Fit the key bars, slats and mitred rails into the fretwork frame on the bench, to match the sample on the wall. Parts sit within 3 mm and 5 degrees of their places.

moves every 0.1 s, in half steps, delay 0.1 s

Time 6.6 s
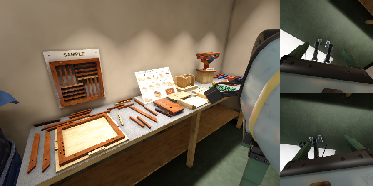C521 R618581374500600500561500579110e695532365 L554560298499600500560500580110e525530231

hold
R500498500 L500496500
R500490500e502488497 L500490500e496504507
R500480500e501476494 L503480499e493504512
R500470500e501466494 L501472498e496494511
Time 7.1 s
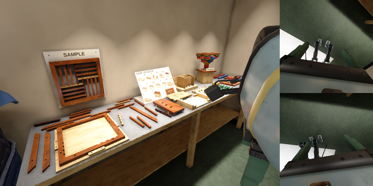C521 R618578374499600500561500579110e695529365 L554558298500600501560500580110e525530232

R501464498500500500500e501458494 L500466500e499486509
R501458498e502454492 L500458500e501478510
R500450500e501452491 L500450500502500501500e504474509
R500452500e501454491 L500452500e505472507
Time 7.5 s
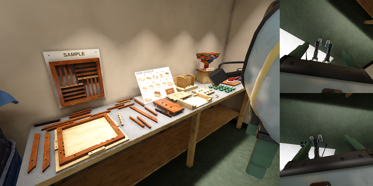C521 R618569373499600500561501579110e695519363 L554548298499600501560500580110e525526234

R500458500e501458494 L500460500e506472506
R500462500e501460494 L500462500e506470506
R500464500e501460494 L500462500e504470505
R500466500e502460497 L500464500e505470503
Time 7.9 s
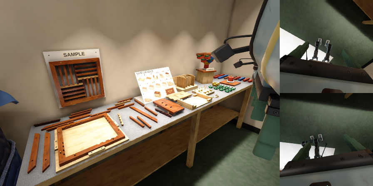C521 R619560373499600500561500579110e695510361 L554539298499600501560500580110e526520235

R500460500502500501500e500458496 L500462500e505468503
R500460500e501458494 L500462500e506466501
R500462500e500460496 L500462500e506466501
R500464500e500460496 L500462500e504464500
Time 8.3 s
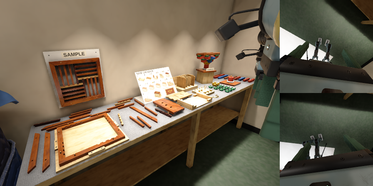C521 R619552373499600501561500579110e695503360 L555531298499600501560500580110e527514235

R500458500e500456496 L500458500e507460500
R500458500e501454494 L501458498e506458497
R500458500e501454494 L501458498e508458498
R500458500e501456494 L500460500501500503500e508458498
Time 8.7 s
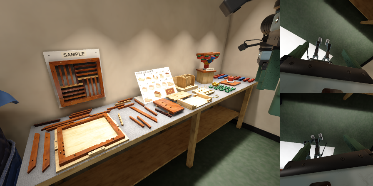C521 R619542373499600501561500579110e695491359 L555521298499600501560500580110e529503235

R500460500e501456494 L502462501e508460498
R501460498e502454492 L503458499e509460496
R501460498e502454492 L501460498e509460496
R500460500501500503500e501454494 L500460500e509460496
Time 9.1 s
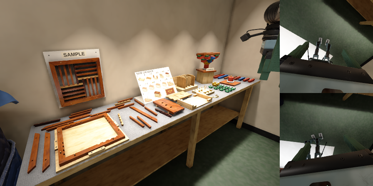C521 R619533373499600501561500579110e695481358 L555512298498600501560500580110e531494234

R500460500e502452492 L500462500e510460494
R500460500e501450491 L502460501e511458493
R500460500e498450492 L500460500e513460494
R500458500e498450492 L500458500e516460493
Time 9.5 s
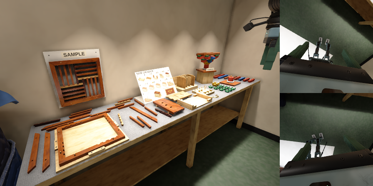C521 R619524373498600501561501579110e695470356 L555503298498600501560500580110e533485233

R500460500e497450489 L500460500e518460492
R500466500e495452488 L500466500e518464492
R500474500e494456490 L499474502e518468492
R497482501498500499500e492460490 L496482502e521472492
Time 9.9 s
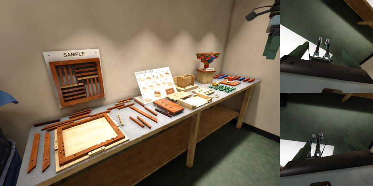C521 R619516373498600501561501579110e695460353 L555495298498600501560500580110e537477232

R496490502499500497500e490472494 L496492502499500497500e517482494
R496500502499500497500 L495502504
L495508504498500499500
R499500502
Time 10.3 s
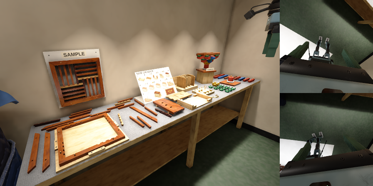C521 R618517374500600499561500579110e692457353 L554496299500600500560500580110e539476231

hold
hold
hold
B502500499
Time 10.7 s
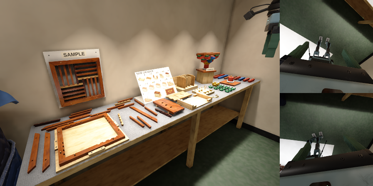C521 R618516374500600500561500579110e693456353 L554495298499600500560500580110e540475231

B507499498
B513498497
B519497496
B524496494
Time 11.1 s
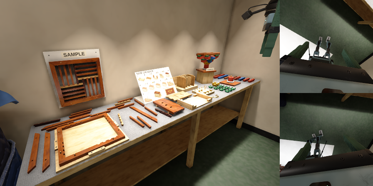C521 R617516376499600500561500579110e691456355 L552495302499600501561500579110e538475234

B529494492
B535493491
B540493490
B544493488
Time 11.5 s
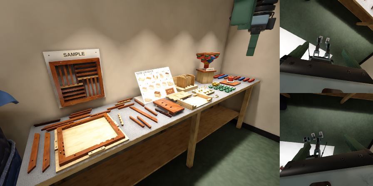C521 R610516389499600500564500577110e683456366 L543495317499600501563500577110e526475250

R497500501 B548491487
B552490486
B556490485
B560489484
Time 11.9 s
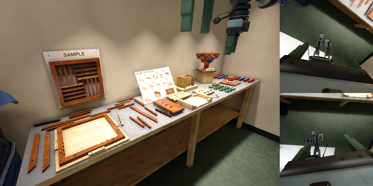C521 R601516408499600500567500574110e673456381 L531495338499600501567500575110e511475272

L497500501 B563489484
B565488483
B567488482
B568487482
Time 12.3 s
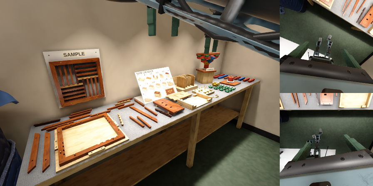C521 R590516432500600500571500571110e661456402 L516495366499600501570500571110e493475301

B570487482
B571487481
B571487481
B572487481
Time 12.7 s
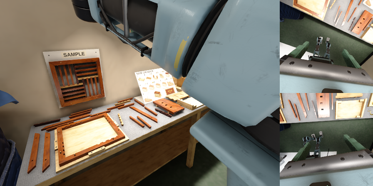C521 R580516458500600500575500567110e649456424 L503495397499600501574500567110e476475333

B571487482
B569487482
B568487482
B567487482
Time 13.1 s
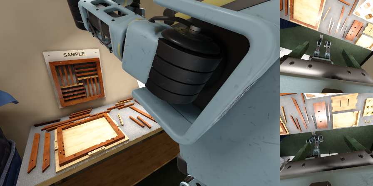C521 R572516485500600500578500562110e639456447 L491495428499600501578500563110e461475366

B564488483
B561489484
B558490485
B555490486
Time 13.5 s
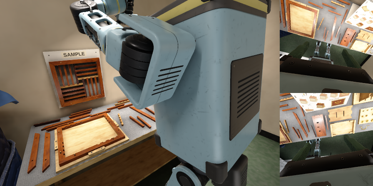C521 R566516509500600500581500558110e631456468 L482495456499600501581500559110e449475396

B550491487
B546492488
B542492488
B537493490
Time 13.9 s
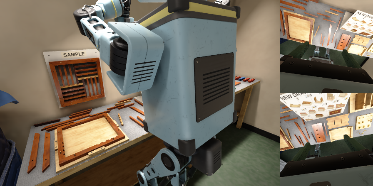C521 R562516528500600500584500555110e626456484 L477495478499600501583500555110e441475419

B532494492
B527496493
B521497494
B516497496
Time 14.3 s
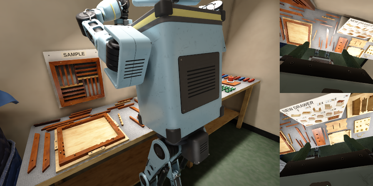C521 R560516539500600500585500553110e623456493 L474495491499600501584500553110e437475433

B510498497
B505499499
hold
hold
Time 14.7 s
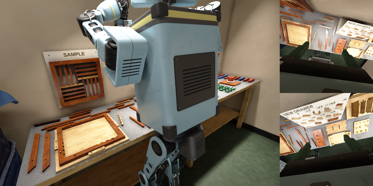C521 R560516542500600500585500553110e622456496 L473495494499600501585500553110e436475436

hold
hold
hold
L498526487498502499460e481500484
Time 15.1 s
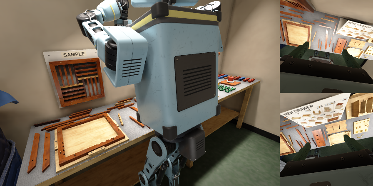C521 R560516541500600500585500553110e622456496 L473495494499600501585500553110e436475436

L496556472498504499460e461500468
L491584456500504500460e446498450
L488606445500506500460e438514448
L489614440499508497460e437538457
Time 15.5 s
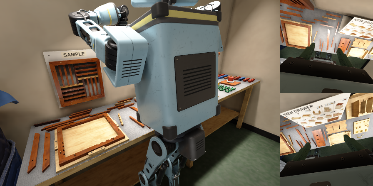C521 R560516541499600500585500553110e622456496 L471512485499600501587501550059e425476427

L490620438499508497468e442556464
L489620440500508500500e448558465
L491618439500508500500e457558466
L490622438498508499500e460570470
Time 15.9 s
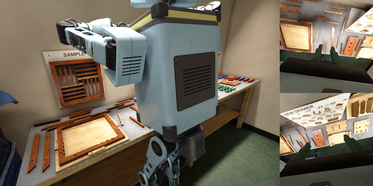C521 R560516541500600500585500553110e622457496 L469539472500600500590500545027e413489419

L489616440498508499500e464572467
L489620440498506499500
L490616441500506500500
L491618439500508500500
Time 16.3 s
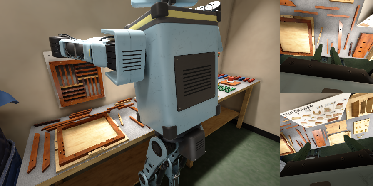C521 R560516541499600500585500553110e622456496 L466566459500600500592500540027e406504411

L490620438500508500500
L489620440500508500500e486562460
L489618443500508500500e490558462
L492616447500506500500e493560464
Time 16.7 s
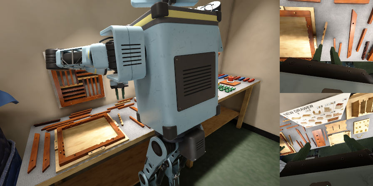C521 R560515541499600500585500553110e622456496 L464592446500600500594500534027e403519403

L492612451500506500500e499560467
L494590466e503548479
L497568482e504534489
L500540493
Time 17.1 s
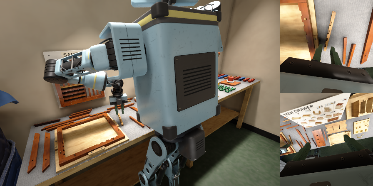C521 R560516541500600500585500553110e622456496 L462613438500600500595500531027e403530398

L500514500
hold
hold
hold
L493522533
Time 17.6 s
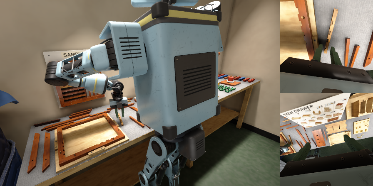C521 R560516541500600500585500553110e622456496 L462615438500600500595500531027e403531398

L488544560500498500500
L494542545
L500530516
L499528502
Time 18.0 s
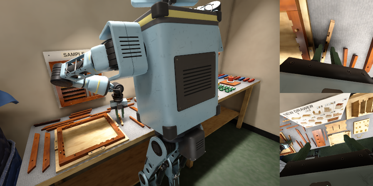C521 R560516542500600500585500553110e622456496 L461622447500600499595500532027e407535404

L499530497
L500520500
L500508500500500500473
L499504502
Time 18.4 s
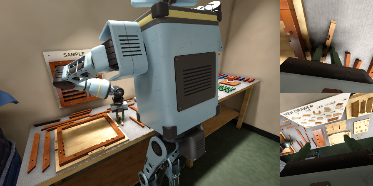C521 R560515541500600500585500553110e622456496 L461627446500600499595500532027e407537404

hold
hold
hold
L502502501
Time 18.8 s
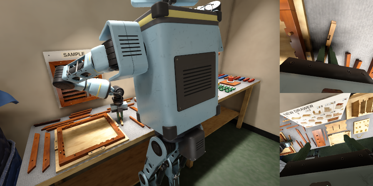C521 R560516541500600500585500553110e622456496 L460627446500600500595501532011e407537404

L502496501501500498500
L503476499
L497454498500494500500
L482440487500470500500
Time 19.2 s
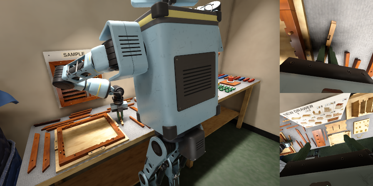C521 R560516541500600500585500553110e622456496 L461625446500600500595500532011e407536403

L467438474500446500500
L457456463499430502500
L452478463497422501500e481484433
L452492463498420499500e485488431
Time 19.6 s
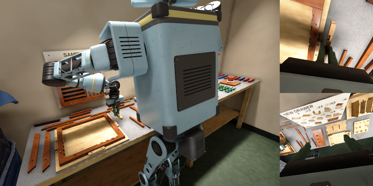C521 R560516541500600500585500553110e622456496 L453613440500600500572500570011e401529389

L452496463500420500500
L452498463499418502500
L452500463499420502500
L453504461500420500500
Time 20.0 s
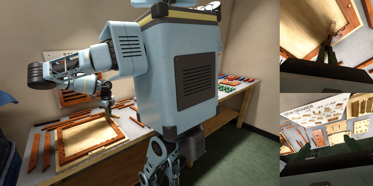C521 R560515541499600500585500553110e622456496 L442612432500600500518500598011e399528373

L453506461500420500500
L456508465499424502500
L460514470500434500500
L473524479500456500500
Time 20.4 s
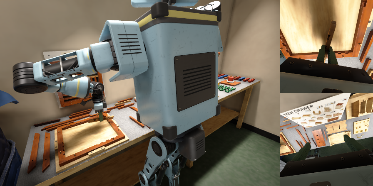C521 R560516541499600500585500553110e622456496 L432613424500600500461500592011e400526360

L487528490500478500500e501500498
L496518495500492500500
hold
hold
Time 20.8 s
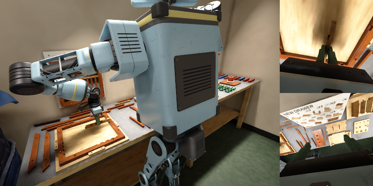C521 R560516541500600500585500553110e622456496 L429618422500600500446500584011e400526360

L502500501500500500500
hold
hold
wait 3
L497504494
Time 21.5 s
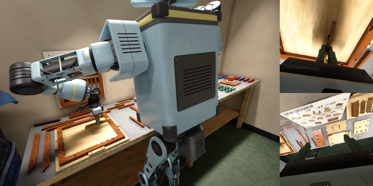C521 R560516541500600500585500553110e622456496 L429618422500600500446500584011e400526360

L494508490500498500500
L498514492
L499516497
L500516500
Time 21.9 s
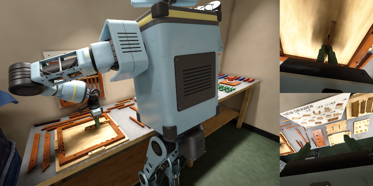C521 R560516541500600500585500553110e622456496 L429620420500600500446500584011e400527359

L500514500
L500514500
L500514500
L500514500
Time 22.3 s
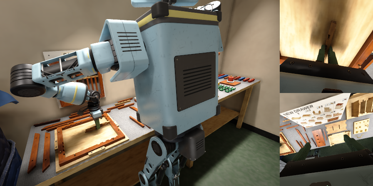C521 R560515541500600500585500553110e622456496 L429623420500600501446500584011e401528360

L498514499
hold
hold
hold
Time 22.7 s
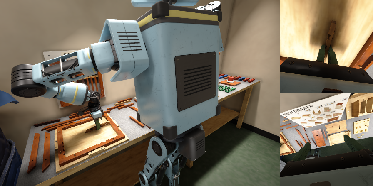C521 R560516541500600500585500553110e622456496 L429623420500600501446500584011e401529360

hold
L499508502
L500504504
L501502503
L502502501
hold
L501502498
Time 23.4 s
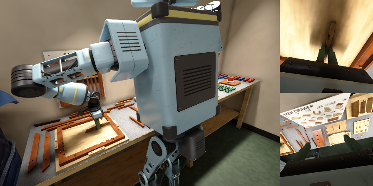C521 R560516541500600500585500553110e622456496 L429624420500600500446500584011e401529361

L498502499
L496502500
L495502501
L495502504
L498502503
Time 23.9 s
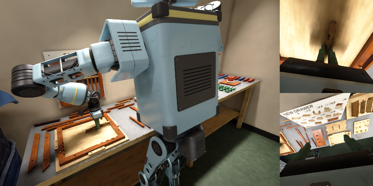C521 R560515541499600500585500553110e622456496 L429624420500600500446500584011e401529361

L499504502
L499508502
L499510502
L499512502
hold
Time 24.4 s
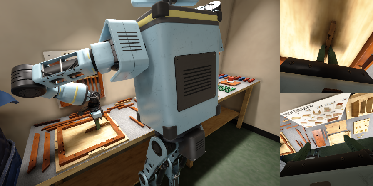C521 R560516541499600500585500553110e622456496 L429624420500600500446500584011e401529360

hold
hold
L499510502500500500510
L499510502500500500509
hold
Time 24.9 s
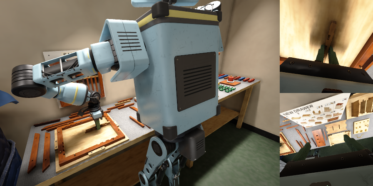C521 R560516541500600500585500553110e622456496 L429624420500600500446500584019e401529361

hold
hold
L499504502
L498488503
L498464503
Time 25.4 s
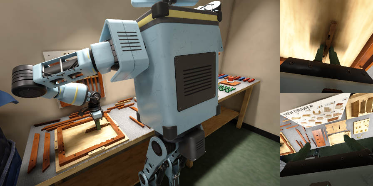C521 R560516541500600500585500553110e622456496 L429623420500600500446500584020e401529361

L507452527
L521458570
L535474604500500500505e493518600
L536490616e500522618
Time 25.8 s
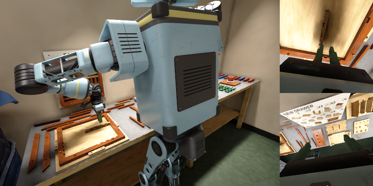C521 R560515541500600500585500553110e622456495 L433615434500600501446499584025e400529371

L535498618
L536498621500500500500
L538502617
L537502619
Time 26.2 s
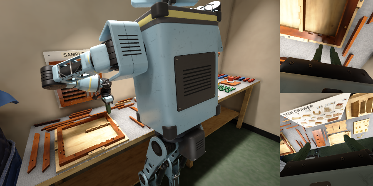C521 R560515541500600500585500553110e622456496 L441614460500600500446500584025e404534397

L537500619
L536500621
L535500618
L535500618
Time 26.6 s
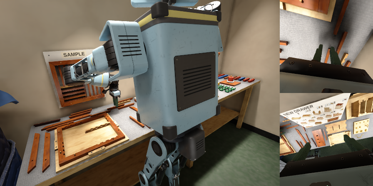C521 R560516541500600500585500553110e622456496 L450614486500600500446500584025e417538420

L535502615
L533502610
L529504598
L521512575
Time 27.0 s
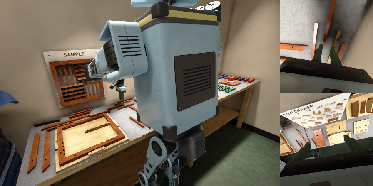C521 R560516541500600500585500553110e622456496 L458614510500600500446501584025e436539439

L512518547
L502514520
L498508503
hold
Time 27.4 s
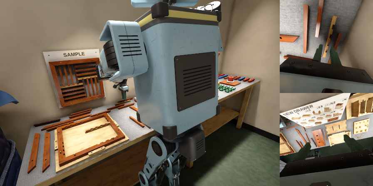C521 R560516541500600500585500553110e622456496 L460617516500600500446500584025e445540444

hold
hold
L489524496
L479548492
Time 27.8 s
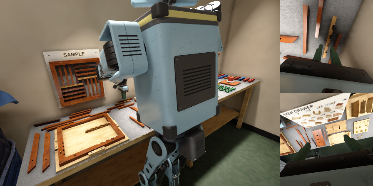C521 R560515541499600500585500553110e622456496 L458619516500600500446500584025e445541443

L485550494
L496536500
L500520500
L501508498500500500475
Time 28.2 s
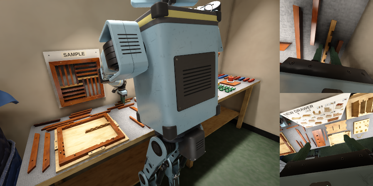C521 R560515541499600500585500553110e622456496 L456627515500600500446500584025e449544444

L501506498
hold
hold
hold
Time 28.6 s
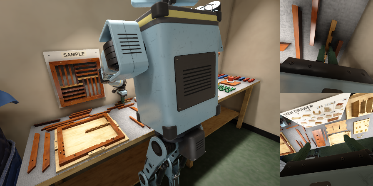C521 R560516541500600500585500553110e622456496 L456627516500600501446499584011e449544444

L502504497
L502496497
L501476498
L496452495
L487440474
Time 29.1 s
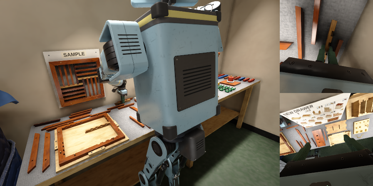C521 R560516541500600500585500553110e622456496 L457623515500600500446500584011e447543443

L481440449
L472454426
L463474404
L458490390
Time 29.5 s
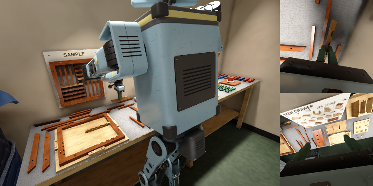C521 R560516541499600500585500553110e622456496 L450612500500600501446499584011e424537430

L456498384
L456502384e433486405
L455502386
L457500387
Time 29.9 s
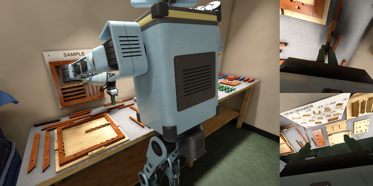C521 R560516541499600500585500553110e622456496 L440611475500600501446499584011e408534408

L458500385
L455500386
L457502387
L457502387
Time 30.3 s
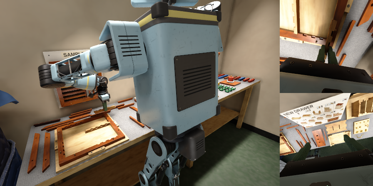C521 R560516541499600500585500553110e622456496 L431611450500600501446499584011e400530384

L457500387
L457500387
L457500387
L456500389
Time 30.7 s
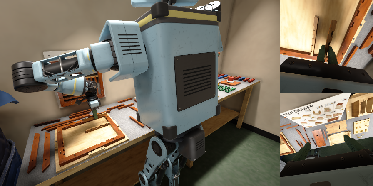C521 R560516541499600500585500553110e622456496 L422611428500600501446500584011e399526364

L458500390
L459504392
L462512399
L471522423
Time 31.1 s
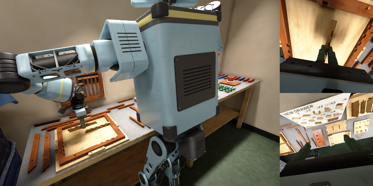C521 R560516541499600500585500553110e622456496 L411613401500600500446500584011e406515337

L483532458
L493528484
L497514498
hold
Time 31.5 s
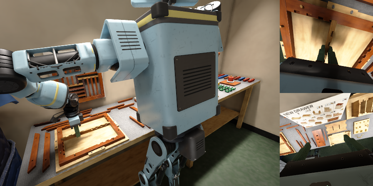C521 R560516541500600500585500553110e622456496 L409618396500600500446500584011e407515335

hold
hold
hold
L502500501
hold
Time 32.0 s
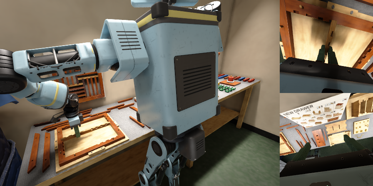C521 R560516541500600500585500553110e622456496 L409618396500600500446500584011e407515335

hold
hold
L501510498
L504520498
L504520498
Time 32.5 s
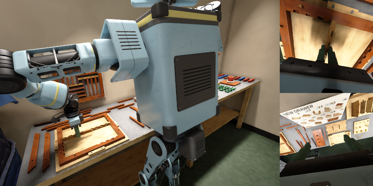C521 R560516541500600500585500553110e622456496 L409619396500600500446500584011e407515335

L500516500
L500514500
L500514500
L500512500
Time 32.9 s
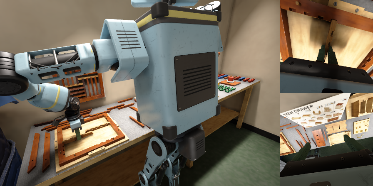C521 R560516541500600500585500553110e622456496 L410623395500600500446500584011e406517338

L500510500
L500506500
hold
hold
L500506500498500499510
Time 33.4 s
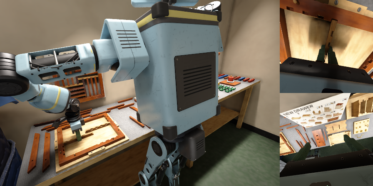C521 R560516541500600500585500553110e622456496 L410624395500600500446500584011e406518338

L500506500500500500509
hold
hold
L497500505
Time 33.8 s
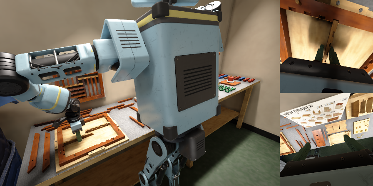C521 R560516541499600500585500553110e622456496 L410624395500600500446500584019e406518338

L497476505
L498448503
L500440500
L501452498
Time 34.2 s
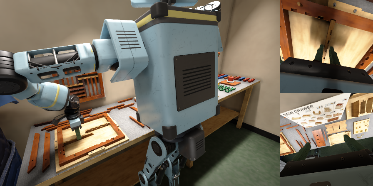C521 R559516541500600500585500553110e622456496 L409619396500600501446500584020e407515335

L500474500
hold
L500500500
hold
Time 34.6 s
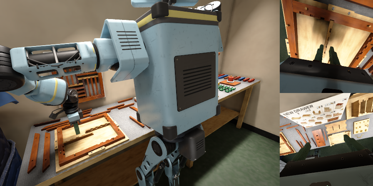C521 R560516541500600500585500553110e622456496 L410612395500600500446500584020e409513332

hold
B500505501
B501513502
B503521503
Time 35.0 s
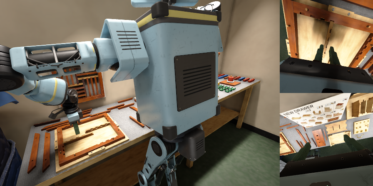C521 R559516541499600500585501553110e621456495 L409612395500600500446500584020e408512332

B503526504
B503527504
B503523503
B502516502
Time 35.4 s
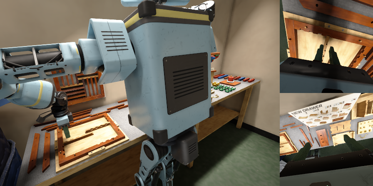C521 R546515536500600500584500554110e611456492 L398612388500600501445500583020e400513326

B501507501
hold
hold
hold
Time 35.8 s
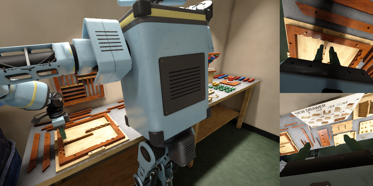C521 R544516535500600500584500554110e607456490 L396612387500600500444500583020e396512323

hold
hold
hold
hold
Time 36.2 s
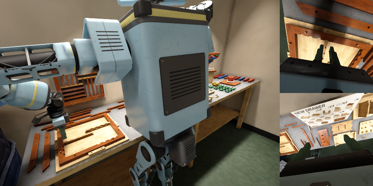C521 R544516535500600500584500554110e607456490 L396612387500600500444500583020e396512323

L479500520502502501500
L452502542505504503500
L429504563509504505500
L413504577509506508500
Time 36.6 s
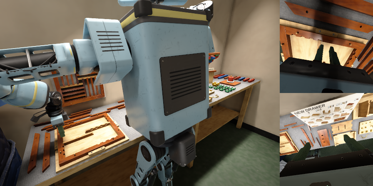C521 R544516535500600500584500554110e607456490 L389612393499600503446497584020e395514326

L407502584509506508500
L406502586510506506500
L406502586510506506500
L407504584511506509500e481524572
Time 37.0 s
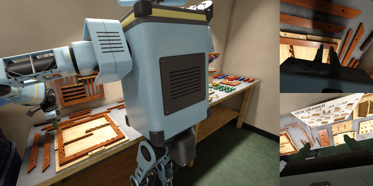C521 R544516535500600500584500554110e607456490 L369613412495599511450488586020e390520338

L406504586511508509500e483522580
L404502585512508507500
L407504584510506506500
L412506579510506506500
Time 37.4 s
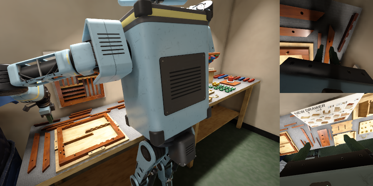C521 R544516535500600500584500554110e607456490 L348613430491598519456479587020e386526356

L431512562509506505500
L454518538506502506500
L477516519
L493510505
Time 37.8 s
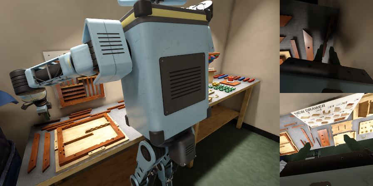C521 R544516535500600500584500554110e607456490 L336616443489596525459473587020e388533375

hold
hold
hold
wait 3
L490512497
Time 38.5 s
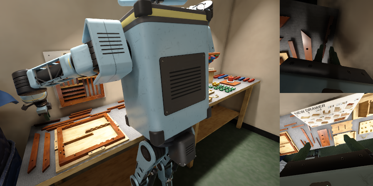C521 R544516535500600500584500554110e607456490 L335617443488596525459473587020e388534375

L482524494
L487528495
L497526498
L500528500
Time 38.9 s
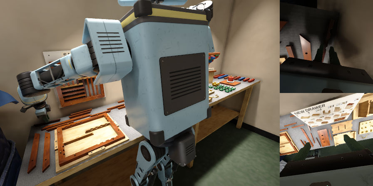C521 R544516535500600500584500554110e607456490 L333622442488596525459473587020e390537379

L499530502
L500522500
L500512500500500500480
hold
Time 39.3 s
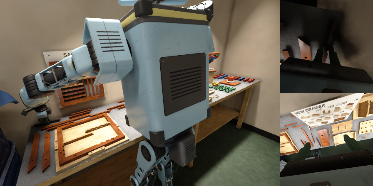C521 R544516535499600500584500554110e607456490 L333625442488596525459472587020e391540382

hold
hold
hold
L499506502
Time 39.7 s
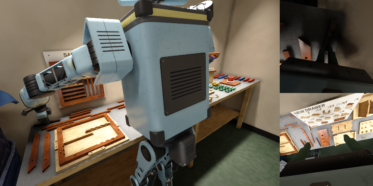C521 R544516535499600500584500554110e607456490 L333626442488596525459473587011e391540382

L499500502
L501480503
L506454501500504500500
L531438490497518498500
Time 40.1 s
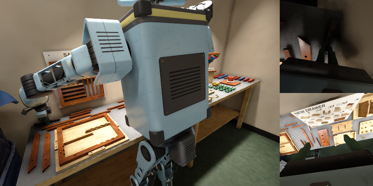C521 R543516535500600500584500554110e607456490 L333623442488596525459473587011e390539380

L563438479495534497500
L589456471492548498500
L611478465488560497500
L622494462486564496500
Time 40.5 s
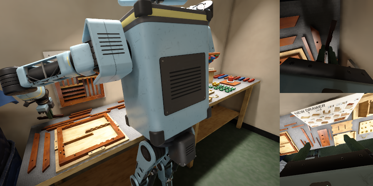C521 R544516535500600500584500554110e607456490 L351611436497598521492479597011e386528362

L624500459488566497500
L624502459487568499500e502482462
L622502458487568502500e501484470
L620500461488566505500
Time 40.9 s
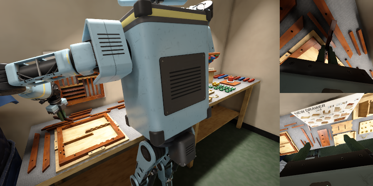C521 R544516535500600500584500554110e607456490 L375611428504599512534487593011e386525354

L618502460488566505500
L613506462490564506500
L605516464492558507500
L575526474494542506500
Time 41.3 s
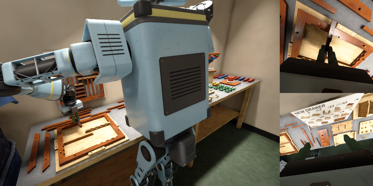C521 R544515535500600500584500554110e607456490 L402613419501600502578498563011e387525350

L538534487496522502500
L514526496
L503512499500502500500
hold
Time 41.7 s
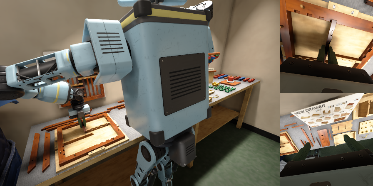C521 R544516535500600500584500554110e607456490 L407618417500600500584500554011e387527352

L500500500
hold
hold
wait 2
L498510499
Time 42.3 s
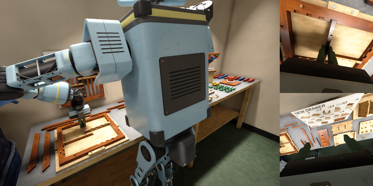C521 R544516535500600500584500554110e607456490 L407618417500600500584500554011e387527352

L498520499500498500500
L498522499
L498516499
L500514500
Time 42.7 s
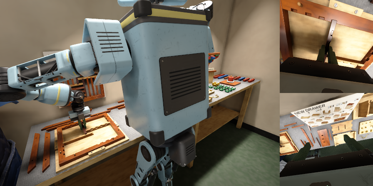C521 R544516535500600500584500554110e607456490 L407622417500600500584500555011e387529353

L500518500
L500522500
L501524498
hold
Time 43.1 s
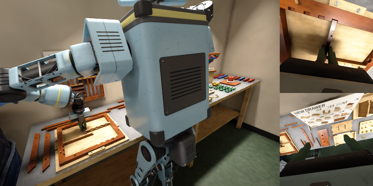C521 R544516535500600500584500554110e607457490 L407624417500600500584500555011e387530353

hold
hold
hold
L500508500501500498510
L500508500501500498509
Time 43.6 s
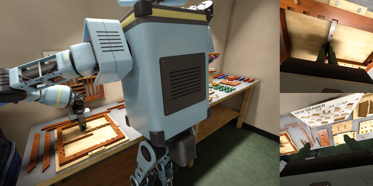C521 R544516535500600500584500554110e607456490 L407624417500600500584500555011e387530353

hold
hold
L495504497
L495478497
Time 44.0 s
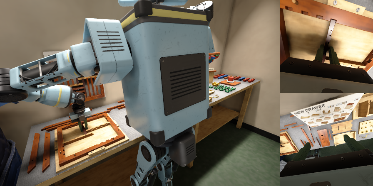C521 R544516535499600500584500554110e607456490 L408624417500600501584500555019e387530353

L495450497
L497440501
L500450500
L502470501
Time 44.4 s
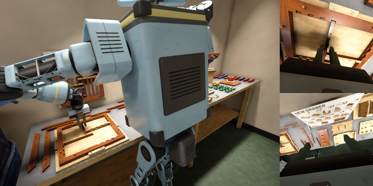C521 R544515535499600500584500554110e607456490 L407614417500600501584500555020e387526349

hold
hold
hold
hold
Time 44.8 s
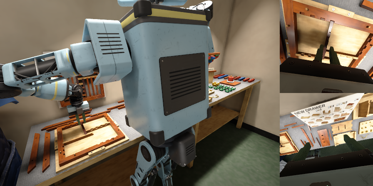C521 R544516535500600500584500554110e607456490 L407612417500600500584500555020e387525349

B500498500
B499494500
B499489500
B499484500
B499480500
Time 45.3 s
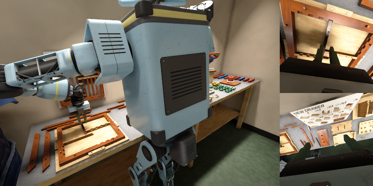C521 R546515536500600500584500554110e611456492 L410612418500600500584499555020e391525351

B498477501
L500500500 B498474501
B498471501
B497469500
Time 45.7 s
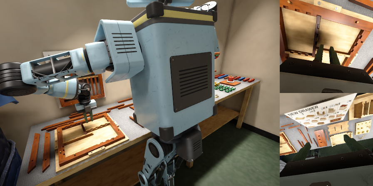C521 R555515542500600500584500554110e620456498 L419612423500600500583499555020e401525356

B497466500
B497464500
B497464501
B497463501
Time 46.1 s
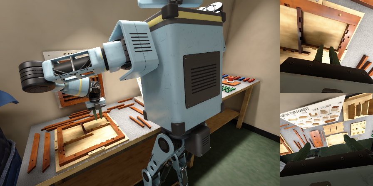C521 R569516549500600500584500554110e634456505 L433612431500600500583500555020e415525364

B497463501
B497464501
B497465500
B498466500
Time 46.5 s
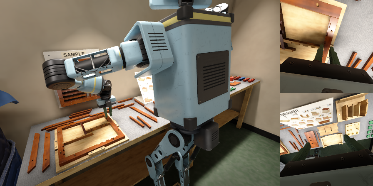C521 R583516557500600500584500555110e648456513 L447612438500600500583500555020e429525371

B498468501
B498471501
B498474500
B498477500
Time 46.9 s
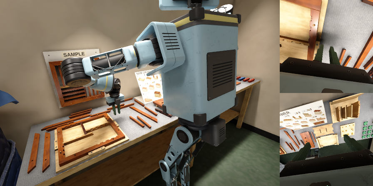C521 R594516563499600500584500555110e657456519 L458612444500600500583500556020e438525376

B498480500
B498485500
B499489500
B500493501
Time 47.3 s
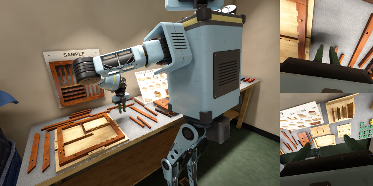C521 R602516568499600500584500555110e666456523 L466612448500600500583500555020e447525381

hold
hold
hold
hold
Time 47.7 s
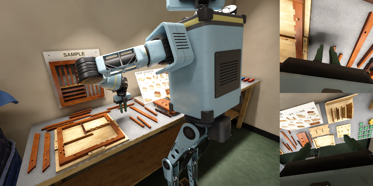C521 R602516568500600500584500555110e666456524 L467612449500600500583500556020e448525381

hold
hold
hold
hold
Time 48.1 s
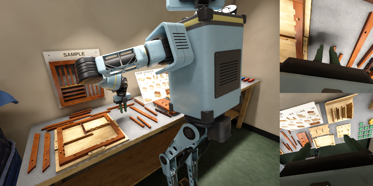C521 R603516568500600500584500555110e666456524 L467612449500600500583500556020e448525381

L514500504500480500500
L530500508500458500500
L548502514500438500500
L558502515497422501500
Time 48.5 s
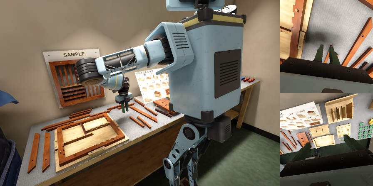C521 R603516568500600500584500555110e666456524 L473612450500600501564499577020e448528383

L563502516498416499500
L563502516500414500500
L563502516499412502500
L564502517498412499500e505534542
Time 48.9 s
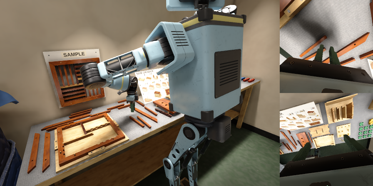C521 R603516568500600500584500555110e666456524 L487612454500600500505500600020e448535391

L564502517498412499500e508536542
L562502517499412502500e514542540
L564502517500412500500e519546539
L563504516500414500500e522548538
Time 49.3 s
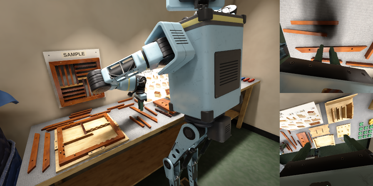C521 R603515568500600500584500555110e666456524 L499613457500600500449500586020e450541398

L563502516500412500500
L564502517498412499500
L564502517498414499500
L563502516499414502500
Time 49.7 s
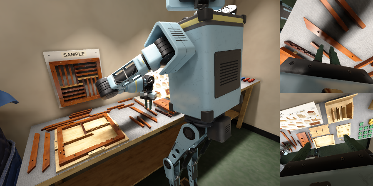C521 R603516568500600500584500555110e666456524 L515614461501600500404501529020e459556408

L562502517499412502500
L562504517500412500500
L562506517500414500500e553548533
L558506515500420500500e538524546
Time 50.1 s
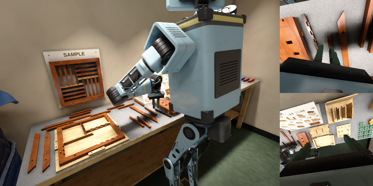C521 R603516568500600500584500555110e666456524 L529614465500600500407500464020e470568415

L547512511500438500500e522510541
L530518508500458500500e520510521
L514516504500478500500
L504508500
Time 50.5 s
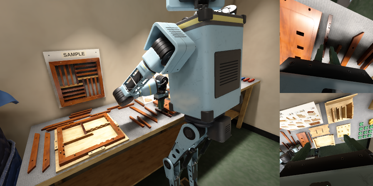C521 R603515568500600500584500555110e666456524 L536617467500600500425500434020e475571421

hold
hold
hold
L510510492
L518522485500498500500
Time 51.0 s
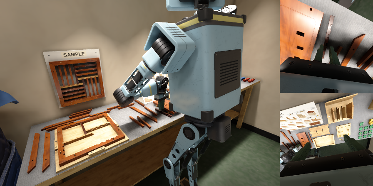C521 R603516568500600500584500555110e666456524 L536618466500600500425500434020e475571420

L514526487
L505526496
L500530500
L500530500
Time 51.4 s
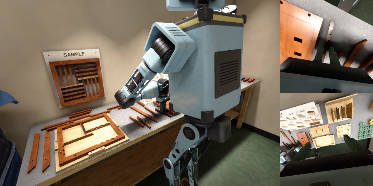C521 R603516568500600500584500555110e666456524 L539624464500600500425500434020e477574418

L500520500
L500508500500500500480
L500502500
hold
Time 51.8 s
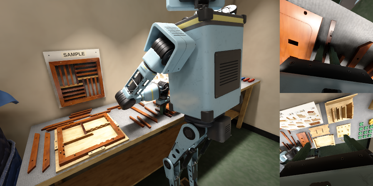C521 R603515568500600500584500555110e666456524 L539627464500600500425500434013e477574417

hold
hold
L502500501
L502494501
L500472500
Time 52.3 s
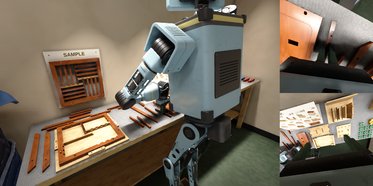C521 R603516568500600500584500555110e666456524 L539627464500600500425500434011e477574418

L495450497
L471436483
L444432465498502499500
L420452451498504499500
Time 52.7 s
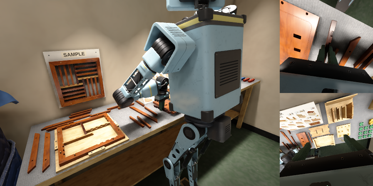C521 R603516568499600500584500555110e666456524 L533614461500600500425500434011e471569415

L405480440500504500500e427434411
L400496437500504500500
L400500437500504500500
L400500437499504502500
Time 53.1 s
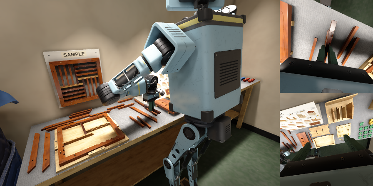C521 R602516568499600500584500555110e666457524 L511611447501600500423501436011e456553392

L401500435499504502500
L400500437500504500500
L398502436500504500500
L397500438500504500500
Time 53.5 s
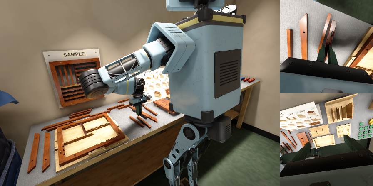C521 R603516568499600500584500555110e666457524 L489611433500600500421500439011e453532370

L400500437500504500500
L400500437500504500500
L398500436500504500500
L397500438500504500500
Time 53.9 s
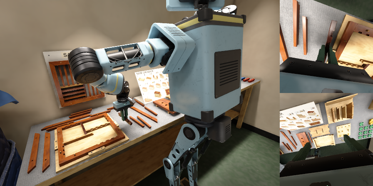C521 R603516568499600500584500555110e666457524 L466611420501600500419500442011e456513357

L398502436499504502500
L398502436499504502500
L400502437500504500500e515478483
L404508442502504501500
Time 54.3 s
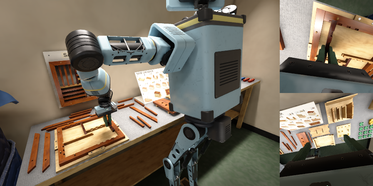C521 R603516568499600500584500555110e666457524 L444612406501600499417500444011e459504352

L418516450502504501500
L446524466499504502500
L477532484
L494522494
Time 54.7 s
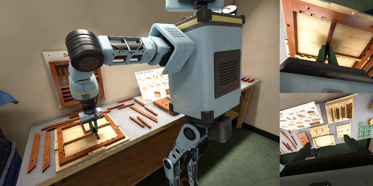C521 R603516568500600500584500555110e666457524 L431617398500600500416500446011e459506353

hold
hold
hold
hold
hold
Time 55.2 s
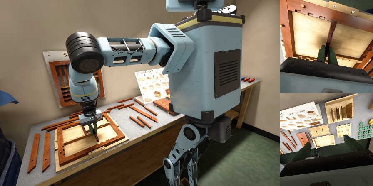C521 R603516568500600500584500555110e666457524 L431618398500600500416500446011e459506353

hold
L503512499
L505524496
L505522496
L503516499
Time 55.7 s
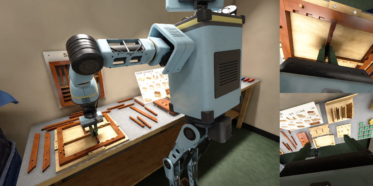C521 R603516568500600500584500555110e666457524 L432621397500600500416500446011e458508354

L500514500
L500514500
L500514500
L500514500
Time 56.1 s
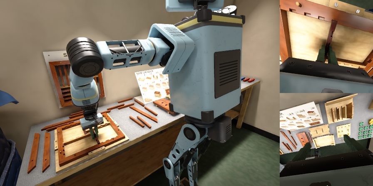C521 R603516568500600500584500555110e666457524 L432624397500600500416500446011e457510355

hold
hold
L500506500498500499510
L500506500498500499509
hold
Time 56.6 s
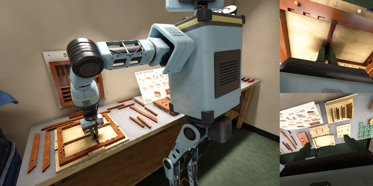C521 R603516568500600500584500555110e666457524 L431624397499600499416499446018e457510355

hold
hold
L505504503
L505498503
L505476503
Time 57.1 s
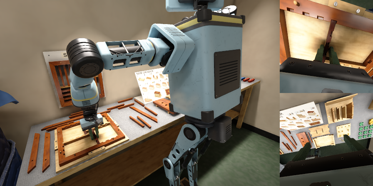C521 R602516568500600500584500555110e666457524 L432624397500600499416499446020e457510355

L505452507
L535452535
L569468564501500498507
L585484580
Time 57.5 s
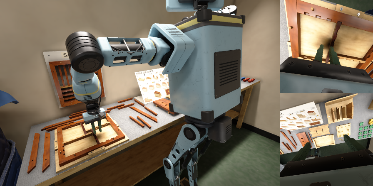C521 R603515568500600500584500555110e666457524 L440615405500600500416500446022e458506353

L588494584
L590500585
L590500585
L591500586
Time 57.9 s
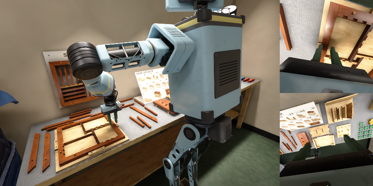C521 R603516568500600500584500555110e666457524 L459614423500600500416500446027e455516359

L590500585
L590500585e486578571
L590500585
L589500586
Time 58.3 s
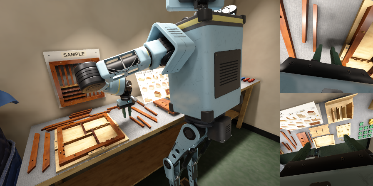C521 R603515568499600501584500555110e666456523 L479614442500600500416500446027e452533374

L592504581
L589498586
L590500585e522570613
L589502582e531560613
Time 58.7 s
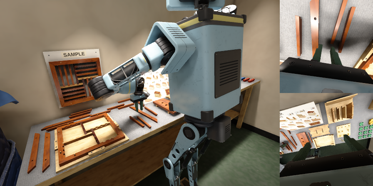C521 R603516568500600500584500555110e666456524 L500614460500600500416500445027e455551398

L582504578e540554607
L561512561e538540578
L542522539e530528548
L520518517
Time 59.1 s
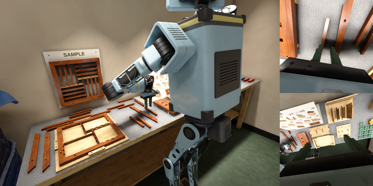C521 R603516568500600500584500555110e666456524 L514617474500600500416500445027e463561416

L507510504
L500504500
hold
hold
hold
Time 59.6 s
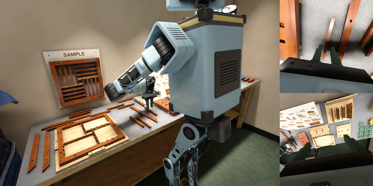C521 R603516568500600500584500555110e666456524 L515618474500600500416500446027e464561416

L503520495
L506540490
L505542491
L504534498
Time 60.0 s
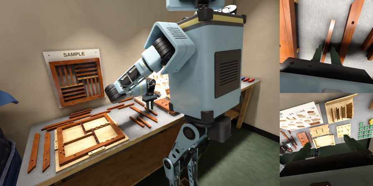C521 R603516568500600500584500555110e666456524 L515625473500600500416500446027e465564414

L502520501
L500508500500500500473
hold
hold
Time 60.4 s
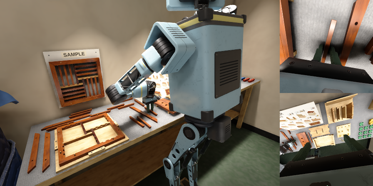C521 R603515568500600500584500555110e666456524 L515627473500600500416500445016e466564414

hold
hold
L502500501
L502494501
L500474500
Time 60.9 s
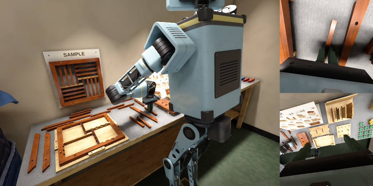C521 R603516568500600500584500555110e666456524 L516627473500600500416500446011e466564414

L493452496
L475436479
L455434455
L433454436
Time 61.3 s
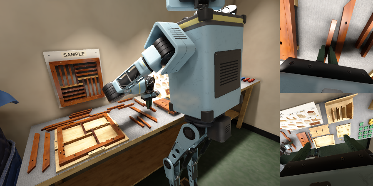C521 R603516568499600500584500555110e666456524 L510614468500600500416500445011e460558409

L422480424
L417494419e465430394
L416500418e475422393
L417500419e484420396
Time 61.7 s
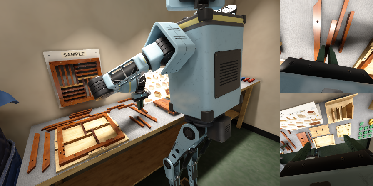C521 R603516568500600500584500555110e666456524 L494611453500600500416500446011e453548392

L417500419
L417502419
L415500420
L415500420
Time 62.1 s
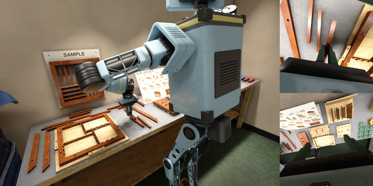C521 R603515568499600500584500555110e666457524 L476612435500600500416500446011e452529370

L416500418
L416500418
L416502421
L422510427
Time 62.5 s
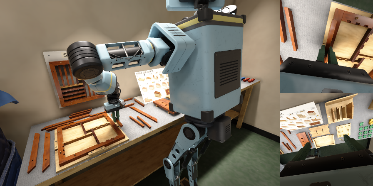C521 R603516568499600500584500555110e666457524 L455612415501600500416500446011e457509355

L432518435
L456528456
L482532480
L495520497
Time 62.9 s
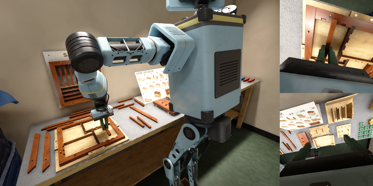C521 R603516568500600500584500555110e666457524 L445616406501600500416500446011e458506353

L500506500
hold
hold
L500500500
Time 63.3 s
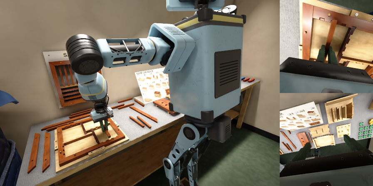C521 R603516568500600500584500555110e666457524 L444618406500600500416500446011e458507354

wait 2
L500510500
L499520502
L500520500
L502514501
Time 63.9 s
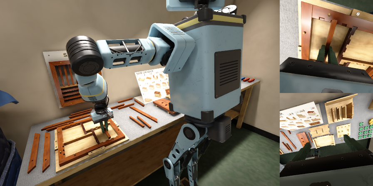C521 R603516568500600500584500555110e666457524 L444621406501600500416500446011e457510355

L500514500
L500514500
L500514500
L500512500
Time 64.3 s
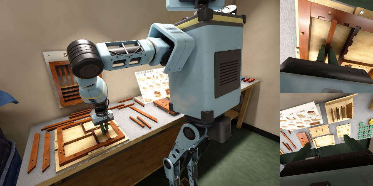C521 R603516568500600500584500555110e666457524 L444623406500600499416500446011e457511356

L501512498
hold
hold
L501506498498500499510
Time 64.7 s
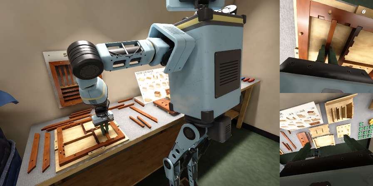C521 R603516568500600500584500555110e666457524 L444624406500600500416500446011e456512356

L501506498498500499509
hold
hold
hold
L498502496
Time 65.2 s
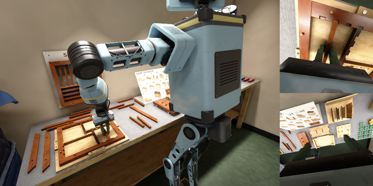C521 R603516568499600500584500555110e666457524 L445624406500600500416500446019e456512356

L498488496
L497466498
L519452516500498500500
L555456541500496500500
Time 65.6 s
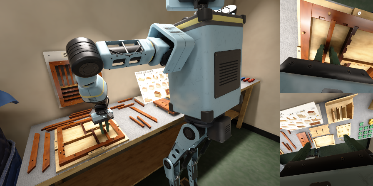C521 R602515568500600500584500555110e666457524 L446618407500600499416500445020e457508354

L579472562500494500506
L590488571500494500500
L593498575501494498500
L594500573501494498500
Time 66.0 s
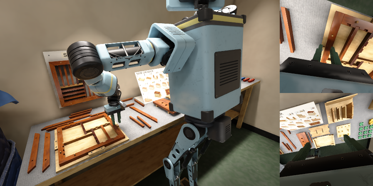C521 R603516568500600500584500555110e666457524 L465614422500600500419500442026e455516359

L592502572500494500500e482576554
L589504570500492500500e485578565
L576510560500494500500
L553522540500496500500
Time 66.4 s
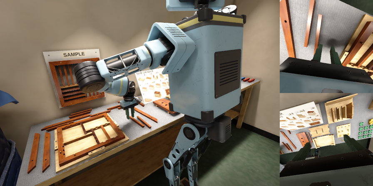C521 R603515568500600500584500555110e666456524 L484615437500600500422500438026e452533372

L529524522
L512514507
L502506501
hold
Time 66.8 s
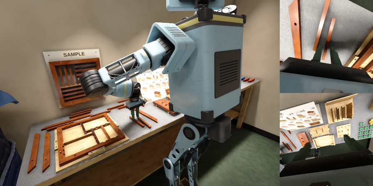C521 R603515568500600500584500555110e666456524 L488619439500600500422500437026e453538376

L500502500
hold
hold
L504516493
L507534488
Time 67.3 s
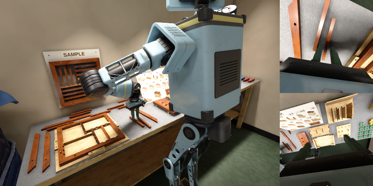C521 R603516568500600500584500555110e666456524 L488620439500600500422500437026e453539376

L505538491
L502532497
L501520498
L502510501500500500474
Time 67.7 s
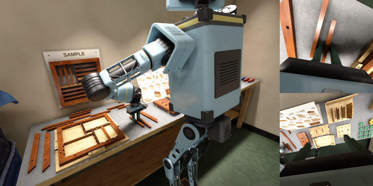C521 R603516568500600500584500555110e666457524 L489627438500600500422500437026e454542376

hold
hold
hold
L500500500
L500498500
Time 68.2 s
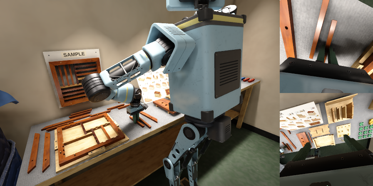C521 R603516568500600500584500555110e666457524 L489627438500600500422500437011e454542376

L500492500
L498472499
L493452496
L474438480500502500500
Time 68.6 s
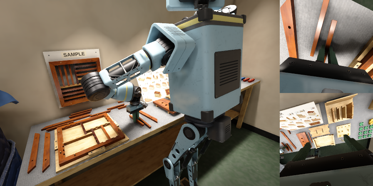C521 R603516568500600500584500555110e666456524 L488621437500600500422500437011e453539374

L446436462500504500500
L424456444500506500500
L412480432500508500500
L407496429500508500500
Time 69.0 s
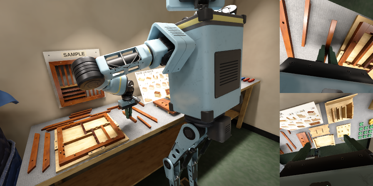C521 R603516568500600500584500555110e666457524 L473612426500600500420500441011e454520361

L406502431500506500500
L410510436500506500500
L420518442500506500500
L449528461500506500500
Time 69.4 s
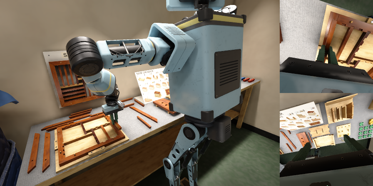C521 R603516568500600500584500555110e666457524 L453614412500600500417500444011e457508354

L478532482
L496522495
hold
hold
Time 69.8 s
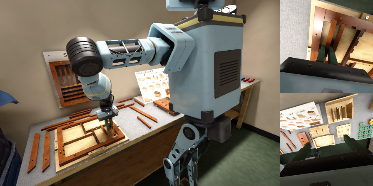C521 R603516568500600500584500555110e666457524 L451618410500600500416500446011e457509355

hold
hold
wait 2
L500510500
L499520502
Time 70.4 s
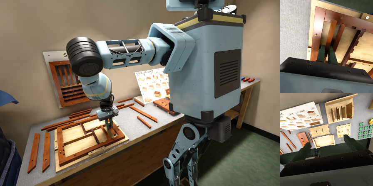C521 R603516568500600500584500555110e666456524 L451618410500600500416500446011e457509355

L500520500
L500516500
L500514500
L500514500
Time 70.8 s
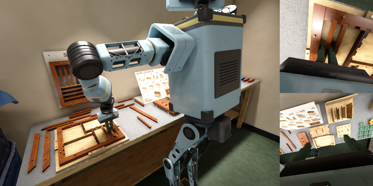C521 R603516568500600500584500555110e666456524 L450623410500600500416500446011e456513356

L501512498
L501510498
hold
L501508498
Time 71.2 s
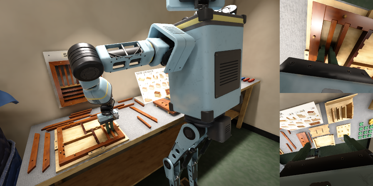C521 R603516568499600500584500555110e666456524 L450624410500600500416500446011e456514357

hold
hold
L501508498498500499510
L501508498498500499509
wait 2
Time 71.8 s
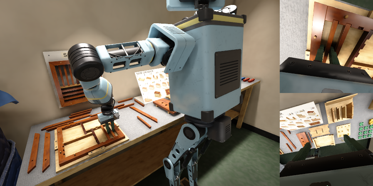C521 R603516568499600500584500555110e666457524 L451624410500600500416500446019e456514357

L496506495
L496504495
L496490495
L498466496
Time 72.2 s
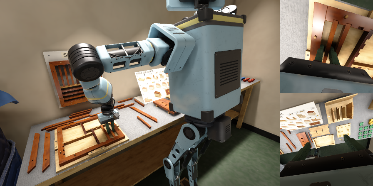C521 R603516568500600500584500555110e666457524 L451623410500600500416500446020e456513356

L518452517
L553458545
L579472567500500500495
L587488576
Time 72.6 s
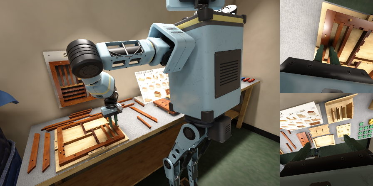C521 R603516568500600500584500555110e666456524 L461615418500600500416500446015e456513357

L589498577
L591500578e481578561
L590500576
L589498577
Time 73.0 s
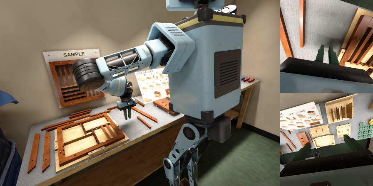C521 R603516568500600500584500555110e666457524 L481614435500600500416500446015e452530370

L592500577
L591500578
L591500578
L590500576500498500500e528572611
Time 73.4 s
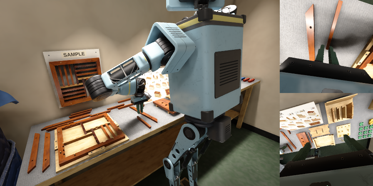C521 R603515568500600500584500555110e666457524 L498614450500600500416500445015e453545385

L592502577
L591500578
L592500577
L592500577
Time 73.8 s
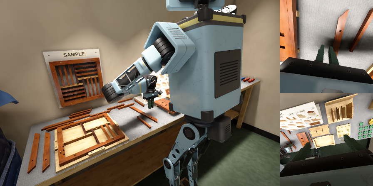C521 R603516568500600500584500555110e666456524 L521614469500600500417500445015e466563416

L592500577
L591500578
L591500578e573506598
L592500577e566484601
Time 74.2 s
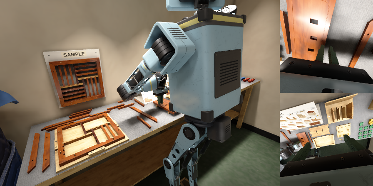C521 R603516568500600500584500555110e666456524 L542614486500600500417500445015e482568438

L590500576e572482591
L586498575
L577498566
L560500551
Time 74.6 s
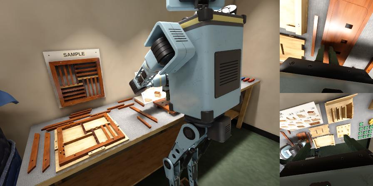C521 R603516568500600500584500555110e666456524 L560614502500600499417499445015e500565456

L539500532
L517500515
L504500505
hold
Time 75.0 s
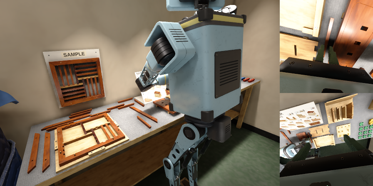C521 R603516568500600500584500555110e666456524 L566614507500600500417500445015e505564459

hold
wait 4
L506504494500498500504
L511510490
L507524492500498500500
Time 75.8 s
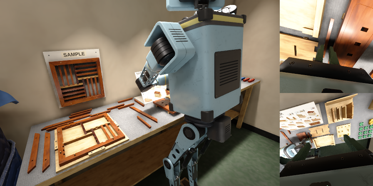C521 R603516568500600500584500555110e666456524 L567615505500600500417500444019e506565458

L501534498
L500534500
L500530500
L500530500
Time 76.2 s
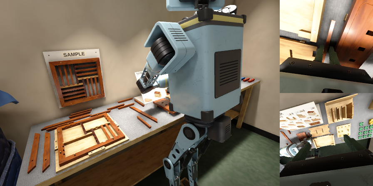C521 R603516568500600500584500555110e666456524 L567622505500600500418500443019e507567457

L500530500
L502520501
L500508500500500500481
hold
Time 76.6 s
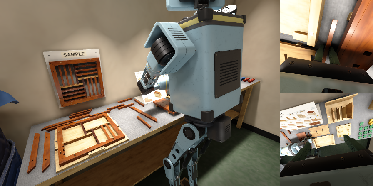C521 R603516568500600500584500555110e666456524 L567627505500600500418500443019e508568456

hold
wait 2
L500498500
L500490500
L500470500
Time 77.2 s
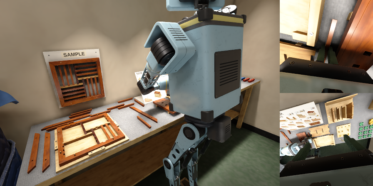C521 R603516568500600500584500555110e666456524 L567626505500600500418500443011e508568456

L493448496
L463438481
L430440461
L407462448
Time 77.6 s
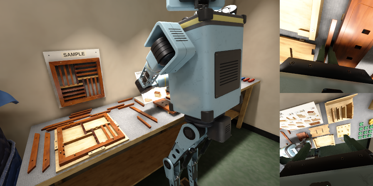C521 R603516568499600500584500555110e666456524 L562615502500600500418500443011e498565454

L394484440
L389496435
L391500436
L391502436
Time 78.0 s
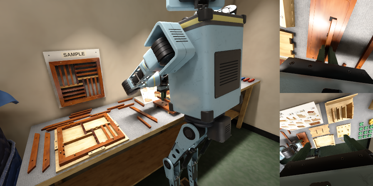C521 R603516568499600500584500555110e666457524 L539611489500600501418500443011e476563438

L392502439500502500500
L392502439
L392500439
L392500439
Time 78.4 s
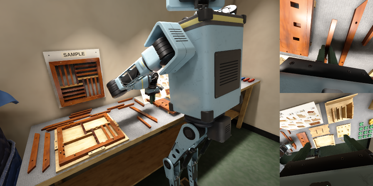C521 R603516568499600500584500555110e666456524 L517612478500600501417500444011e464558422

L392500439
L392500439
L392500439
L390500438
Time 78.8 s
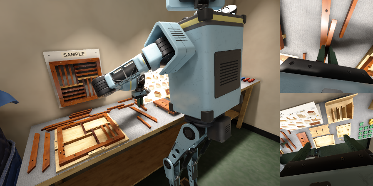C521 R603516568499600500584500555110e666456524 L493611464500600500417500444011e453547399

L390502438
L392502439
L392500439
L392500439499502502500
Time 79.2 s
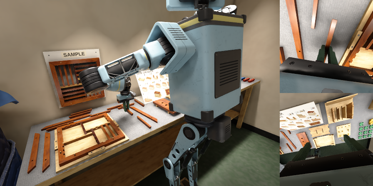C521 R603516568499600500584500555110e666456524 L466612449500600500417500444011e450531376

L392500439
L392500439
L389500440
L390500438
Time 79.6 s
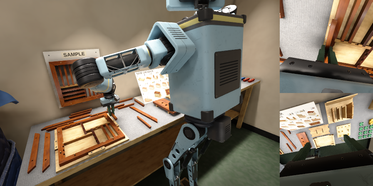C521 R603516568499600500584500555110e666456524 L442612436500600500417500445011e452522366

L392500439
L392500439
L392502439
L397508442
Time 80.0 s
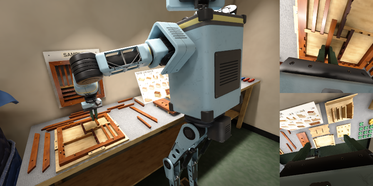C521 R603516568500600500584500555110e666456524 L418612422500600500417500445011e453520364

L407518448
L439528466e493518524
L471534486
L490522497
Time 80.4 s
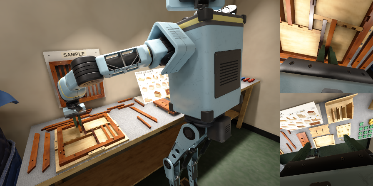C521 R602515568500600500584500555110e666456524 L401616413500600500417500445011e451524369

hold
hold
hold
hold
hold
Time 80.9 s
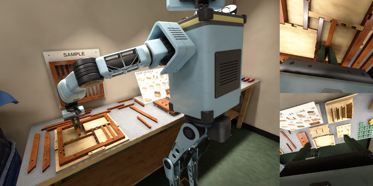C521 R603516568500600500584500555110e666456524 L400618413500600500416500445011e451525369

L501508503
L501516503500502500500
L500518500
L500514500
L500514500
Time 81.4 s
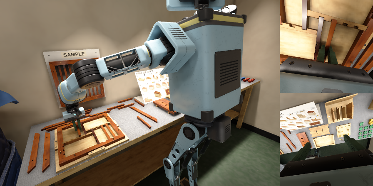C521 R603516568500600500584500555110e666456524 L400621413500600500416500446011e451527371

L500514500
L500516500
L500514500
hold
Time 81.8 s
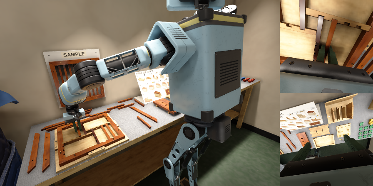C521 R603516568500600500584500555110e666456524 L400623413500600500416500446012e451528372

hold
hold
L501508498500500500510
L501508498500500500509
L500506500
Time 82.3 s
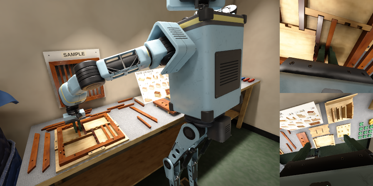C521 R603516568500600500584500555110e666456524 L400624413499600500416499446020e451528372

hold
L502504501
L502502501
L500486500
L502464501
L512450523500490500500
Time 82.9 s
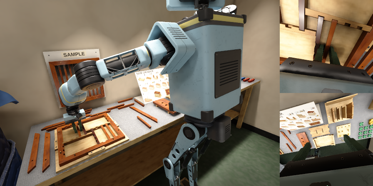C521 R602516568500600500584500555110e666456524 L401622413500600500416500446020e451526370

L534454561500474500500
L551468588498464499540
L559486602498458499540
L560498604500456500540
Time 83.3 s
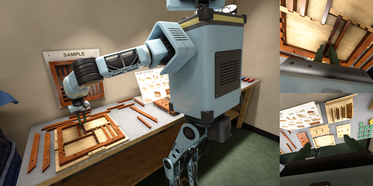C521 R603516568500600500584500555110e666456524 L409613427500600499429499430032e450526373

L560500604500456500540
L561500605501454498528
L561500605501454498500
L560502604500456500500e494528570
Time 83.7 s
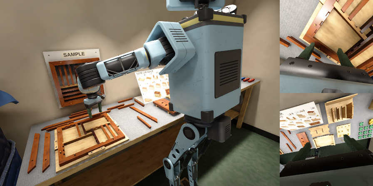C521 R603516568500600500584500555110e666456524 L422613450500600500457500410082e449533385

L560500604500456500500
L560500604500456500500
L560500604500454500500
L562502604500454500500
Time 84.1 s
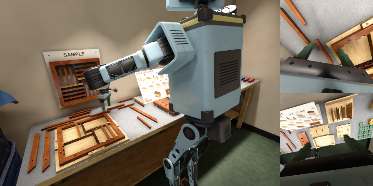C521 R603515568500600500584500555110e666456524 L436613474500600500489500401082e450540402

L560500604500456500500
L559500606500456500500
L560500604500456500500
L560502604500456500500
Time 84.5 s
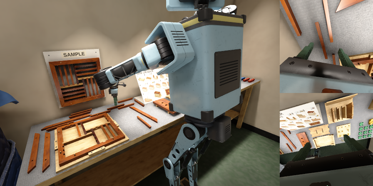C521 R603516568500600500584500555110e666456524 L449613497500600500523500403082e456545423

L559504602500456500500
L550510585500464500500
L536520558500476500500
L519522532501486503500
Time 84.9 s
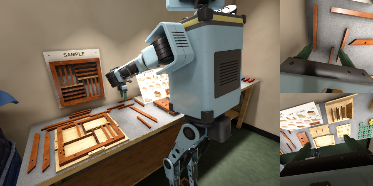C521 R603516568500600500584500555110e666456524 L461615517501600500550499413082e466548442

L506514513
L501506503
hold
hold
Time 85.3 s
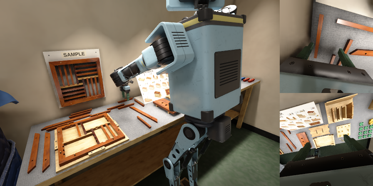C521 R603516568500600500584500555110e666457524 L463617519500600500554500416082e468548444

hold
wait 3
L507510504501498498504
L512522507
L511526504500498500500
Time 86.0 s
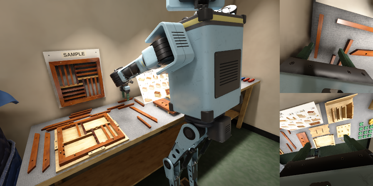C521 R603516568500600500584500555110e666457524 L464619520500600500554500416086e469549444

L505526503
L500530500
L500530500
L500520500
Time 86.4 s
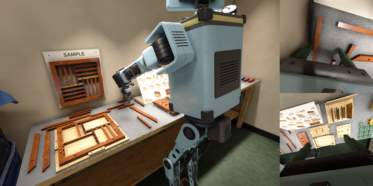C521 R603516568500600500584500555110e666457524 L465625520500600500555500416086e472552446

L500508500500500500460
L500504500500500500460
L500504500500500500460
L500504500500500500460
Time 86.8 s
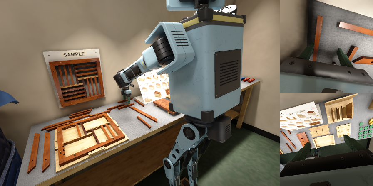C521 R603516568500600500584500555110e666457524 L465627520500600500555500416060e472552446

L498504499500500500460
L498504499500500500461
hold
hold
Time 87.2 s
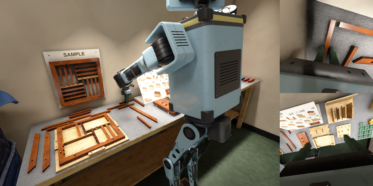C521 R603516568500600500584500555110e666457524 L465627520500600500555500416011e472552446

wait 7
L500500500
L500494500
L499472497
L498446492500504500500
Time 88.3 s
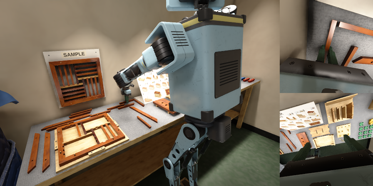C521 R603516568500600500584500555110e666457524 L465626520500600500555500416011e471551445

L491434460500516500500
L484436424498528499500
L478460395499538497500
L475484381499546497500
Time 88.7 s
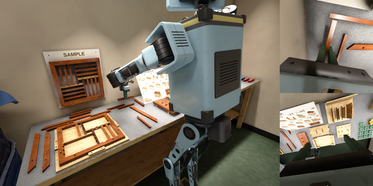C521 R603516568499600500584500555110e666457524 L463614512499600500545501411011e462548435

L473498375498548499500
L474500374500548500500
L474500374500546500500
L473500375498546499500e480456387
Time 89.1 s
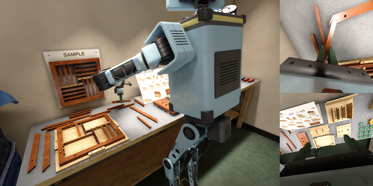C521 R603516568499600500584500555110e666457524 L456611482499600501507501400011e450542402

L475502376498548499500
L475502376500548500500
L475500376501546498500
L475500376499546497500
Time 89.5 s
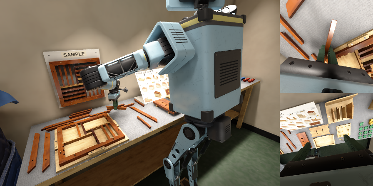C521 R603516568499600500584500555110e666457524 L451612458499600500475500403011e449533384

L474500378498546499500
L472500377500548500500
L472500377500548500500
L474502378500546500500
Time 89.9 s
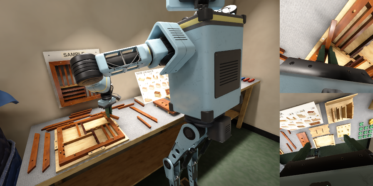C521 R603516568499600500584500555110e666457524 L444611427500600500439500421011e454515360

L475510384500544500500
L477520396500540500500
L485530434500526500500
L493534468500512500500
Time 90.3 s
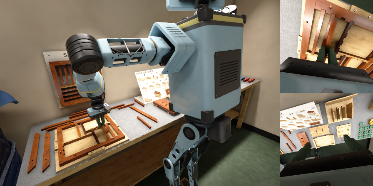C521 R603516568499600500584500555110e666457524 L439614405500600500419500441011e459506353

L499524490
hold
hold
hold
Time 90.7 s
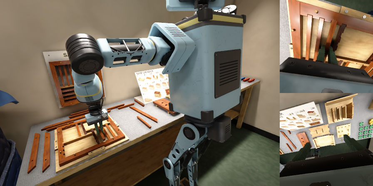C521 R603516568500600500584500555110e666457524 L438619401500600500416500445011e458507353

hold
hold
hold
L501510503
L501520503
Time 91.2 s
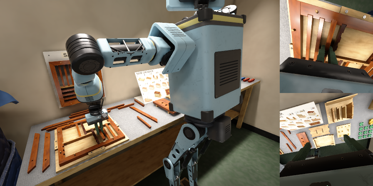C521 R603516568500600500584500555110e666456524 L438619402500600500416500445011e458508353

L500520500
L501516498
L503516499500502500500
L501514498
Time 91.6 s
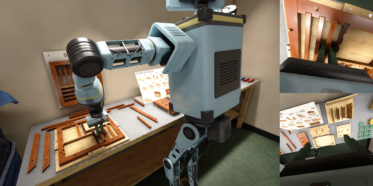C521 R602516568500600500584500555110e666457524 L438623402500600500416500445011e457510355

L503514499
L503516499
hold
hold
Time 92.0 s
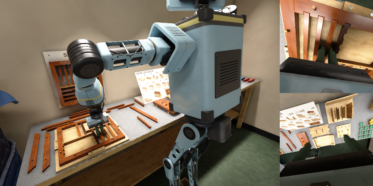C521 R603516568500600500584500555110e666457524 L438624402500600500416500446011e457511355

hold
L501506498
L498504499
L500502500
L501502503
L502502504
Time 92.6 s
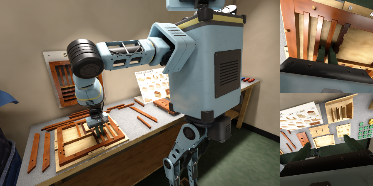C521 R603516568500600500584500555110e666457524 L438624402500600500416500446011e457511355

L505502503
L504502500
L505502499
L505502496
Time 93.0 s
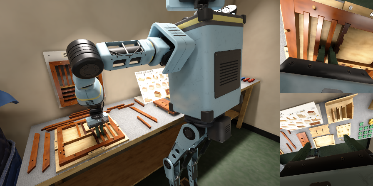C521 R602516568500600500584500555110e666457524 L438624402500600500416500446011e457511355

L502502497
hold
L503504499
L503506499
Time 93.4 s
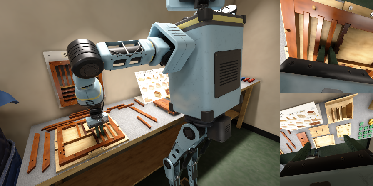C521 R603516568500600500584500555110e666457524 L438624402500600500416500446011e457511355

L503510499
hold
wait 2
L503510499501500498510
L503510499501500498509
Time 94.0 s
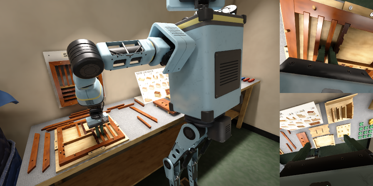C521 R603516568500600500584500555110e666457524 L438624402500600500416500446011e457511355

hold
hold
L498506496
L498480496
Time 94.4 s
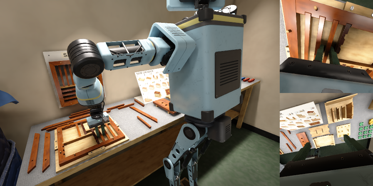C521 R603516568499600500584500555110e666457524 L438624402500600500416500446019e457511355

L498450496
L498438499
L502448501e517476480
L502472501e510488487
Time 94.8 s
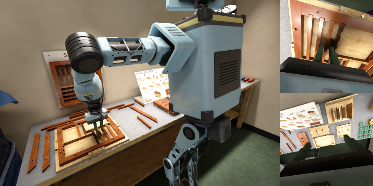C521 R603515568499600500584500555110e666457524 L438614401500600500416500446020e460504351

L499492502500500500500
hold
hold
hold
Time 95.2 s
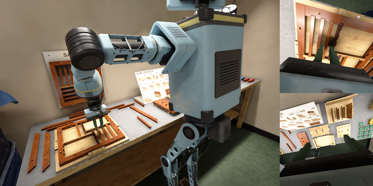C521 R602516568500600500584500555110e666456524 L438612402500600500416500446020e460504350

B500503500
B501508500
B502515500
B503521499
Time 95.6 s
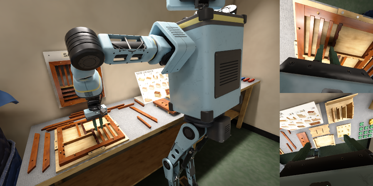C521 R601516567499600500584501555110e663456522 L436612401500600500416500446020e457504349

B503525499
B504528499
B504531499
B504534499
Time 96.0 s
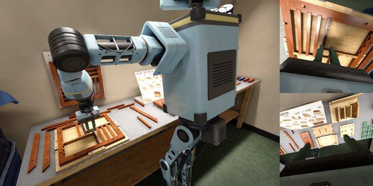C521 R592516563499600500584500555110e655456518 L427612397500600500416500446020e449504345

B504535499
B505535499
B505534499
B504532499
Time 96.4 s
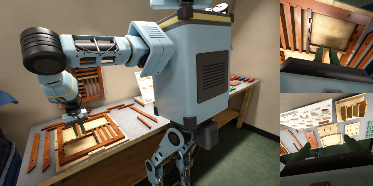C521 R577515555500600500584500554110e638456510 L411612389500600500416500446020e432504338

B503529499
B503524500
B503519500
B502515500
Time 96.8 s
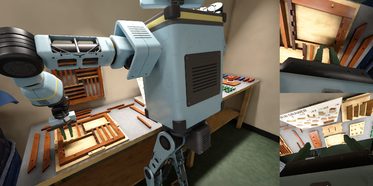C521 R566515549500600500584500554110e628456505 L400612384500600500416500446020e421504333

B501509499
hold
hold
hold
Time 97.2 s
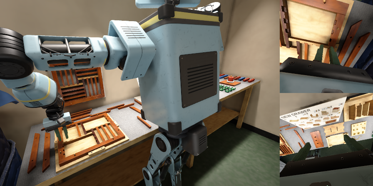C521 R563515548500600500584500554110e627456503 L397612383500600500415500447020e419504332

hold
hold
hold
hold
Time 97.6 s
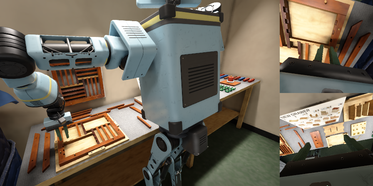C521 R564516548500600500584500554110e627456503 L397612383500600500415500447020e419504332

hold
L524500514500500500507
L551500528
L576502540
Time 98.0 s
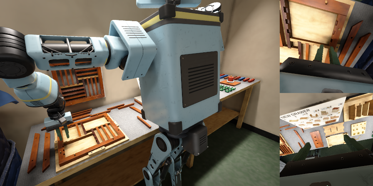C521 R564516548500600500584500554110e627456503 L401612385500600500415500447027e419504332

L595502551
L604502556
L605502559500498500500
L605502559
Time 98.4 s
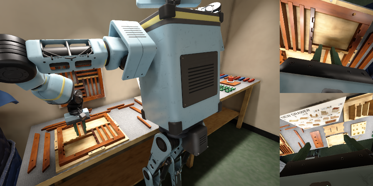C521 R564516548500600500584500554110e627456503 L422612396500600500415500447027e416511337

L606502557
L604502556
L606502557
L606502557e490594585
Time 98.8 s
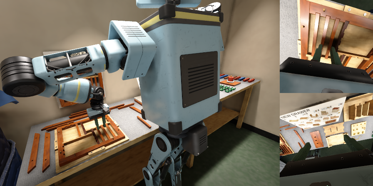C521 R564516548500600500584500554110e627456503 L445613409500600500416500446027e412529349

L606502557498498499500e499598597
L605502559e514602603
L604502556e528600607
L607502555e541596612
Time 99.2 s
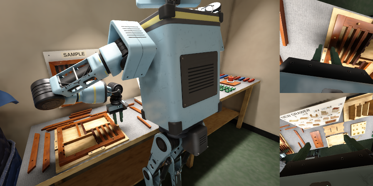C521 R564515548500600500584500554110e627456503 L469613422500600500416500445027e415551371

L603502558e555588613
L603504558e566576608
L597508552
L574516541
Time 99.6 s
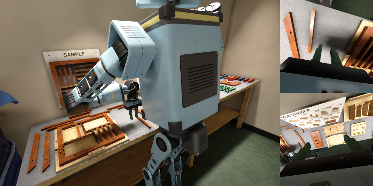C521 R564516548500600500584500554110e627456503 L489614432500600500417500445027e425565390

L548526525
L522520510
L505510503
L500504500
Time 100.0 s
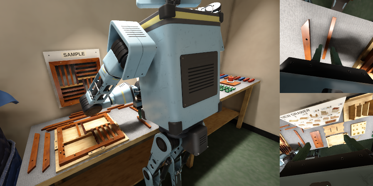C521 R564516548500600500584500554110e627456503 L501618439500600500417500445027e435572399

hold
hold
L503518490
L506536482
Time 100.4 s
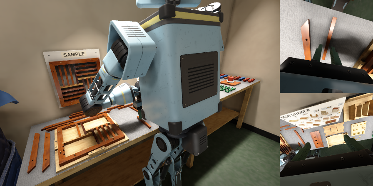C521 R564516548500600500584500554110e627456503 L501619439500600500417500445027e435572398

L505540487500502500500
L502532497
L500520500
L500508500500500500473
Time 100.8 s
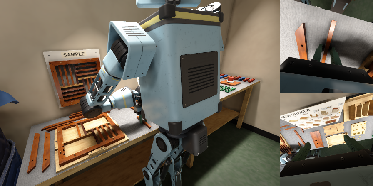C521 R564516548500600500584500554110e627456503 L502627436500600500416500446027e436574396

hold
hold
hold
hold
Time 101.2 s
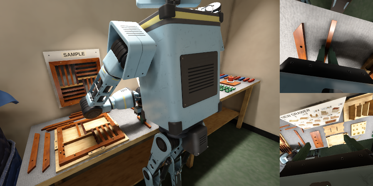C521 R564516548500600500584500554110e627456503 L502627436500600500416500446011e436574396

L499496502
L499490502
L498472499
L493452496500502500500
L465438489500516500500
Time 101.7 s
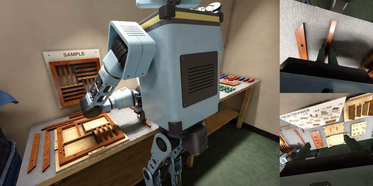C521 R564516548500600500584500554110e627456503 L501623436500600500416500446011e435572397

L431436479500530500500e433440480
L405458468500542500500e416418449
L391484460500550500500e417408419
L386496457500552500500e429404403
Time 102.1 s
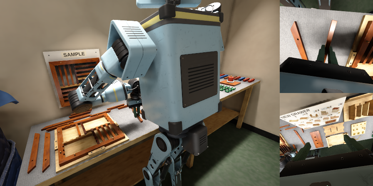C521 R564516548500600500584500554110e627456503 L485612431500600500405500469011e418556386

L389500456500552500500e448404398
L392500451500554500500
L394500443500554500500
L399500432500556500500
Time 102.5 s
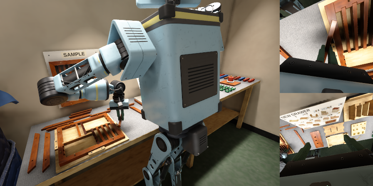C521 R564515548499600500584500554110e627456503 L463612422500600500400500504011e410540369

L405500424500556500500
L415500416502556501500
L421500410502554501500
L426500404500554500500
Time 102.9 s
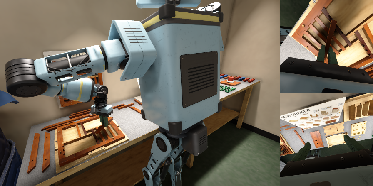C521 R564516548500600500584500554110e627456503 L442612406500600500410500544011e412520345

L434502399500554500500
L438508404500550500500
L445516415500544500500e531460467
L465526445499530502500
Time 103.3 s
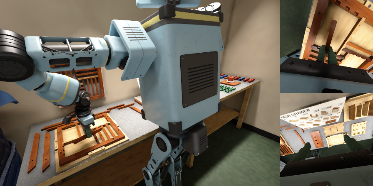C521 R564516548499600500584500554110e627456503 L425613382500600500437500578011e423502328

L484532477499514502500
L497522494498506499500
hold
L500500500
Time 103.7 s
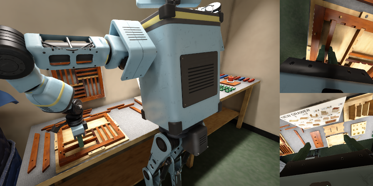C521 R563516548500600500584500554110e627456503 L422618377500600500446500584011e422503328

hold
hold
hold
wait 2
L501510498
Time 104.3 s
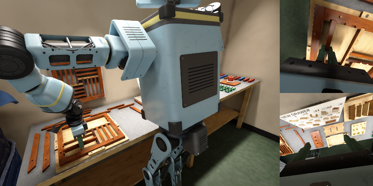C521 R564516548500600500584500554110e627456503 L422618377500600500446500584011e422503328

L501522494
L500522496
L500516500
L500512500
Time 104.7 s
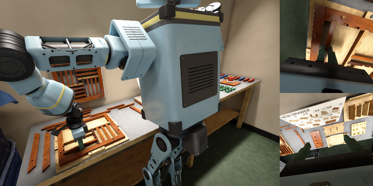C521 R564516548500600500584500554110e627456503 L422622376500600500446500584011e420505330

L501512498
L501512498
L500512500
hold
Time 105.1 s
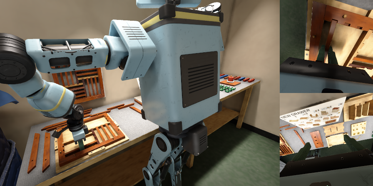C521 R564516548500600500584500554110e627456503 L422624376500600499446500584011e420507331

hold
hold
L500508500500500500510
L500508500500500500509
hold
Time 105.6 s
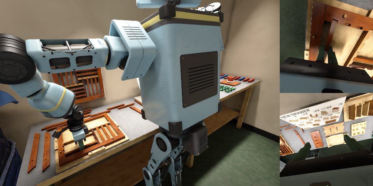C521 R564516548500600500584500554110e627456503 L423624375500600499446501584019e420507331

hold
hold
L497504505
L497498505
L497474505
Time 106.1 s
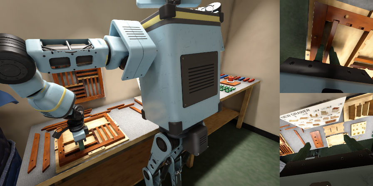C521 R564516548500600500584500554110e627456503 L422624375500600499446500584020e420507331

L503452511
L518450548
L534462589500500500506
L538480613
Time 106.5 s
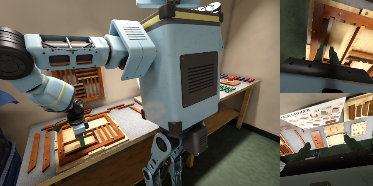C521 R564515548500600500584500554110e627456503 L424616380500600500446500584020e421504329

L540494618
L542500619
L544500618
L543500620e470574607
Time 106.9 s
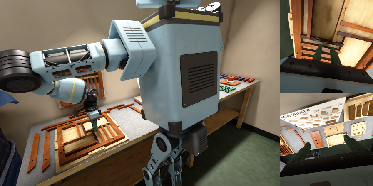C521 R563516548500600500584500554110e627456503 L433614406500600500446500584026e413519343

L543500620500502500500
L542500619
L543502617
L543500620
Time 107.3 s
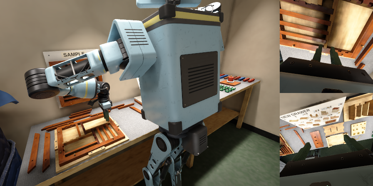C521 R564516548500600500584500554110e627456503 L443614432500600499446500584026e408534368

L543500620
L543500620e524528621
L543502620
L543500620
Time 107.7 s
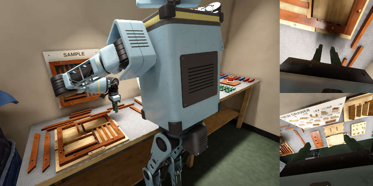C521 R564516548500600500584500554110e627456503 L454614462500600499446500584026e415545402

L543500617
L541502616
L541506612
L532514588
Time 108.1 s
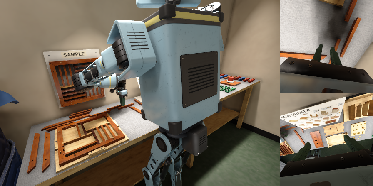C521 R564516548500600500584500554110e627456503 L464614488500600499446501584026e428547425

L521522556
L508520526
L500510507
hold
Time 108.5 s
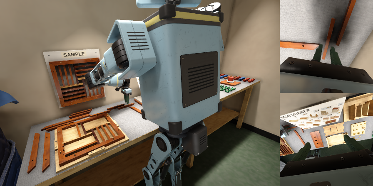C521 R564516548500600500584500554110e627456503 L468617498500600499446501584026e434548431

L498502499
hold
hold
L495520497
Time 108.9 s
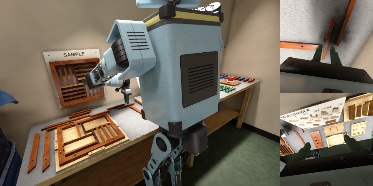C521 R564516548500600500584500554110e627456503 L467618498500600500446500584026e434549431

L489538496
L491542495
L497532498
L500520500
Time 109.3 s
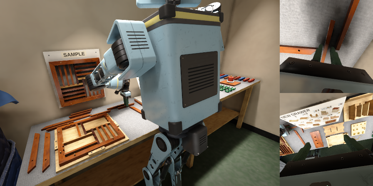C521 R564516548500600500584500554110e627456503 L466624498500600500446500584026e435551430

L502508501502500501474
hold
hold
hold
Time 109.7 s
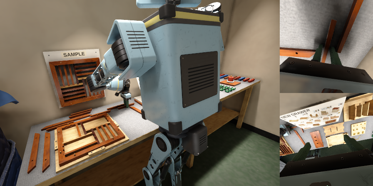C521 R564516548500600500584500554110e627456503 L466627498499600500446500584026e435552430

hold
hold
hold
hold
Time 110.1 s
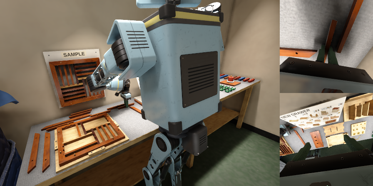C521 R564516548500600500584500554110e627456503 L466627498499600500446500584011e435552430

hold
L500498500
L500490500
L498470499
L494448494
L476438465
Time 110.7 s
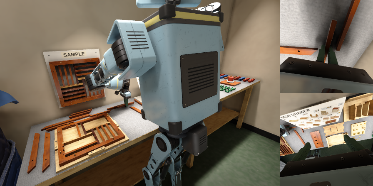C521 R564516548500600500584500554110e627456503 L465620497499600500446499584011e433549429

L457438435
L440460412
L432484398
L431498392
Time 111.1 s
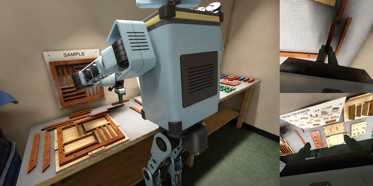C521 R564516548500600500584500554110e627456503 L453611480499600501446499584011e418544412

L430500394
L430500394498500499500
L430500394
L430502397
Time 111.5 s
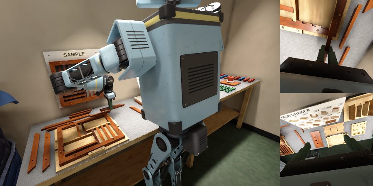C521 R564516548499600500584500554110e627456503 L438611456500600500446500584011e409538387

L431502400
L435506402
L440512412500498500500
L463528444
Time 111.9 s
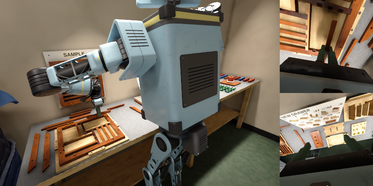C521 R564516548499600500584500554110e627456503 L423613435500600500446500584011e408530364

L486536480
L497526498
L500508500
hold
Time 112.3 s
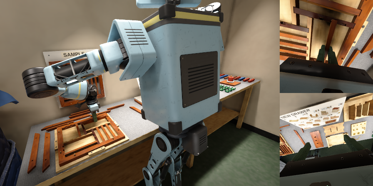C521 R564516548500600500584500554110e627456503 L421618433500600500445500584011e408531363

hold
hold
hold
hold
L500510500
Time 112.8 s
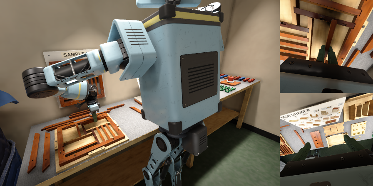C521 R564516548500600500584500554110e627456503 L421618432500600500445500584011e408531363

L500520500
L502520501
L500514500
L500514500
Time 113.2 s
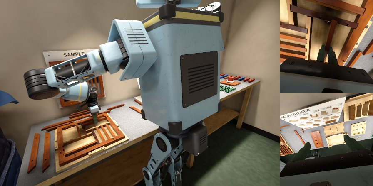C521 R564516548500600500584500554110e627456503 L421622432500600500445500584011e409533364

L500514500
L500514500
L500510500
L500506500
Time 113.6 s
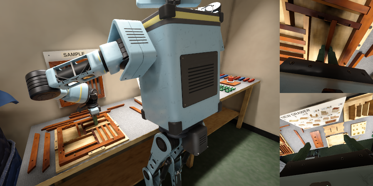C521 R564516548500600500584500554110e627456503 L421624432500600500445500584011e409534365

hold
hold
L500506500500500500510
L500506500500500500509
hold
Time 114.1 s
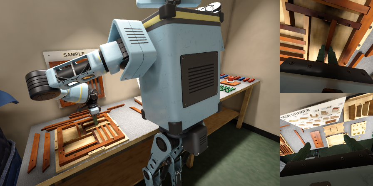C521 R564516548500600500584500554110e627456503 L421624432500600500445500584016e409534365

hold
L497502505
L498482503
L497460510e494478499
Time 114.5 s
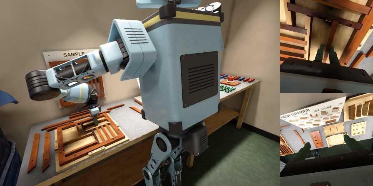C521 R564516548500600500584500554110e627456503 L422624432500600500445500584020e409534364

L498450538500502500500
L500458572500502500505
L499476597500502500500
L496492606500504500500
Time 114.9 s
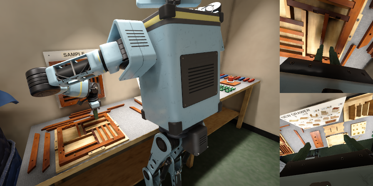C521 R564515548500600500584500554110e627456503 L421614443499600501446499584025e408534374

L498500607
L498504598500502500500
L499512573500502500500
L499520546500502500500
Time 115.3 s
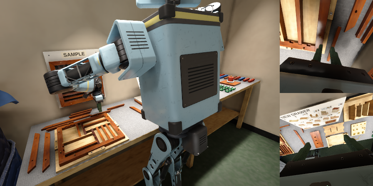C521 R564516548500600500584500554110e627456503 L421614465500600500448500585025e410539393

L499518522
L499510506
hold
hold
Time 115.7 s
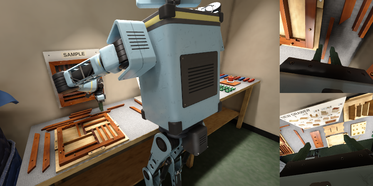C521 R564516548500600500584500554110e627456503 L421617470500600500449500586025e411540396

hold
L494522494
L487542490
L491544492
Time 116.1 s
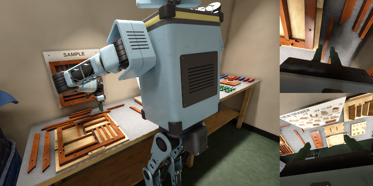C521 R564516548500600500584500554110e627456503 L420619469500600500449500586025e412541396

L497532498
L500520500
L502508501
hold
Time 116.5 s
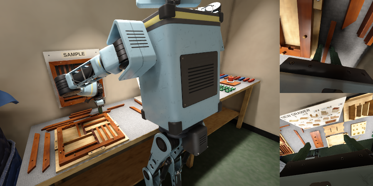C521 R564516548500600500584500554110e627456503 L419627468500600500449500586025e413544396

hold
L500502500500498500475
hold
hold
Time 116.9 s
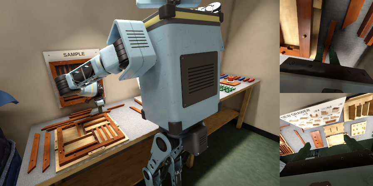C521 R564516548500600500584500554110e627456503 L419627469500600500448500585012e413544396

hold
L501498498
L501478498
L499452495
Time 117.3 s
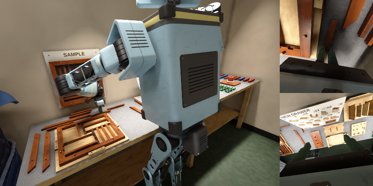C521 R564516548500600500584500554110e627456503 L419625468500600500448500585011e413543396

L496434475
L497432445
L496452416500498500500
L494482399498496499500
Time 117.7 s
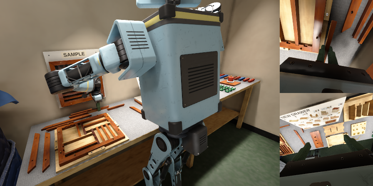C521 R564516548500600500584500554110e627456503 L419613460500600501448499585011e409538388

L494506399
L496518416500498500500
L498528448500498500500
L500532477e501498491
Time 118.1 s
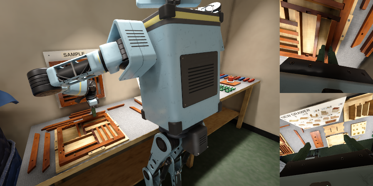C521 R564516548500600500584500554110e627456503 L417615439500600501446499584011e408532368

L499520495
hold
L500500500
hold
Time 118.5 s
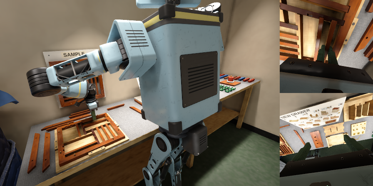C521 R564516548500600500584500554110e627456503 L417618439500600500446500584011e408532368

hold
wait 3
L500510500
L500518500
L500518500
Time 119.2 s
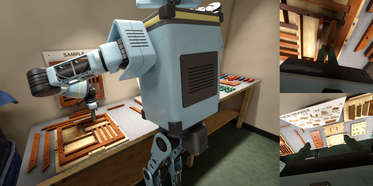C521 R564516548500600500584500554110e627456503 L417619439500600500446500584011e408533369

L500514500
L500514500
L500514500
L500514500
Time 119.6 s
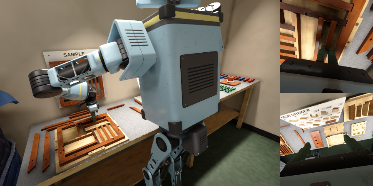C521 R564516548500600500584500554110e627456503 L417623439500600500446500584011e408534370

L500512500
hold
hold
hold
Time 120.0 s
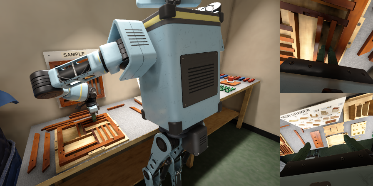C521 R564516548500600500584500554110e627456503 L417624439500600500446500584011e408535370

L500506500500500500510
L500506500500500500509
hold
hold
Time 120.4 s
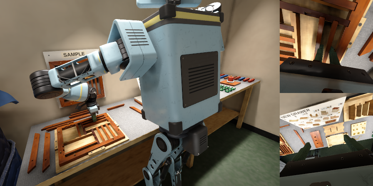C521 R564516548499600500584500554110e627456503 L417624438500600500445500584019e408535370

hold
L498502503
L498498503
L498478503
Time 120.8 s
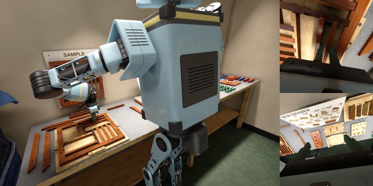C521 R564516548500600500584500554110e627456503 L417624438500600500445500584020e408535370

L500458507
L517452535
L534460569500500500507
L546476592
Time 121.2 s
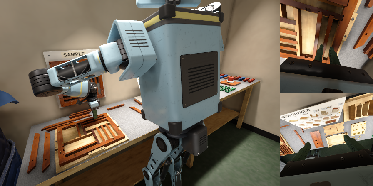C521 R564515548500600500584500554110e627456503 L421615446500600501445499584026e408534374

L548492600
L549498603
L550500601
L551500599500500500500
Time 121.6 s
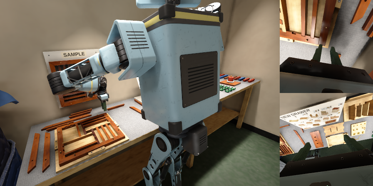C521 R564516548500600500584500554110e627456503 L430614466500600500445500584027e410539391

L550502601e536512602
L548502600
L546506592
L535514567
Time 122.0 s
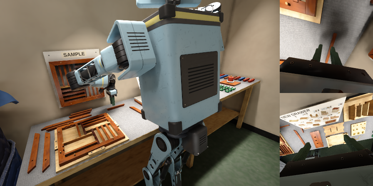C521 R564516548500600500584500554110e627456503 L442614488500600500445500584027e418543413

L521520543
L509518519
L501510505
L500504500
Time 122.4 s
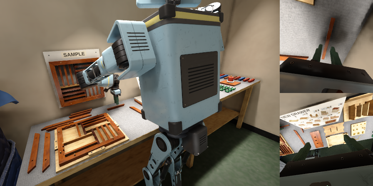C521 R564516548500600500584500554110e627456503 L446617496500600500445500584027e425545423

hold
hold
hold
L493520496
L489540491
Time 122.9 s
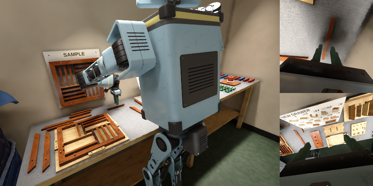C521 R564516548500600500584500554110e627456503 L446618496500600500445500584027e426546423

L492542493
L498532499
L500520500
L500510500500498500473
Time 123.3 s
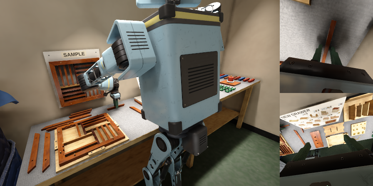C521 R564516548500600500584500554110e627456503 L445626494500600500445500584027e427549423

L500502500
L500502500500500500500
hold
L500500500
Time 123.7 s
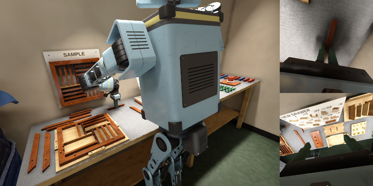C521 R564516548500600500584500554110e627456503 L444627495500600500445500583011e427549423

L500498500
L500492500
L500474500
L499454495
L490438469
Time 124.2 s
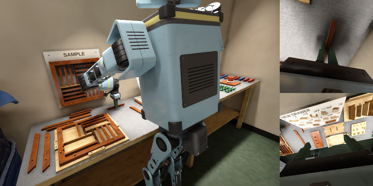C521 R564516548500600500584500554110e627456503 L445623494500600500445500584011e425547422

L483436437
L475456411
L472480393
L472496386
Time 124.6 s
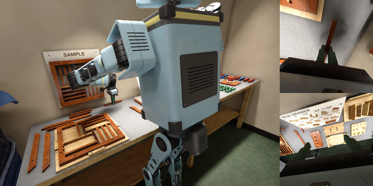C521 R564516548499600500584500554110e627456503 L440612480499600501445499583011e414541405

L471498388
L471500388
L469500387
L470502390498502499500
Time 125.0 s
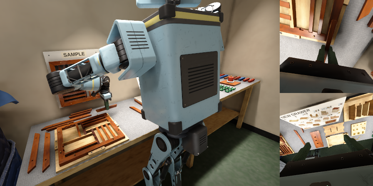C521 R564516548499600500584500554110e627456503 L433611455500600501445499583011e408536381

L471504391
L473510396
L476518410
L484528444
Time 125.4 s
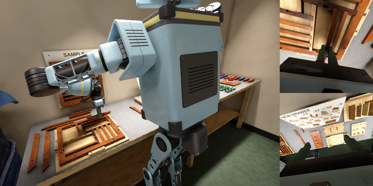C521 R564516548499600500584500554110e627456503 L427613431500600500446500584011e408529360

L493532477
L499520495
L500506500
hold
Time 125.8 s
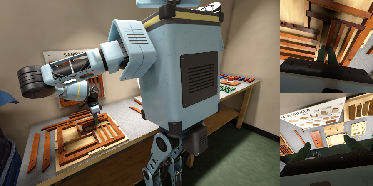C521 R564516548500600500584500554110e627456503 L425618426500600500446500584011e409529359

hold
hold
hold
hold
L500510500
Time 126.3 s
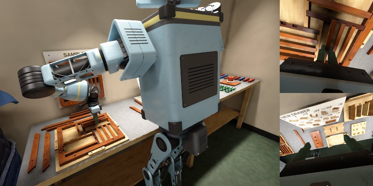C521 R564516548500600500584500554110e627456503 L425618426500600500446500584011e409529359

L500520500
L501520498
L500514500
L499512502
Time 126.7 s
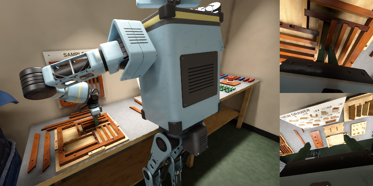C521 R564516548500600500584500554110e627456503 L425622426500600500446500584011e409531359

L500514500
L501514498
L501510498
L500506500
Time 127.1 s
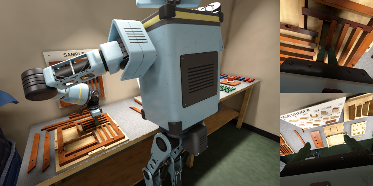C521 R564516548500600500584500554110e627456503 L425624426500600500445500584011e409532360

hold
hold
L501506498500500500510
L501506498500500500509
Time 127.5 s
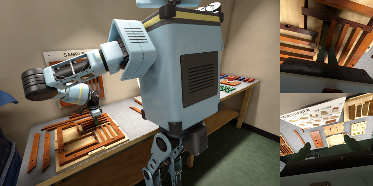C521 R564516548500600500584500554110e627456503 L425624426500600500445500584016e409532360

hold
hold
hold
L498504503
L497496505
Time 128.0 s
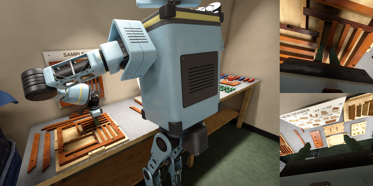C521 R564516548500600500584500554110e627456503 L426624426500600500445500584019e409532360

L497474505
L506452510500506500500
L532452540500524500500e492496530
L558466575500542500540e490520573
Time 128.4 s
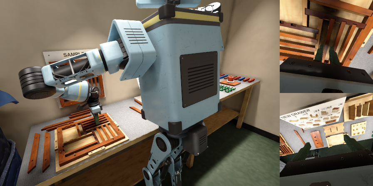C521 R564515548500600500584500554110e627456503 L428616430500600500452499588020e408530362

L572482595498552499540e494536601
L576494600498556499540
L578500601500558500539
L577500598502558501500
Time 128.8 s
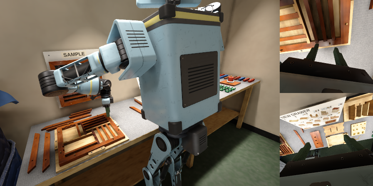C521 R564516548500600500584500554110e627456503 L445614451500600499492501600064e409539386

L577500598503556499500
L578500601501556498500
L578500601500556500500
L576500600500556500500
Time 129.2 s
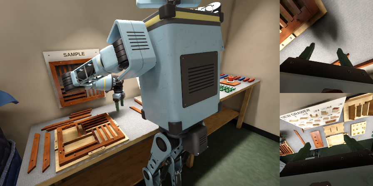C521 R564516548500600500584500554110e627456503 L462614473500600500535500594074e418544412

L577500598500556500500
L576500600503556499500
L577502598503556499500
L571506592501552498500
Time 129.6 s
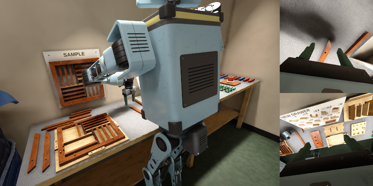C521 R564516548500600500584500554110e627456503 L479614495500600500571500570074e434544435

L555516572501540498500
L536524546502526501500
L517522519502512501500
L502512504
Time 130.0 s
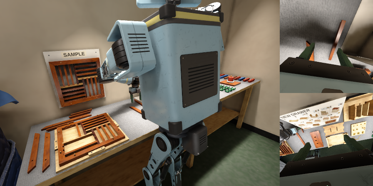C521 R564516548500600500584500554110e627456503 L489618506500600500585501553074e447544444

L497504501
hold
L500500500
hold
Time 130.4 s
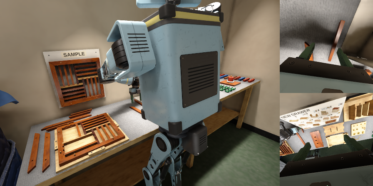C521 R564516548500600500584500554110e627456503 L488619506500600500584500554074e447545444

hold
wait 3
L494508506
L491516511
L495522509
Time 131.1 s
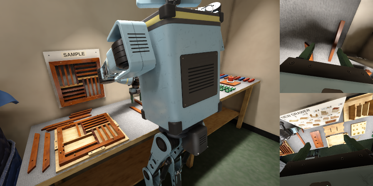C521 R564516548500600500584500554110e627456503 L488619507500600500584500554074e447545444

L499524502
L500528500
L500530500
L502520501
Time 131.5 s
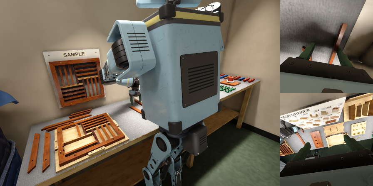C521 R564516548500600500584500554110e627456503 L487625508500600500584500554074e449547444

L500510500500500500460
L500504500500500500460
L500504500501500498460
L500504500501500498460
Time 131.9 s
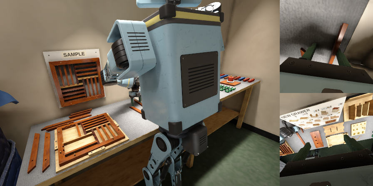C521 R564516548500600500584500554110e627456503 L487627508500600500584500554050e450548444

L503504502501502498460
L506504501500502500472
hold
hold
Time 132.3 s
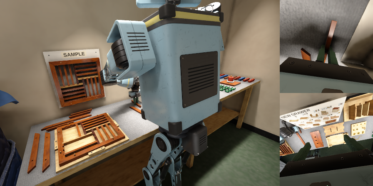C521 R564516548500600500584500554110e627456503 L487627508499600500585501553011e450548444

hold
hold
hold
hold
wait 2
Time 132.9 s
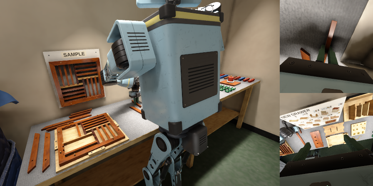C521 R564516548500600500584500554110e627456503 L487627508499600500585500553011e450548444

hold
L500502500
L500496500
L500474500
L497450494501498498500
L481436468500488500500
L466434436498476499500
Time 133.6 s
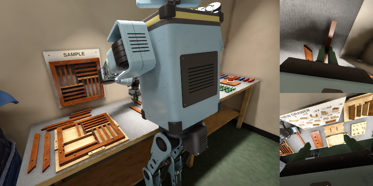C521 R564516548499600500584500554110e627456503 L486618505500600501582500557011e444544442

L452456412498468499500
L445482396498464499500
L442496390498462499500
L441500391498460499500
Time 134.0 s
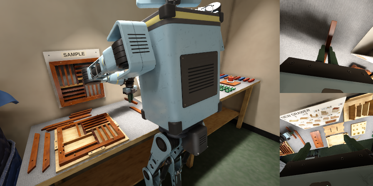C521 R564516548499600500584500554110e627456503 L475611487500600501568499573011e429542431

L442502392497460501500
L442502392497462501500
L443502391498462499500
L442500392498460499500
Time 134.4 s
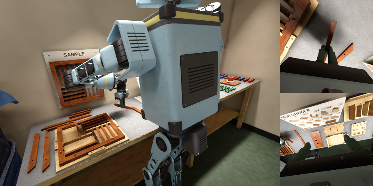C521 R564516548499600500584500554110e627456503 L461612460500600500540500592011e413541401

L442500392499460502500
L442500392499462502500
L443500395498462499500
L443500395498462499500
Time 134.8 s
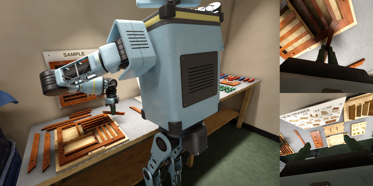C521 R564516548499600500584500554110e627456503 L448612436500600500511500599011e408534374

L444500393500462500500
L442500392500462500500
L441500394500462500500
L441500394498462499500
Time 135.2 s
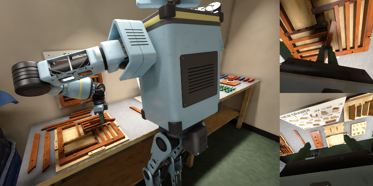C521 R564516548499600500584500554110e627456503 L436612416500600501485499599011e410525354

L441502394497462501500
L443504395499462502500
L446510402500464500500
L452518412500468500500e531460458
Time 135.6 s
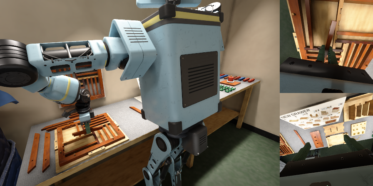C521 R564516548499600500584500554110e627456503 L422613390500600500454500589011e419507332

L469530442500478500500e516492481
L486534476e499510502
L497522494
hold
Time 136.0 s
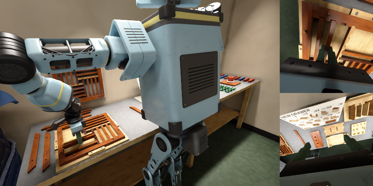C521 R563516548500600500584500554110e627456503 L418619382500600500446500584011e420507330

L502500501
hold
hold
L500500500500498500500
hold
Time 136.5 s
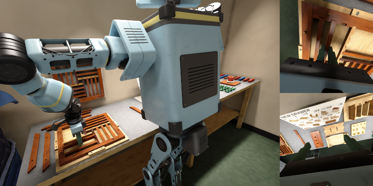C521 R564516548500600500584500554110e627456503 L418619382500600500446500584011e420507330

L500500500
hold
hold
L500510500
L501520498
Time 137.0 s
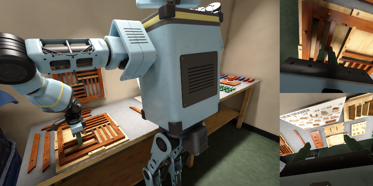C521 R564516548500600500584500554110e627456503 L418620382500600500445500584011e420507331

L499520497
L498514499
L500512500
L503514499
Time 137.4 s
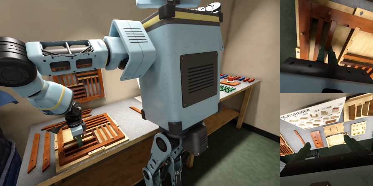C521 R564516548500600500584500554110e627456503 L418623382500600500446500584011e419509332

L501514498
L498512499
hold
hold
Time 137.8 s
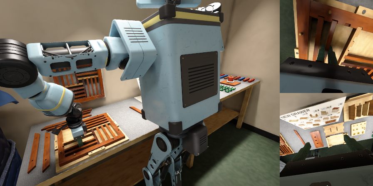C521 R564516548499600500584500554110e627456503 L418624382500600500446500584011e418510333

hold
L500506500
L502504501
L503504499
L504502498
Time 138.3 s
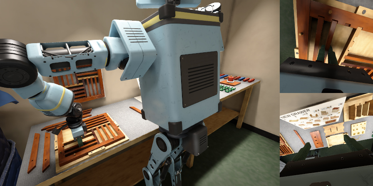C521 R564516548500600500584500554110e627456503 L418624382500600500446500584011e418510333

L502502497
L500504496
L498504496
L497504498
L497504501
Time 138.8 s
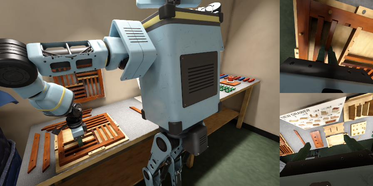C521 R564516548499600500584500554110e627456503 L418624382500600501446499584011e418510333

hold
L500504500
hold
L501508498
L501510498
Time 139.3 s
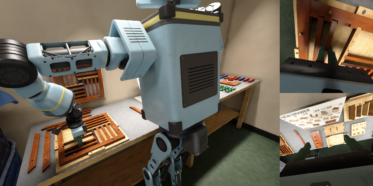C521 R564516548499600500584500554110e627456503 L418624382500600500445499584011e418510333

hold
hold
hold
L501510498500500500510
L501510498500500500509
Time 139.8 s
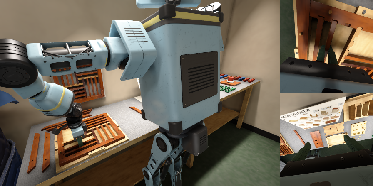C521 R564516548500600500584500554110e627456503 L418624383499600501446499584018e418510333

hold
hold
L503510495
L503506495
L503492495
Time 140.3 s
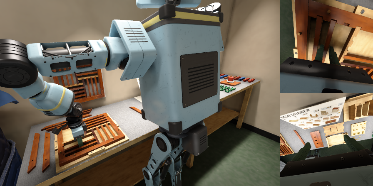C521 R564516548500600500584500554110e627456503 L417624383499600501446499584019e418510333

L503466495
L480450518
L446454549
L418470573
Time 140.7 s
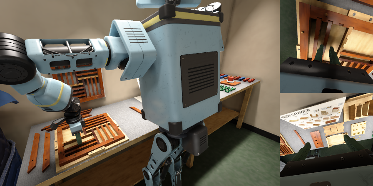C521 R564515548499600500584500554110e627456503 L415617385499600500445499584020e420507331

L409488581
L407498584
L407500584
L407500584
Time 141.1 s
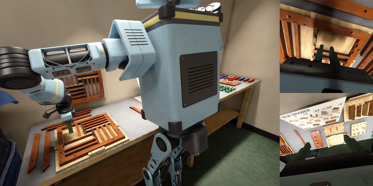C521 R564515548500600500584500554110e627456503 L392614405500600500445500584020e412517344

L407500584e469540584
L408502583
L406502582499498502500
L421512568
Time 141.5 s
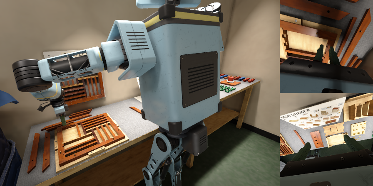C521 R564515548500600500584500554110e627456503 L372614424501600500445500583020e407526364

L445522547
L469524526
L486516508
hold
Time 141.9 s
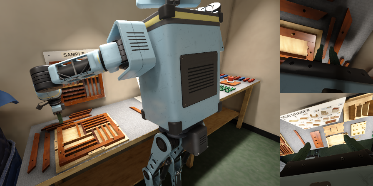C521 R564516548500600500584500554110e627456503 L364618431501600500444500583020e407531375

L499502497
hold
L500502500
hold
L497512498
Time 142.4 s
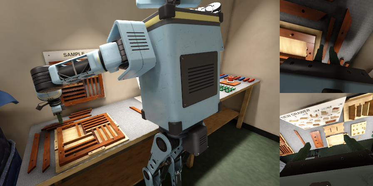C521 R564516548500600500584500554110e627456503 L364618431500600500444500583020e407531375

L491530492
L491540492
L495538497
L498526499
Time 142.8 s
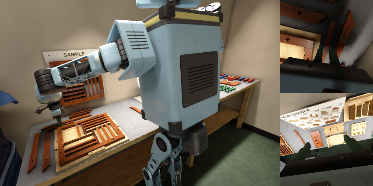C521 R564516548500600500584500554110e627456503 L363625430500600500444500583020e408535378

L500512500
L500504500500500500480
hold
hold
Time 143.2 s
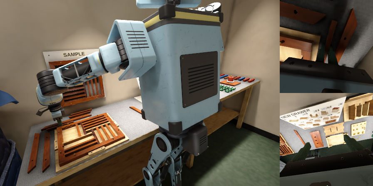C521 R564516548500600500584500554110e627456503 L363627430500600500444500583011e408536379

hold
L501502498
L501498498
L501484498
L500458500
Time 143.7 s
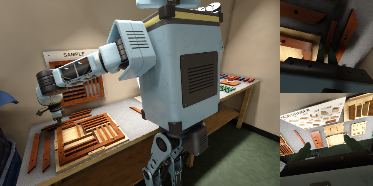C521 R564516548500600500584500554110e627456503 L363626430500600500444500583011e408535378

L514442487
L541438466
L564448449
L584468436
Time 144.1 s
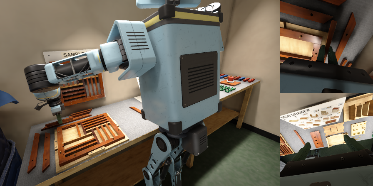C521 R564516548500600500584500554110e627456503 L370613424500600500444500583011e407526364

L595490424
L599498421
L599500421
L599500421
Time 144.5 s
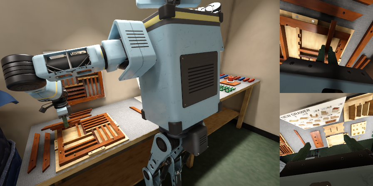C521 R564516548500600500584500554110e627456503 L389611409499600500445500583011e411519348

L599504421501502498500
L593510427
L580520438
L547530463498500499500
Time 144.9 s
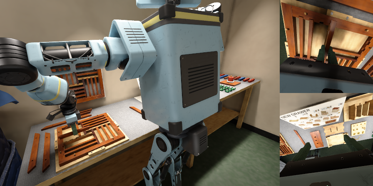C521 R564516548499600500584500554110e627456503 L409613392500600501445499584011e417509334

L521532484
L506520497
L501506498
hold
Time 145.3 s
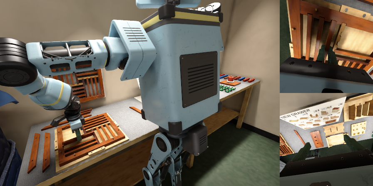C521 R563516548500600500584500554110e627456503 L414618389500600500445500584011e418509334

hold
hold
hold
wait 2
L498510499
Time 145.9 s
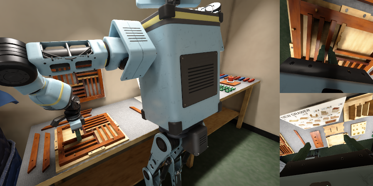C521 R564516548500600500584500554110e627456503 L414618389500600500445500584011e418509334

L499518497
L499520497
L498514499
L499512502
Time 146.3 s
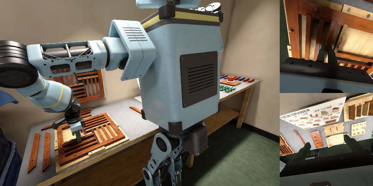C521 R564516548500600500584500554110e627456503 L414622388500600500445500584011e417511335

L500514500
L500514500
L501512498
hold
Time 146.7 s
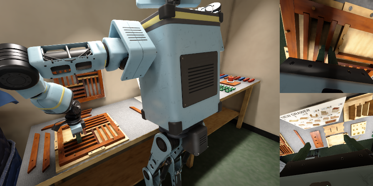C521 R564516548500600500584500554110e627456503 L413624388500600500446500584011e416512336

L501508498
hold
hold
L501508498500500500510
L501508498500500500509
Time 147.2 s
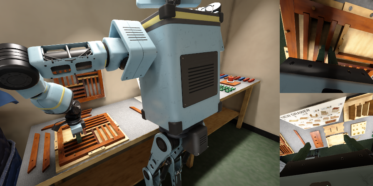C521 R564516548500600500584500554110e627456504 L414624388500600500446500584012e416512336

hold
hold
L495506504
L496504502
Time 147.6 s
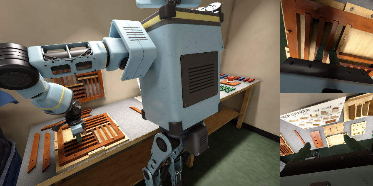C521 R564516548500600500584500554110e627456503 L414624388500600500445500584019e416512336

L495490504
L497466505
L490452524502500501500
L474454564509500505500
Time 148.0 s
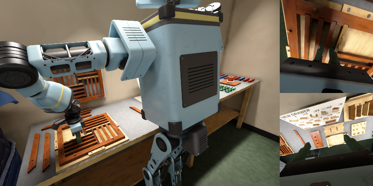C521 R563516548500600500584500554110e627456503 L413619389500600500446499584020e417509334

L462468596512502507500
L454486610513502510500
L451498615515500511500
L451500615516500509500e473540563
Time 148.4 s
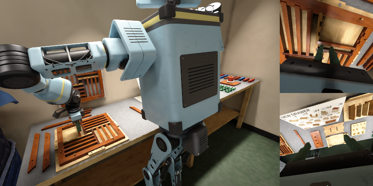C521 R564516548500600500584500554110e627456503 L405614410494599509447489584020e413517343

L452498613516500509500
L451498615515500511500
L454502614515500511500
L451500615516502512500
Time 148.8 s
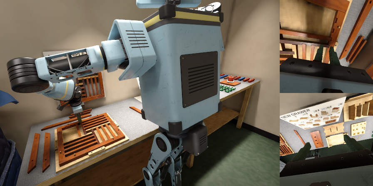C521 R564516548500600500584500554110e627456503 L395614435487597520448476582020e408525358

L453500612516502509500
L454500610516500509500e493526579
L462508593513500510500
L473518565509500508500
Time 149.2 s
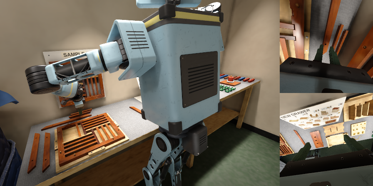C521 R564515548500600500584500554110e627456503 L385613460481593531450463579020e407531375

L484522535
L493514512
L499506502502500501500
hold
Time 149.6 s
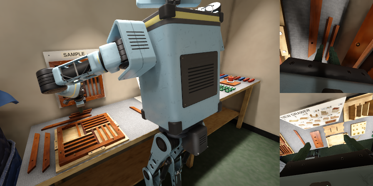C521 R564516548500600500584500554110e627456503 L382617467478592534451460577020e408534380

hold
hold
hold
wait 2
L491508499
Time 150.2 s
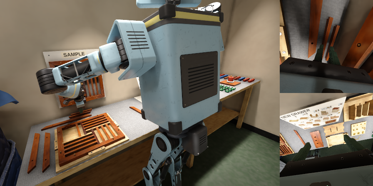C521 R564516548500600500584500554110e627456503 L382617467478591534451459577020e407534379

L484518500
L488524500
L495526501
L499530502
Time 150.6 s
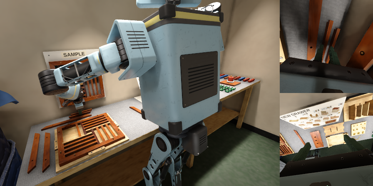C521 R564516548500600500584500554110e627456503 L379622467478591534451459577020e408536381

L499530502
L499522502
L500512500500500500479
hold
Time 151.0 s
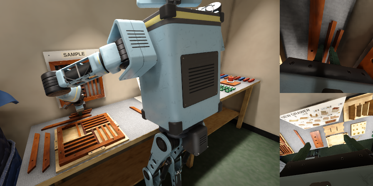C521 R564516548499600500584500554110e627456503 L380625467478591534451459577020e409538383

hold
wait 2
L498506503
L498500503
L499478502
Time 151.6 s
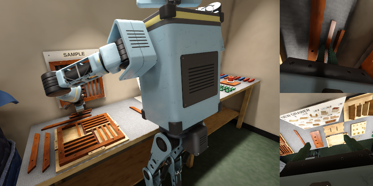C521 R564516548500600500584500554110e627456503 L380625467478591534451459577011e409538383

L500452496498494499500
L506434462494470494500
L518438422488444488500
L522460399486426485500
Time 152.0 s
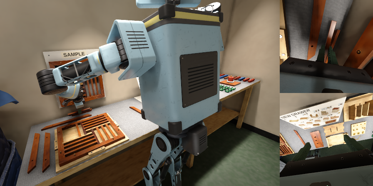C521 R564515548500600500584500554110e627456503 L380616464477592530443462573011e407534378

L524486391487418483500
L528500389489414480500
L530502390493414477500e503474446
L531502391495414476500
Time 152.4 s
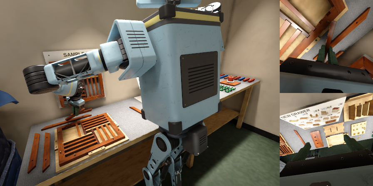C521 R564516548500600500584500554110e627456503 L386611438479598506405478522011e407527362

L532502394500416477500
L531508400504420477500
L526516411505426480500
L517526443503450488500
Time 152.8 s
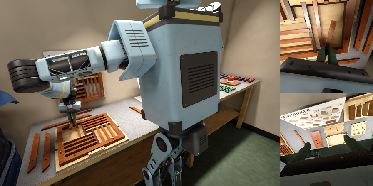C521 R564515548499600500584500554110e627456503 L392613415495600499408495461011e411520348

L509532473503476495500
L503522490501492498500
hold
L500500500500500500500
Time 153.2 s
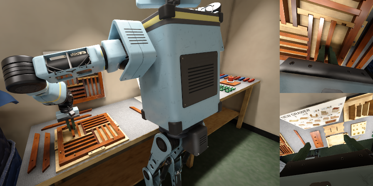C521 R564516548500600500584500554110e627456503 L394618409500600500416500446011e411520347

hold
hold
hold
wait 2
L500510500
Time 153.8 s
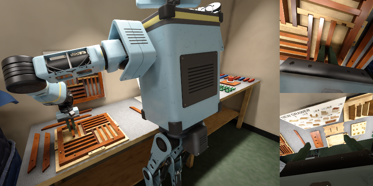C521 R564516548500600500584500554110e627456503 L394618409500600500416500446011e411520347

L499520497
L499520497
L500514500
L500514500
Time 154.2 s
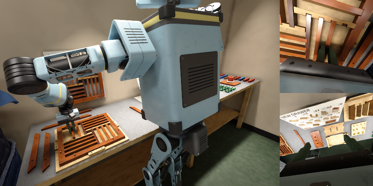C521 R564516548500600500584500554110e627456503 L394621409500600500416500446011e411522348

L500514500
L500512500
L500512500
hold
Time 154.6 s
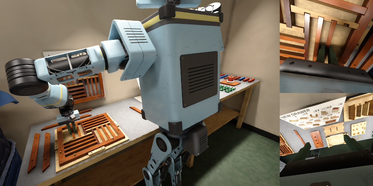C521 R564516548499600500584500554110e627456503 L394623409500600500416500446011e411523349

hold
hold
hold
L498508499
L497504498
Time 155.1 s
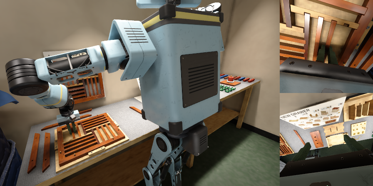C521 R564516548500600500584500554110e627456504 L394623409500600500416500446011e411523349

L497502501
hold
L498502503
L501502503
L503502502
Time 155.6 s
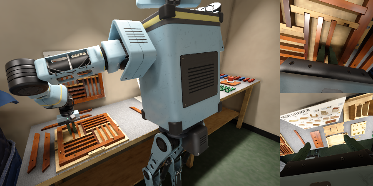C521 R564515548500600500584500554110e627456503 L394623409500600500416500446011e411523349

L504502500
L502502497
L500502496
L499504497
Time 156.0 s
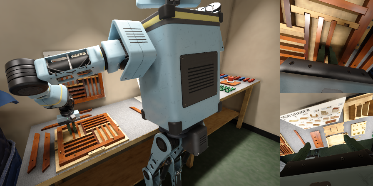C521 R564516548500600500584500554110e627456503 L394623409500600500416500446011e411523349

hold
L499508502
L499512502
hold
hold
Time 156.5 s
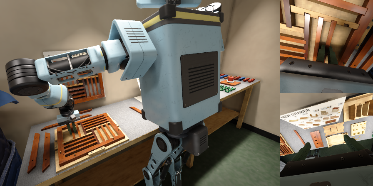C521 R564516548499600500584500554110e627456503 L394623409500600500416500446011e411523349

L498512499500500500510
L498512499500500500509
L499508502
hold
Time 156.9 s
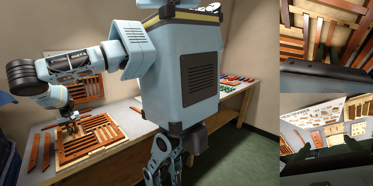C521 R564516548500600500584500554110e627456503 L394624408500600499416499445021e411523349

hold
L498500503
L498494503500502500500
L497470505500504500500
L495448509500510500500
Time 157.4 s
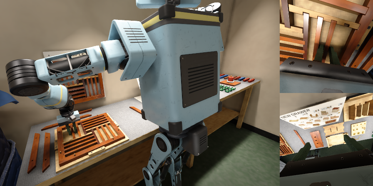C521 R563516548500600500584500554110e627456503 L394623409500600499416499446020e411522348

L482454536500542500500
L464472565501574498520
L456486579501590498500e482524563
L454494582500592500500
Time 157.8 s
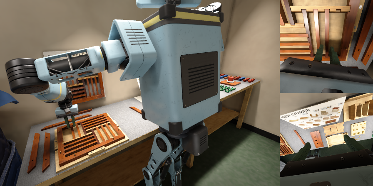C521 R564516548500600500584500554110e627456503 L389614419500600500402500482035e409524356

L454498582502594501500
L457504577502592501500
L457504577502592501500
L457506577500588500500
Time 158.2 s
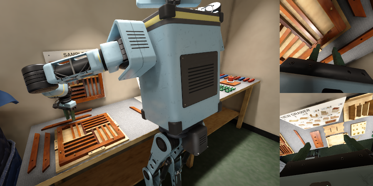C521 R564516548500600500584500554110e627456503 L379614436500600500413500550040e407530373

L467516560499570502500
L480524539501546503500
L490520517502524501500
L495510504
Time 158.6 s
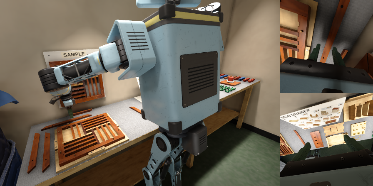C521 R564516548500600500584500554110e627456503 L373617448500600500444500583040e408535385

hold
hold
hold
hold
hold
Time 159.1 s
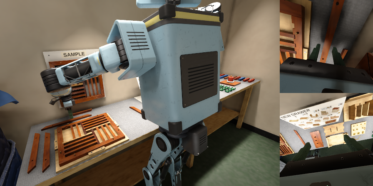C521 R564516548500600500584500554110e627456503 L373618448500600500446500584040e408535386

hold
L477510484
L459518471
L471524478
L490526494
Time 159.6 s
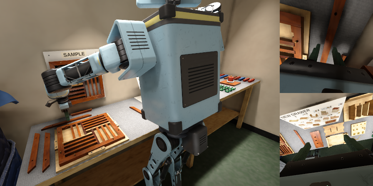C521 R564516548500600500584500554110e627456503 L367621444500600500446500584040e408536386

L500530500499500502500
L500530500
L500520500
L500508500500500500460
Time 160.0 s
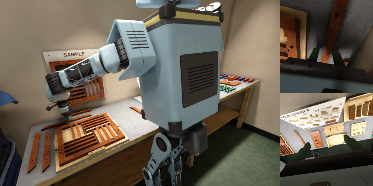C521 R564516548499600500584500554110e627456503 L367627444500600500446500584040e410539389

hold
hold
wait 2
L500504500
L500498500
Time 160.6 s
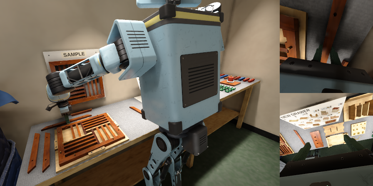C521 R564516548500600500584500554110e627456503 L367627444500600500446500584025e410539389

L501476498
L506452501500496500500
L532434509500482500500
L564432517498464499500
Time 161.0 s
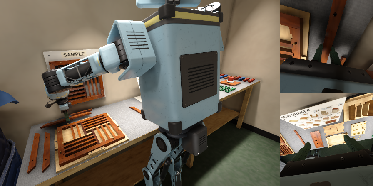C521 R563515548500600500584500554110e627456503 L370618445500600500441500581025e408534384

L592452526500450500500
L608480529501442498500e496488484
L615496530499436497500
L615498533499434497500
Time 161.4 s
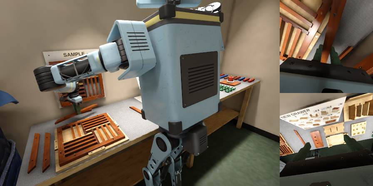C521 R564516548500600500584500554110e627456503 L392611451499600500413500549025e407531379

L615500533500436500500
L617500534500436500500
L616500531498436499500
L614502532498436499500
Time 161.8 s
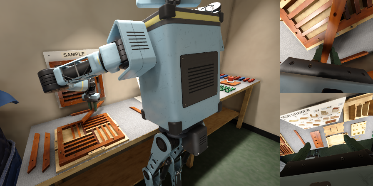C521 R564516548500600500584500554110e627456503 L417611458499600500400499503025e408536384

L614502532500434500500
L612506531500436500500e517532550
L601522529501444498500e524536551
L584540523499452497500e528542544
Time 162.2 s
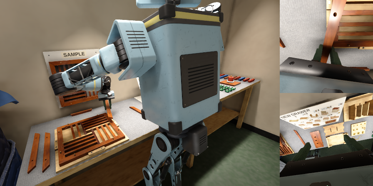C521 R564516548500600500584500554110e627456503 L441614464500600500409500458025e412543395

L550546513498470499500
L519542504
L503524499502498501500
hold
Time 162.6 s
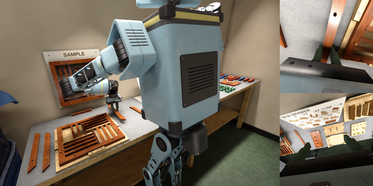C521 R564516548500600500584500554110e627456503 L448622466500600500416500446025e416549399

hold
hold
L502510501
L503520502500498500500
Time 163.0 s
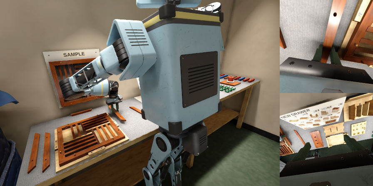C521 R564516548500600500584500554110e627456503 L448623466500600500416500446025e416549398

L502522501
L502518501
L501516498
L501512498
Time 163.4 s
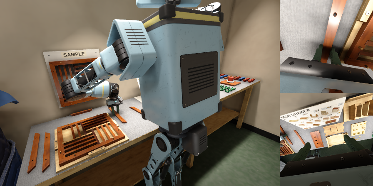C521 R564516548500600500584500554110e627456503 L449627466500600500416500445025e417551399

L498508499
hold
hold
hold
L498510499501500498510
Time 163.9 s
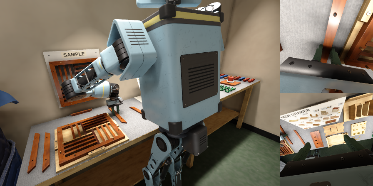C521 R564516548500600500584500554110e627456503 L449627466499600500416500445025e417551399

hold
L498510499498500499500
hold
L494508494
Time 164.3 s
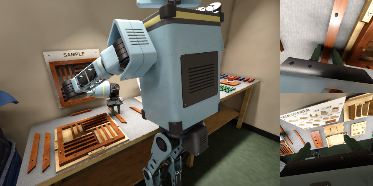C521 R564516548500600500584500554110e627456503 L450627467500600500416500445034e418551400

L494504494
L494490494
L495464497
L475440499509492505500
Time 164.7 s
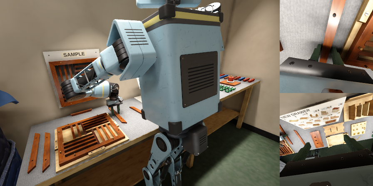C521 R563516548500600500584500554110e627456503 L449624466500600500416500445035e416550399

L434432498520478514500
L396448495526468522540
L375474492530462529540
L365492489529458533540e487480439
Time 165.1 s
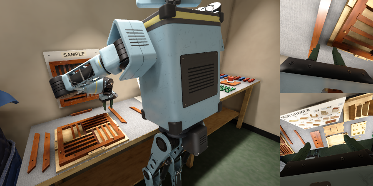C521 R564515548499600500584500554110e627456503 L432613466486598514428500431049e412544390

L361496488529458538540e493486452
L364498488526458538540e499496467
L369498486522460538500e502504480
L394506487516468532500e505512496
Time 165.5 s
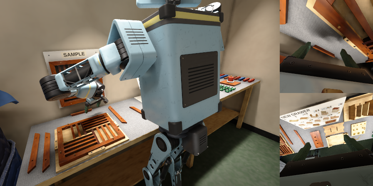C521 R564516548499600500584500554110e627456503 L402612463454586524453500412106e410541379

L433518491508480521500
L471520497503490511500
L491510499
hold
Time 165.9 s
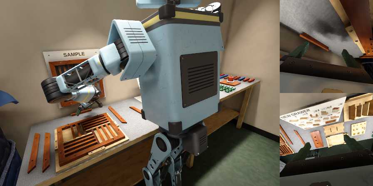C521 R564516548500600500584500554110e627456503 L389614462440577522466500406110e411544379

hold
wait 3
L502502501
hold
hold
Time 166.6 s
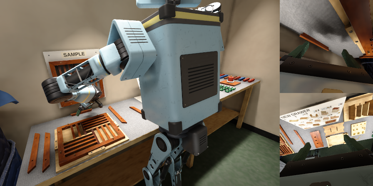C521 R564516548500600500584500554110e627456503 L389615462440577522466500406110e411544379

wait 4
L491514504500500500480
L482526511
L478526522
L476518533502498501517
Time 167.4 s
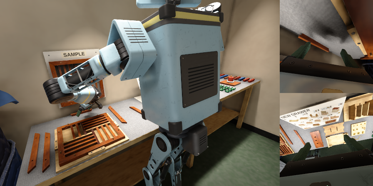C521 R564516548500600500584500554110e627456503 L387618463440577522466500406090e412546382

L479514532
L485512526500500500500
L491510516
L497514505
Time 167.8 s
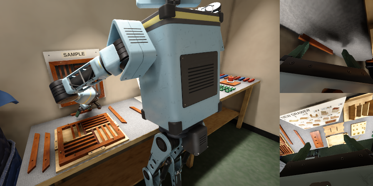C521 R564515548500600500584500554110e627456503 L383621470440577522467501406110e414548387

L499514497
L500514496
hold
hold
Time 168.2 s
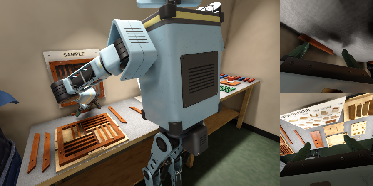C521 R564516548500600500584500554110e627456503 L382621470439576523467502406110e414548387

L505510496
L511506497
L523506500
L533506503
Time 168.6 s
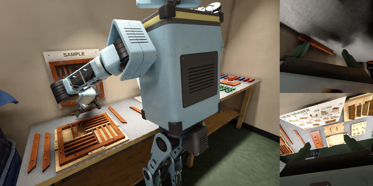C521 R564516548500600500584500554110e627456503 L384621470440576523467502406110e414549387

L536506502
L534506501
L525506501
L516506500
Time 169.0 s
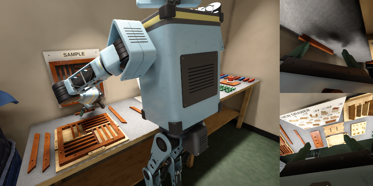C521 R564516548500600500584500554110e627456503 L391621471439576523467502406110e415550388

L509500496e497494505
L510490492
L513476478
L521468468
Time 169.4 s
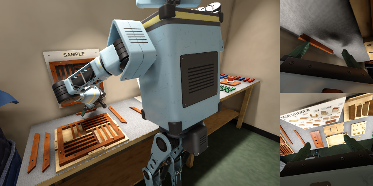C521 R564516548500600500584500554110e627456503 L393619470440577522466501406110e413548386

L516480477
L505494491
hold
hold
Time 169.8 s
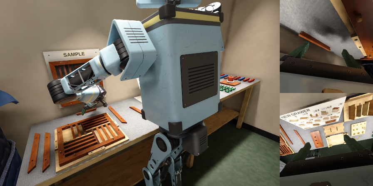C521 R564515548499600500584500554110e627456503 L396616466440577522466500406110e413547384

hold
hold
L500472500500500500460
L505448503501496503460
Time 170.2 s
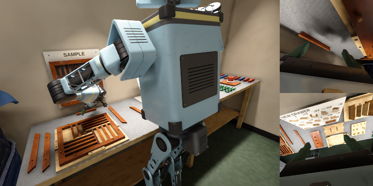C521 R564516548500600500584500554110e627456503 L396615466440577522466500406110e412546383

L530446515503470515460
L558466527503442527460e529532612
L567500532501434531460e548532644
L560530528499442530470e561528637
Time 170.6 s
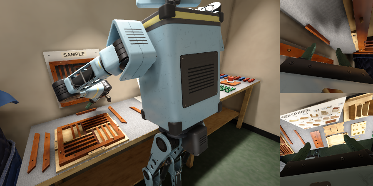C521 R564516548500600500584500554110e627456503 L404606470426568504494500400053e418550402

L539544516499466518500e549516591
L514542504500488507500e524506542
L501524498e508500514
hold
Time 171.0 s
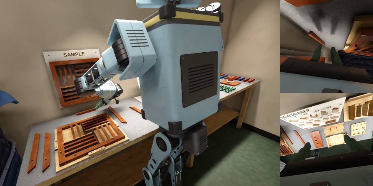C521 R564515548500600500584500554110e627456503 L410614473420559487516500401030e425553415

hold
hold
L500502500
hold
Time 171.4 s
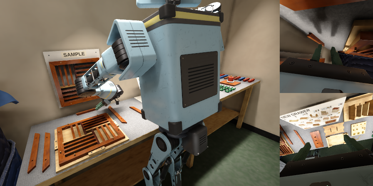C521 R564516548500600500584500554110e627456503 L410615473420559487516500401030e425553415

hold
hold
L489516503500500500530e501496510
L480530507500500500540e503492518
L478530517500500500540e509490528
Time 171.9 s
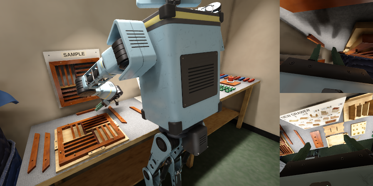C521 R564516548500600500584500554110e627456503 L408618473420559487516500401051e425552417

L480526526500500500540e513490533
L486524520500500500540e514494527
L492522509500500500530e511500518
L494516503e506498510
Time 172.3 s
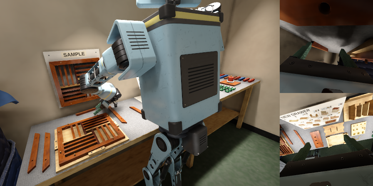C521 R564516548500600500584500554110e627456503 L405623477420558487516500401101e428551422

L491510499e500494507
L480504498e496486507
L475506495e493484505
L474506494e493490500
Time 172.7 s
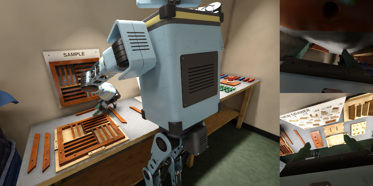C521 R564516548499600500584500554110e627456503 L403624478420559487516500401110e428548424

L476506493500500500460
L481506493500500500460
L489506496500500500460
L492506498500500500460
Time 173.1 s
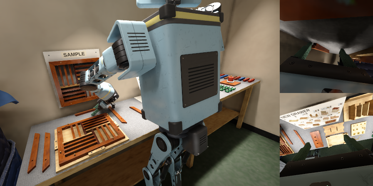C521 R564516548500600500584500554110e627456503 L400624477420559487516500401077e427547424

L497506498500500500460
L498506499500500500460
L498508499500502500460
L498508499498502499465
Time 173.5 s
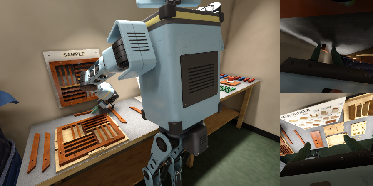C521 R564516548499600500584500554110e627456503 L400624477420558487516500401020e427547424

hold
L498508499501500498500
L499506497
L503504490499494497500
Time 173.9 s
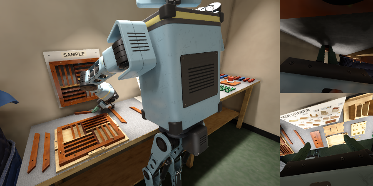C521 R564516548500600500584500554110e627456503 L400624477420558487516500401011e427547424

L511502481499484497500
L519502472500474500500
L522502466500472500500
L518504473499478497500
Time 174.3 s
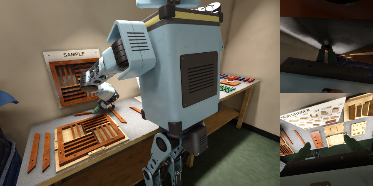C521 R564516548500600500584500554110e627456503 L403624472423558474532500405011e428549424

L509506484498486499515
L506506494
hold
hold
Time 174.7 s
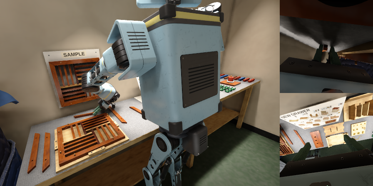C521 R564516548499600500584500554110e627456503 L404624469425558469538500408025e429550424

L500504504
L500488504
L501468503e480470498
L505452491e473456496
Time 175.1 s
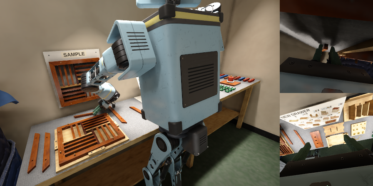C521 R563516548500600500584500554110e627456503 L404621469425559469538500407026e427547424

L510452483e472464488
L508472486
hold
L500500500
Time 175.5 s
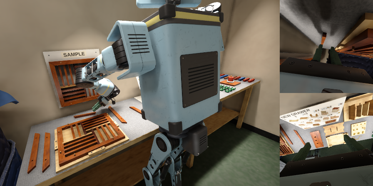C521 R564516548500600500584500554110e627456503 L406615467425559470537500407026e423542422

hold
L500498500501500498512
L493488496504500489500
L483480493510498476500
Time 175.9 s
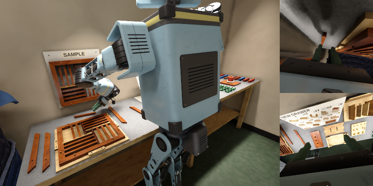C521 R564516548500600500584500554110e627456503 L405614467427562470537500407038e421541421

L469490486520498449500
L460508481529500427500
L454512480534500418500
L457512482536500419500
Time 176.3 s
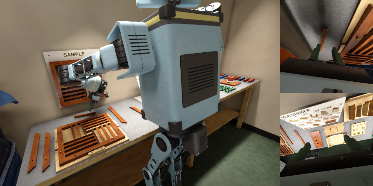C521 R564515548499600500584500554110e627456503 L397614463466593485538499407038e410534400

L466518487530498437500
L476524493520498458500
L489520498510500478500
L498512499
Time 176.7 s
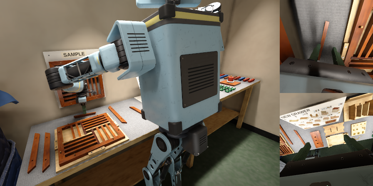C521 R564516548500600500584500554110e627456503 L392618461500600500538500407038e408535391

hold
hold
L498500499
hold
hold
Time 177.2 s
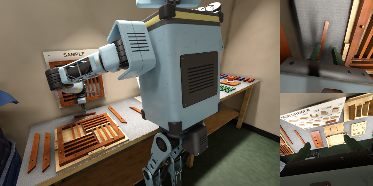C521 R564516548500600500584500554110e627456503 L392618461500600500538500407038e408535391

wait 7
L496508500500502500512
L492516498500504500500
L495524497500504500500
L498526499
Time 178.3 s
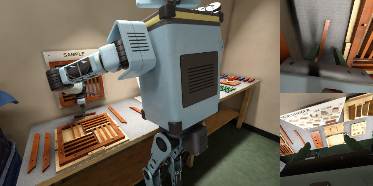C521 R564516548500600500584500554110e627456503 L391620461500600500536500407050e409536392

L500530500
L500528500
L500520500
L502510501500500500460
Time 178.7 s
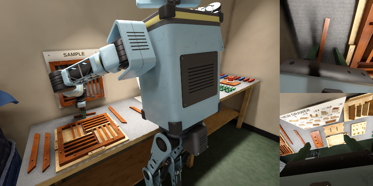C521 R564516548500600500584500554110e627456503 L391627461500600500536500407050e410539394

L500504500500500500460
L500504500500500500460
L500504500500500500467
hold
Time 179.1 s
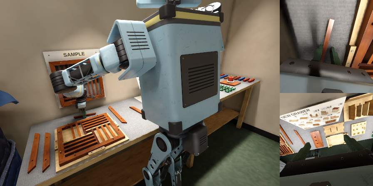C521 R564516548500600500584500554110e627456503 L391627461500600500536500407012e410539393

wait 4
L499502502
L499496502
L500476500e493482496
L500454496500504500500e487470486
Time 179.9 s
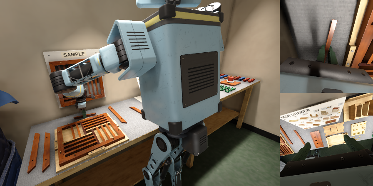C521 R564516548500600500584500554110e627456503 L391626461500600500535500407011e410538393

L498436471500520500500
L499434439498540499500
L495450414501560498500
L496478396501574498500
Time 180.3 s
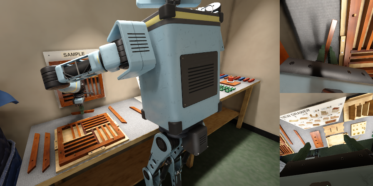C521 R564516548499600500584500554110e627456503 L390613452499600500514500401011e406529379

L496494389498578499500
L495498386498578499500
L494500388501578498500
L496504389501578498500
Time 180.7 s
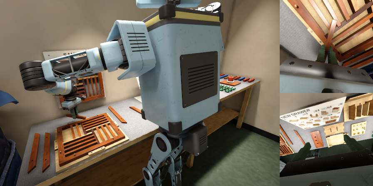C521 R564516548500600500584500554110e627456503 L389611430500600500464500407011e407524363

L495512397500574500500
L496522412500564500500
L497530445500540500500
L499532478500516500500
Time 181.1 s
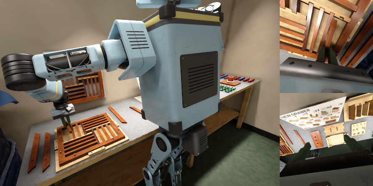C521 R564515548499600500584500554110e627456503 L388614408500600500421500439011e411518347

L500522496
hold
L498500499500500500500
hold
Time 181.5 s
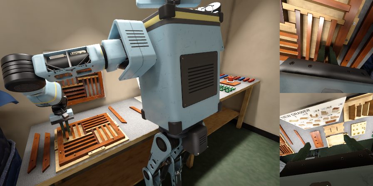C521 R564516548500600500584500554110e627456503 L387618405500600500416500445011e411519347

hold
hold
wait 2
L502510501500502500500
L502518501
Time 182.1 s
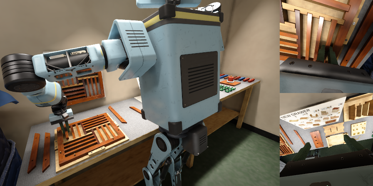C521 R564516548500600500584500554110e627456503 L387618405500600500416500445011e411519347

L500518500
L499514502
L499514502
L500514500
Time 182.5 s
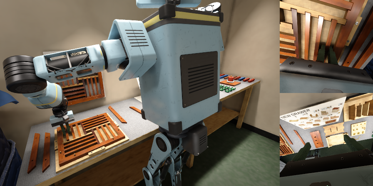C521 R564516548500600500584500554110e627456503 L387622405500600500416500446011e411521349

L500514500
L500514500
hold
hold
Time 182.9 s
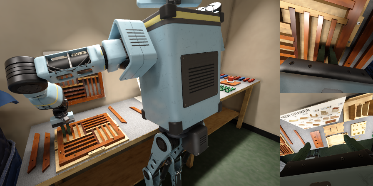C521 R564516548499600500584500554110e627456503 L387623405500600500416500446011e411521349

L500514500
hold
hold
L499504497
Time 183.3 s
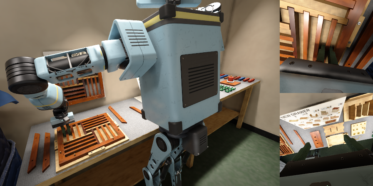C521 R564516548500600500584500554110e627456503 L387624405500600500416500446011e411521349

L499500497
L498500499
L497500501
L496500502
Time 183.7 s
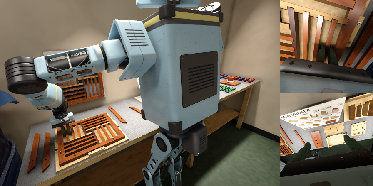C521 R564516548500600500584500554110e627456503 L387624405500600500416500446011e411521349

L498500503
L501500503
L503500502
L504500500
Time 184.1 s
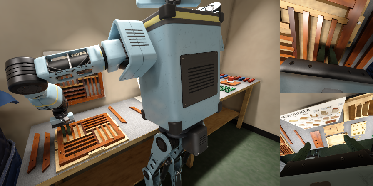C521 R564515548500600500584500554110e627456503 L387624405500600500416500446011e411521349

hold
L501500498
L500502500
L500504500
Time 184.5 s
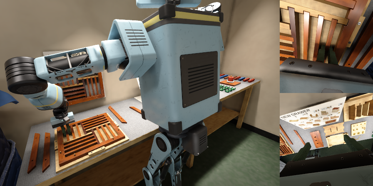C521 R564516548500600500584500554110e627456503 L387624405500600500416500446011e411521349

L500508500
hold
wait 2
L500508500500500500510
L500508500500500500509
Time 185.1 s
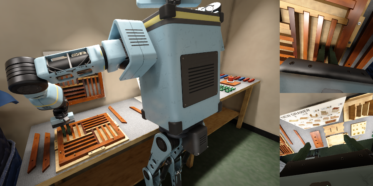C521 R564516548500600500584500554110e627456503 L387624405500600500416500446011e411521349

hold
hold
L495504497
L495484497
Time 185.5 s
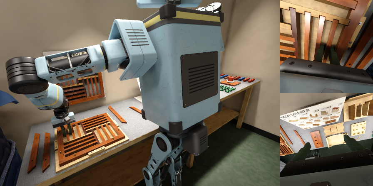C521 R564516548499600500584500554110e627456503 L388624406500600500416500446019e411522349

L491460492
L469448473
L445456447500500500520
L428478433
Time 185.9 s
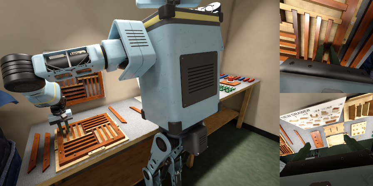C521 R564515548500600500584500554110e627456503 L385617403500600500416500446020e412518345

L426498432
L442514448
L465524465
L484520484
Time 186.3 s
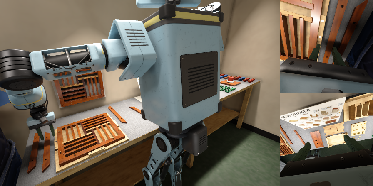C521 R563516548500600500584500554110e627456503 L369616389500600500416500446040e413517343

L496510495
L500504500
hold
hold
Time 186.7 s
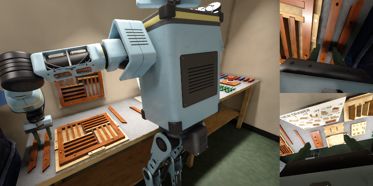C521 R564516548500600500584500554110e627456503 L368618387500600500416500446040e412517344

hold
L515508479
L529516459
L522522466
L507526488
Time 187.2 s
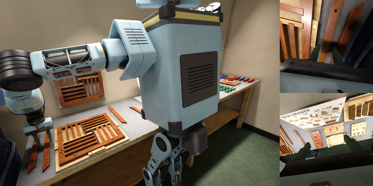C521 R564516548500600500584500554110e627456503 L372620382500600500416500446040e414516341

L500530500
L499530502
L500520500
L500510500
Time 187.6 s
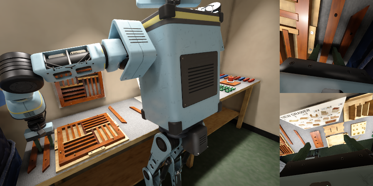C521 R563516548500600500584500554110e627456503 L372627382500600500416500446040e413519343

hold
hold
hold
L501502498500500500460
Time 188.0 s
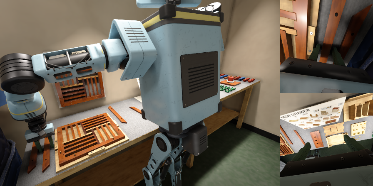C521 R564516548500600500584500554110e627456503 L372627382500600500416500446040e413519343

hold
hold
hold
hold
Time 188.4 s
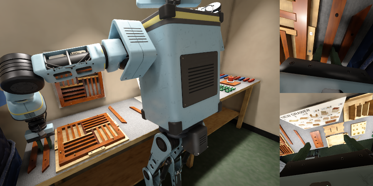C521 R564516548500600500584500554110e627456503 L372627381499600500416500446025e413519343

hold
L500490500
L500466500
L511442504
L532426512
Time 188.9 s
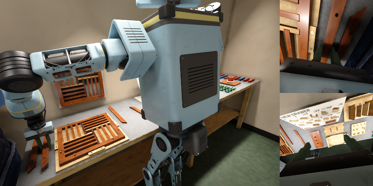C521 R563515548500600500584500554110e627456503 L373620382500600500416500446025e414515340

L554436518
L575470523e516480472
L567504520e508498486
L539522513
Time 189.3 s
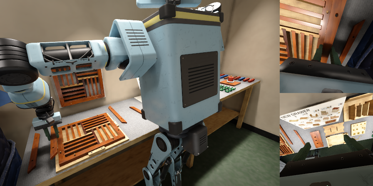C521 R564516548500600500584500554110e627456503 L386613386499600500416499446025e418510334

L516522505
L506512501
hold
hold
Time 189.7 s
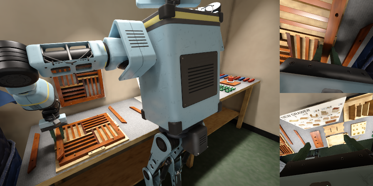C521 R564516548500600500584500554110e627456503 L389616386500600500416500446025e417511335

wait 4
L498502499
L498506499
L500508500
L500510500
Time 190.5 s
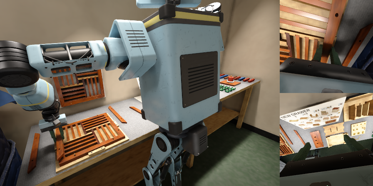C521 R564516548500600500584500554110e627456503 L388617386500600500416500446025e417511335

L500512500
L500512500
L500518500
L500516500
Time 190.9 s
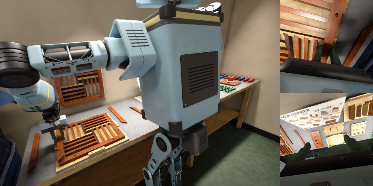C521 R564516548500600500584500554110e627456503 L389619386500600500416500446025e416512337

hold
hold
L500506500
hold
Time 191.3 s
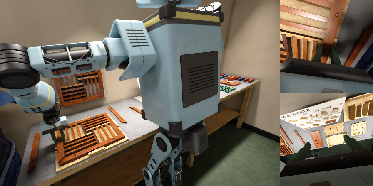C521 R564516548500600500584500554110e627456503 L389620386500600500416500446025e416512337

L500506500500500500510
L500506500500500500509
hold
hold
hold
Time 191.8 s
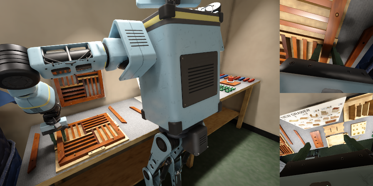C521 R563516548500600500584500554110e627456503 L388621386500600500416500446034e416513337

L500496500
L498492499
L493474500
L479458500
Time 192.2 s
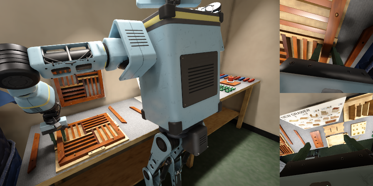C521 R564516548500600500584500554110e627456503 L388620386500600500416500446034e416512337

L436468499
L391490501500500500507
L373504503
L378506503
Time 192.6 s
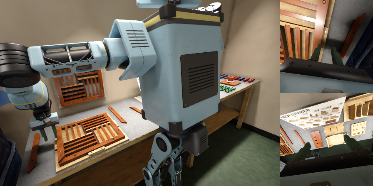C521 R564516548499600500584500554110e627456503 L375613386500600500416500446036e415513339

L404514502
L434524501
L466522499499498502500
L488512500
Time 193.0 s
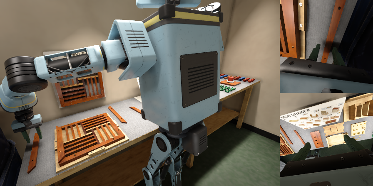C521 R564516548500600500584500554110e627456503 L353617387500600500416500446041e409523353

L498504499
hold
hold
hold
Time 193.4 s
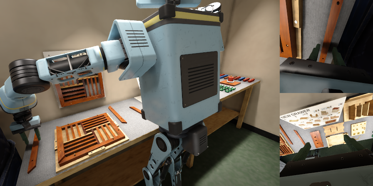C521 R564516548500600500584500554110e627456503 L353618387500600500416500445041e409523353

L517508475
L531516455500502500500
L523522465
L507526488
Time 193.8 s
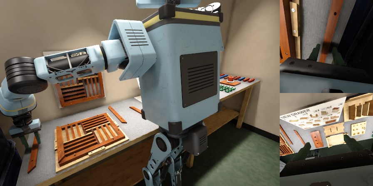C521 R564515548499600500584500554110e627456503 L357621380500600500416500446041e411521348

L500530500
L501530503
L500520500
L501508498500500500460
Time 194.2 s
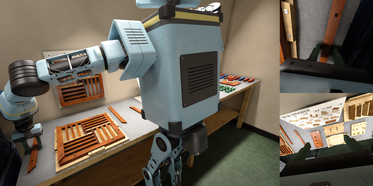C521 R563516548500600500584500554110e627456503 L357627381500600500416500446041e410524351

L500502500
hold
hold
hold
L501500503
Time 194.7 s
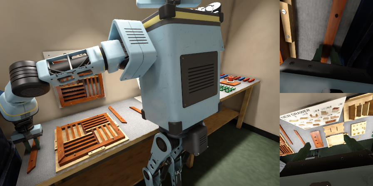C521 R564516548500600500584500554110e627456503 L357627380500600500416500446025e410525351

L501492503
L501468503
L505444507500506500500
L525434536500528500500
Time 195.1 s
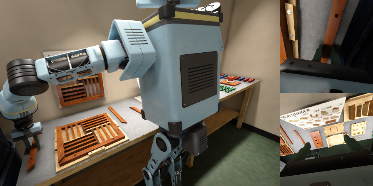C521 R563516548500600500584500554110e627456503 L357620381500600500415500447025e411521348

L549438568501554498500
L565460591501570498500
L572484602500580500500
L575498606500582500500
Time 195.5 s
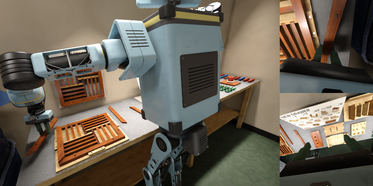C521 R564516548500600500584500554110e627456503 L370611399500600500400500495025e411518346

L576500607501582498500e485514542
L576500607501584498500e482512550
L575500606500582500500
L573506601500578500500
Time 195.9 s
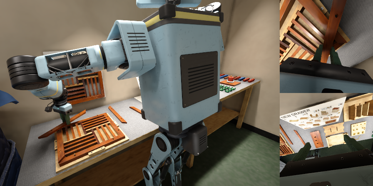C521 R564516548500600500584500554110e626456504 L387612423500600499417500555025e408522357

L566504594501572498500
L547516562501550498500
L525524533501526498500
L509518512501510498500
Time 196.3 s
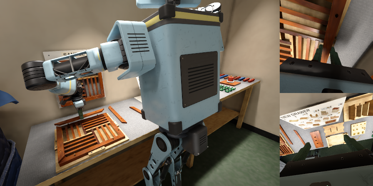C521 R564516548500600500584500554110e627456503 L398614437500600500444500583025e406526367

L502506504
hold
hold
L500500500499500502500
hold
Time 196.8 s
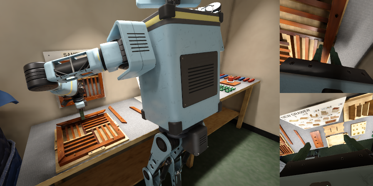C521 R564516548500600500584500554110e627456503 L398615438501600500446500584025e406527369

L500500500
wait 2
L500502500
L500504500
L503506499
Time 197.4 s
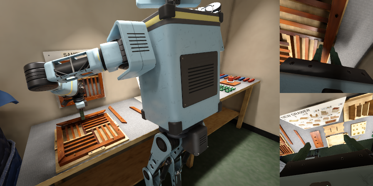C521 R564516548500600500584500554110e627456503 L398616438500600500446500584025e406527369

L503508499
L500512500
L500514500
L502516501
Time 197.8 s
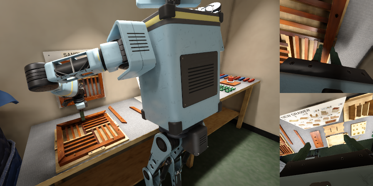C521 R564516548500600500584500554110e627456503 L398618438500600500446500584025e406528370

L502512501
L502508501
hold
hold
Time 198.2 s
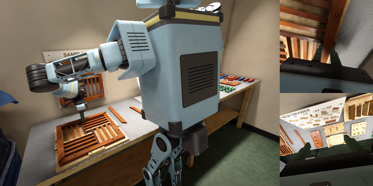C521 R564516548499600500584500554110e627456503 L398619438499600500446500584025e407529370

hold
L502506501498500499510
L502506501498500499509
hold
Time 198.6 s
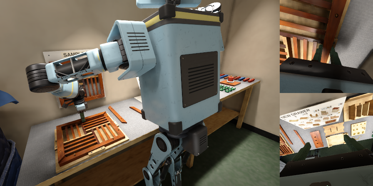C521 R564516548500600500584500554110e627456503 L398619438500600500446500584027e407529370

hold
L500488500
L500468500
L500458500
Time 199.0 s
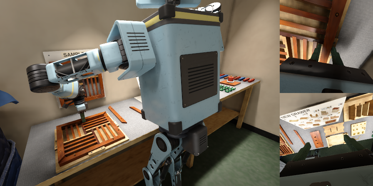C521 R564516548500600500584500554110e627456503 L398619438500600499446501584034e406529370

L500464500
L500476500
hold
L500498500
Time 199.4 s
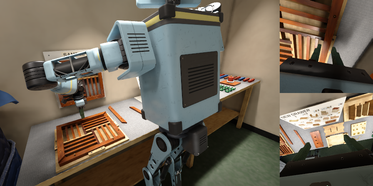C521 R564516548500600500584500554110e627456503 L399611438500600499446501584034e406526368

hold
hold
L500500500502500501500 B499498500
B495491500
B491482501
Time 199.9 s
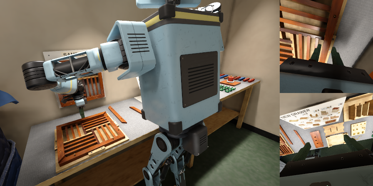C521 R564515548500600500584500554110e628456504 L399612438500600500446500584034e408526368

L506496501500500500500 B488476501
L506496501 B488475501
B489478501
B492485500
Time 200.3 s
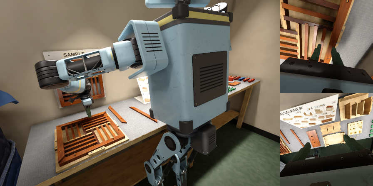C521 R577516550499600500584501554110e640456505 L412611439500600500445500584034e419526369

hold
hold
hold
hold
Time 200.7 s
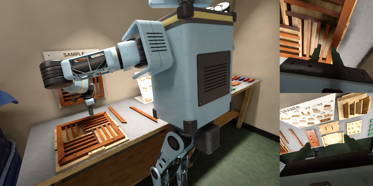C521 R578515550500600500584500554110e641456505 L413612439500600500445500584034e421526369

hold
hold
hold
hold
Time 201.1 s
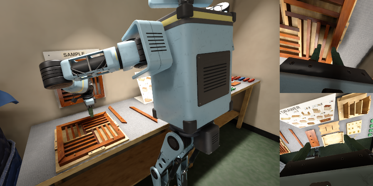C521 R578516550500600500584500554110e641456505 L413611439500600500445500584034e421526369

L516502509500518500507
L535502520500540500500
L554502531500562500500
L563504539500576500500
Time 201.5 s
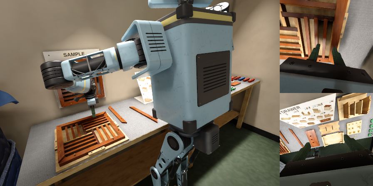C521 R578516550500600500584500554110e641456505 L420612443500600500471500596041e421527372

L568504542500582500500
L571504541501584498500
L573504542501586498500e500508551
L570504543500584500500
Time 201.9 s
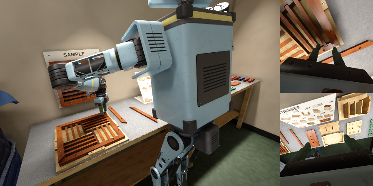C521 R578516550500600500584500554110e641456505 L436613452500600500534500594041e421530382

L568506542500582500500
L566512538501578498500
L550518529501560498500
L531522518500538500500
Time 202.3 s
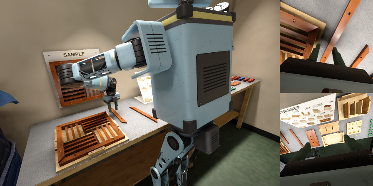C521 R578516550500600500584500554110e641456505 L449615460500600500579500561041e423533393

L516518509500520500500
L505510503
hold
hold
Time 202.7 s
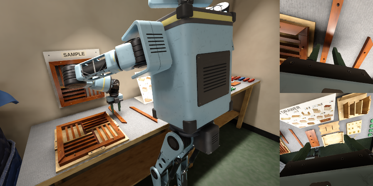C521 R578516550500600500584500554110e641456505 L451618461500600500584500554041e423534396

hold
L486510524
L477518544
L484524532
L494526510
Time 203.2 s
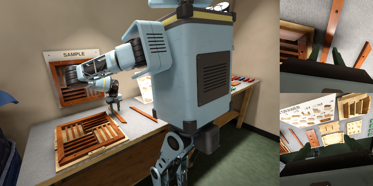C521 R578516550500600500584500554110e641456505 L449620466500600500584500554041e425535399

L500530500
L500528500
L500520500
L500508500502500501460
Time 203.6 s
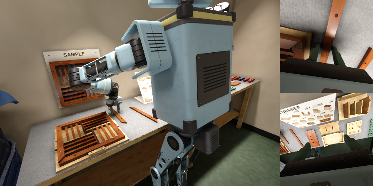C521 R578516550500600500584500554110e641456505 L448627468500600500584500554041e426539401

L500504500
hold
hold
hold
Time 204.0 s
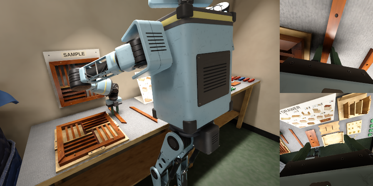C521 R578516550500600500584500554110e641456505 L448627468499600500584501554025e426539401

L502500501
L503494499
L501472498
L500448493
L502434462
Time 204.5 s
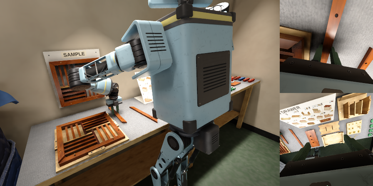C521 R578516550500600500584500554110e641456505 L448623467500600501584500554025e425536399

L504436421498500499500e475456428
L505458392e479460405
L506484378
L507500381
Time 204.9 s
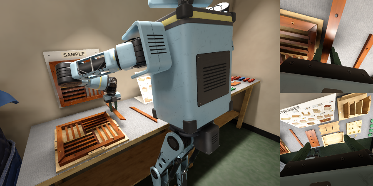C521 R578516550500600500584500554110e641456505 L448612449500600501584500554025e420528379

L507506393
L505516424
L503524460
L501516487
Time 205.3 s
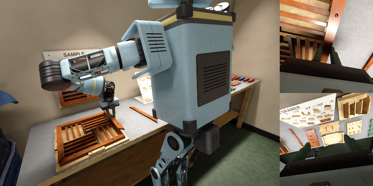C521 R578515550499600500584500554110e641456505 L449614429500600500584500554025e422526365

L499506497
hold
hold
hold
L500500500
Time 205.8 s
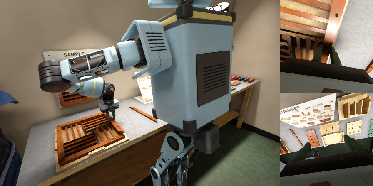C521 R578516550500600500584500554110e641456505 L449616428500600500584500554025e422526365

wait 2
L503504499
L503508499
L503510499500502500500
L500510500
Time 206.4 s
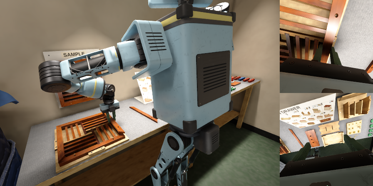C521 R578516550500600500584500554110e641456505 L450617428500600500584500554025e422527365

L501510498
L502514497
L504516498
L504514498
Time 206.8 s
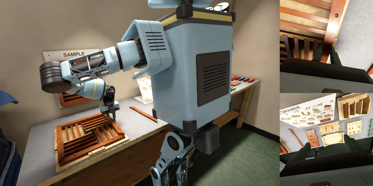C521 R578516550500600500584500554110e641456505 L450619428500600500584500554025e422528366

hold
L502508497
hold
hold
L502510497500500500510
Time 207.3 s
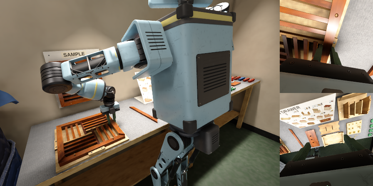C521 R578516550500600500584500554110e641456505 L450620428500600500584500554025e422528366

L504510498500500500509
hold
L499498502
hold
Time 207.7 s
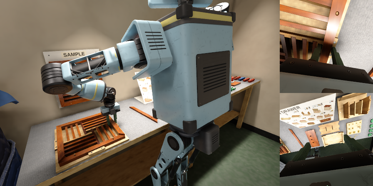C521 R578515550500600500584500554110e641456505 L450621428499600500584500554034e422529367

L499496502
L500492500
L500474500
L505460503
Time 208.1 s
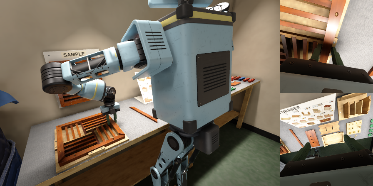C521 R578516550500600500584500554110e641456505 L450619428500600500584500554034e422528366

L540470523498496499500
L576488544498494499507e494524570
L592498556500494500500e498536594
L596498558500492500500
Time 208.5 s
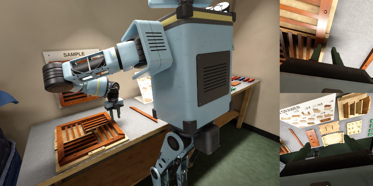C521 R578515550500600500584500554110e641456505 L461614435500600500583500556041e421531378

L598500557500492500500
L598500557500492500500
L597500556500492500500
L596502558500492500500
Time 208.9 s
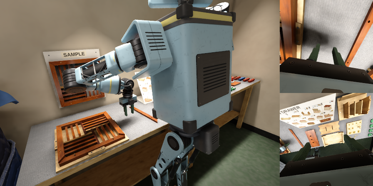C521 R578516550500600500584500554110e641456505 L483614447500600500579500561041e428542401

L594504557501492498500
L588508551501494498500
L564518537500496500500
L538526522500496500500
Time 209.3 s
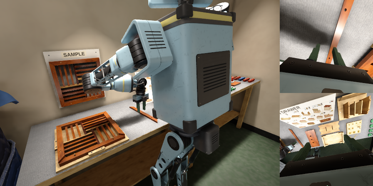C521 R578516550500600500584500554110e641456505 L503615459500600500576500565041e439550419

L516522509
L505512503
L500504500
hold
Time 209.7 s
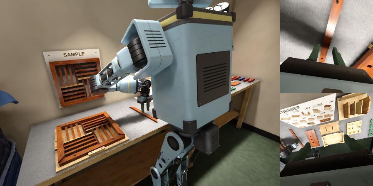C521 R578516550500600500584500554110e641456505 L506619461500600500575500567041e442552420

hold
L478504522500502500500
L460512541500504500500
L468518530
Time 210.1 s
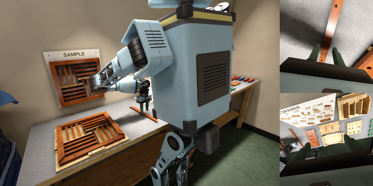C521 R578516550500600500584500554110e641456505 L502620465500600500576500565041e441551421

L489524510
L500530500
L500530500
L500520500
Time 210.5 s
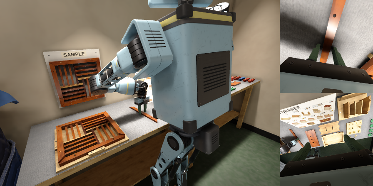C521 R578516550500600500584500554110e641456505 L500626467500600500576500565041e441552420

L500508500500500500460
L500504500
hold
hold
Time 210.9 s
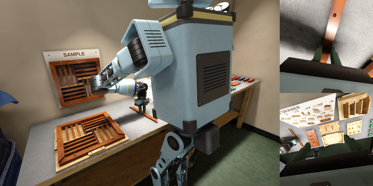C521 R578516550500600500584500554110e641456505 L500627467500600500576500565025e442553420

hold
L503500499
L501494498
L500472500
L494448494500496500500
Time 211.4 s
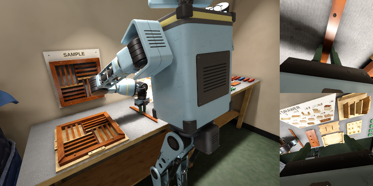C521 R578516550500600500584500554110e641456505 L500625467500600500576500565025e441552420

L476434465500484500500
L455436434500470500500
L441460410500460500500
L434484399498456499500
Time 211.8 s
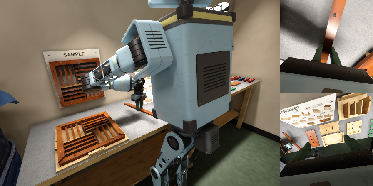C521 R578516550499600500584500554110e641456505 L492612454500600501561499579025e431546407

L431496395498454499500
L431500395499452502500
L431502392499452502500
L431500395498452499500
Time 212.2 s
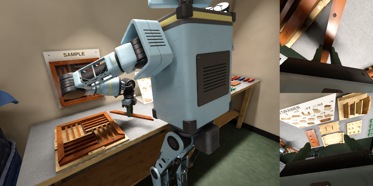C521 R578516550499600500584500554110e641456505 L476612431500600501529499596025e424539377

L430500397498452499500
L430500397500454500500
L431500395499454502500
L430500394499452502500
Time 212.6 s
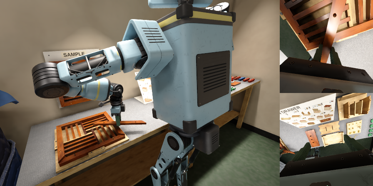C521 R578516550499600500584500554110e641456505 L460612408500600500493500600025e427522348

L429500396500452500500
L430500397498452499500e549418420
L434502399498454499500
L440508409499460502500
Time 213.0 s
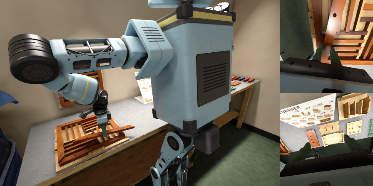C521 R578516550499600500584500554110e641456505 L445612385501600500458500591025e437504330

L457518435499472502500
L477522468500486500500
L491516488500494500500
hold
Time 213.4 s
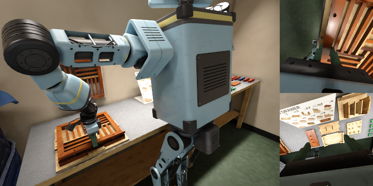C521 R578516550500600500584500554110e641456505 L439616376500600500446500584025e439501327

hold
hold
hold
hold
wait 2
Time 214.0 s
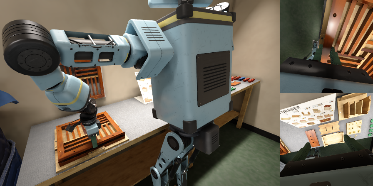C521 R578516550500600500584500554110e641456505 L439616376500600500446500584025e439501327

L500504500
L500506500500502500500
L500508500
L501510498
L501514498
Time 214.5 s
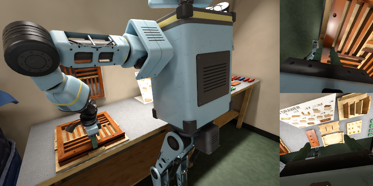C521 R578516550500600500584500554110e641456505 L439617376500600501446500584025e439501328

L501520498
L501526498
L500524500
hold
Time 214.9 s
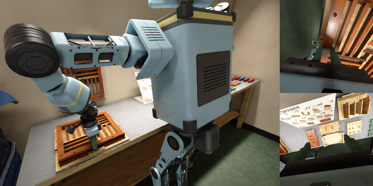C521 R578516550500600500584500554110e641456505 L439620376500600500446500584025e437503329

hold
hold
hold
L503508499501502498510
L503508499501502498509
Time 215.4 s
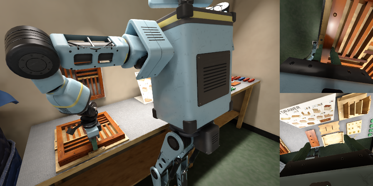C521 R578516550500600500584500554110e641456505 L439620376499600500446500584025e437503329

hold
L500502500500500500500
L500498500
L500496500
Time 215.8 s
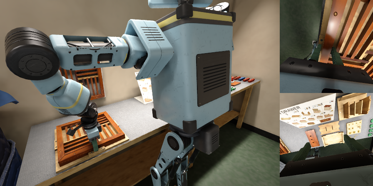C521 R578515550500600500584500554110e641456505 L439621376500600500447500585034e437504329

L498484499
L499464502
L499446522
L496436558
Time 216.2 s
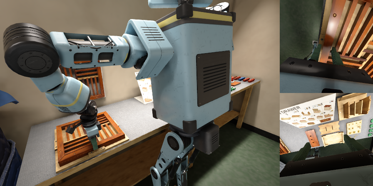C521 R578515550500600500584500554110e641456505 L439615376500600500447500584034e439500327

L494432582500500500526
L492430593
L494430594
L495428592
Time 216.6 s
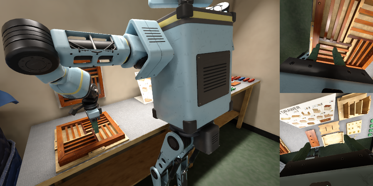C521 R578516550500600500584500554110e641456505 L438600394500600500447499584057e436503330

L492432588
L493438584
L494448570498500499500
L497462549
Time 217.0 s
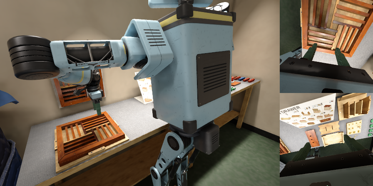C521 R578516550500600500584500554110e641456505 L437585413500600500446500584060e430510340

L497478529
L500492512
hold
hold
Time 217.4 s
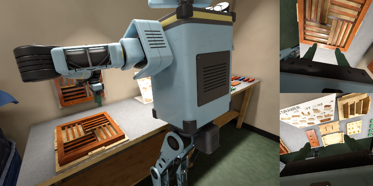C521 R578516550500600500584500554110e641456505 L436581419500600500446500584060e428512343

hold
hold
hold
hold
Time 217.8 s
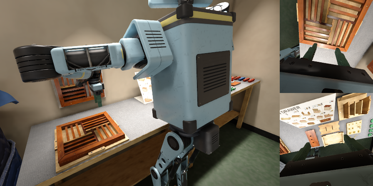C521 R578516550500600500584500554110e641456505 L436581418500600500446500584060e428512343

hold
hold
hold
hold
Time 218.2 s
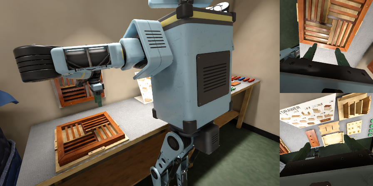C521 R578516550500600500584500554110e641456505 L436581418500600500446500584060e428512343

done
